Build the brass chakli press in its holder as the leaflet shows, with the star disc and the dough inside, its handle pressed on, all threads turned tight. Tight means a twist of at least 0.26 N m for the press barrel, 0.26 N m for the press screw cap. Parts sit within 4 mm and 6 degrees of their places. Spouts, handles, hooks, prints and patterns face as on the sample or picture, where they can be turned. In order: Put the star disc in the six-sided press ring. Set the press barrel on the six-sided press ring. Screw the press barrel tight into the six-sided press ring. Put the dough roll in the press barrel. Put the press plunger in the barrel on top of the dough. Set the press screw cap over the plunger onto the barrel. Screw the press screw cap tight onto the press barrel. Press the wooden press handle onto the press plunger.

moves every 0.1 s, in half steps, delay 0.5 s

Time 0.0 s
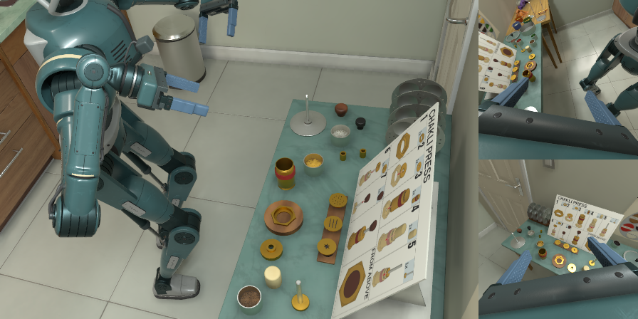C548 R454657439585552509526474407110e385688394 L452691540485561422424543548110e420702628

hold
B502498498
B506494493
B511488485
B517481478
B523475471
B527470466
B530467461
B532464459
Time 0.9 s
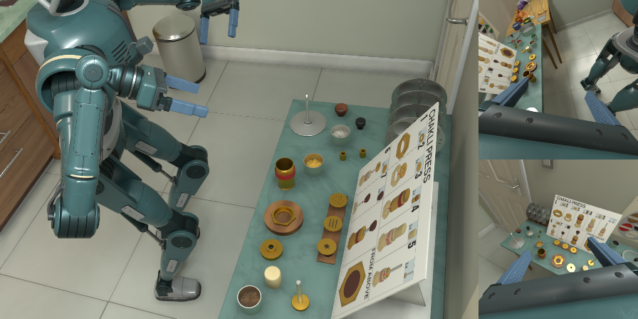C548 R454657437585552508525474407110e385688393 L454691538484561422424543549110e421702626

B533462457
B534461456
B533462456
B531465459
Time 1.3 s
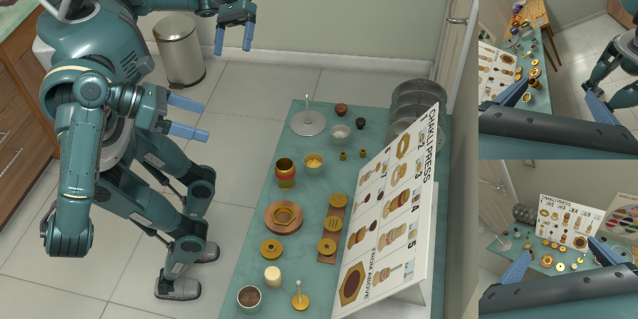C548 R457657418585552501517474405110e384688382 L465691519478561424429543556110e438703612

B529468462
B525472467
B521477473
B516482479
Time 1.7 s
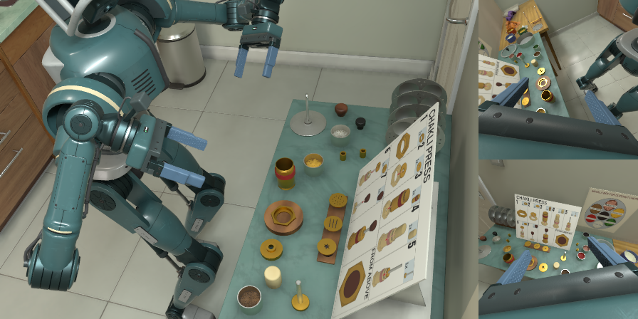C548 R457657392585552490505474404110e380688365 L478691491468561428436543564110e463702587

B511489486
B505495494
hold
hold
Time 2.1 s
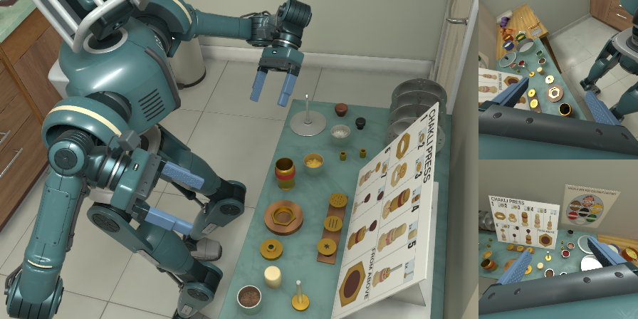C548 R455657370583552481495474404110e375688351 L486691466461561431443543571110e482702561

hold
hold
R514512497
R531526495
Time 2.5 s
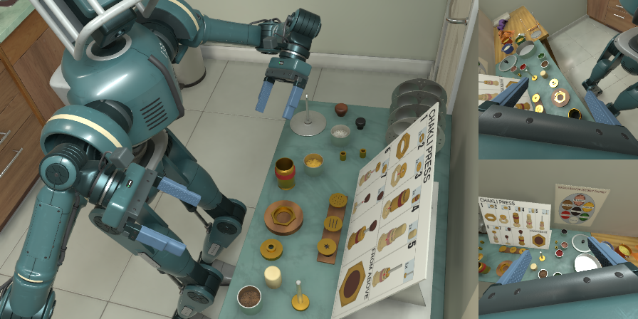C548 R454657362582552479491474404110e373688345 L488691457458561433446543573110e489702551

R552546493
R562556495
R545542498e506514503
Re518520502
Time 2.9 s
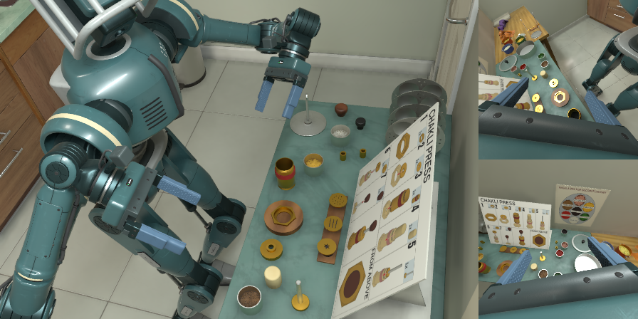C548 R454657363582552479492474404110e373688345 L488691458458561433446543572110e489702551

Re528526503
Re531528503
R500500500500500500460e532528505
R521522504500500500460e516518504
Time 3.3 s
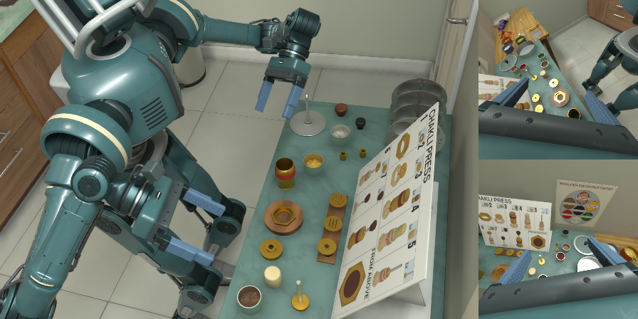C548 R465667362582553479492474404110e372690346 L488691458458561433446543572110e489702551

R552552510500500500460
R571578518500500500466
R573584523
R570586532500498503500
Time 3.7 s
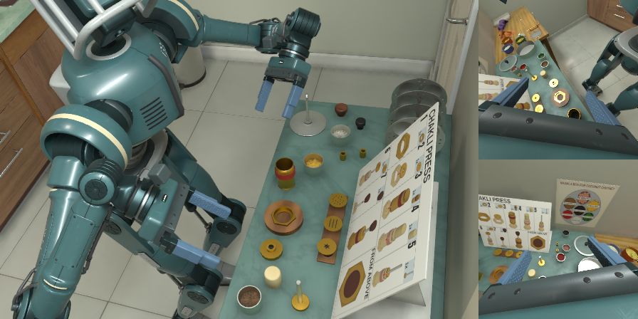C548 R465667361583552478491474404110e377694346 L488691458459561433446543572110e489702551

R568588537500498508500e548514500
R563590542501498518500e578534511
R558592547503496528500e596546521
R550586549503494534500
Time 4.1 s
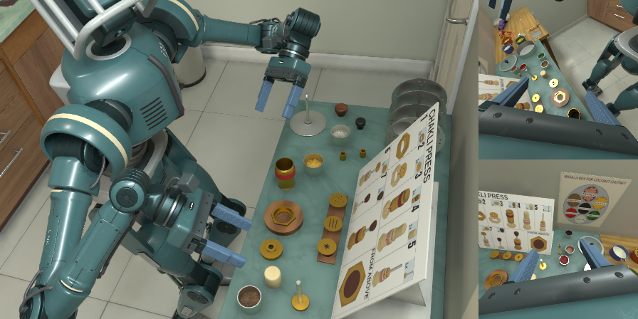C548 R476679364582552478491474404076e379697347 L488691458459561433446543572110e489702551

R545582548504492538500
R536574546504492538500
R532572547504492538500
R531566546504492538500
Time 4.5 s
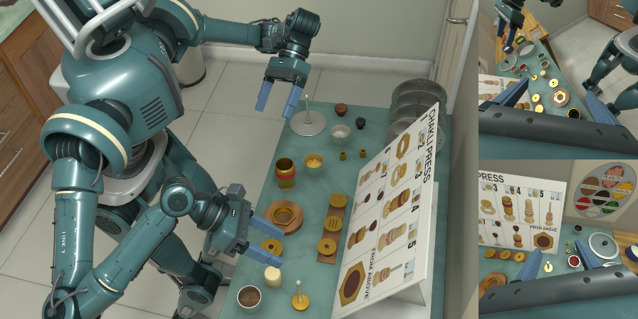C548 R490697371577560479495474404065e389700348 L488691458459561433446543572110e489702551

R529566547505492540500e575498530
R526566547507492538500e568490529
R526566547505492537500e565490532
R526568550505492537500e566488536
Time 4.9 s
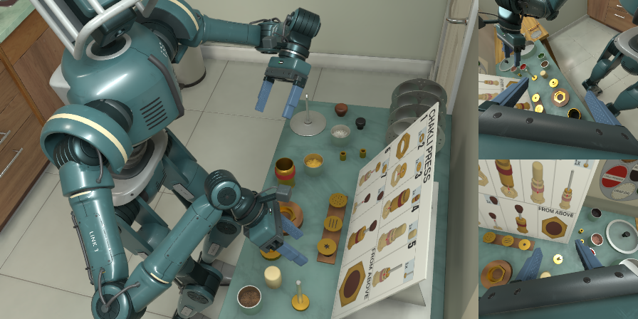C548 R498712380562577484505476403065e408707354 L488691458459561433446543572110e489702551

R526570553507492538500e566492544
R528572557508492537500
R529574561508492531500
R524566553507494524500
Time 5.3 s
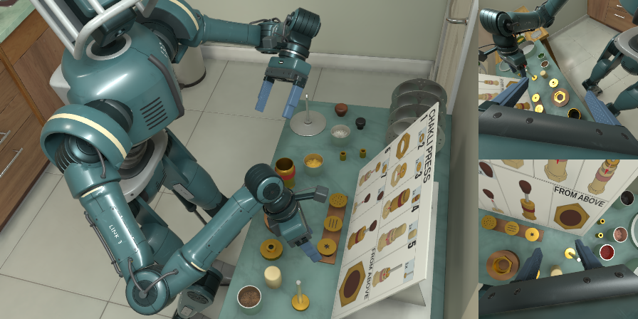C548 R505728391536593491518483403065e424707360 L488691458459561433446543572110e489702551

R517550537504496516500
R510528518501498507500
R504512507
R500502500500500500500
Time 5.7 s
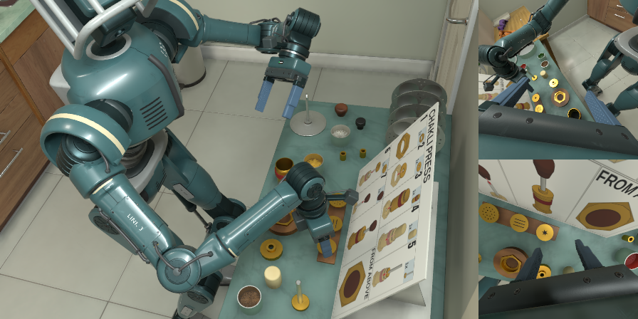C548 R510741400513599496526493404065e438706370 L488691458459561433446543572110e489702551

R500500500
hold
R500500500500500500496
R500510500
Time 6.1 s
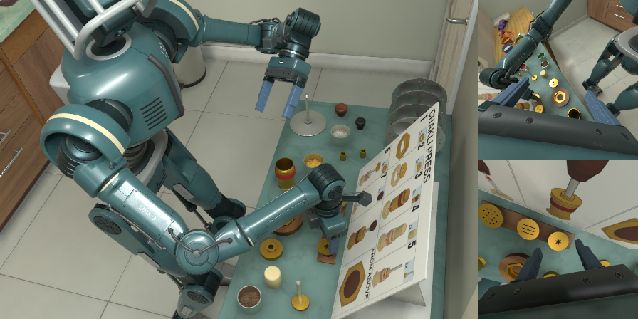C548 R514752409500600500529500404065e445707380 L488691458458561433446543572110e489702551

R499526499
R499538499500500500496
R499540499
R500530500
R500516500
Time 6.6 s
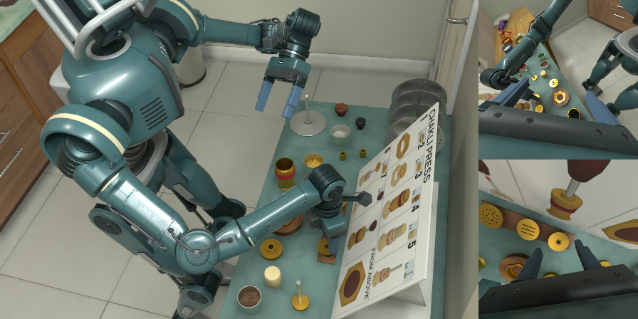C548 R514752409500600500529500404061e445707380 L488691458458561433446543572110e489702551

hold
R500500500501500499496
hold
R500500500500500500496
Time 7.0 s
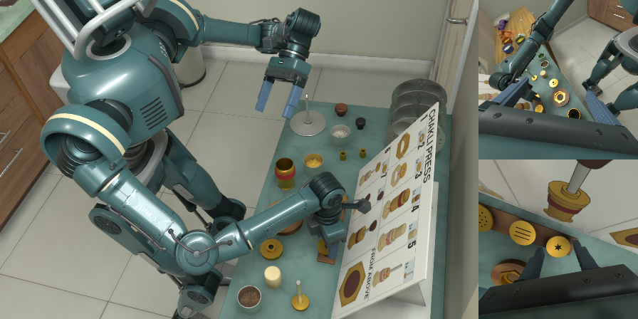C548 R513759409500600500529500404057e444709381 L488691458458561433446543572110e489702551

hold
R500498500500500500496
hold
R500500500500500500496
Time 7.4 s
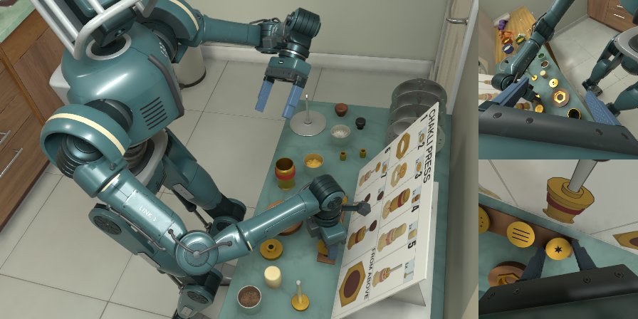C548 R514760409500600500529500404053e444710381 L488691458458561433446543572110e489702551

hold
hold
hold
R500486500 L506502509501492501500
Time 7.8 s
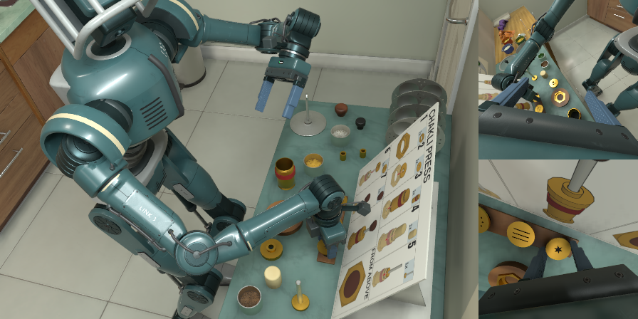C548 R513760409500600500529500404046e444710381 L488691458458561433446543572110e489702551

R499476501 L514506517503482503500
R493470510 L520508526506476503500
R480474522 L521510527506474503460
R461478541500498500500 L525510529504468504500
R444482557 L527510533506464506500
R433488569500496500500e485512493 L529510536506462506500
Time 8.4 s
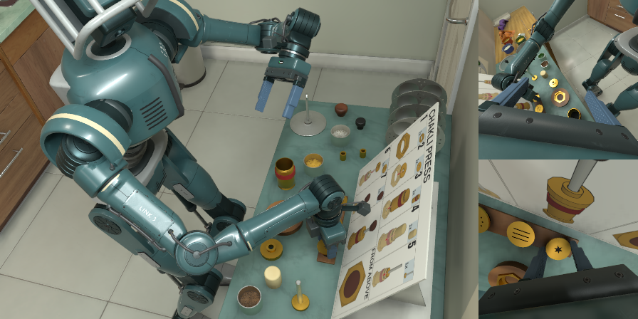C548 R513760409500600500530500404045e444709381 L489691458459561432444542572110e489702552

R430496572e492502491 L528510534506462506500
R431506570501496501500e494500494 L527512533506462506500
R439512563501496501500 L527510533504462507500
R453516546 L527512533504462507500
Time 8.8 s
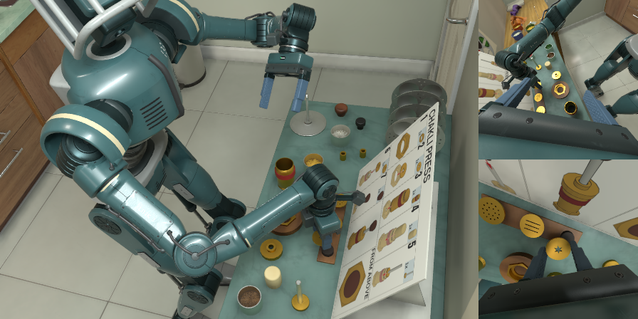C548 R510754413501600500530500405045e443709379 L493693464471563428431539561099e485702560

R470516529 L527510533504462507500
R486512514 L525510531504462507500
L525510531503462509500
L527510533503462509500
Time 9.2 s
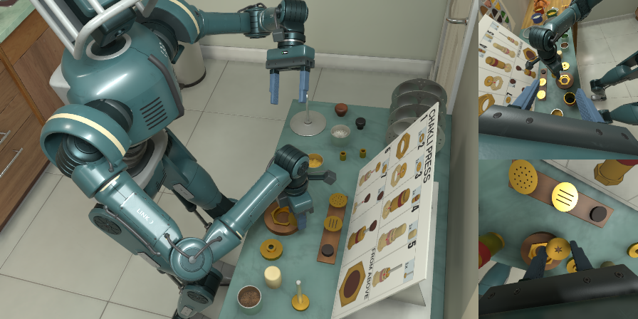C548 R496753428501600500532499405045e440711378 L499695471489565425415533541070e479700571

L525510534503462509500
L524510533501462507500
L524510533501462507500
L524510533501462507500
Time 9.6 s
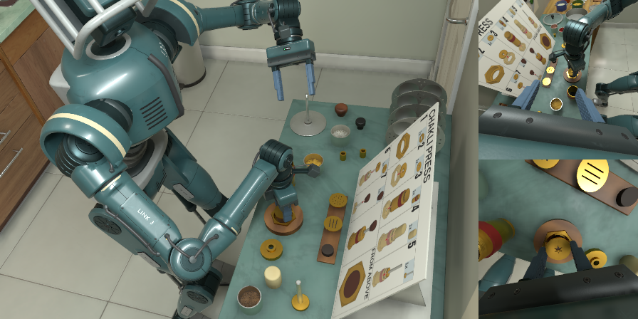C548 R488756435500600500533500406045e439714379 L505697478507567426405528516070e474697579

L525510534501462507500
L525510534501462507500
L525510534500462508500
L522510534500462508500
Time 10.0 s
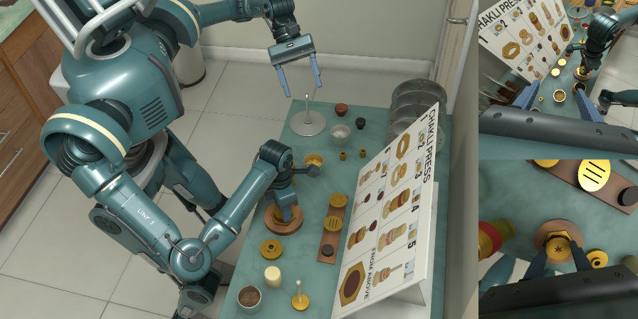C548 R488756435500600500533500406045e439714379 L510699485523569431403522490070e469694585

L522510534499462507500
L522510537499462507500
L524510538499462507500
L525510537499462507500
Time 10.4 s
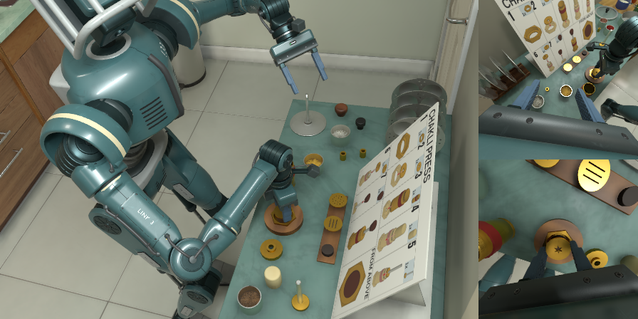C548 R488756435500600500533500406045e439714379 L515701492537570439408517464070e465690589

L524510536499462507500
L522512537497462506500
L522510540497460506500
L524510541497462506500
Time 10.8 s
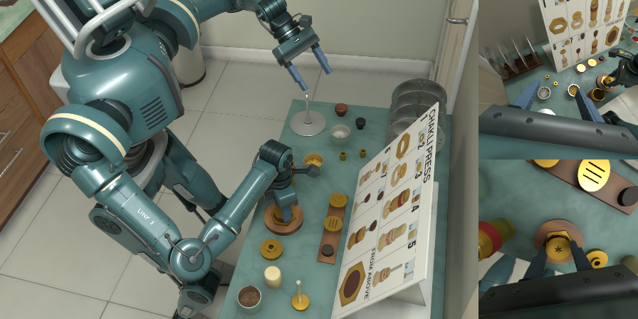C548 R488756435500600500533500406045e439714379 L519703498547572449419512443070e463688591

L525510540497462506500
L522512540497464506500
L521510538496466504500
L517508531497472503500
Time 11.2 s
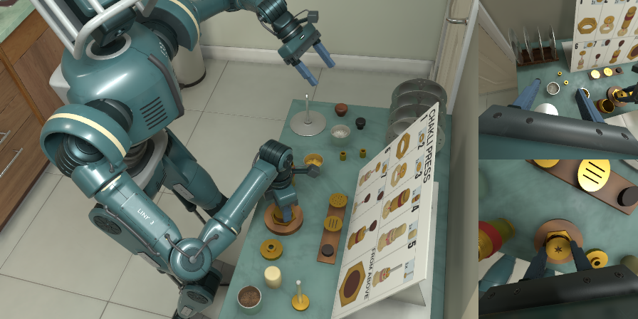C548 R488756435500600500533500406045e439714379 L525706507556574463440507421070e462688592

L514506523497480503500
L507504510
hold
hold
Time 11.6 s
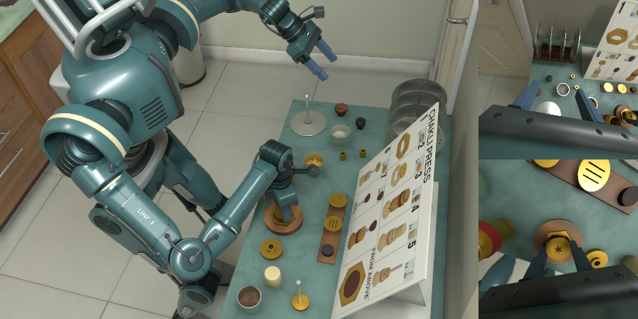C548 R488756435500600500533500406045e439714379 L529708516561576478463502407070e462689591

hold
R500502500
R500506500
R499514499
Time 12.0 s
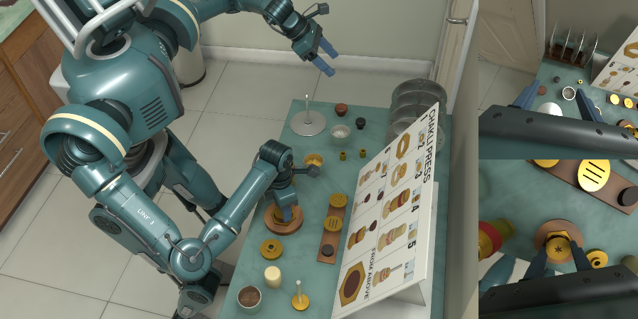C548 R488756435500600500533500406045e439714379 L532709521563576485477500403070e462689591

R499518499
R500514500
hold
hold
R500500500
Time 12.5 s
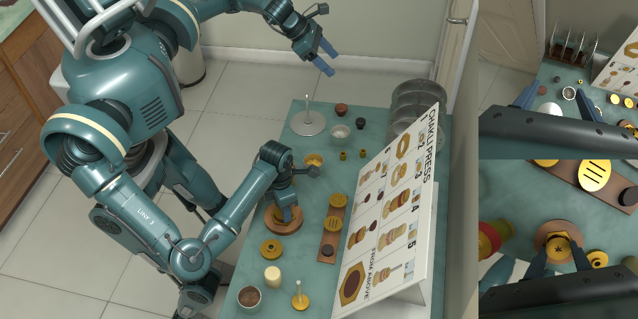C548 R488757435500600500533500406045e439714380 L532709521563576485477500403070e462689591

R500500500500500500510
R500500500500500500509
hold
hold
hold
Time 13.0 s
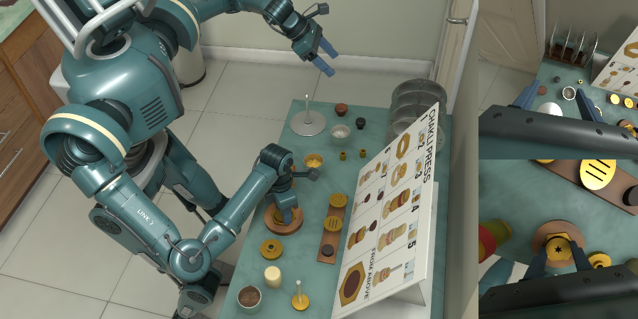C548 R488759435500600500533500406045e438715380 L532709521563576485477500403070e462689591

hold
R500482500500496500500
R500462503500492500521
R496440513500480500500e528462492
R491430528500470500500e544442490
R493432544499464501500e554432500
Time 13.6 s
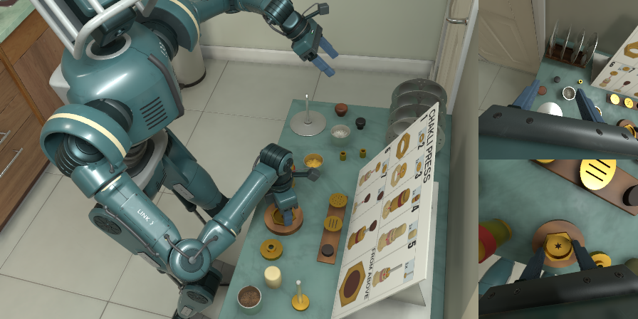C548 R488759435500600500533500406054e438715380 L532709521563576485477500403070e462689591

R492444558499462501500e556432517
R499456571500460500500e558432533
R506470578501460501500e553448549
R516484579501462501500
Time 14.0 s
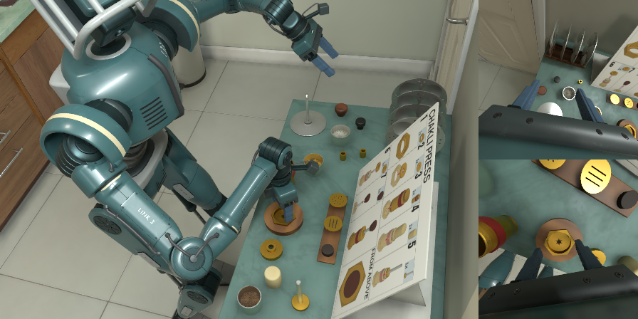C548 R488752436500600500540500408069e441711379 L532709521563576485477500403070e462689591

R523496578500466500500
R524506561500472500500
R518512541500480500500
R510510518
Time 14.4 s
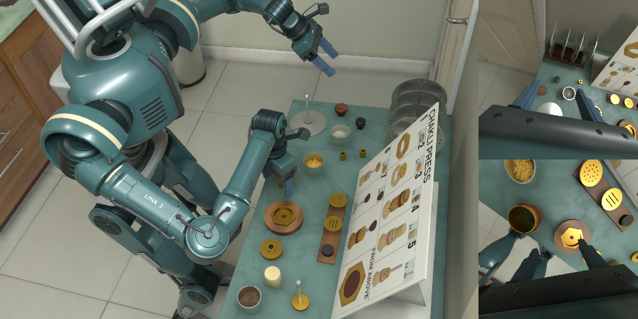C548 R486741445500600499560499420075e452697382 L532709521563576485477500403070e462689591

R504504507501498499500
hold
hold
R499514499
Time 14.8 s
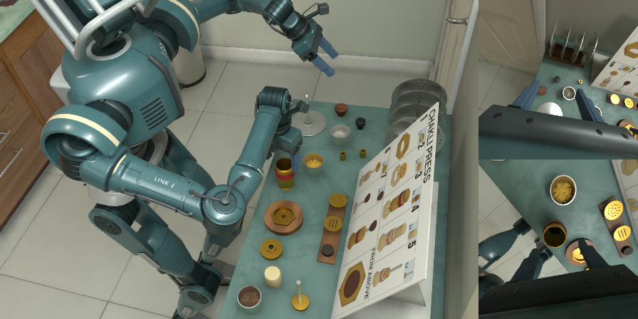C548 R491739462500600499580500440075e460693395 L532709521563576485477500403070e462690591

R499530499500500500490
R499546499
R500552500
R500548500
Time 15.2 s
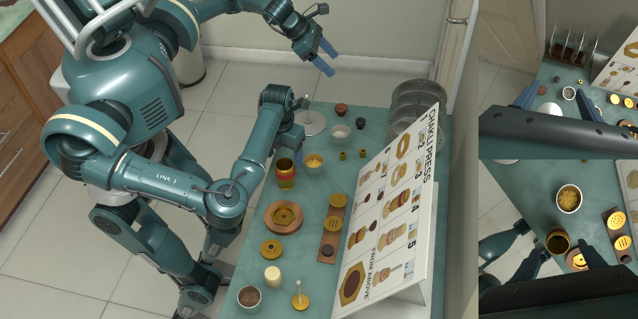C548 R492740465500600500582500443075e461693397 L532709521563576485477500403070e462690591

R500538500
R500520500
hold
R500500500
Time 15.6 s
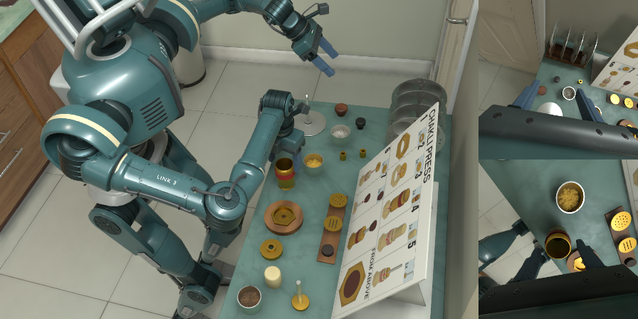C548 R492745465500600500582500443065e460695397 L532709521563576485477500403070e462690591

R500500500500500500460
R500500500500500500460
R500500500500500500460
R500500500500500500460
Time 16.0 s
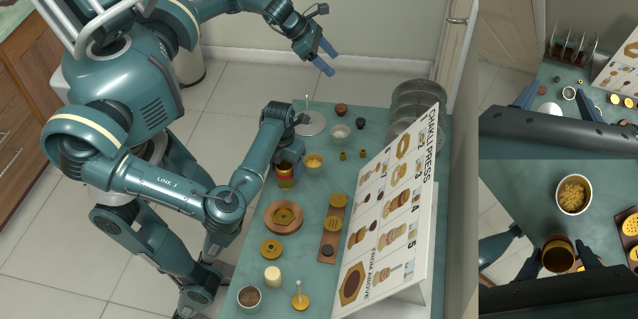C548 R492753465500600500582500443065e459698397 L532709521563576485477500403070e462690591

R500500500500500500490
R500500500500500500490
R500500500500500500490
hold
hold
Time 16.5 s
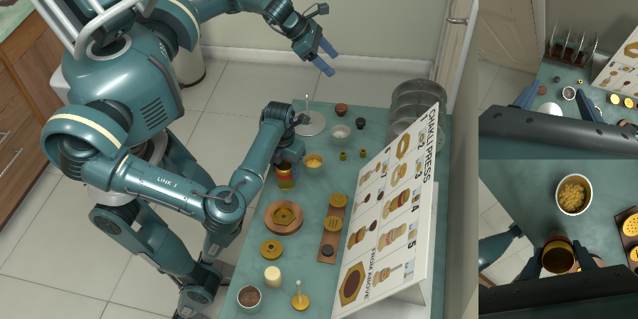C548 R492753465500600500582500443056e459698397 L532709521563576485477500403070e462690591

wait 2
R500484500
R500468497500496500500
R499448487500488500500
R496436473500480500500
R496436453500470500500
R495450435500466500500
R492472424500464500500
R491490419500464500500
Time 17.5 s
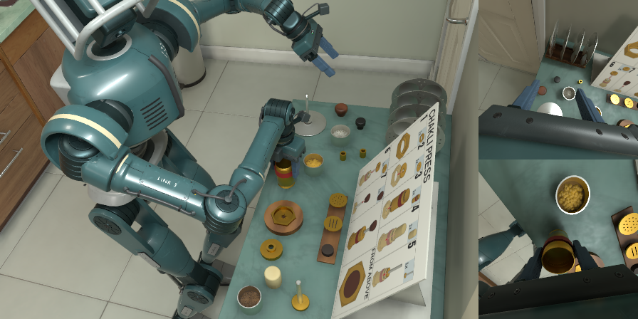C548 R492750464500600500584500445056e459697397 L532709521563577485477500403070e462690591

R489508421500466500500
R491520428500468500500
R493526445499474501500
R496524465499482501500
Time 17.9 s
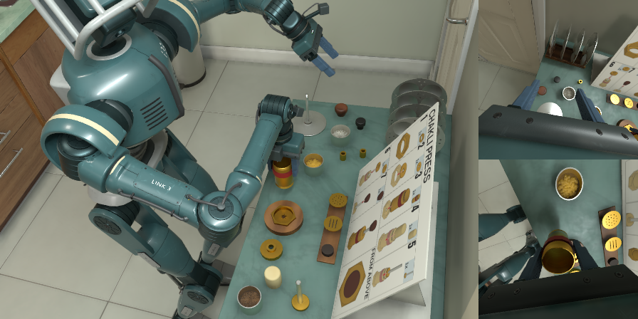C548 R491739453500600500593500464056e458691388 L532709521563576485477500403070e462690591

R499512484
hold
hold
hold
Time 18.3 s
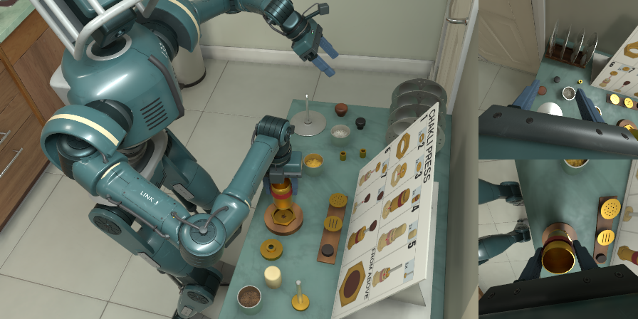C548 R489742438500600500599500488056e451689374 L532709521563576485477500403070e462690591

R500496500
hold
R500498500
R497502500
R497506500
R500510500
R500512500
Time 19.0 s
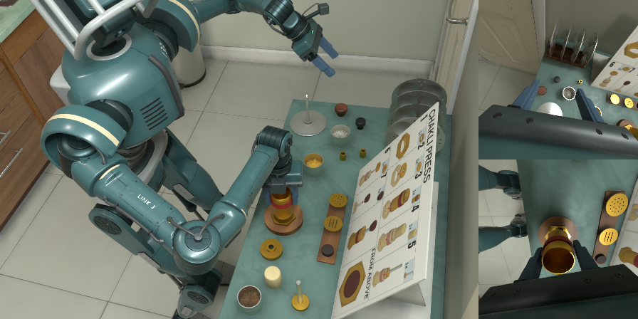C548 R488745435500600500600500493056e449690371 L532709521563576485477500403070e462690591

R499512501
R500510500
R500508500
R500504500
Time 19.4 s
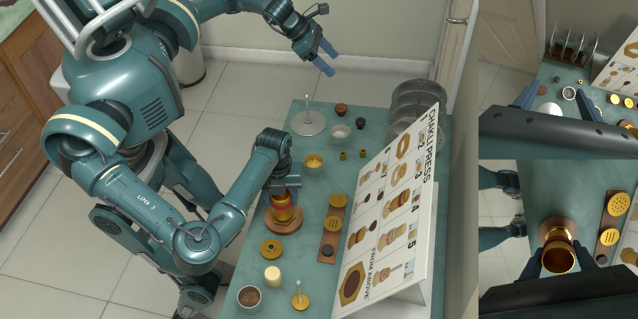C548 R488746435500600500600500493056e448691371 L532709521563576485477500403070e462690591

hold
hold
R499502501500544500500
R499502501500588500500
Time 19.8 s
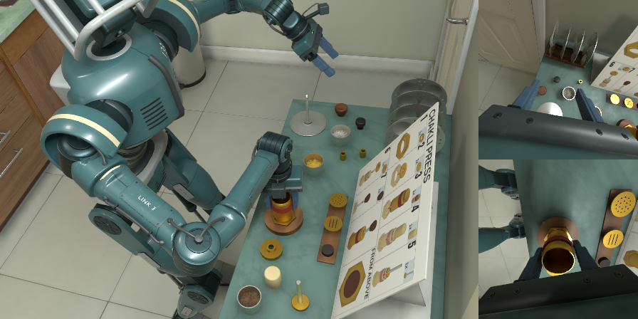C548 R488749435500600500600500493056e448692372 L532709521563576485477500403070e462690591

R499502501500608500500
R500502500500610500500
R500502500501614499500e487532507
R500502500501612499500
R500502500500610500500
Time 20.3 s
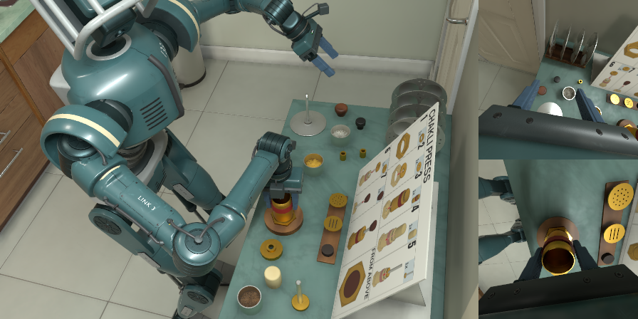C548 R488749435500600500596500473056e448693372 L532709521563576485477500403070e462690591

R500502500500612500500
R500502500500612500500
R500502500499612499500
R499502501499612499500
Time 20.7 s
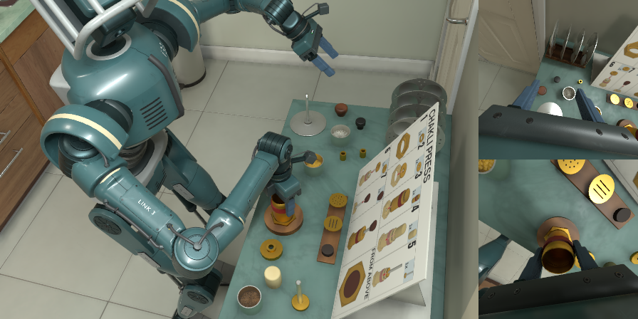C548 R488749435500600500548500412056e446698373 L532709521563576485477500403070e462690591

R500502500500614500500
R500502500500610500500e497510506
R500502500500610500500e499502501
R500502500500612500500e501496499
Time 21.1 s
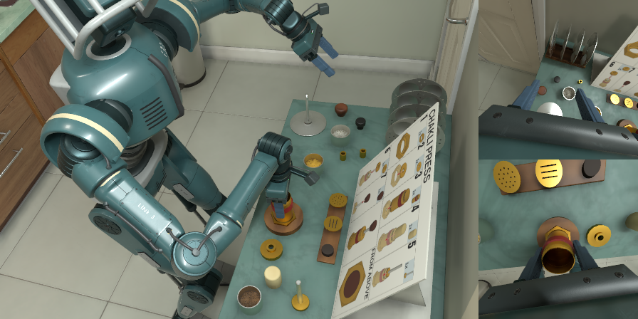C548 R488749435500600500481500402056e444703375 L532709521563576485477500403070e462689591

R500506500500604500510
R500506500500566500508
R499504501500526500500
hold
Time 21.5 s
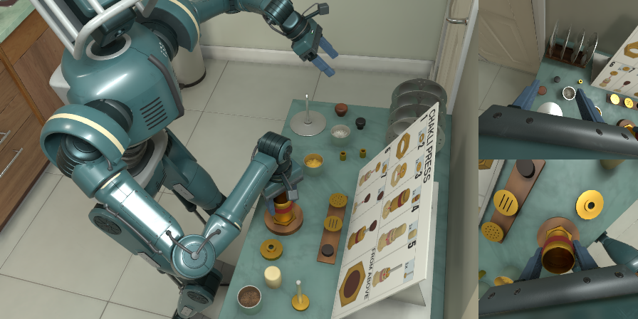C548 R488749435500600500411500454056e442708377 L532709521563576485477500403070e462689591

R500500500500494500500
R500500500500456500500
R501500499500416500500
R500500500500394500500
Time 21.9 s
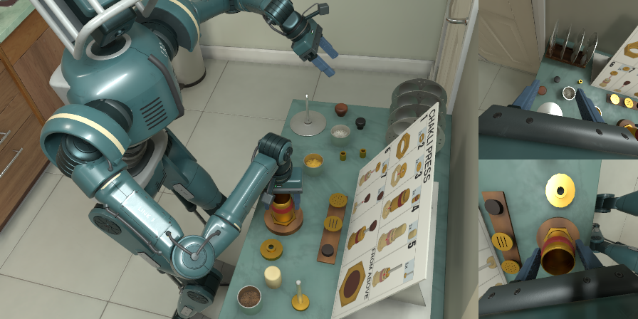C548 R488750435500600500401500511064e442709377 L532709521563576485477500403070e462689591

R500500500500392500500
R500500500500390500500
R500500500500390500500
R500500500500390500500
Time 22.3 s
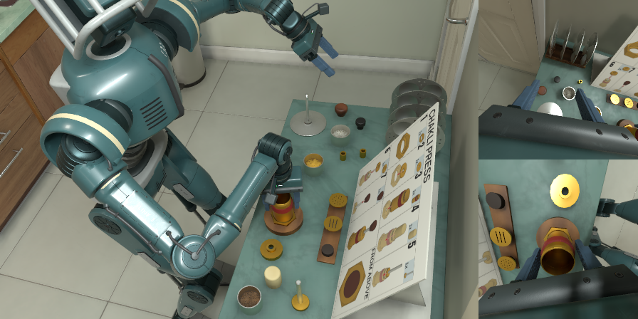C548 R488750435500600500400500491064e442708377 L532709521563576485477500403070e462689591

R500498500500390500500
R500498500501392501500
R500500500501390501500
R501500499500392500500
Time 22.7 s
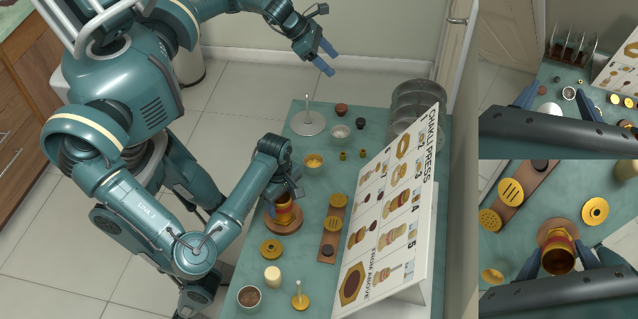C548 R488750435500600500435500424064e444703374 L532709521563576485477500403070e462689591

R500500500500392500500
R500500500500392500500
R500500500500390500500
R501500499500390500500
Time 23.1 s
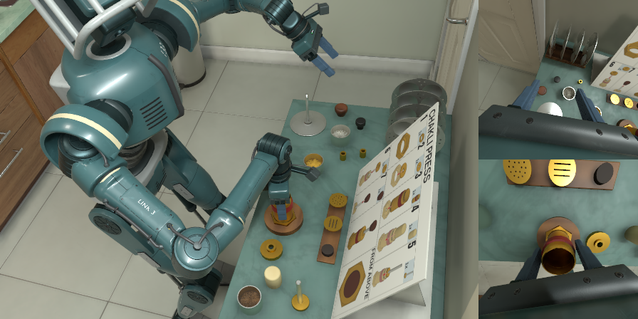C548 R488750435500600500507500400064e446697373 L532709521563576485477500403070e462689591

R500500500499388501500
R500500500499390501500
R500500500501390501500
R500500500501390501500
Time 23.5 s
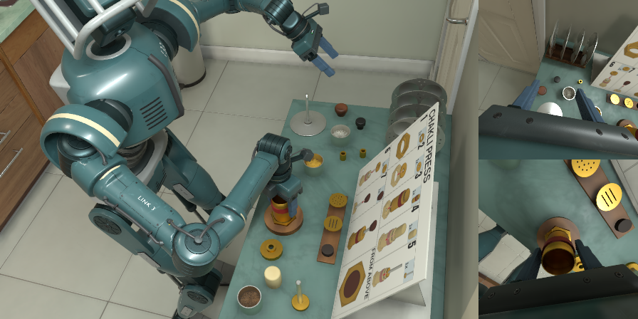C548 R488750435500600500575500434064e447693372 L532709521563576485477500403070e462689591

R500500500500390500500
R500500500500390500500
R500500500500390500500
R500500500500390500500
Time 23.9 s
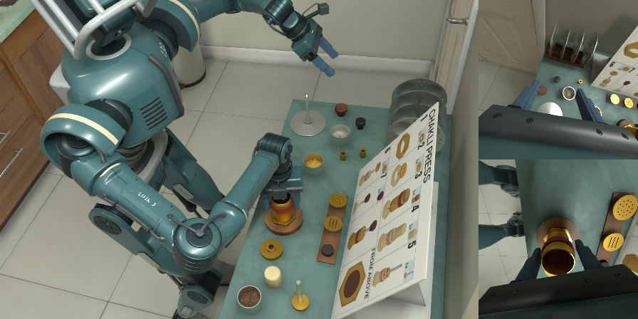C548 R488750435500600500600500506064e449689371 L532709521563576485477500403070e462689591

R500500500499392501500
R500500500499390501500
R500500500501390501500
R500500500501388501500
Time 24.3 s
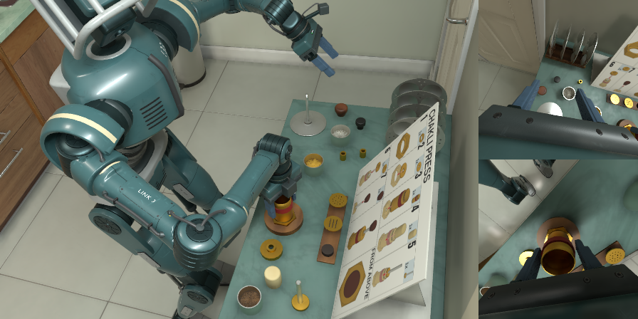C548 R488750435500600500566500575064e450685371 L532709521563576485477500403070e462689591

R500498500500398500500
R500500500500436500500
R500500500500472500500
hold
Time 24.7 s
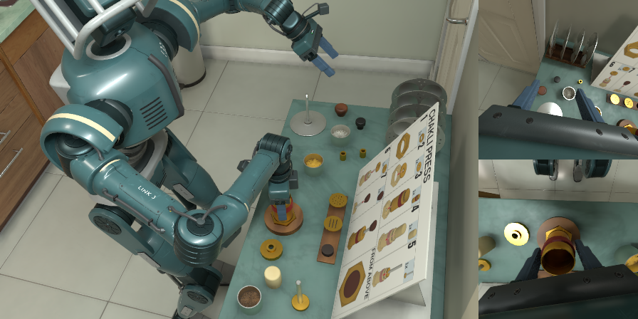C548 R488750435500600500494500600064e451682371 L532709521563576485477500403070e462689591

R500500500500500500460
R500500500500502500460
R500500500500502500460
R500500500500500500460
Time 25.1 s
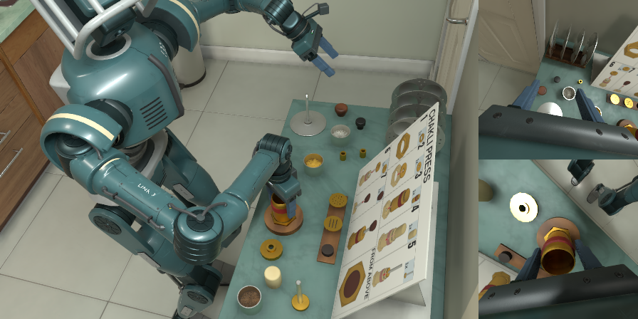C548 R488750435500600500441500581064e451680371 L532709521563576485477500403070e462689591

R500500500500500500490
R500500500500500500490
R500500500500500500490
hold
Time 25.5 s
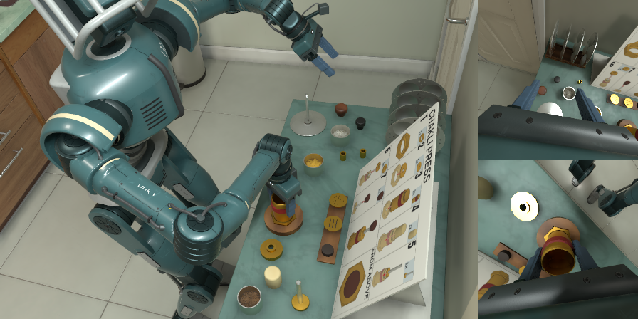C548 R488750435500600500439500580056e451680371 L532709521563576485477500403070e462689591

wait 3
R500500500500544500500
R500500500500586500500
R500500500500608500500
R500502500500608500500
R500502500499608499500
R500502500499610499500
R500502500500608500500
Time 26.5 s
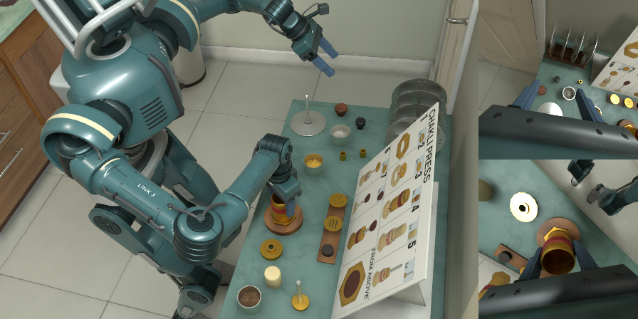C548 R488750435500600500448500585056e451680371 L532709521563576485477500403070e462689591

R500502500500608500500
R500502500500608500500
R500502500500610500500
R500504500500610500500
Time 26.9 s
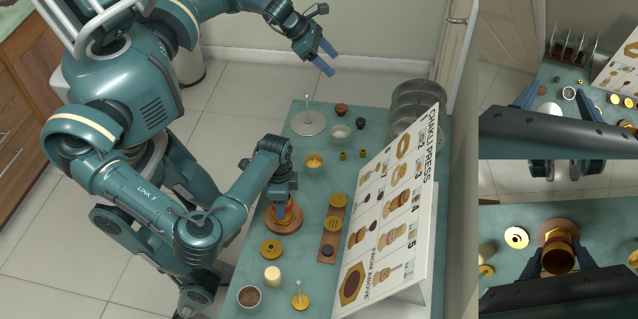C548 R488750435500600500522500597056e450683371 L532709521563576485477500403070e462689591

R500504500500610500500
R500504500500608500500
R500504500500608500500
R500504500500608500500
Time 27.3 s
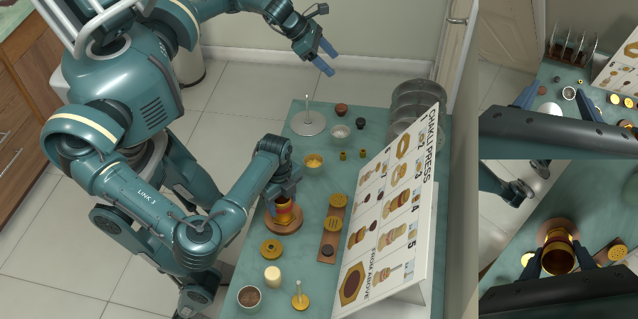C548 R488750435500600500584500555056e449687371 L532709521563576485477500403070e462689591

R500504500499608499500
R500504500499610499500
R500504500499608499500
R500504500499608499500e494516503
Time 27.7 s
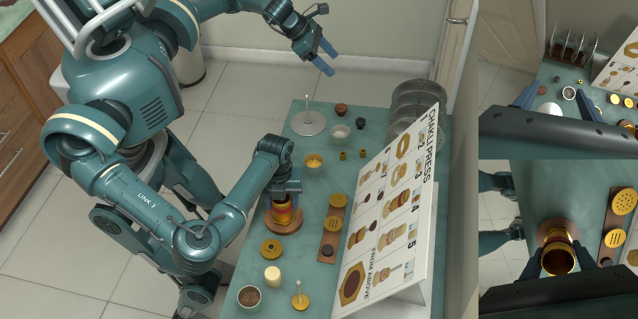C548 R488750435500600500598500480056e448690371 L532709521563576485477500403070e462689591

R500504500499610499500
R500502500499608499500
R500502500499608499500
R500502500500608500500
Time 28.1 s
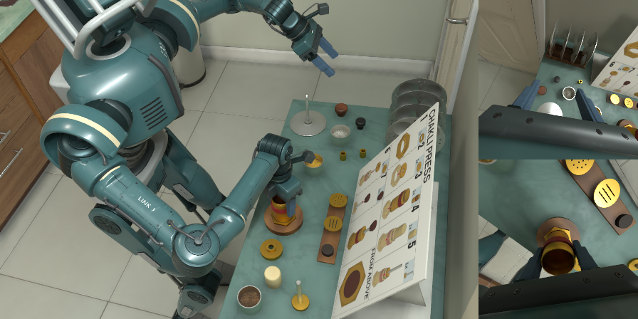C548 R488751435500600500555500417056e447695372 L532709521563576485477500403070e462689591

R500502500500610500500
R500502500500610500500
R500502500500608500500
R499502501500608500500
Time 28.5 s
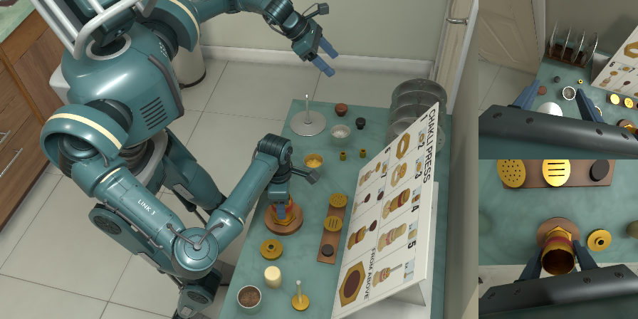C548 R488751435500600500481500402056e446698373 L532709521563576485477500403070e462689591

R499502501500602500510
R500502500500564500509
R500502500500526500500
hold
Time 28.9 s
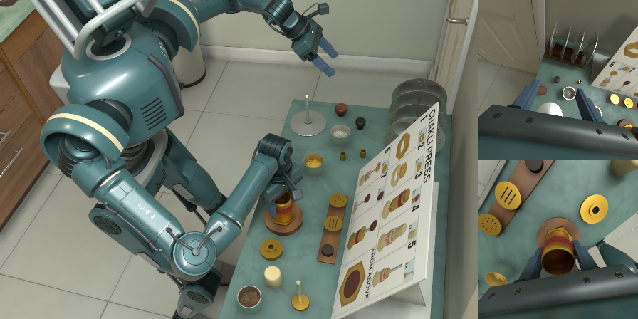C548 R488751435500600500424500435056e444704375 L532709521563576485477500403070e462689591

hold
hold
hold
hold
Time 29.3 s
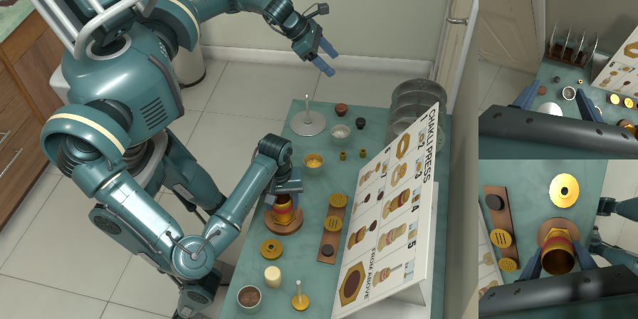C548 R488751435500600500400500505056e442708377 L532709521563576485477500403070e462689591

R501500501500492500500
R501500501500456500500
R500500500500416500500
R499500499500394500500
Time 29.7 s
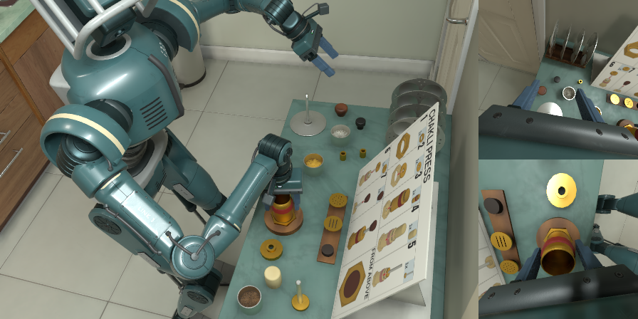C548 R488751435500600500400500508064e442709377 L532709521563576485477500403070e462689591

R500500500500390500500
R500500500500390500500
R500500500500392500500
R500500500500392500500
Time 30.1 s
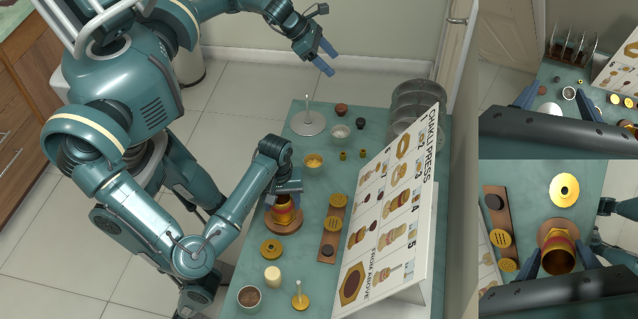C548 R488751435500600500400500503065e442708377 L532709521563576485477500403070e462689591

R500498500500390500500
R500500500500390500500
R500500500499390501500
R500500500500390503500
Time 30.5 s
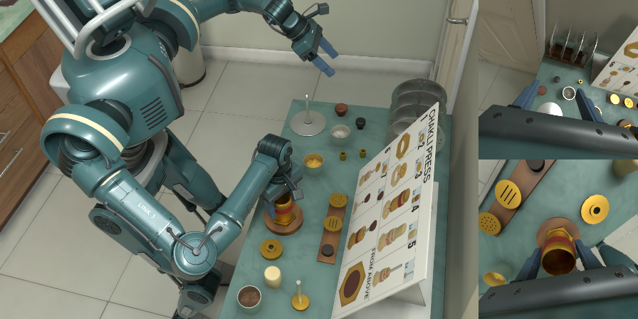C548 R488751435500600500431500427065e444702374 L532709521563576485477500403070e462689591

R500500500501390501500
R500500500501390501500
R500500500500392500500
R500500500500390500500
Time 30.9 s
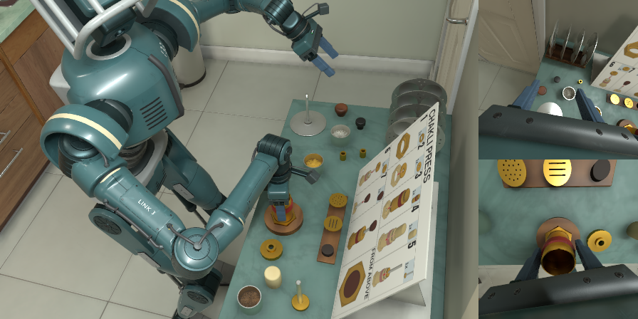C548 R488751435500600500502500400065e446697373 L532709521563576485477500403070e462689591

R501500499500390500500
R500500500500390500500
R500500500500390500500
R500500500501392501500
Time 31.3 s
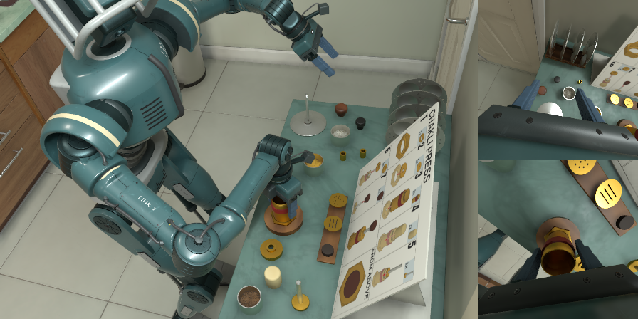C548 R488751435500600500572500430065e448693372 L532709521563576485477500403070e462689591

R500500500500390503500
R500500500499392501500
R500500500500390500500
R500498500500390500500
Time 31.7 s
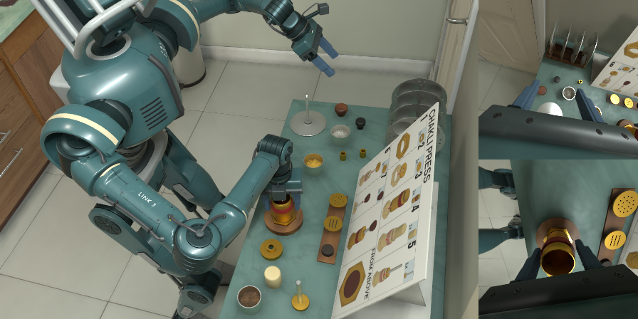C548 R488751435500600500600500492065e449689371 L532709521563576485477500403070e462689591

R499500499501390501500
R500500500501390501500
R500500500500390500500
R500500500500390500500
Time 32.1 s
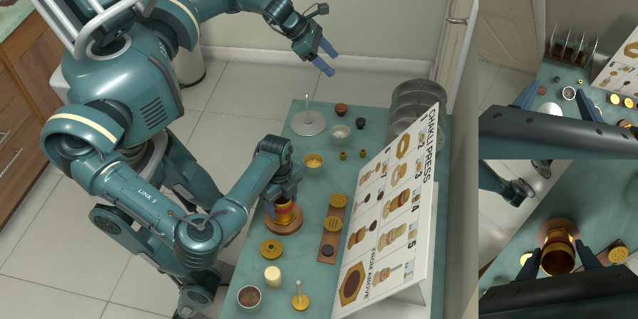C548 R488751435500600500570500571065e450685371 L532709521563576485477500403070e462689591

R500500500499398501500
R500500500499432501500
R500500500500474500500
R500500500
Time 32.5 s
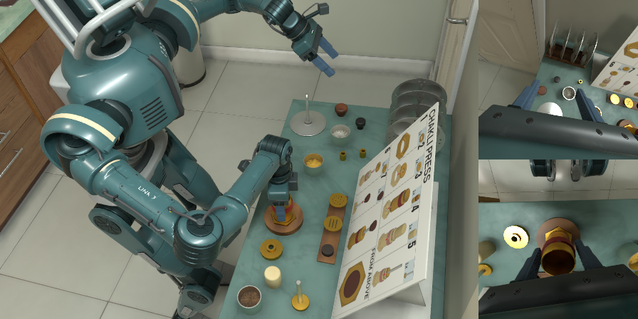C548 R488751435500600500500500600065e451682371 L532709521563576485477500403070e462689591

R500500500500500500460
R500500500500500500460
R500500500500502500460
R500500500500502500490
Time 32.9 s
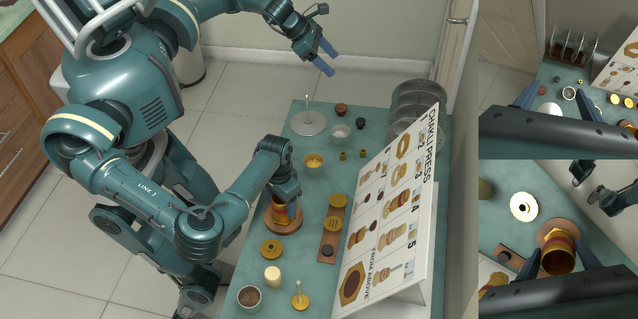C548 R488751435500600500437500578065e452680372 L532709521563576485477500403070e462689591

R500500500500500500490
R500500500500500500490
hold
hold
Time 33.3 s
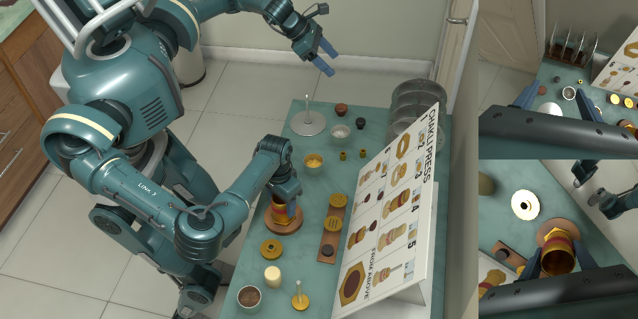C548 R488751435500600500436500577056e452680371 L532709521563576485477500403070e462689591

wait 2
R500500500500546500500
R500500500500592500500
R500502500500614500500
R500502500499614499500
R501502499499614499500
R501502499499616499500
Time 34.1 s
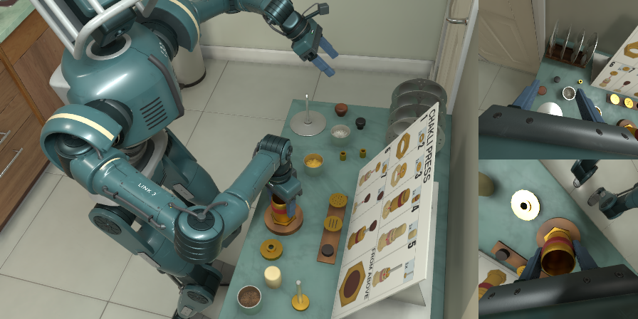C548 R488751435500600500436500577056e452680371 L532709521563576485477500403070e462689591

R501502499499618499500
R500502500499616499500
R500502500499614499500
R500504500500616500500
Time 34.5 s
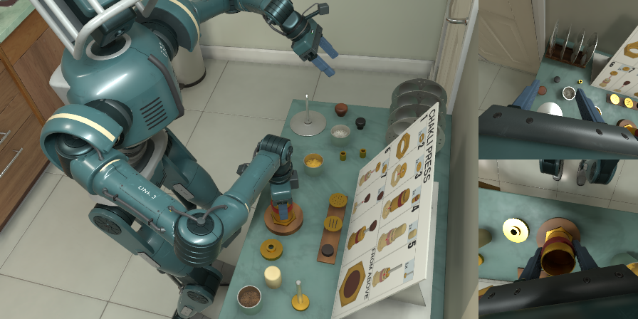C548 R488751435499600500503500600056e451682371 L532709521563576485477500403070e462689591

R500504500500616500500
R500504500500616500500
R500504500500616500500
R500504500500616500500
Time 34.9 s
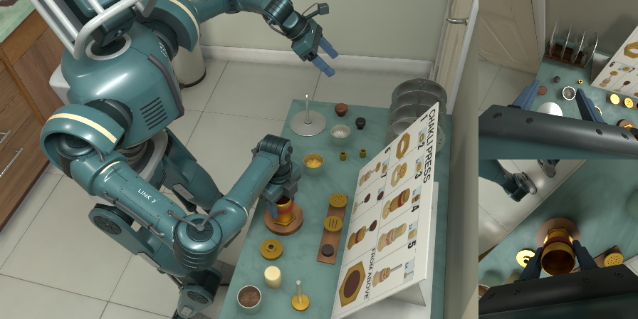C548 R488751435500600500575500566056e450686371 L532709521563576485477500403070e462689591

R500504500499616499500
R500504500499616499500
R500504500499616499500
R500504500499616499500
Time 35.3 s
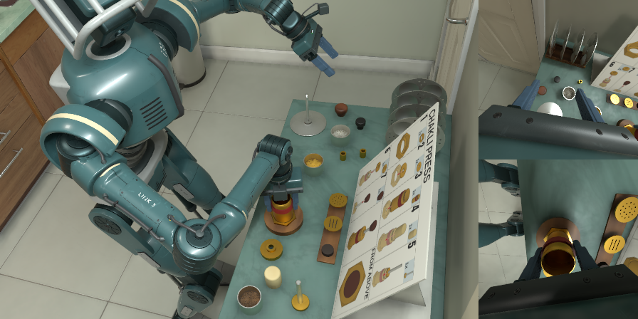C548 R488751435500600500599500489056e449690372 L532709521563576485477500403070e462689591

R500504500499616499500
R500504500499616499500
R500504500499616499500e493520504
R500504500499616499500
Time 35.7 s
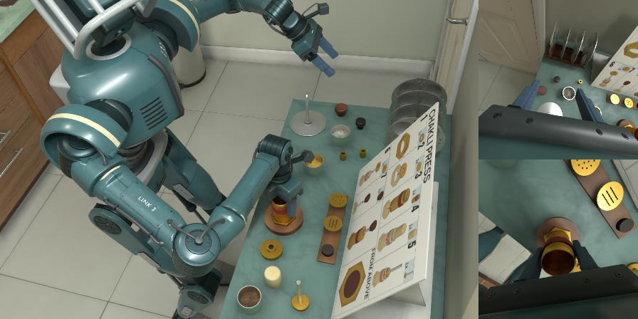C548 R488751435500600500568500426056e447694372 L532709521563576485477500403070e462689591

R500504500499616499500
R499504501500610500500
R499504501500570500500
hold
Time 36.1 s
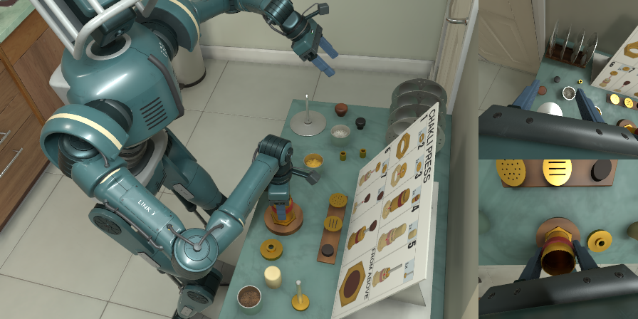C548 R488751435500600500482500402056e445699373 L532709521563576485477500403070e462689591

hold
hold
R499502501500536500500
R499504501500572500500
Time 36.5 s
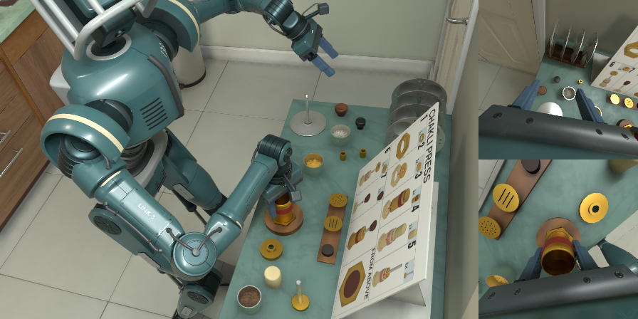C548 R488752435500600500421500438056e444704375 L532709521563576485477500403070e462690591

R499504501500590500500
R499502501500584500510
R500502503500554500509
R500502503500520500500
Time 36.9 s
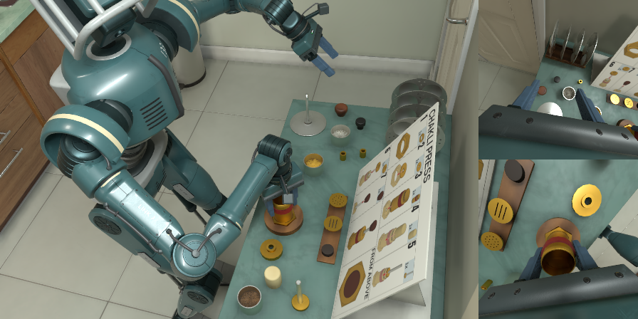C548 R488752435500600500410500457056e443705375 L532709521563576485477500403070e462690591

hold
R500500500500494500500
R500500500500458500500
R501500499500418500500
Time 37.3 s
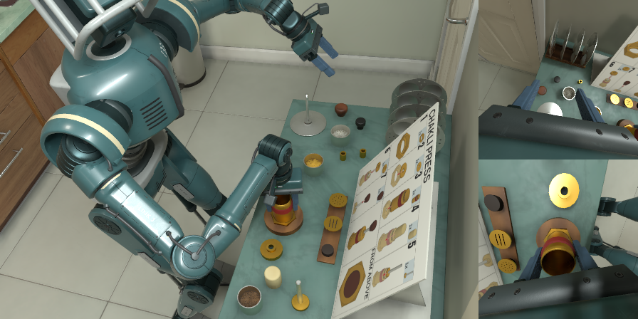C548 R488752434500600500401500511058e442709377 L532709521563576485477500403070e462690591

R500500500501396501500
R500500500501394501500
R500500500500394500500
R500500500500394500500
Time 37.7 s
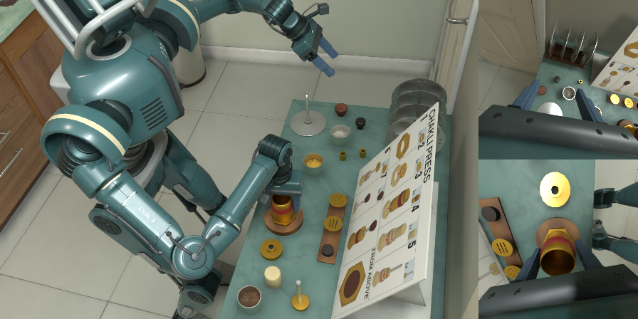C548 R488752435500600500402500519065e442710378 L532709521563576485477500403070e462690591

R500500500500394500500
R500500500501394501500
R500500500500392500500
R500500500500394500500
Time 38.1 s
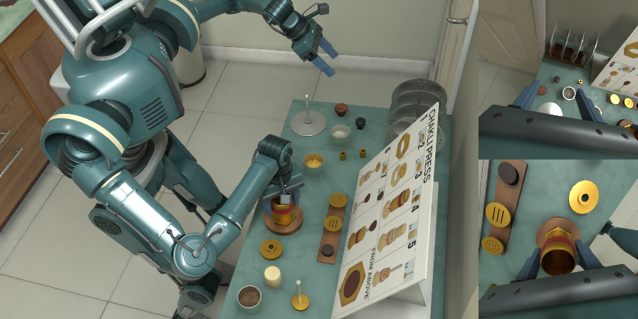C548 R488752435500600500407500464065e443705375 L532709521563576485477500403070e462690591

R500500500500392500500
R501500499501392501500
R501500499501392501500
R499500499499392501500
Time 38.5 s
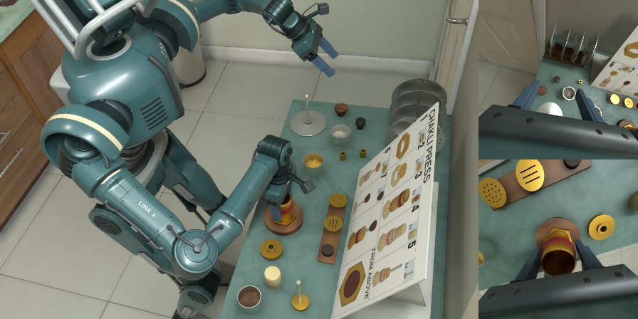C548 R488752435500600500458500409065e445700373 L532709521563576485477500403070e462690591

R500500500500394500500
R499500501500394500500
R500500500500394500500
R500500500500394500500
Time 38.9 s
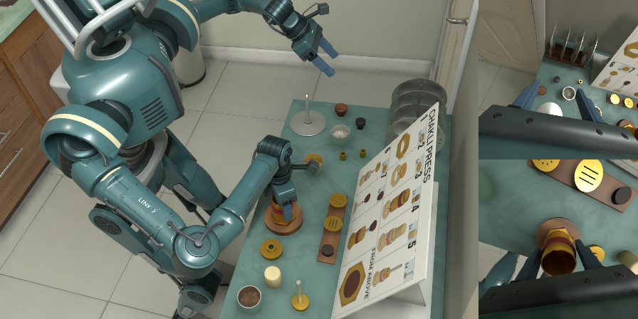C548 R488752435500600500541500409065e447695372 L532709521563576485477500403070e462690591

R500500500501394501500
R500500500501394501500
R501500499500392500500
R500500500500400500500
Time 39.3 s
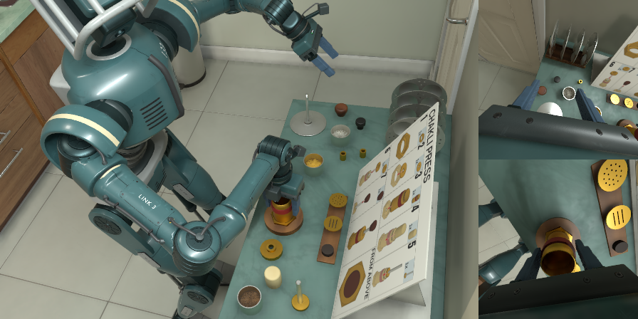C548 R488752435500600500588500453065e448691372 L532709521563576485477500403070e462690591

R500500500499436501500
R500498500500476500500
R500500500500496500500
R500500500500500500460
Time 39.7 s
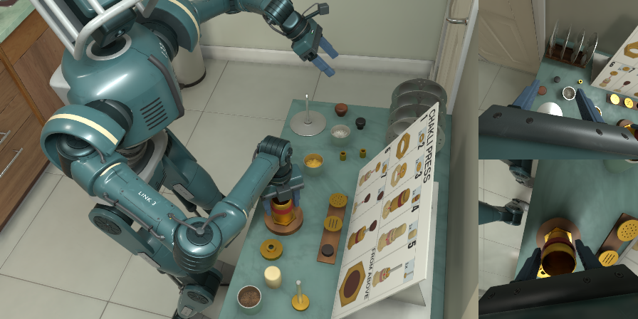C548 R488752435500600500593500536065e449687371 L532709521563576485477500403070e462690591

R500500500500500500460
R500500500500500500460
R500500500500500500460
R500500500500500500490
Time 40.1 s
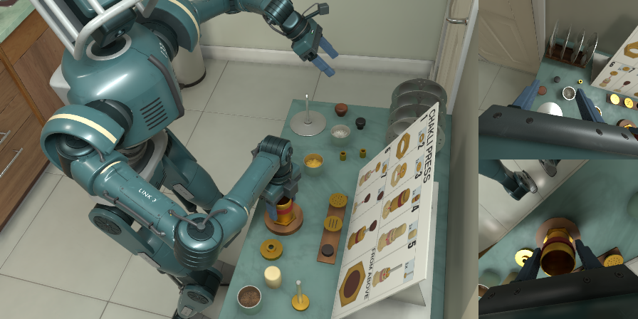C548 R488752435500600500566500575065e450685371 L532709521563576485477500403070e462690591

R500500500500500500490
R500500500500500500490
hold
hold
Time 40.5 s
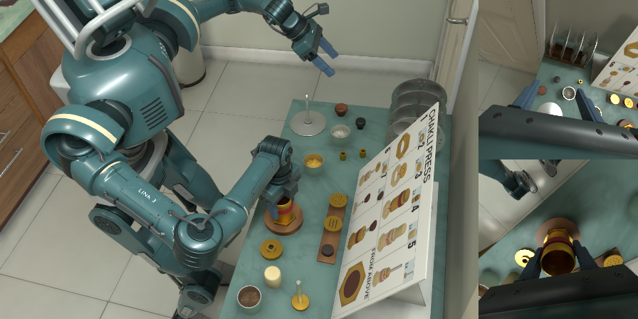C548 R488752435500600500566500575056e450685371 L532709521563576485477500403070e462690591

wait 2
R500502500500542500500
R500502500500584500500
R500502500500604500500
R500502500500604500500
R500502500500604500490
R501502499499606499490
R500502500500608500490
R500502500500608500490
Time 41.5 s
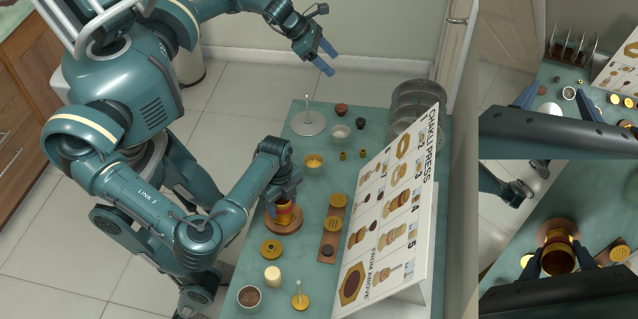C548 R488752435500600500584500554056e450687371 L532709521563576485477500403070e462690591

R500502500500608500500
R500502500500608500500
R500502500499608499500
R500502500500606500500
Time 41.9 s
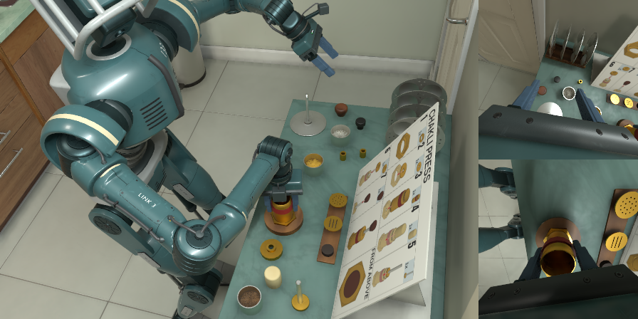C548 R488752435500600500599500485056e448690371 L532709521563576485477500403070e462690591

R500502500500610500500
R500502500499606499500
R500500500500608500500
R500500500499600499490
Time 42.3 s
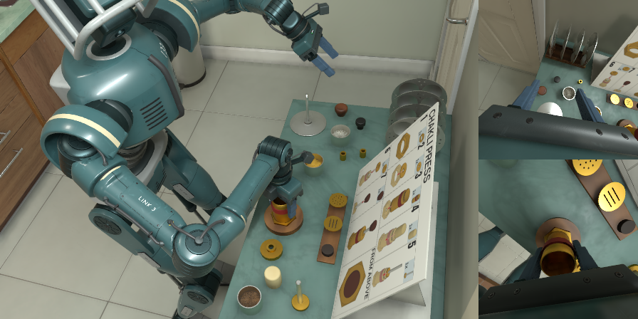C548 R488752435500600500569500427056e447694372 L532709521563576485477500403070e462690591

R500500500497564500490
R500500500500528500490
R500500500500508500490
hold
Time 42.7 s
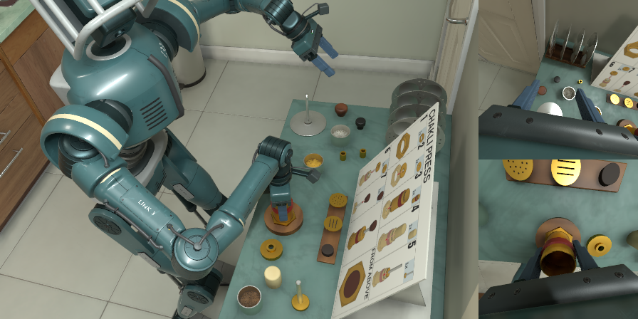C548 R488753435500600500493500400055e445699373 L532709521563576485477500403070e462690591

hold
hold
hold
R500500500499504501510
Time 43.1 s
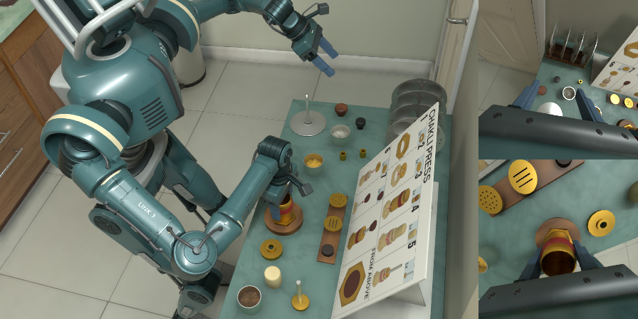C548 R488753435500600500449500414056e444702374 L532709521563576485477500403070e462690591

hold
R500500500500502500500
hold
hold
hold
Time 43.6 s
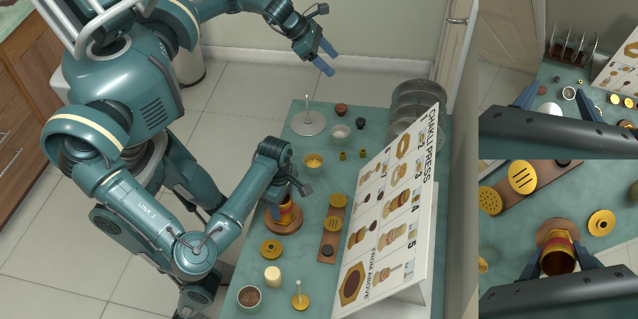C548 R488753435500600500448500414060e444702374 L532709521563576485477500403070e462690591

R500484500
R500464500
R501438499501496496500
R500424497501490493490
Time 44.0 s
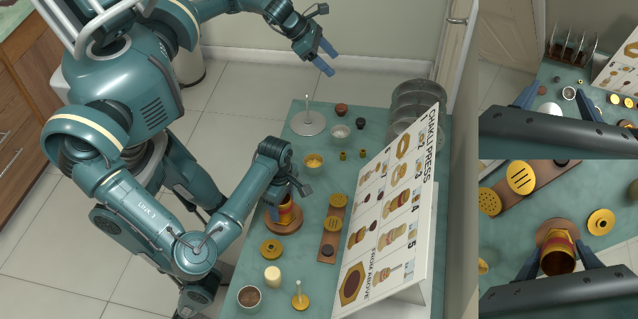C548 R488753435500600500447500415066e444702374 L532709521563576485477500403070e462690591

R496420482502482484500
R489430469503476480500
R482448450503472477500
R478468440500472477500
R477488433500472477500
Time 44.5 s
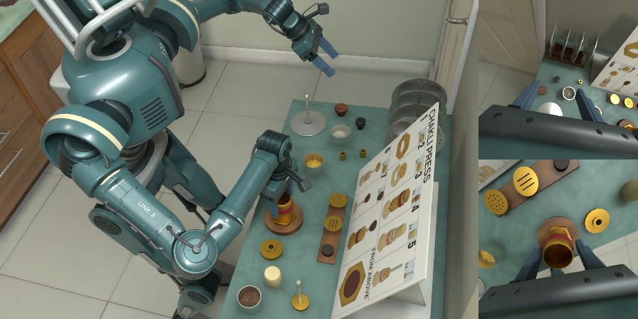C548 R488746435501600501448501415066e445699373 L532709521563576485477500403070e462690591

R478502435500472477500
R478512435497472477500e403484441
R479518436496474476500e399480448
R479522436495474474500
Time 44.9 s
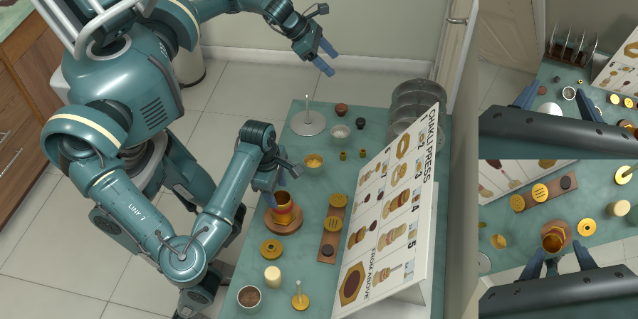C548 R486731429514599503463508408056e441693364 L532709521563576485477500403070e462690591

R481526438495474474500
R481530438495474474500
R482534436493476476500
R484536438492478477500
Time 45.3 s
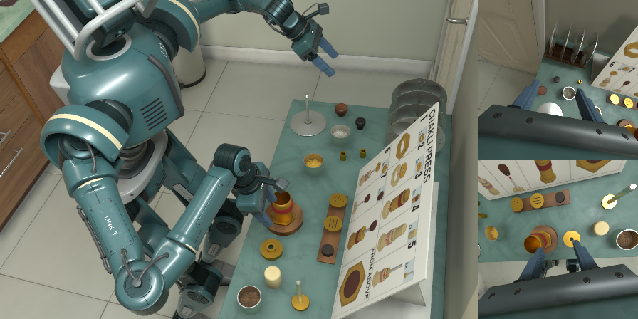C548 R481731415529595507484512402056e422690351 L532709521563576485477500403070e462689591

R485536442492480477500
R489534455493484482500
R493526470496488487500
R500514486499494493500
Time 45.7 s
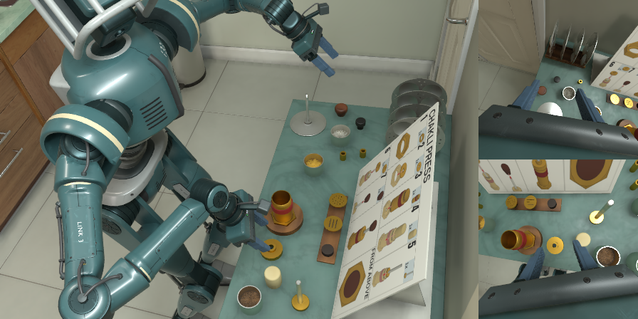C548 R477736402545589510504509401056e400685343 L532709521563576485477500403070e462689591

hold
hold
hold
R507512501
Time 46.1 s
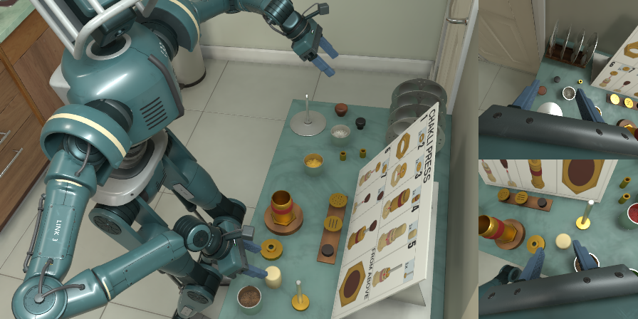C548 R474742391556582512518502402056e384679341 L532709521563576485477500403070e462689591

R516524504500500500497
R525536506
R530540507500500500497
R525538506
R518528504500500500497
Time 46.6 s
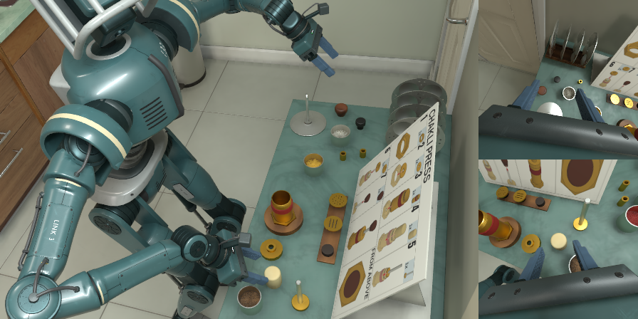C548 R474745388559580514522500402056e382678341 L532709521563576485477500403070e462689591

R511514503
hold
R501500499
R499498499500500500497
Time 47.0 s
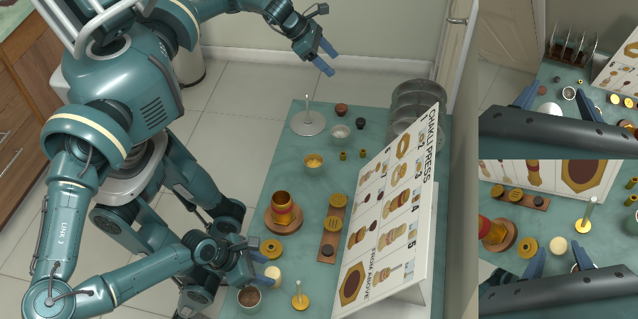C548 R479751389559580514522500403050e387684342 L532709521563576485477500403070e462689591

R500500500500500500496
R500500500
R500500500500500500497
hold
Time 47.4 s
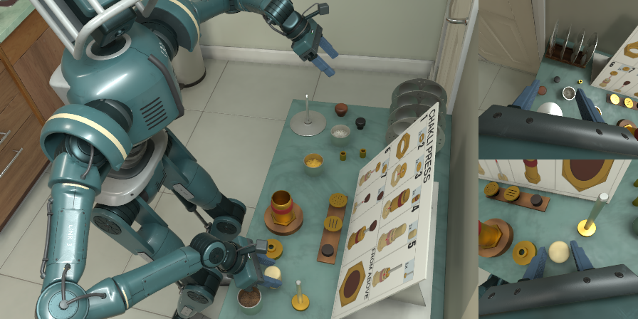C548 R482755390559580514522500403047e390687343 L532709521563576485477500403070e462689591

R500500500500500500497
hold
hold
hold
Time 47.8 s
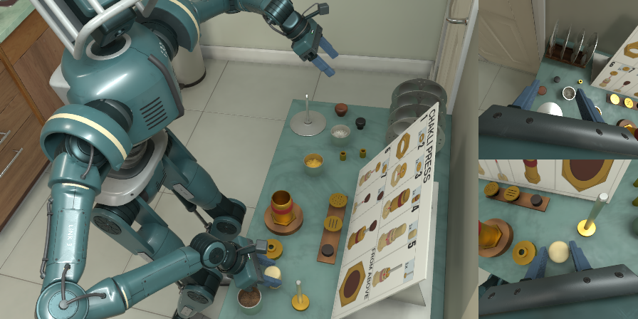C548 R482755390559580514522500403043e390687343 L532709521563576485477500403070e462689591

R500500500500500500497
R500500500500500500496
R500500500500500500509
R500500500500500500497
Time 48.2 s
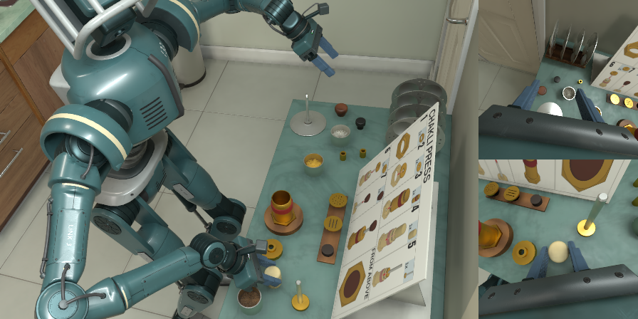C548 R481755390559580514522500403037e390687343 L532709521563576485477500403070e462689591

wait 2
R500500500500500500496
R500500500500500500509
R500500500500500500497
R500500500500500500496
R500500500500500500509
R500492500
R500480500
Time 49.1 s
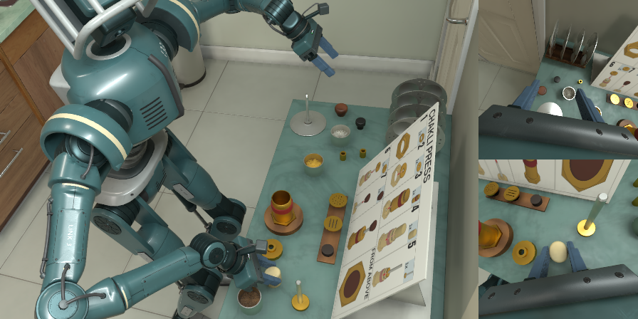C548 R481755390559580514522500403033e390687343 L532709521563576485477500403070e462689591

R503464509
R505450520500498500500
R508436540500494500500
R512424558500490500500e535492499
R515420572500490500500
R518424584500490500500
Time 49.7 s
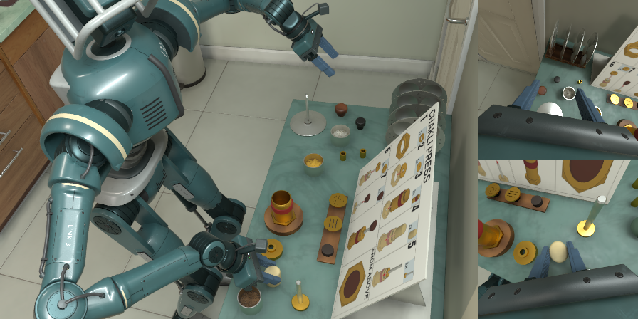C548 R481753390559580514522500403033e390686343 L532709521563576485477500403070e462689591

R518438592500490500500
R519448599500488500500
R519466602500490500500
R519484602500490500500e600524545
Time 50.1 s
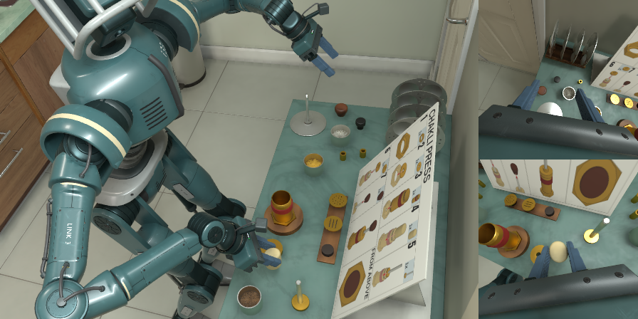C548 R483741397558580516526500403033e393685342 L532709521563576485477500403070e462689591

R516502588
R512514561501496499500
R505516534501496499500
R501508513
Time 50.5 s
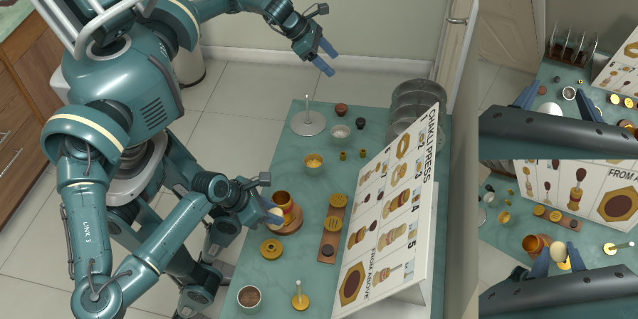C548 R486728413557580519532500405033e410688346 L532709521563576485477500403070e462690591

hold
hold
hold
R499504499
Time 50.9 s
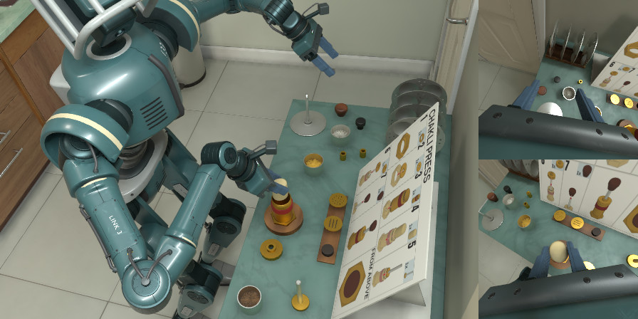C548 R490727434556580523538500407033e427694355 L532709521563576485477500403070e462689591

R497508497
R497516497
R499522499
R500530500
R501534501
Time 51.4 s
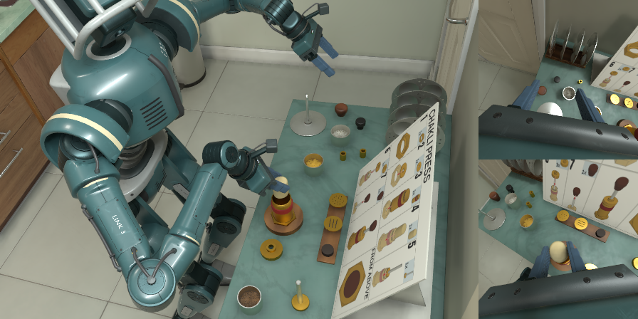C548 R490728436556580524539500408033e428695355 L532709521563576485477500403070e462689591

R500534500
R499530501
R500520500
hold
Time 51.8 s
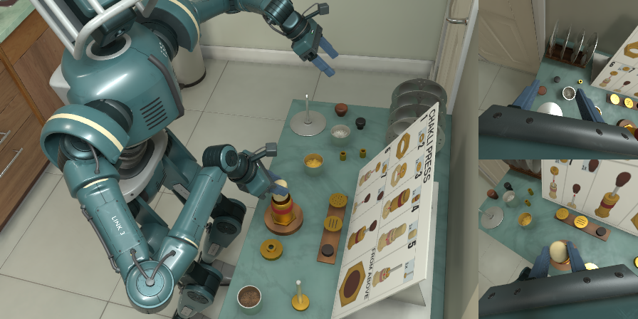C548 R490731435556580524539500408033e426696355 L532709521563576485477500403070e462689591

R500500500
hold
R500500500500500500517
R500500500
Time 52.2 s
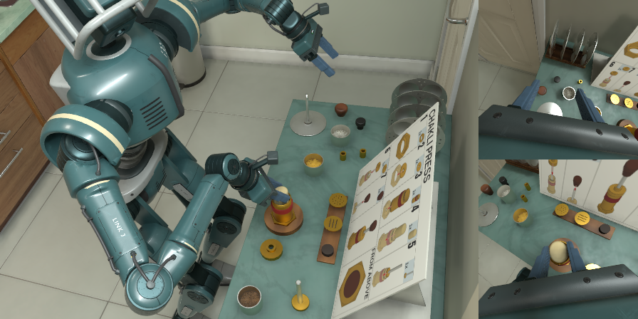C548 R490737435556580523539500408033e425699356 L532709521563576485477500403070e462689591

hold
hold
hold
hold
R496488499
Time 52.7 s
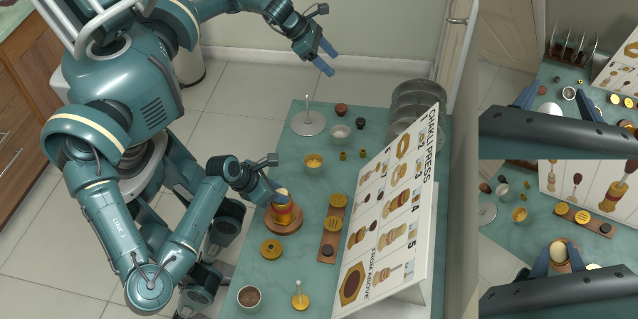C548 R490738435556580524539500408035e424700356 L532709521563576485477500403070e462689591

R492478494
R492476483500502500500
R492482466500506500497
R489486441500510500500e455470466
R485488419501514499497e434462458
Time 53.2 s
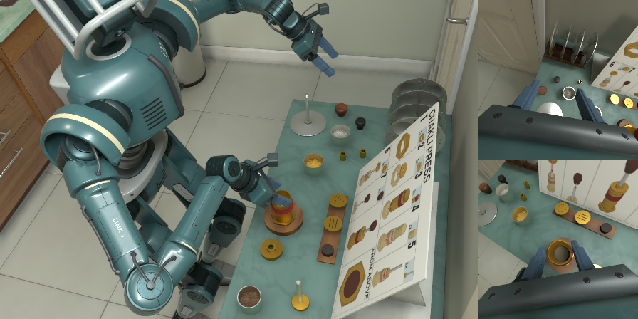C548 R490738435556580524539500408050e424700356 L532709521563576485477500403070e462689591

R487490401500516497500e417456455
R488494394500518497497
R491498394500518497500
R494504394500518497497
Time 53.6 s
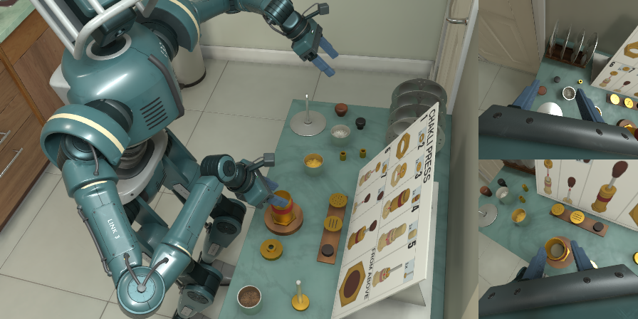C548 R488734430556580522537500407047e422697353 L532709521563576485477500403070e462689591

R497510391500518497500
R502512391500518497497
R507518398501518499500
R511522408501516499500
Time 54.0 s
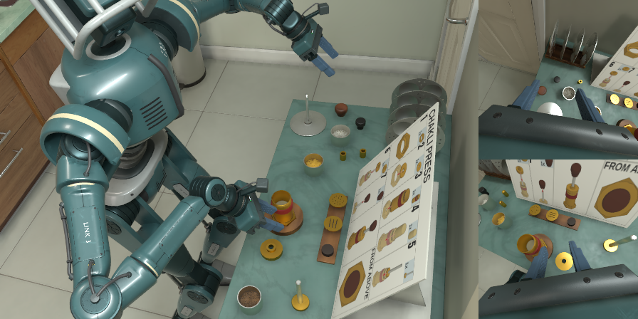C548 R485732410560579516525500403042e406689345 L532709521563576485477500403070e462689591

R512522432499512499500
R512520458499508499500
R509512483
hold
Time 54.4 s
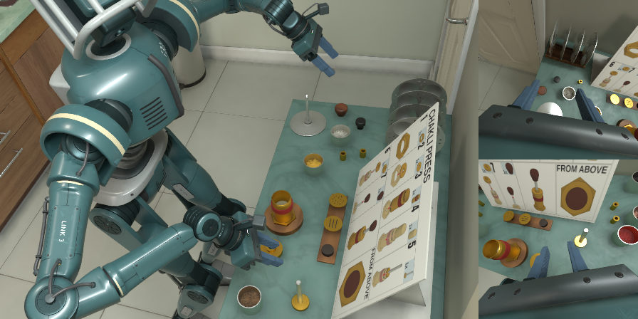C548 R485734388563577508513500401036e390681341 L532709521563576485477500403070e462689591

R500500500
hold
R503502500
R511512500
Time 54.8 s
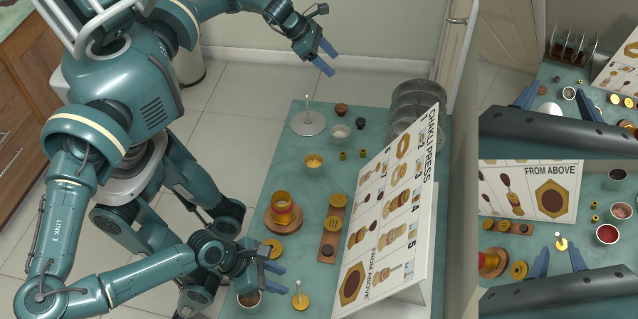C548 R487738375564577503505500400036e386679341 L532709521563576485477500403070e462689591

R521526502500500500486
R534540503
R540546503e542528506
R535542502
R528530500
R513516502
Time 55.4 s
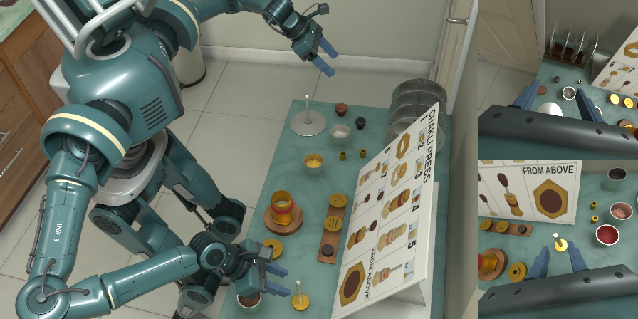C548 R488739375564577503505500400036e387680341 L532709521563576485477500403070e462689591

R504506501
hold
R500500500500500500478
hold
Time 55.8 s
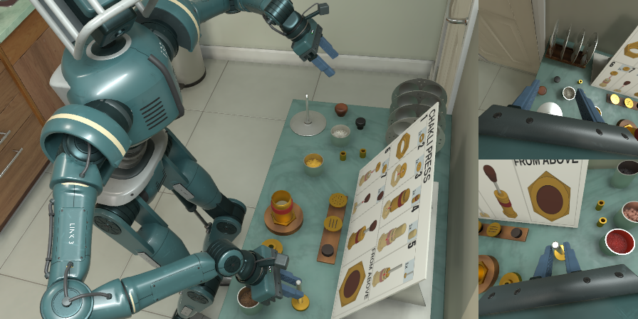C548 R495747375564577503505500400022e395686343 L532709521563576485477500403070e462689591

hold
hold
hold
hold
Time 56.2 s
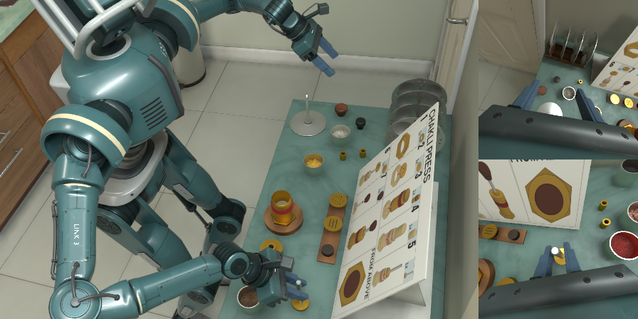C548 R497750376564577503505500400022e397688343 L532709521563576485477500403070e462689591

R500486500
R500472503500498500500
R500460514500494500500
R495454530500490500500
R492442555500486500500
R491432576500480500500
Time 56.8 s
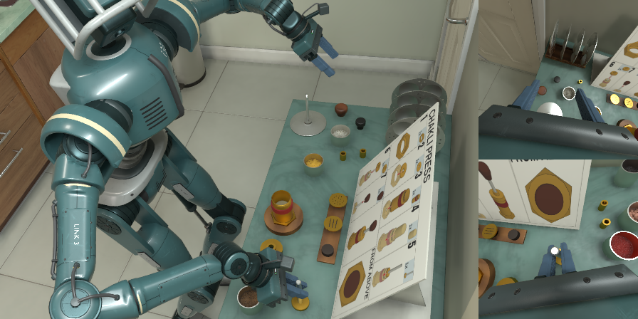C548 R497750376564577503505500400011e397688343 L532709521563576485477500403070e462689591

R489430592500474500500
R489436597501474499500
R488442602501474499500
R489450606500472500500e554500509
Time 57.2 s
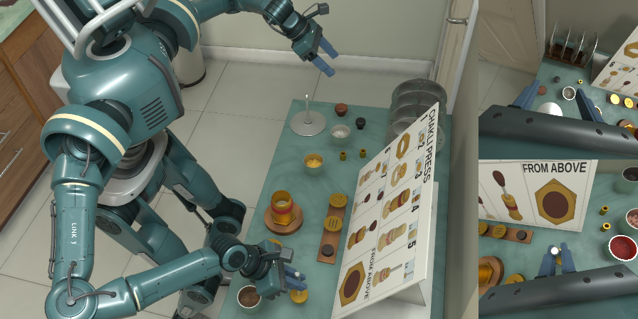C548 R497744377564577505507500400011e396685343 L532709521563576485477500403070e462689591

R488460610500472500500e566500516
R489470612500474500500
R489484612500476500500
R492496603500478500500
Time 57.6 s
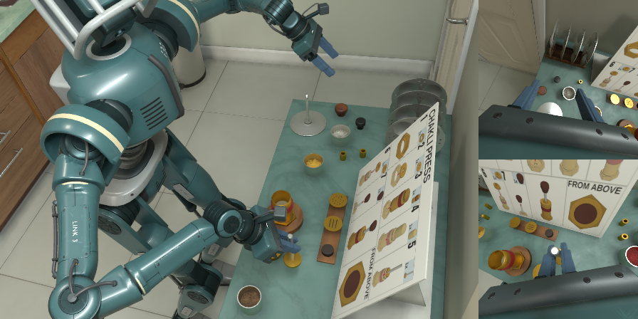C548 R495729396562577516524500403011e400684343 L532709521563576485477500403070e462689591

R494508579501482499500
R495514549501488499500
R497512523
hold
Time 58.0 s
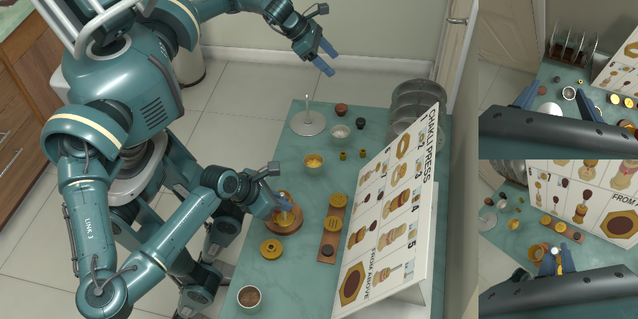C548 R492722416559577526541500409011e413685346 L532709521563576485477500403070e462690591

hold
hold
R499502499
R497506500
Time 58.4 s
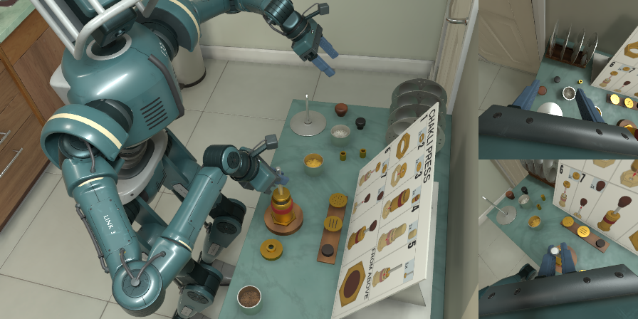C548 R491722435555577534553500415011e424690352 L532709521563576485477500403070e462690591

R499512501
R500518500
R500524500
R499528499
R500530500
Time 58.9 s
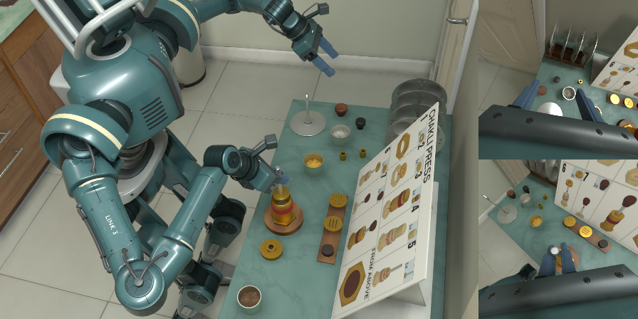C548 R491723436554576535554500416011e425690352 L532709521563576485477500403070e462689591

R500534500
R499530501
R497524500
R500512500
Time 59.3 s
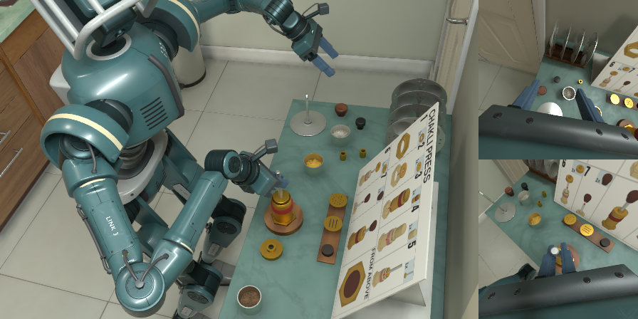C548 R490727436554576535554500416011e424692352 L532709521563576485477500403070e462689591

hold
R500500500
hold
R500500500500500500519
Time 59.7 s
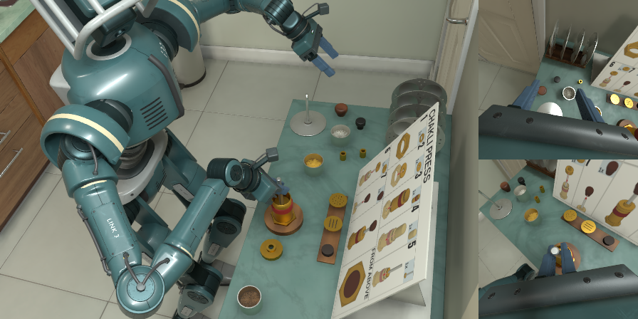C548 R490734436554576535554500416011e422695353 L532709521563576485477500403070e462689591

R500500500
hold
hold
hold
hold
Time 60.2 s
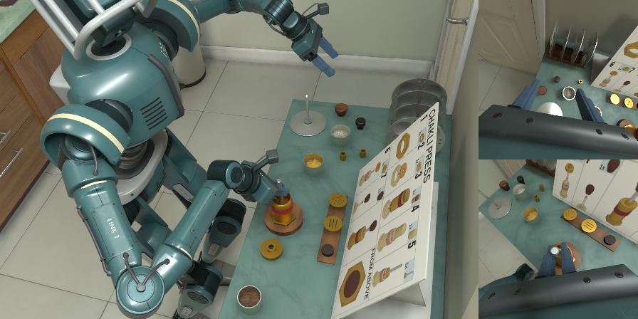C548 R490735436554576535554500416011e422696353 L532709521563576485477500403070e462689591

R490486493e496484493
R482474487
R478470483499500501500
R475478480497500506540
R478496472490498513540
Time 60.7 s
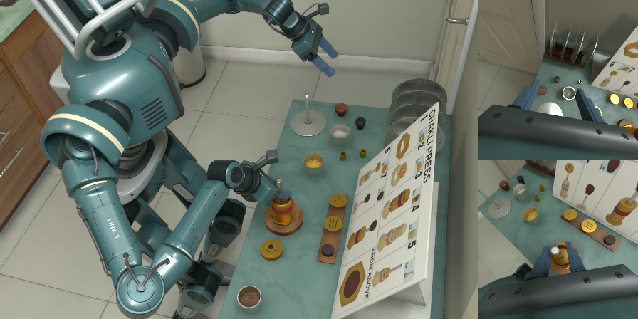C548 R490735436554576535554500416030e422696353 L532709521563576485477500403070e462689591

R478516463484494518538
R481534455480494525500
R482542453477494528500
R485546453476492529500
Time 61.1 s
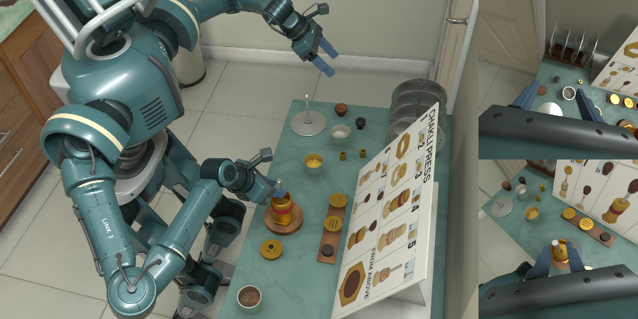C548 R487730434554577534554500416031e420693351 L532709521563576485477500403070e462689591

R488548456476492529500
R492548458477492531500
R492550460477492531500
R495550466479492530500
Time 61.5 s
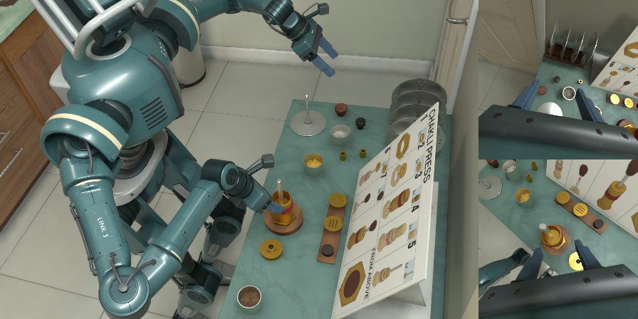C548 R482734426541587526557498418067e418689349 L532709521563576485477500403070e462689591

R496550473481492527500
R499542482484494521500e532502519
R499532490490496515500
R499518496
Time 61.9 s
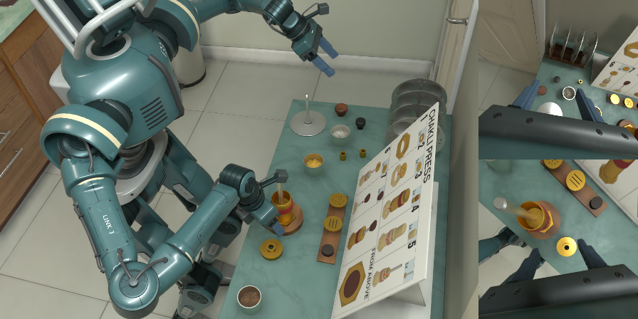C548 R480743418523596515562497421074e422688350 L532709521563576485477500403070e462689591

hold
hold
hold
R503516500500500500493
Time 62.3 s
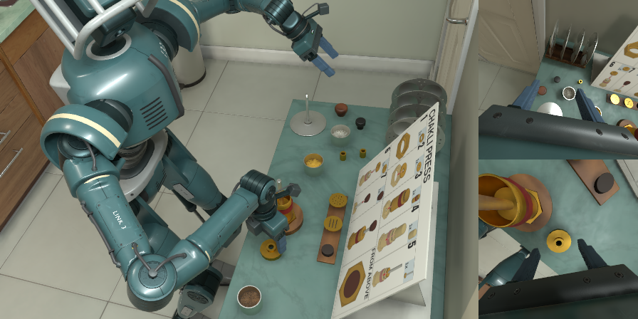C548 R479753412503600502566500425074e429689354 L532709521563576485477500403070e462689591

R501534499
R500544500
R499540501
R499526501
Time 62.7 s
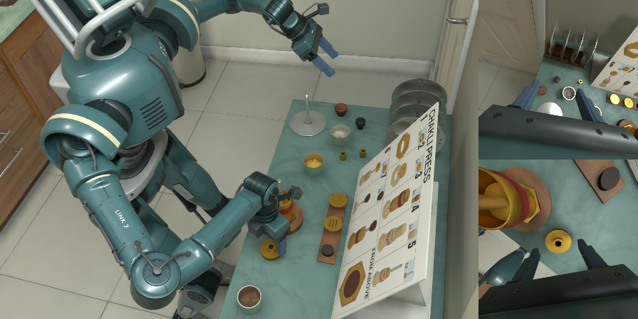C548 R479755411500600500567500426074e430690355 L532709521563576485477500403070e462689591

hold
hold
R501498499500500500460
R501498499500500500460
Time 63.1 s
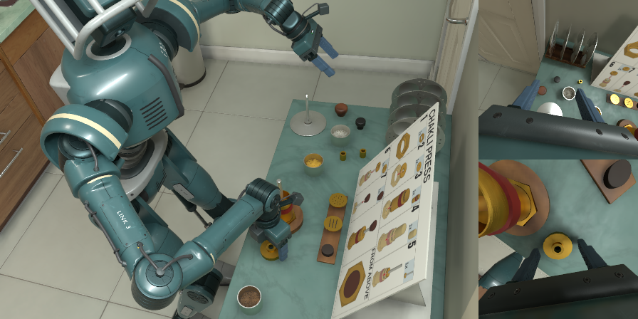C548 R479762411500600500567500426074e430692356 L532709521563576485477500403070e462689591

R500500500500500500460
R500500500500500500490
R500500500500500500490
R500500500500500500490
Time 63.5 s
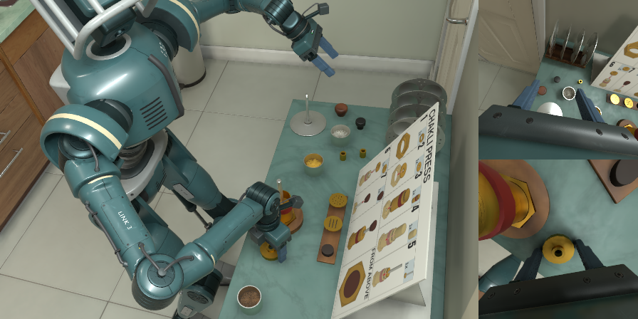C548 R479764411500600500567500426062e430694357 L532709521563576485477500403070e462689591

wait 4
R500482500500498500500
R501462501500494500500
R503434503500484500500
R501414504500472500500
R504404507500466500500
R504408510499462501500
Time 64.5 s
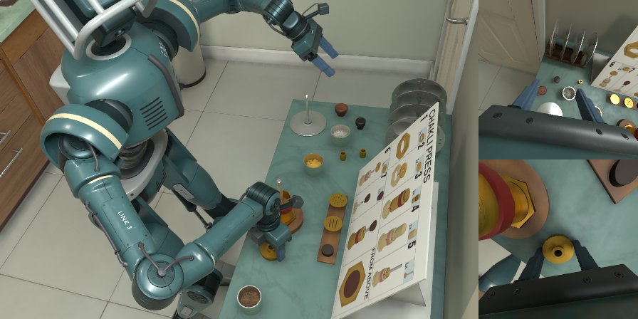C548 R479764411500600500567500426056e430694357 L532709521563576485477500403070e462689591

R507410516499462501500
R508412520500462500500
R511416526500462500500
R515420533500462500500
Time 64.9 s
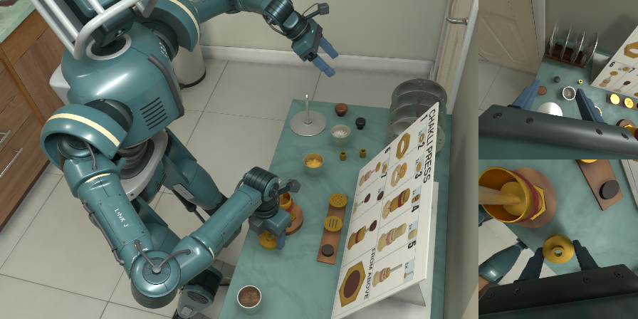C548 R480749412500600500577500436056e431688355 L532709521563576485477500403070e462689591

R519428545500462500500
R522440557500464500500
R523466564500466500500
R525494562500472500500
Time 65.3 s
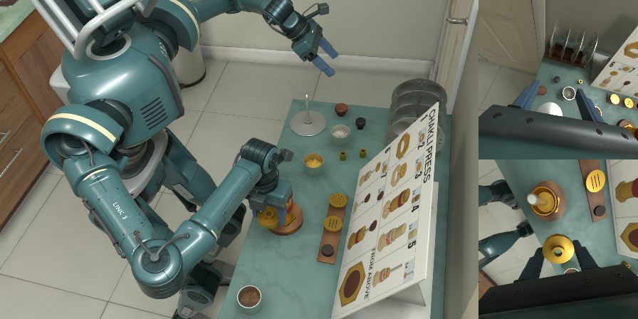C548 R481731415500600500591500459056e435680355 L532709521563576485477500403070e462689591

R518516550500478500500
R512526533500484500500
R506520517
R503508506501496499500
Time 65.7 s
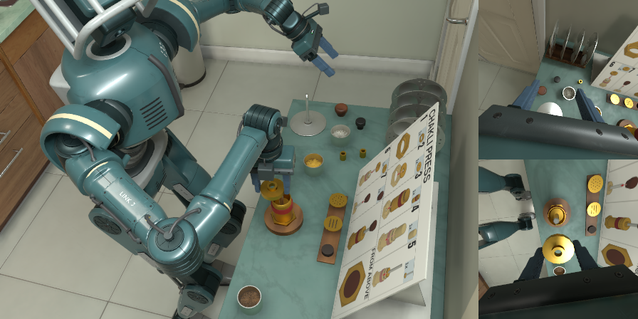C548 R484718424500600500598500482056e444673361 L532709521563576485477500403070e462689591

R500500500
R499498499500500500500
hold
R497502500
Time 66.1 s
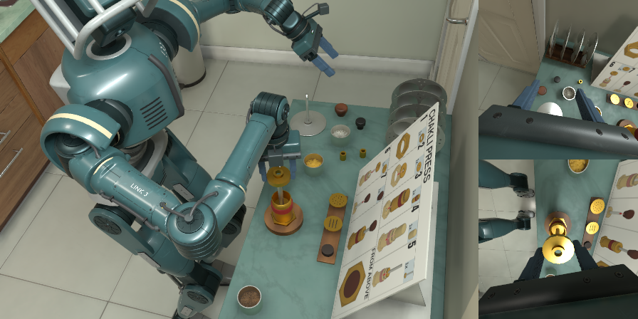C548 R488719434500600500600500499056e451674370 L532709521563576485477500403070e462689591

R496506499
R496514499
R499520499
R500528500
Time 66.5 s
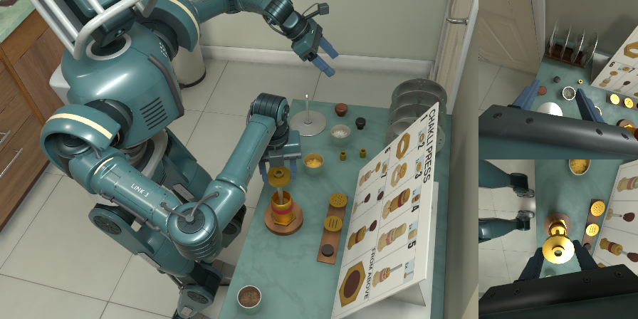C548 R488720435500600500600500501056e451674370 L532709521563576485477500403070e462689591

R500534500
R500546500
R500554500
R500554500
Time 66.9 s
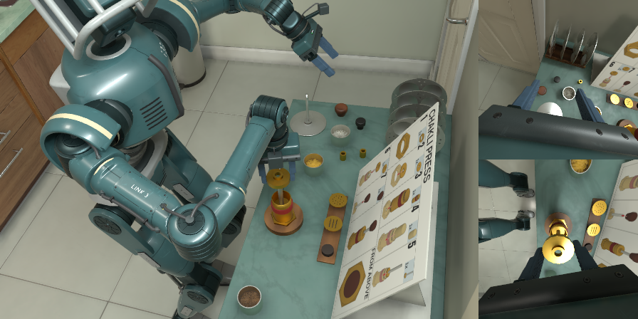C548 R488722435500600500600500501056e451675370 L532709521563576485477500403070e462689591

R500550500
R500538500
R500526500
R500512500
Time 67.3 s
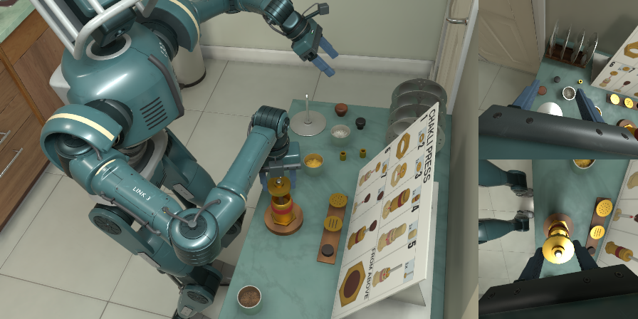C548 R488731435500600500600500501056e451679370 L532709521563576485477500403070e462689591

R499506501
hold
hold
R499502501500544500500
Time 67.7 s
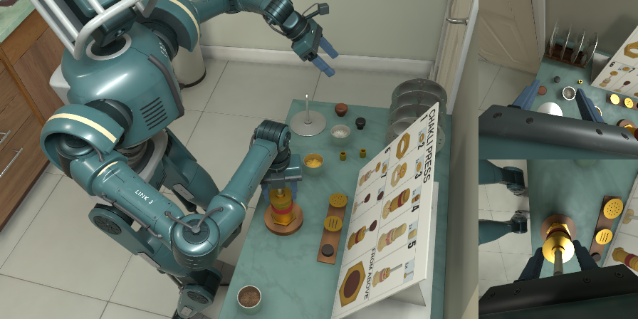C548 R488740434500600500600500501056e450684370 L532709521563576485477500403070e462689591

R499502501500590500500e499508501
R499502501500612500500
R500502500501614499500
R500502500501614499500
R500502500500614500500
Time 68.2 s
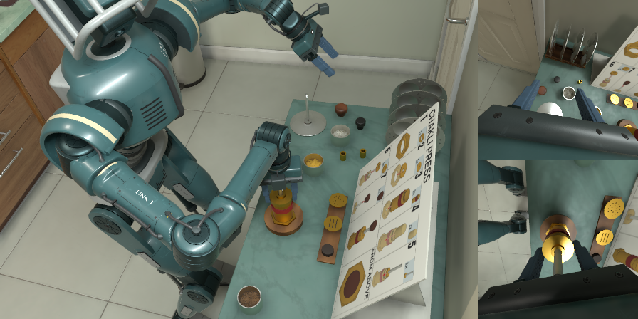C548 R488741434500600500600500498056e450684370 L532709521563576485477500403070e462689591

R501502499500614500500
R501502499500614500500
R501502499499616499500
R501502499499614499500
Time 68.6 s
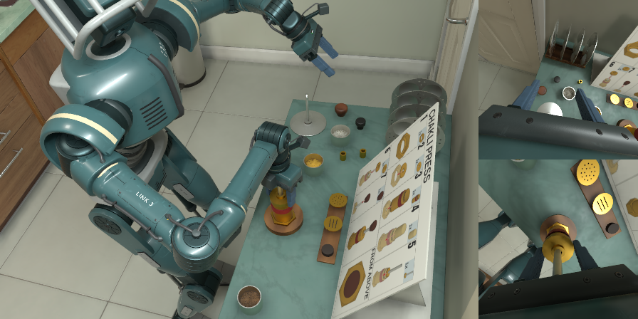C548 R488741435500600500577500436056e449687371 L532709521563576485477500403070e462689591

R501502499500616500500
R500502497500614500500
R500502497500614500500
R500502497500614500500
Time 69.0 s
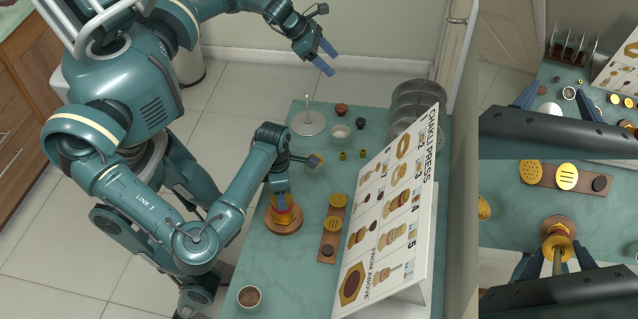C548 R488741435500600500507500400056e448690371 L532709521563576485477500403070e462689591

R500502497500614500500e496518507
R499502499500606500510
R499502499499570501508
hold
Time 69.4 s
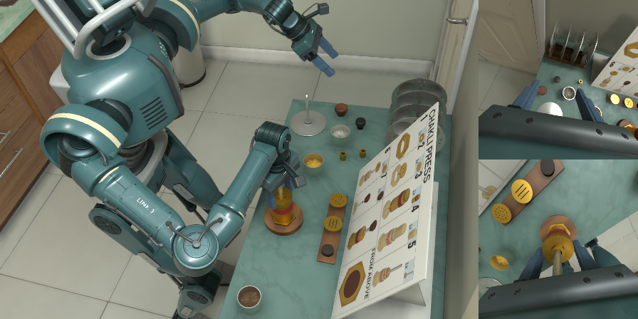C548 R488741435500600500432500426056e447695372 L532709521563576485477500403070e462689591

R500500500499504499500
R500500500499492499500
R500500500500456500500
R501500499501416501500
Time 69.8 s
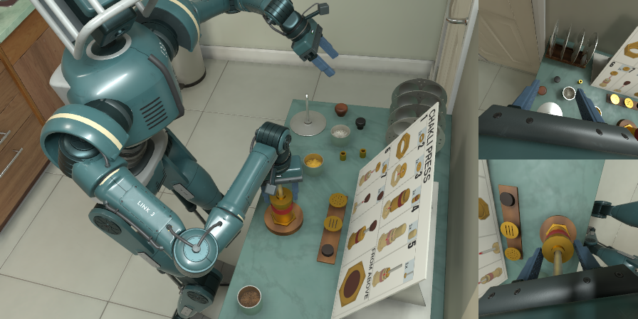C548 R488742435500600500400500504065e446699374 L532709521563576485477500403070e462689591

R501500499501396501500
R500500500500392500500
R499500501500390500500
R500500500500392500500
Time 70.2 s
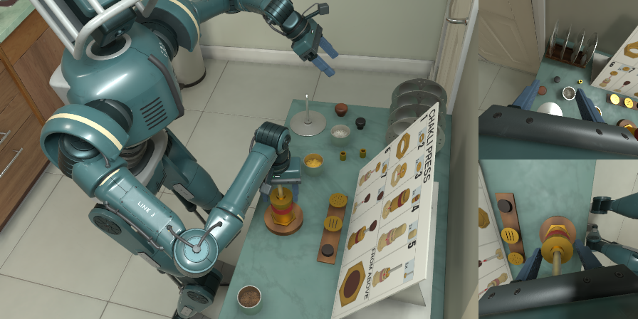C548 R488742435500600499400500504064e446700374 L532709521563576485477500403070e462689591

R500500500500390500500
R500500500500390500500
R500500500501392501500
R501500499501390501500
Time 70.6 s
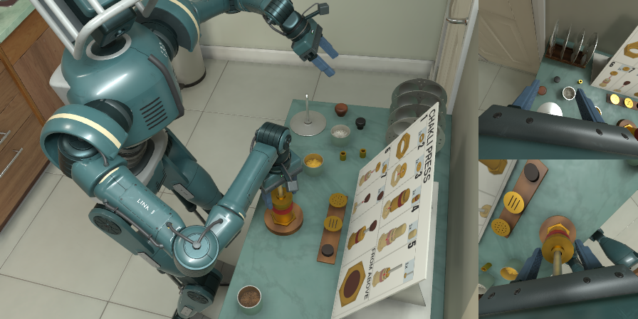C548 R488742435500600500423500436064e447696373 L532709521563576485477500403070e462689591

R501500499500388500500
R500500500500390500500
R499498501500392500500
R500500500500390500500
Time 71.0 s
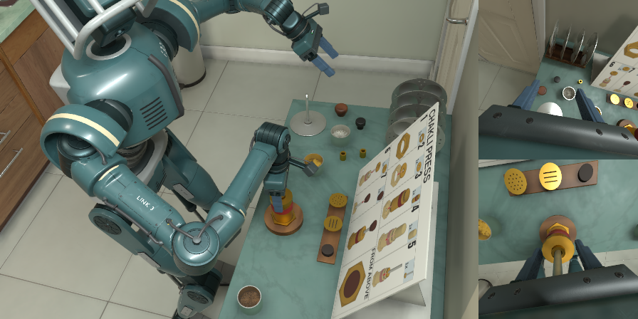C548 R488742435500600500490500401064e448691371 L532709521563576485477500403070e462689591

R500500500500390500500
R500500500499392501500
R500500500499392501500
R500500500501390501500
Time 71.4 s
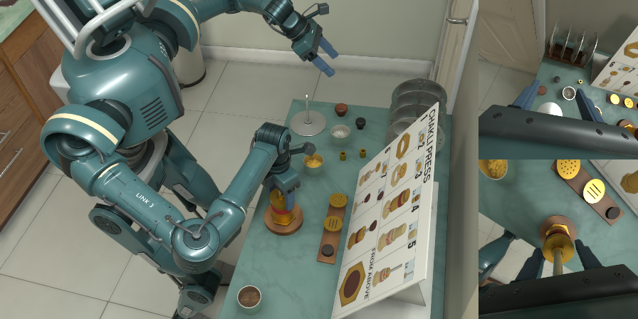C548 R488742435500600500556500417064e449688371 L532709521563576485477500403070e462689591

R500500500501390501500
R501500499500390500500
R500500500500388500500
R500500500500388500500
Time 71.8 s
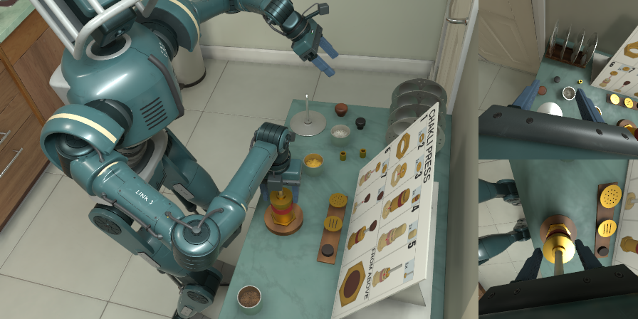C548 R488742435500600500598500480064e450684370 L532709521563576485477500403070e462689591

R500500500499392501500
R500500500499392501500
R500500500501390501500
R500500500501390501500
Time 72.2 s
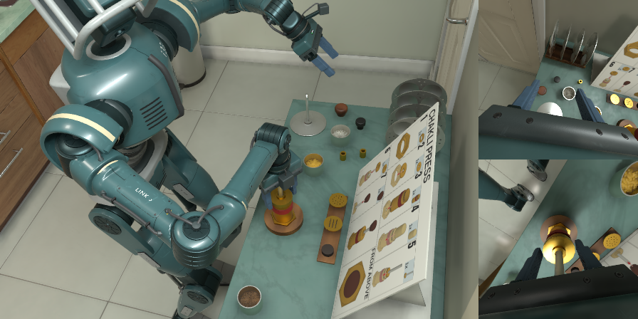C548 R488742434500600500584500555064e450682370 L532709521563576485477500403070e462689591

R500500500500390500500
R500500500500398500500
R500500500500434500500
hold
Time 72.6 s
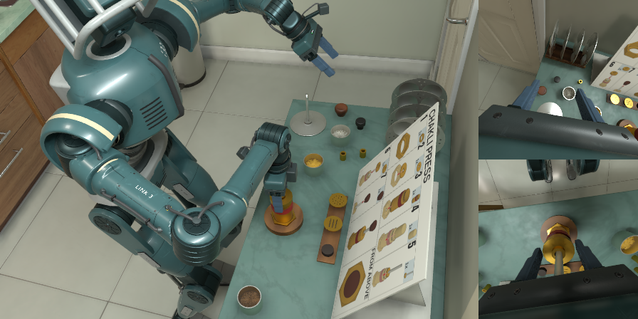C548 R488742435500600500510500599064e451679370 L532709521563576485477500403070e462689591

hold
R500500500499500501460
R500500500500500500460
R500500500500500500460
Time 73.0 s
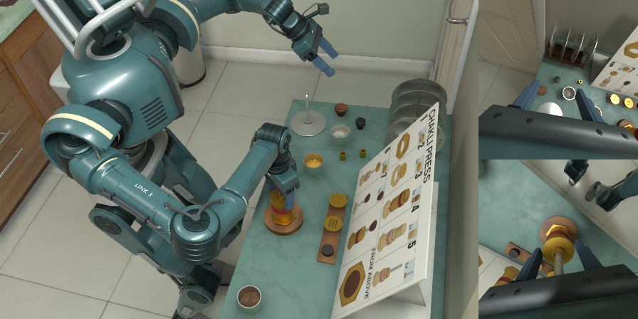C548 R488742435500600500447500585064e451677370 L532709521563576485477500403070e462689591

R500500500500502500490
R500500500500500500490
R500500500500500500490
hold
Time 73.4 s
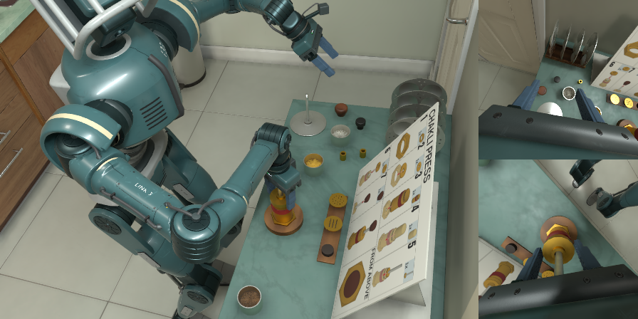C548 R488742435500600500437500577058e451677370 L532709521563576485477500403070e462689591

hold
hold
hold
R500500500500544500500
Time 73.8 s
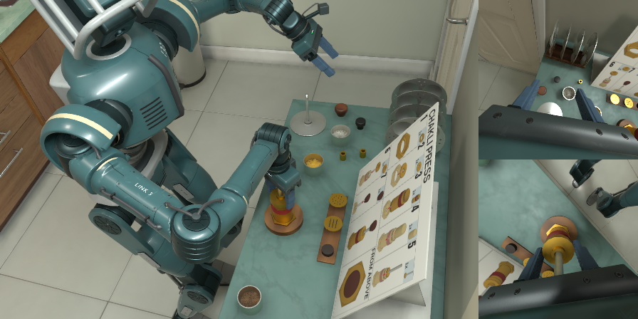C548 R488742435500600500437500578057e451677370 L532709521563576485477500403070e462689591

R500500500500586500500
R500500500500608500500
R500502500500608500500
R500502500499610499500
R500502500499610499500
R499502499500610500500
R499502499500610500500
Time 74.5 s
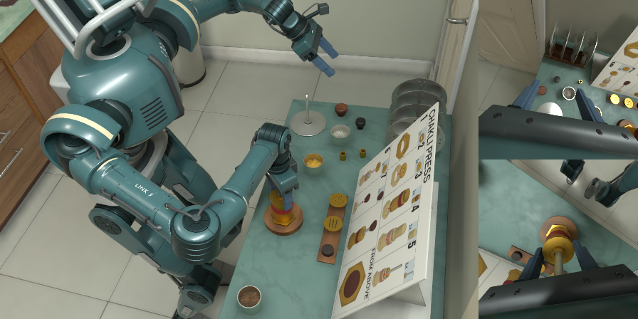C548 R488742435500600500462500593057e451678370 L532709521563576485477500403070e462689591

R499502499500610500500
R499502499499610499500
R499502499499610499500
R499504499500608500500
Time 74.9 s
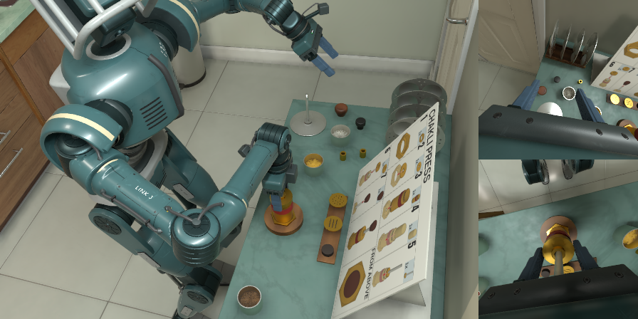C548 R488742435500600500538500592057e450680370 L532709521563576485477500403070e462689591

R499504499500608500500e497508500
R499504499499608499500
R497504497499608499500
R497504497499610499500
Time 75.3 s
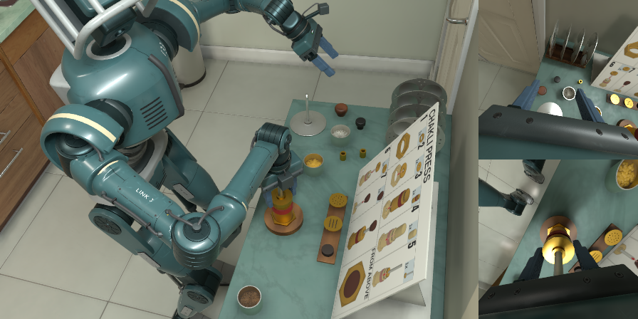C548 R488742435500600500592500538057e450683370 L532709521563576485477500403070e462689591

R497504497500610500500
R499504499500610500500
R497504500499610501500
R497502500499610501500
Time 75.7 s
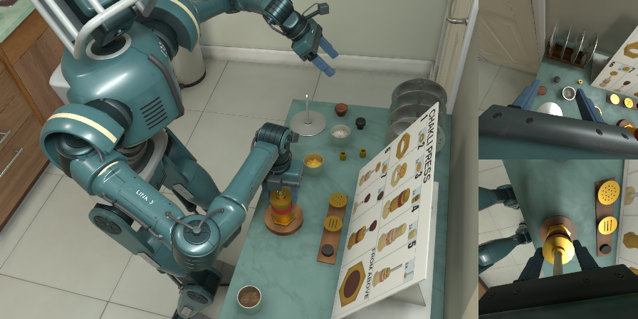C548 R488742435500600500593500463057e449685371 L532709521563576485477500403070e462689591

R497502500497608500500
R497502500499608499500
R497502500500608500500
R497502500499610501500
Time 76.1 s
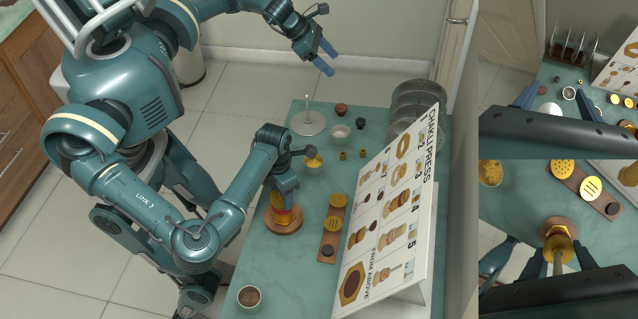C548 R488742435500600501540501408057e448689371 L532709521563576485477500403070e462689591

R497502500500608500500
R499502501500608500500
R499502501500608500500
R499502501500602500510
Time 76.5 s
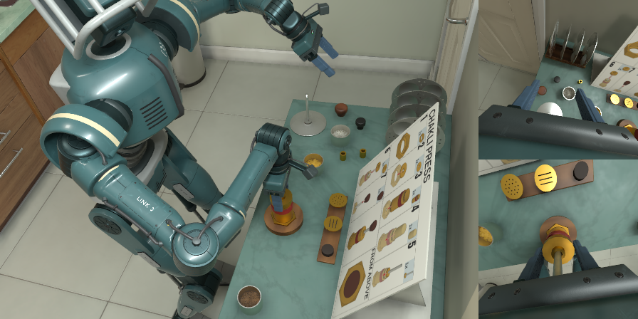C548 R488742435501600500464501407057e447693372 L532709521563576485477500403070e462689591

R499502501500566500507
hold
hold
R500500500500492500500
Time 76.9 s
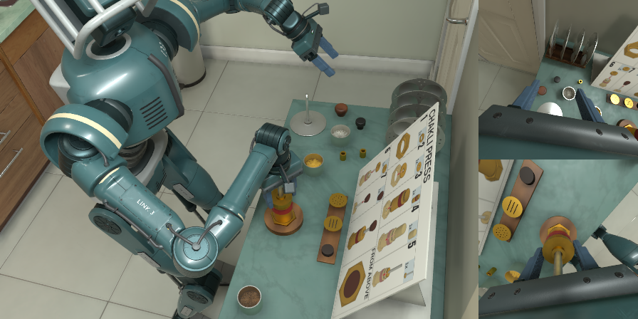C548 R488742434500600500409500459057e446697373 L532709521563576485477500403070e462689591

R500500500500456500500
R500500500500416500500
R500500500501394501500
R500500500501390501500
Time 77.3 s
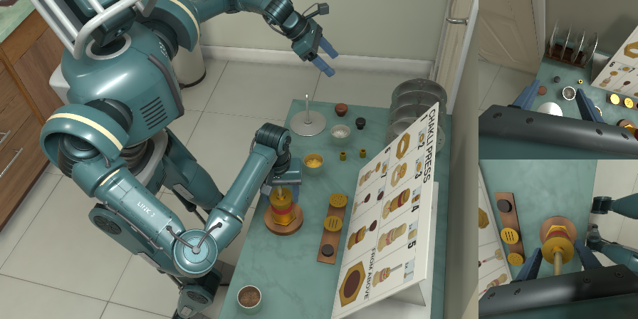C548 R488742434500600500400500507064e445700374 L532709521563576485477500403070e462689591

R500500500500392500500
R500500500500390500500
R500500500500390500500
R501500499500390500500
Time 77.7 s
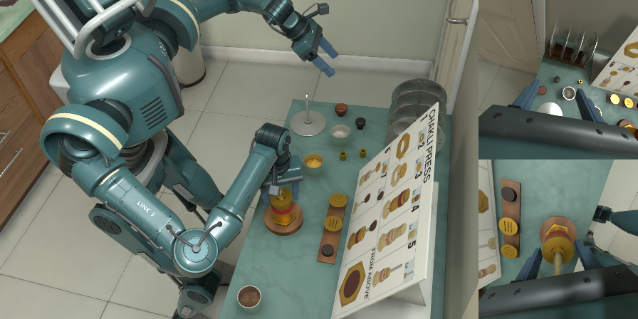C548 R488742435500600500402500478064e446699373 L532709521563576485477500403070e462689591

R500500500500392500500
R500500500500390500500
R500500500500392500500
R500500500499390501500
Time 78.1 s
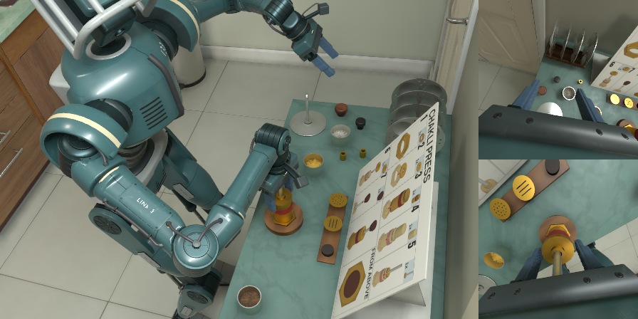C548 R488742435500600500438500421064e447694372 L532709521563576485477500403070e462689591

R500500500499390501500
R500500500501390501500
R500500500501390501500
R500500500500392500500
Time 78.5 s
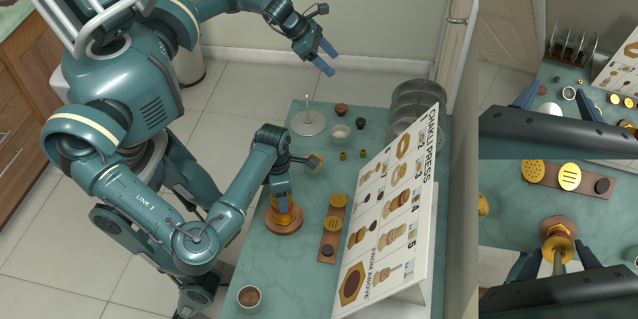C548 R488742435500600500521500402064e448690371 L532709521563576485477500403070e462689591

R500500500500390500500
R500500500501388501500
R500500500501390501500
R500500500500392500500
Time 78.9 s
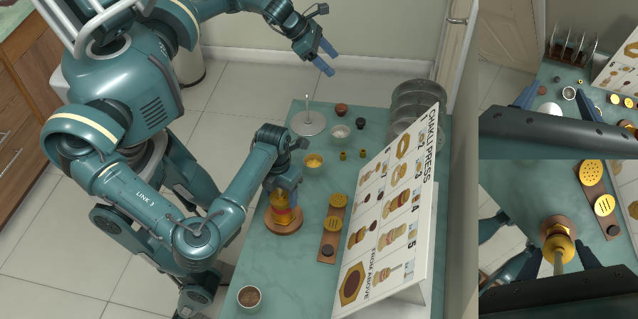C548 R488743435500600500584500446064e449686371 L532709521563576485477500403070e462689591

R500498500500390500500
R500500500499390501500
R500500500499392501500
R500500500500392500500
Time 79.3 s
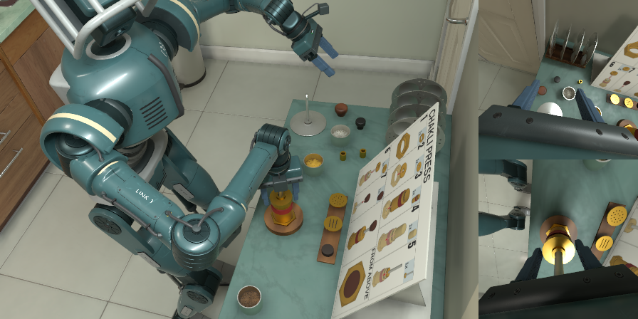C548 R488743435500600500598500522064e450683370 L532709521563576485477500403070e462689591

R500500500501390501500
R500500500501390501500
R500500500500390500500
R500500500500396500500
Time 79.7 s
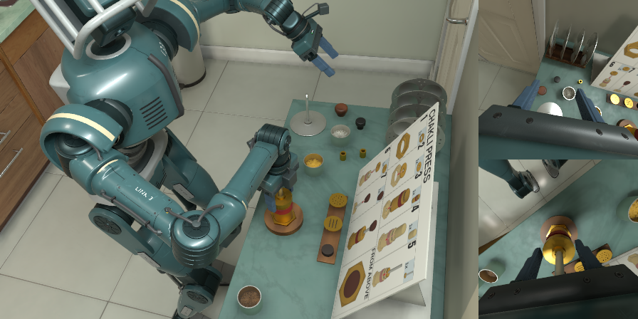C548 R488742435500600500554500584064e450681370 L532709521563576485477500403070e462689591

R500500500500432500500
hold
hold
R500500500500500500460
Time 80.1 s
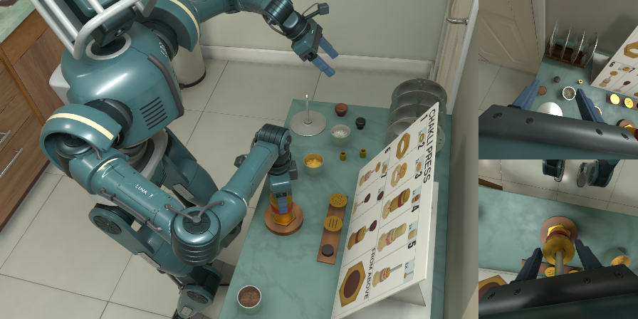C548 R488742435500600500480500598064e451678370 L532709521563576485477500403070e462689591

R500500500500500500460
R500500500500500500460
R500500500500500500490
R500500500500500500490
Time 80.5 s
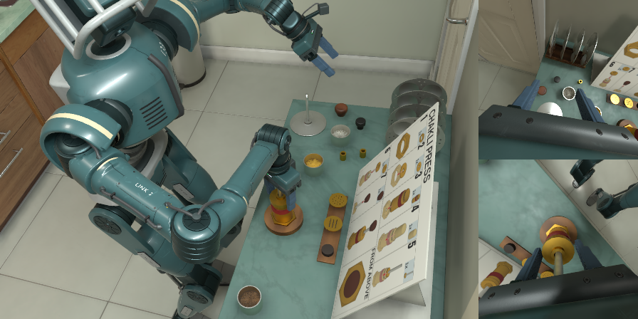C548 R488743435500600500436500576064e451677370 L532709521563576485477500403070e462689591

R500500500500500500490
hold
hold
hold
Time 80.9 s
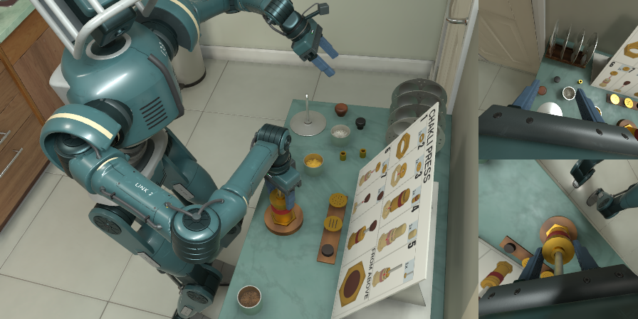C548 R488742435500600500435500576057e451677370 L532709521563576485477500403070e462689591

hold
R500500500500546500500
R500500500500592500500
R500500500500612500500
R500502500500614500500
R500502500499614499500
R500502500499614499500
R500502500500614500500
R499502499500612500500
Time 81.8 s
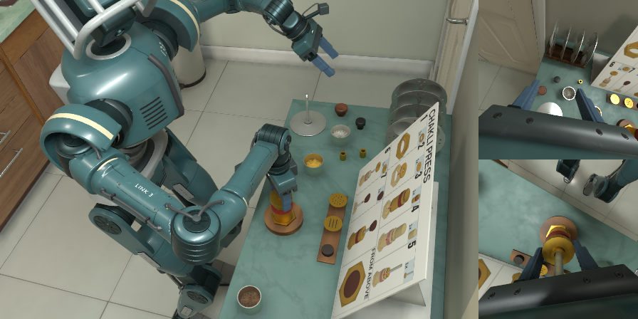C548 R488743435500600500471500596056e451678370 L532709521563576485477500403070e462689591

R500502497500614500500e499510501
R500502497500616500500
R499504499500616500500
R499504499499614499500
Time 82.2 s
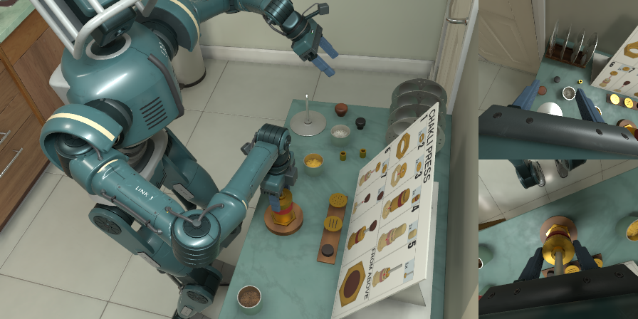C548 R488743435500600500550500587056e450681370 L532709521563576485477500403070e462689591

R499504499499614499500
R499504499500612500500
R499504499500614500500
R499504499500614500500
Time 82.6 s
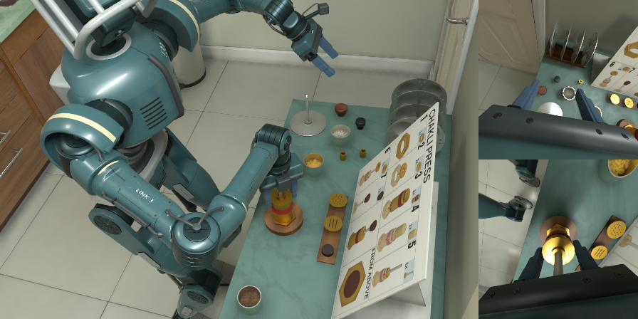C548 R488743435500600500597500523056e450683370 L532709521563576485477500403070e462689591

R499504499499614499500
R500504500499614499500
R500504500500614500500
R500504500500614500500
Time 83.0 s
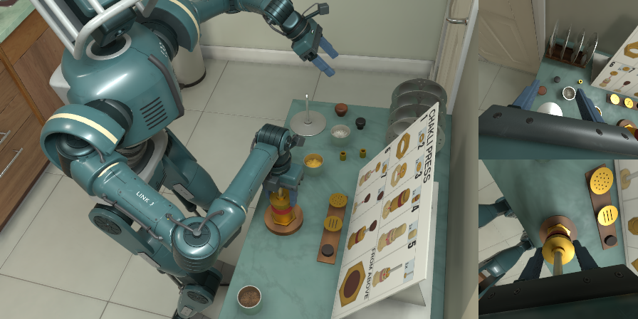C548 R488743435500600500584500446056e449686371 L532709521563576485477500403070e462689591

R500504500499614499500e497514503
R500504500499614499500
R500504500500614500500
R500502500500608500500
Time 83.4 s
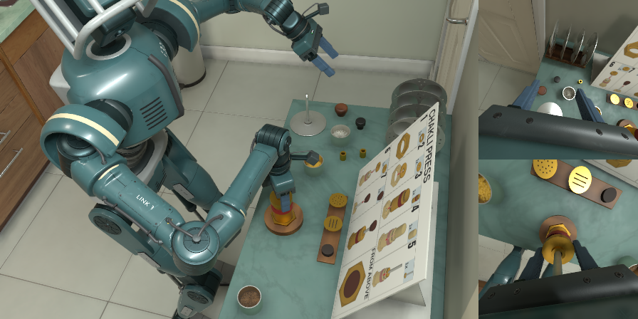C548 R488743435500600500518500402056e448690371 L532709521563576485477500403070e462689591

R499502499500568500500
R499502499500526500500
hold
hold
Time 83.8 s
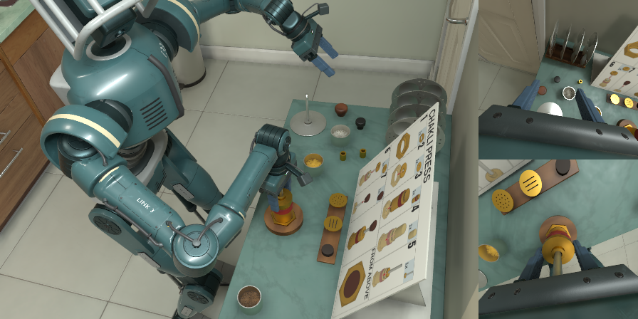C548 R488743435500600500441500419056e447694372 L532709521563576485477500403070e462690591

R499502499500538500500
R499502499500576500500
R499502499500594500500
R499502499500590500510
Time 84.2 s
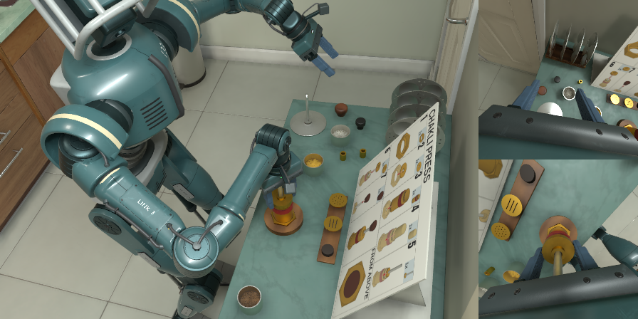C548 R488743435500600500414500449056e447697373 L532709521563576485477500403070e462690591

R497502500500560500507
R500502500500526500500
hold
R500500500500494500500
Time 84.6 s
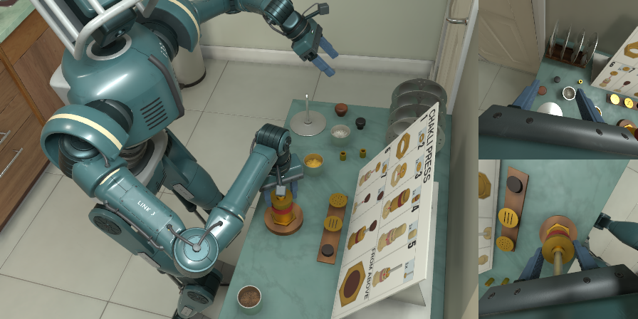C548 R488743435500600500402500479057e446698373 L532709521563576485477500403070e462690591

R499500501500458500500
R500500500500420500500
R501500499500400500500
R500500500500394500500
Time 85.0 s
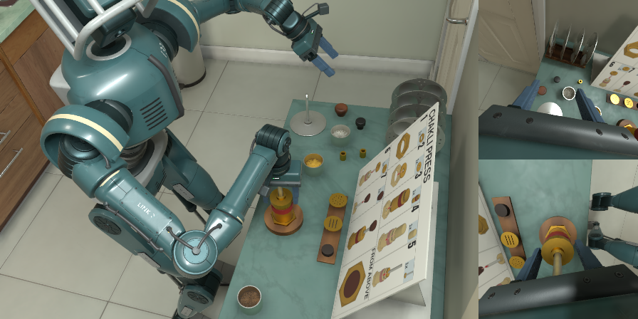C548 R488743434500600500401500515064e445701374 L532709521563576485477500403070e462690591

R500500500500394500500
R500498500500394500500
R500500500500394503500
R500500500500394503500
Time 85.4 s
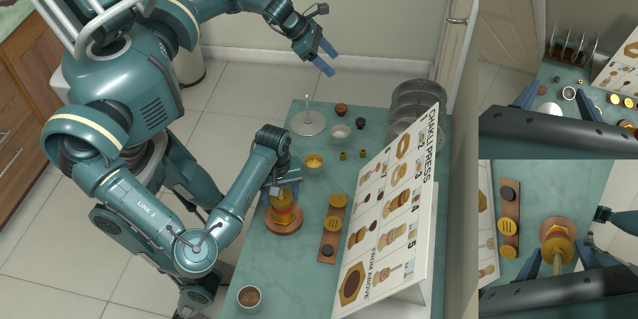C548 R488743434500600500403500477064e446699374 L532709521563576485477500403070e462690591

R500500500500394500500
R500500500500394500500
R500500500500394500500
R500500500501396501500
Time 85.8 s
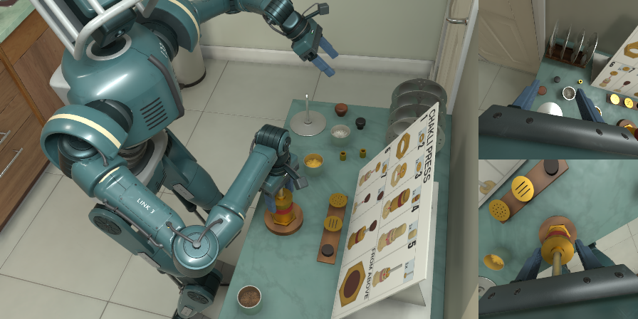C548 R488743435500600500445500417064e447695372 L532709521563576485477500403070e462690591

R500500500501394501500
R500500500500394500500
R500500500500394500500
R500500500500394500500
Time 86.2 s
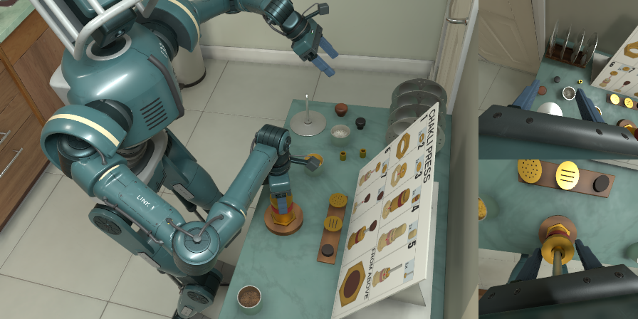C548 R488743435500600500508500400064e448691371 L532709521563576485477500403070e462690591

R501500499501394501500
R500500500501400501500
R500500500500436500500
hold
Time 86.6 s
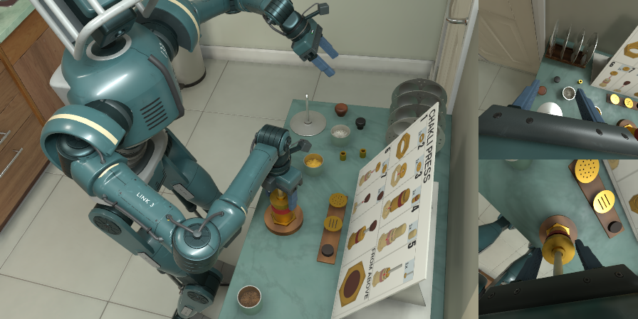C548 R488743435500600500574500433064e449687371 L532709521563576485477500403070e462690591

hold
R500498500500500500460
R500498500500500500460
R500500500500500500460
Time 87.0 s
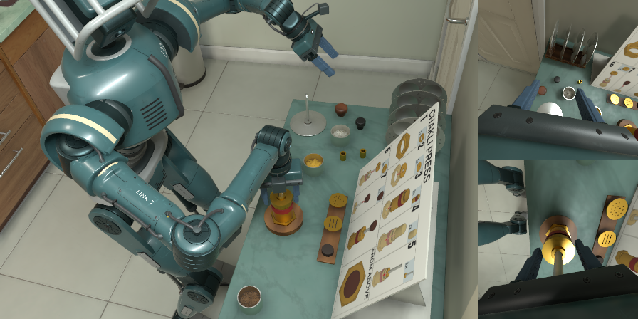C548 R488743435500600500600500507064e450684370 L532709521563576485477500403070e462690591

R499500499500500500490
R499500499500500500490
R499500499500502500490
hold
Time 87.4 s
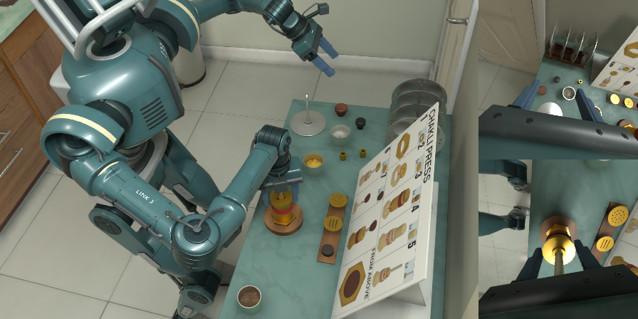C548 R488743435500600500599500512058e450684370 L532709521563576485477500403070e462690591

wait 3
R499502499500542500500
R499502499500582500500
R499502499500604500500
R497502500500606500500
R499502501500610500500
R499502501500606500490
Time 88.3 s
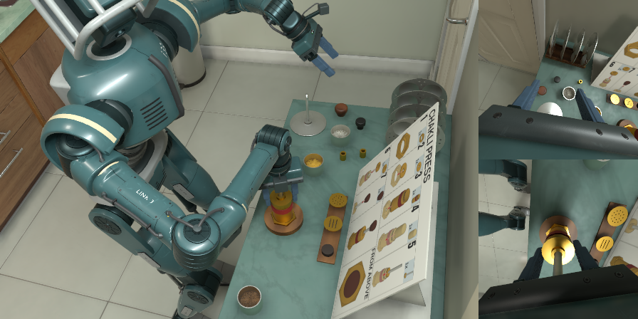C548 R488743435500600500600500510057e450684370 L532709521563576485477500403070e462690591

R500502500499606499490
R500502500499606499490
R500502500500608500490
R500502500500606500500
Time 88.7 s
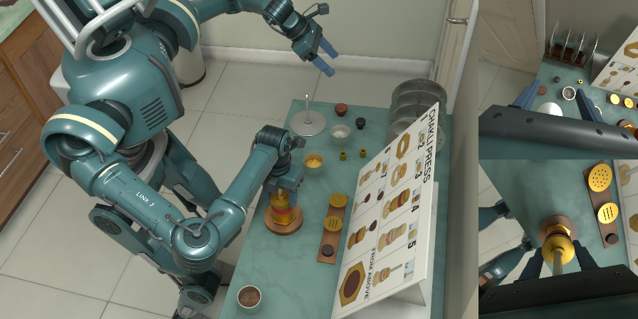C548 R488743435500600500582500443057e449687370 L532709521563576485477500403070e462690591

R500502500499608499500
R501502499499606499500
R501502499500606500500e496512504
R499500499500602500500
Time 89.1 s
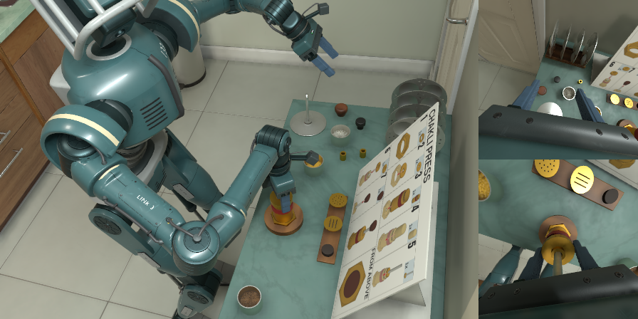C548 R488744435500600500522500402057e448690371 L532709521563576485477500403070e462690591

R499500499500566500500
hold
hold
hold
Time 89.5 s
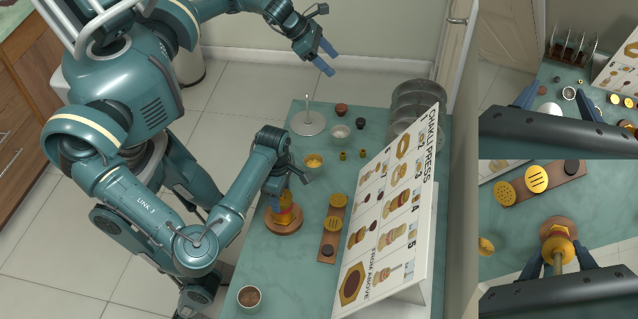C548 R488744435500600500451500413056e447694372 L532709521563576485477500403070e462690591

R499500499499516501500
R499500499499528501500
R499500499500524500500
hold
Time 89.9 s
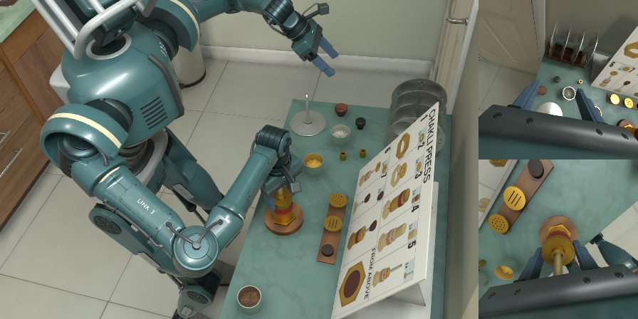C548 R488744435500600500422500438056e446696372 L532709521563576485477500403070e462689591

hold
R499500499499504501510
hold
hold
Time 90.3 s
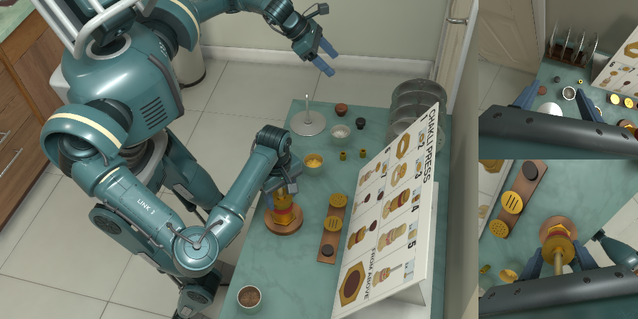C548 R488744435500600500416500446057e446696373 L532709521563576485477500403070e462689591

hold
hold
hold
hold
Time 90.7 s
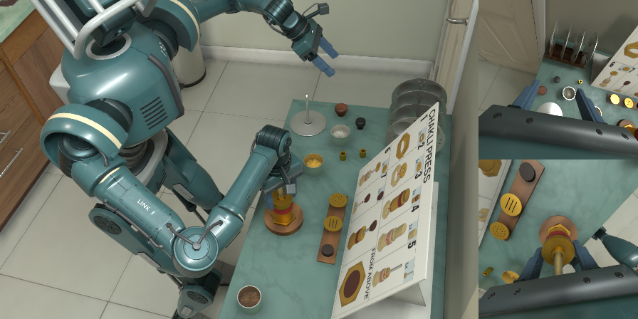C548 R488744435500600500414500448061e446697373 L532709521563576485477500403070e462689591

E502500
E518500
E547501
E582501
E611501
E625501
E619501
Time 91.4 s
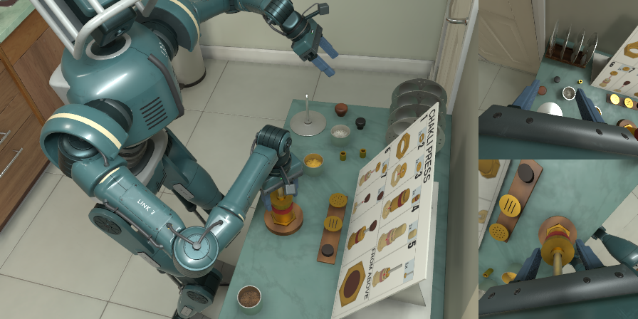C548 R488744435500600500414500449067e446697373 L532709521563576485477500403070e462689591

E597501
E561501
hold
hold
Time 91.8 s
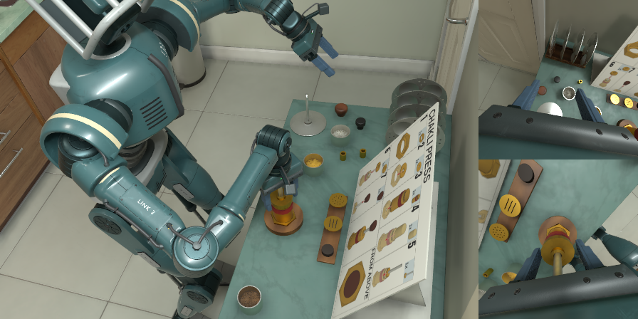C548 R488744435500600500414500449067e446697373 L532709521563576485477500403070e462689591

hold
hold
hold
hold
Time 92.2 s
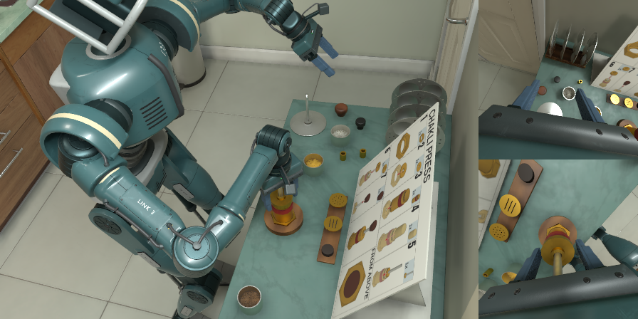C548 R488744435500600500414500449067e446697373 L532709521563576485477500403070e462689591

R500484500 L516508504
R500466500 L532520509500500500487
R506462498504492496500 L550540515500502500500
R510468494506484494500 L559558522500506500500
R516476488510476492500 L551578527500516500500
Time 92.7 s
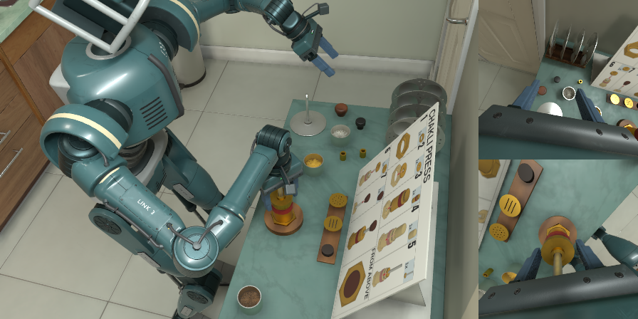C548 R488744435500600500414500449067e446697373 L532709521563576485477500403070e462689591

R520480483512470490467 L531590531500526500500
R522484483512466488500 L501596532500534500500
R522486483512466486500 L475596533500536498500
R522488483512466486500 L457592527498534498500
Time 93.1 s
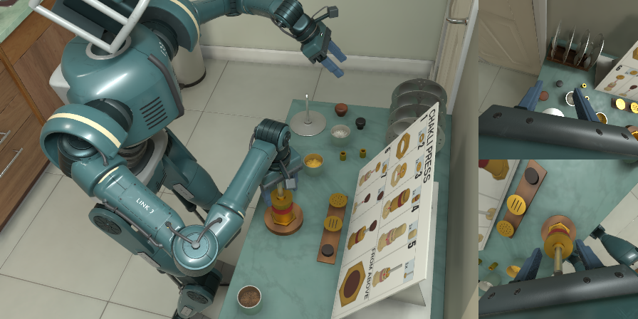C548 R489738434502600501416502446067e447695372 L540715523562577485476500403057e462691590

R519488481510468486500 L449580521498530500500
R519488481510466484500 L458564511500522500500
R519488481509466482500 L474544505500514500500
R518488483509468482500 L490524498
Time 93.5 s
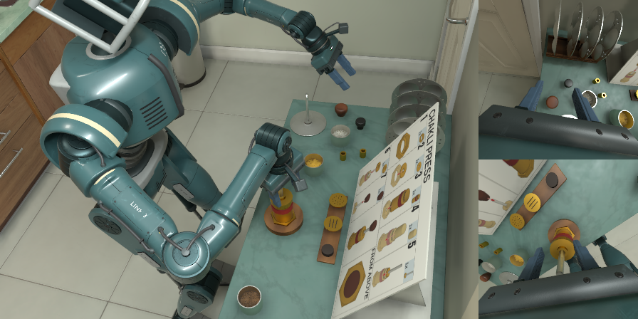C548 R492734431508599510430513430053e444692367 L544734529558577473457500409057e457691593

R516488484507468482500
R513486482507468480500
R511486480505468480500
R507486480505468480500
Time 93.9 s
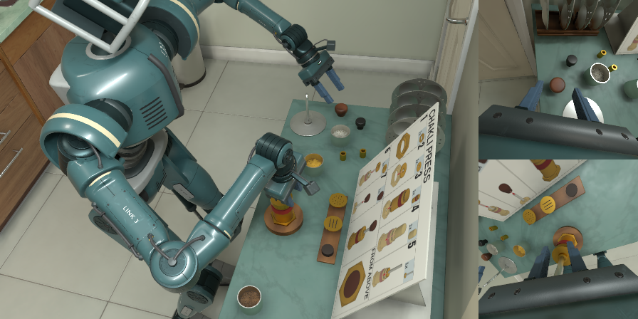C548 R497731427516597520451525417034e439691362 L535749533552577462441500419057e451682598

R505486482505468478500
R499488482505470476500
R491488482505470476500
R484492486503470476500
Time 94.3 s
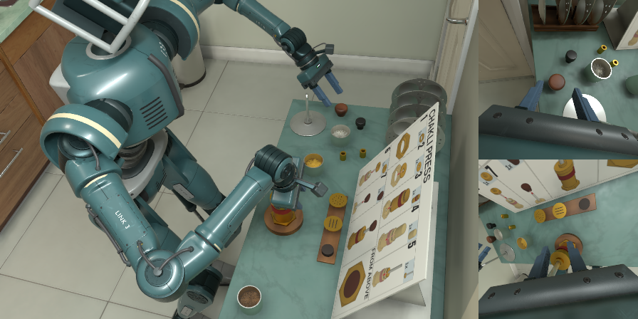C548 R500728424523593530476535410034e434691358 L534751533551577461440500420057e451683598

R478494495503470476500
R476496501503472474500
R476498503501472474500
R476500505501474472500
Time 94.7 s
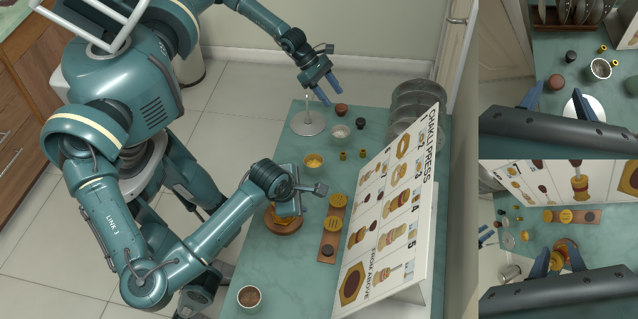C548 R501726420529588538499540408034e427691354 L534751533551577461440500420057e451683598

R476502509501474472500
R474502511501474472500
R474502511501474472500
R474502511499476470500
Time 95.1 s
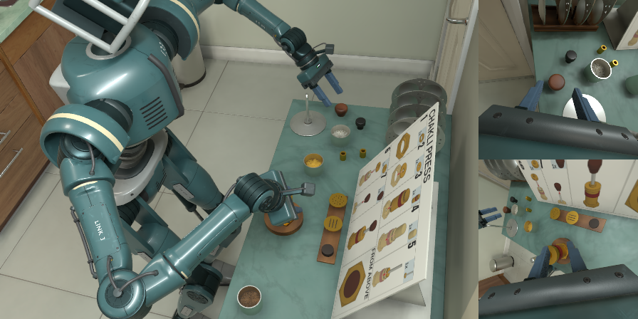C548 R496724419536580548528539413034e417691349 L534751533551577461440500420057e451683598

R476504513499478470500
R476506517499478468500
R477506519499478468500
R479508521497478468500
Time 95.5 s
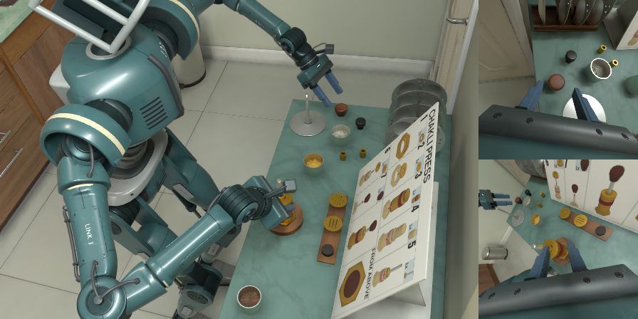C548 R491725420542572555551531420034e408692347 L534751533551577461440500420057e451683598

R483508521497482472500
R491508518499486478500
R496508512500490484500
R500506508
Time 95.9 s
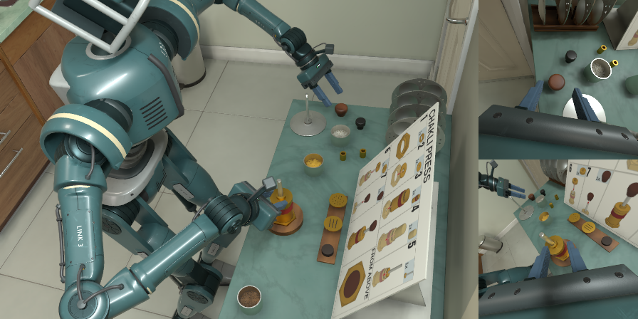C548 R486726423548562562569517430034e400692345 L534751533551577461440500420057e451683598

hold
hold
hold
L506510498
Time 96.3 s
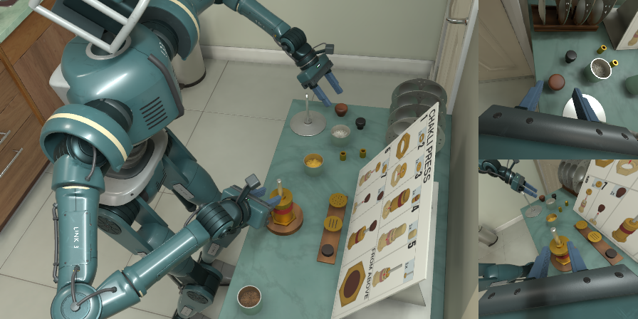C548 R483727427551554567579502439034e395693345 L534751533551577461440500420057e451683598

L514522496500500500493
L522534489
L526538485
L524534483
L518526487
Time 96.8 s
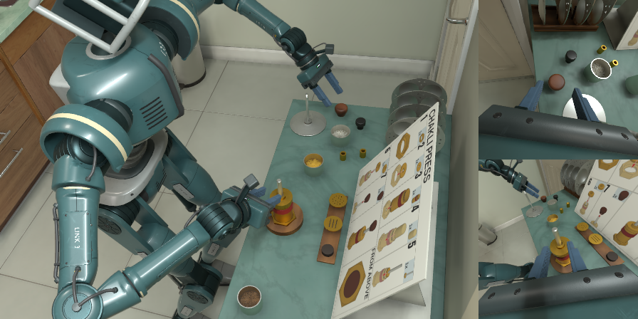C548 R483728428551553568580500440034e395694345 L534751533551577461440500420057e451683598

L510514494
hold
hold
L500500500500500500460
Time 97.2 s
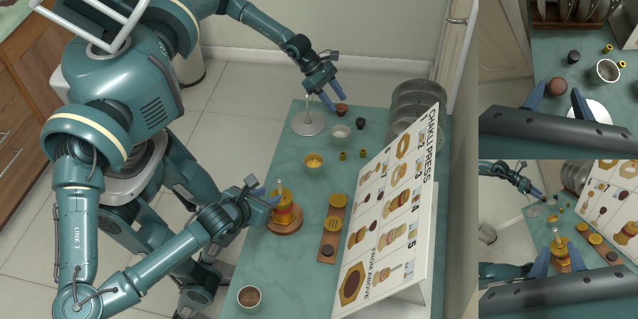C548 R483728428551553568580500440034e395694345 L538757531551577461440500420050e452693595

L500500500500500500460
L500500500500500500460
L500500500500500500460
hold
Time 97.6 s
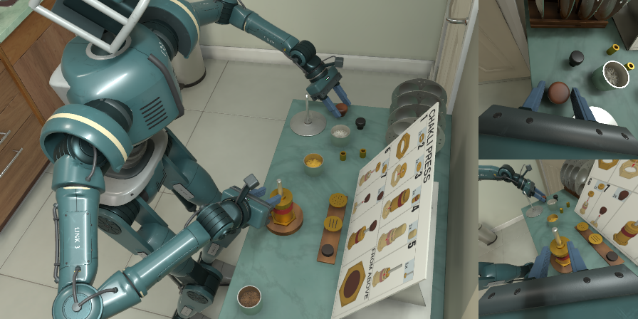C548 R483727428551553568580500440034e395694345 L541761529551577461440500420050e453698592

hold
L500486500
L502470500
L508450496500502500500
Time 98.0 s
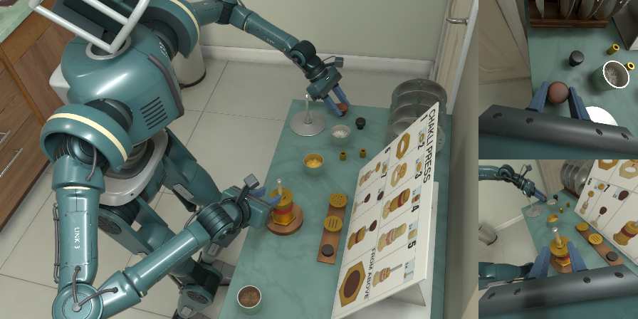C548 R483728428551553568580500440034e395694345 L541761529551577461440500420038e453698592

L514438488500504500500
L511422470500508500500
L503416452500508500500
L488418432500508500500
L476430421500508500500
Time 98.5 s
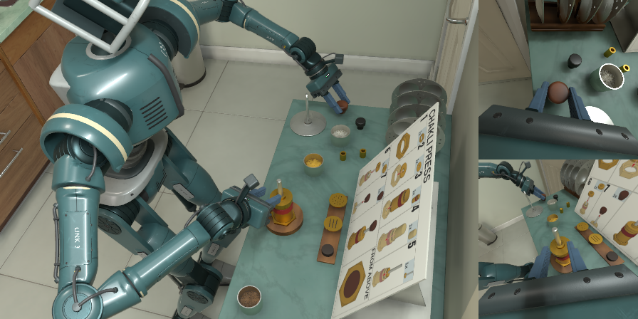C548 R483728428551553568580500440034e395694345 L541757529551577461440500420038e453696593

L465438413500510500500
L459444409500510500500
L453452407500510500500
L449460407500510500500
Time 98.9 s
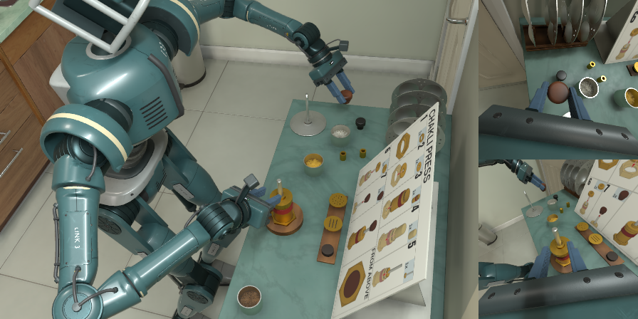C548 R483728428551553568580500440034e395694345 L542741522549577459436500423038e457693592

L445464406500510500500
L445466406500510500500
L443470408500510500500
L441474406498510500500
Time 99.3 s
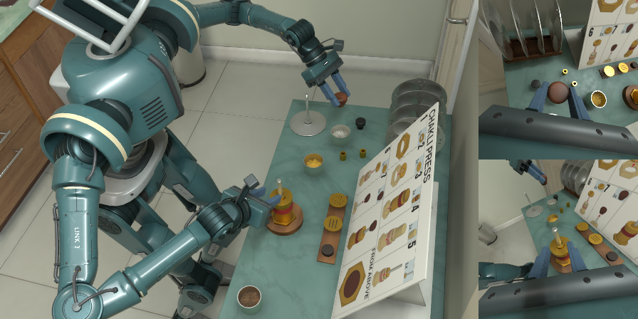C548 R483728428551553568580500440034e395694345 L535728504547577456431500427038e463697587

L439478406498510500500
L439480408500510500500
L439482408500510500500
L437486408500510500500
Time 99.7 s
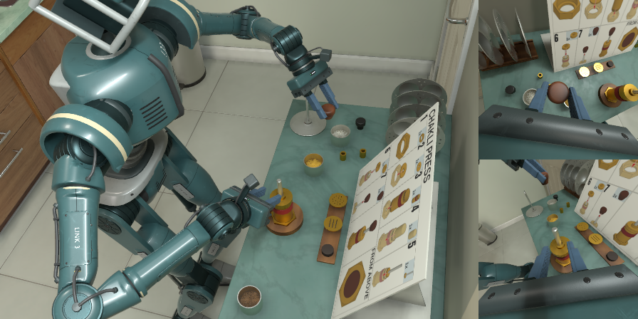C548 R483728428551553568580500440034e396694345 L524721484544577453426500432038e471704576

L435490408500510500500
L435492410500510500500
L437498412498508502500
L444504420498506502500
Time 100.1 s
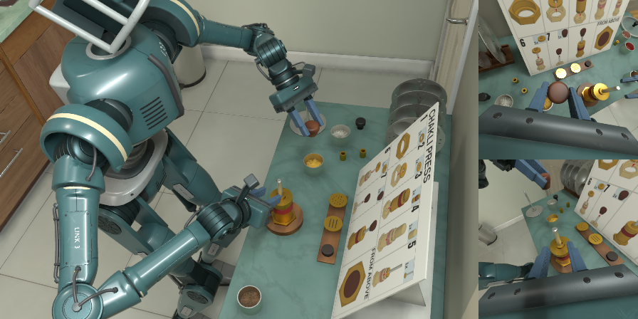C548 R483728428551553568580500440034e396694345 L511716464540577450422500438038e480710560

L456510439500506500500
L471512463
L485510482
hold
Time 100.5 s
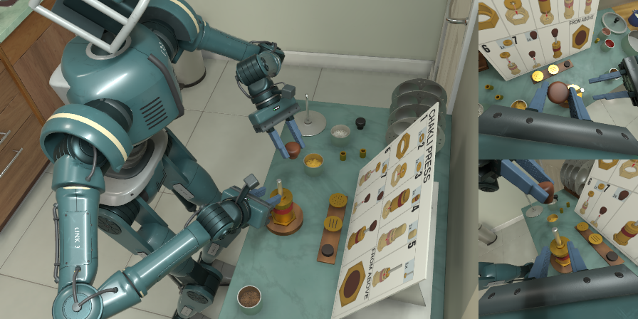C548 R483728428551553568580500440034e396694345 L498714445537577447418500443038e486713539

hold
hold
hold
R506506508 L502502500
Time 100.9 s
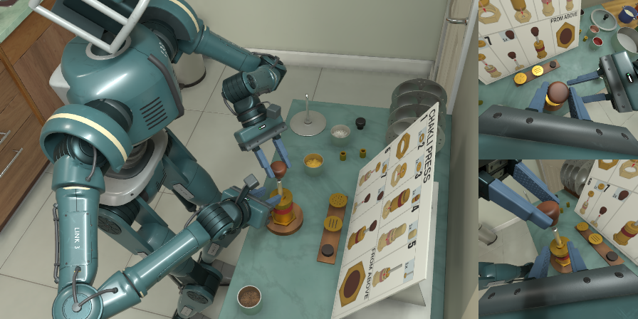C548 R483728428551553568580500440034e396694345 L490716434535577446416500446038e486714526

R515514518 L502506498
R523522529 L502516500
R525526535 L502522500
R523524531 L500524500
R517518524 L500522500
R510510512 L500516500
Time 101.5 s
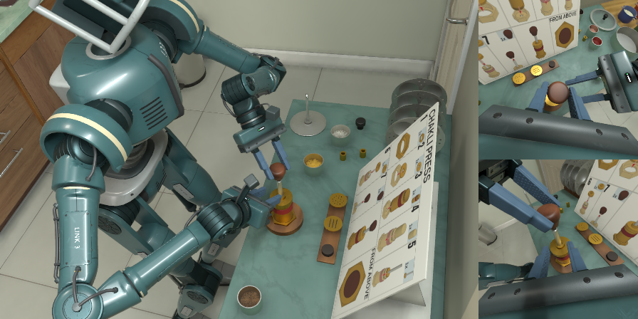C548 R483728428551553568580500440034e396694345 L490716433535577446416500446038e485715525

L500506500
hold
R500500500500500500466
hold
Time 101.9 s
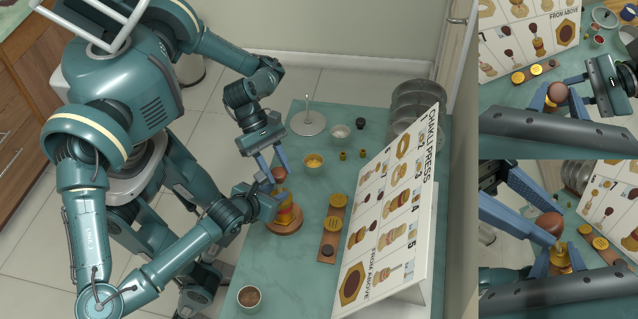C548 R488733435551553568580500440034e403701349 L490720433535577446416500446038e484716527

hold
hold
hold
hold
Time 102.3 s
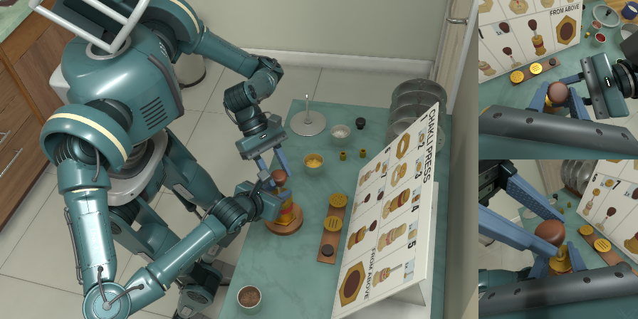C548 R490734436551553568580500440034e404703350 L490723433535577446416500446038e483717528

hold
hold
R500496500 L500504500
R500492500 L500508500
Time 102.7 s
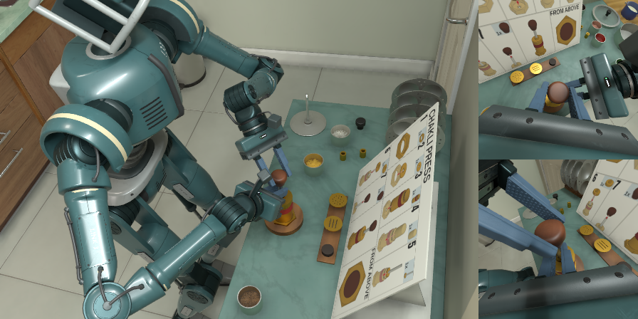C548 R490734436551553568580500440011e404703350 L490722433535577446416500446038e483717528

R500488500 L500510500
R500482500 L500512502
R500478500 L500516502
R500478502 L500520502
R500478502 L500524502
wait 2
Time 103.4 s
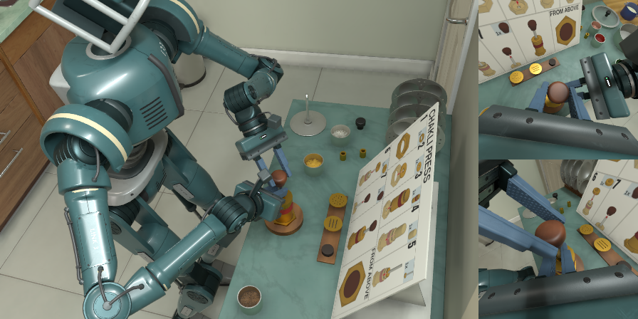C548 R489734436551554567580501439011e404703350 L490723433535576446416500446038e483717528

R500486500
hold
hold
R500494500 L500516502
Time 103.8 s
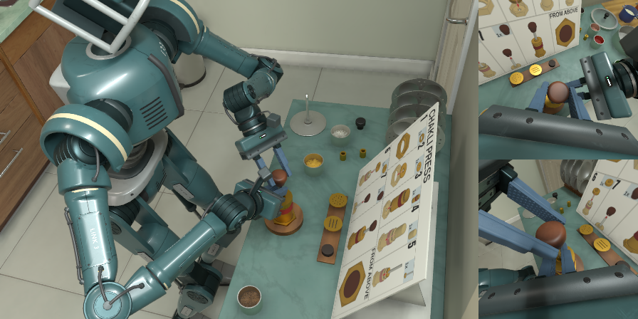C548 R489733436550555567580501439011e405702350 L490722433536575445416500446038e483717528

R500500500e498494496 L500510502
R500504498 L498506502
R500508498 L500504502
R500510498 L500502500
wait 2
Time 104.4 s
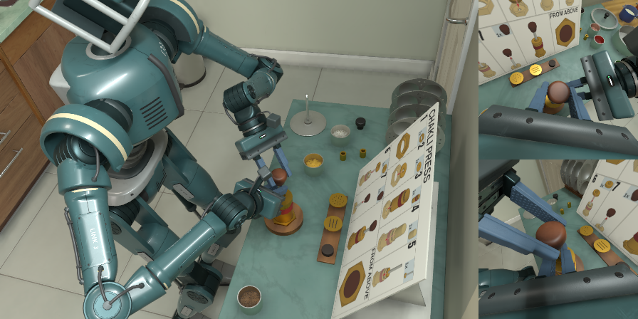C548 R489732436551554567580500440011e405702350 L490722433536575445416500446038e483717528

R498512500 L498508502
R498514500500500500519 L498514502500500502518
hold
R498508500
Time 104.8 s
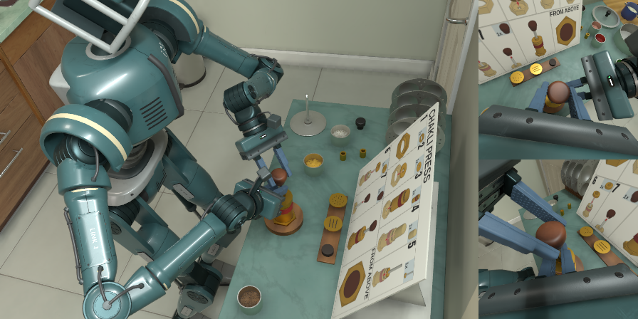C548 R490732436551553568580500440011e405701350 L490722433536576446416501446038e483717528

hold
hold
hold
R490500492 L492492502
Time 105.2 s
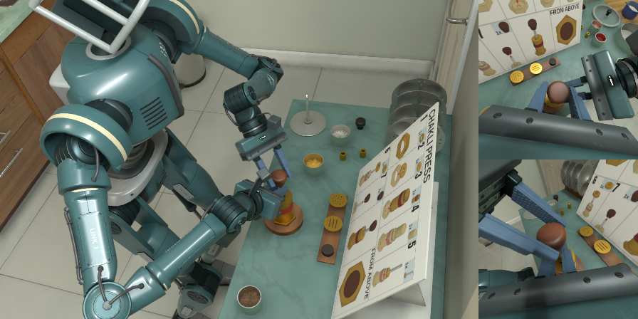C548 R490733436551553568580500440017e405702350 L490724434535577446416501445043e483717528

R479490479 L486476512
R469480455 L485464522
R460472439 L487452524e524472503
R458474427 L491434518e546438499
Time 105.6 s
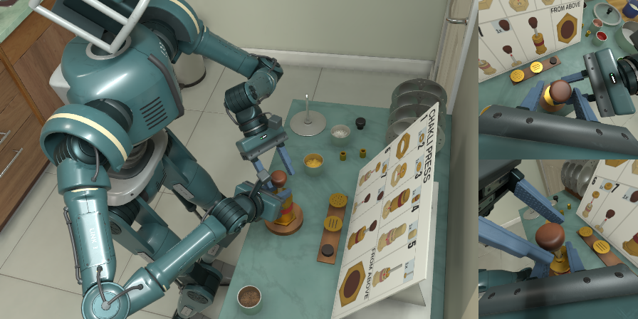C548 R490733436552552568580499440029e404701350 L490724434535577446416500446055e483717529

R462480425 L494422510e554420488
R472488439 L498430502e544426487
R481494459 L500450500e532440491
R491498476 L502472500e518462495
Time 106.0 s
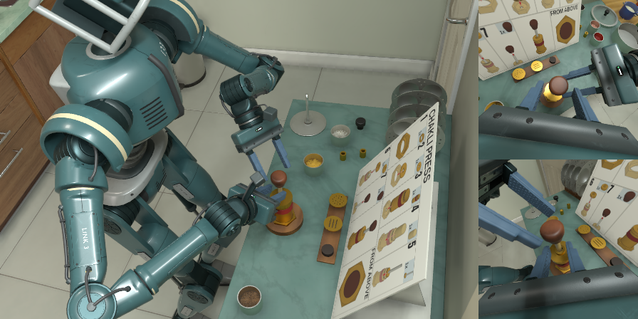C548 R485729430551552568580500440030e400697347 L488718437535577446416500446056e484716529

hold
R500500500
hold
hold
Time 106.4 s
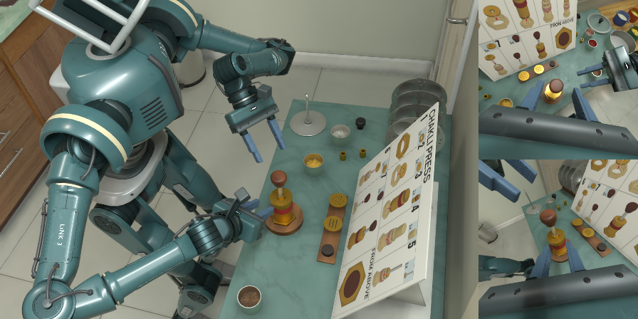C548 R478725417551553568580500440030e387685342 L486704439535577446416500446056e493703527

hold
hold
hold
hold
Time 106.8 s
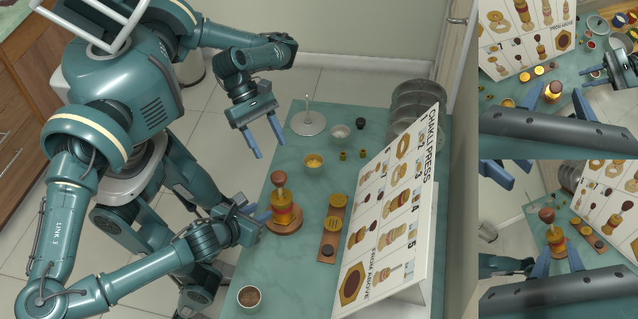C548 R478725415551553568580500440030e384683342 L487702439535577446416500446056e495698527

hold
hold
hold
hold
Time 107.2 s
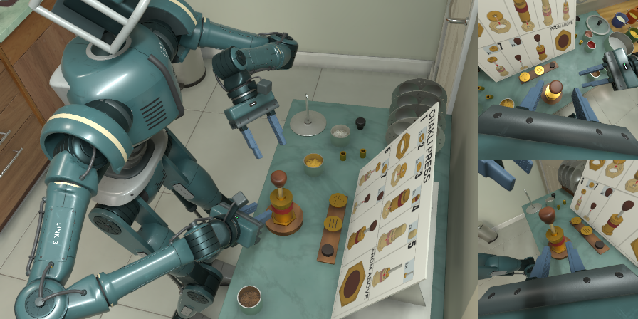C548 R478725415551553568580500440030e384683342 L487702439535577446416500446056e495698527

hold
hold
hold
hold
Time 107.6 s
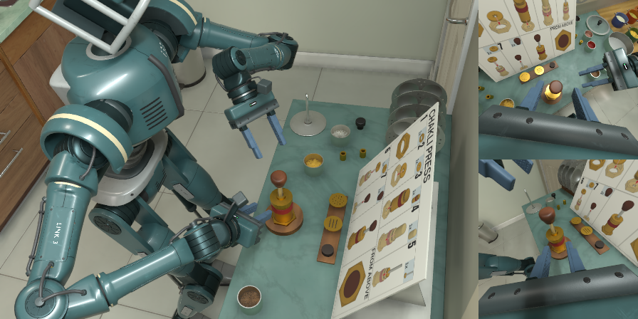C548 R478725415551553568580500440030e384683342 L487702439535577446416500446056e495698527

done
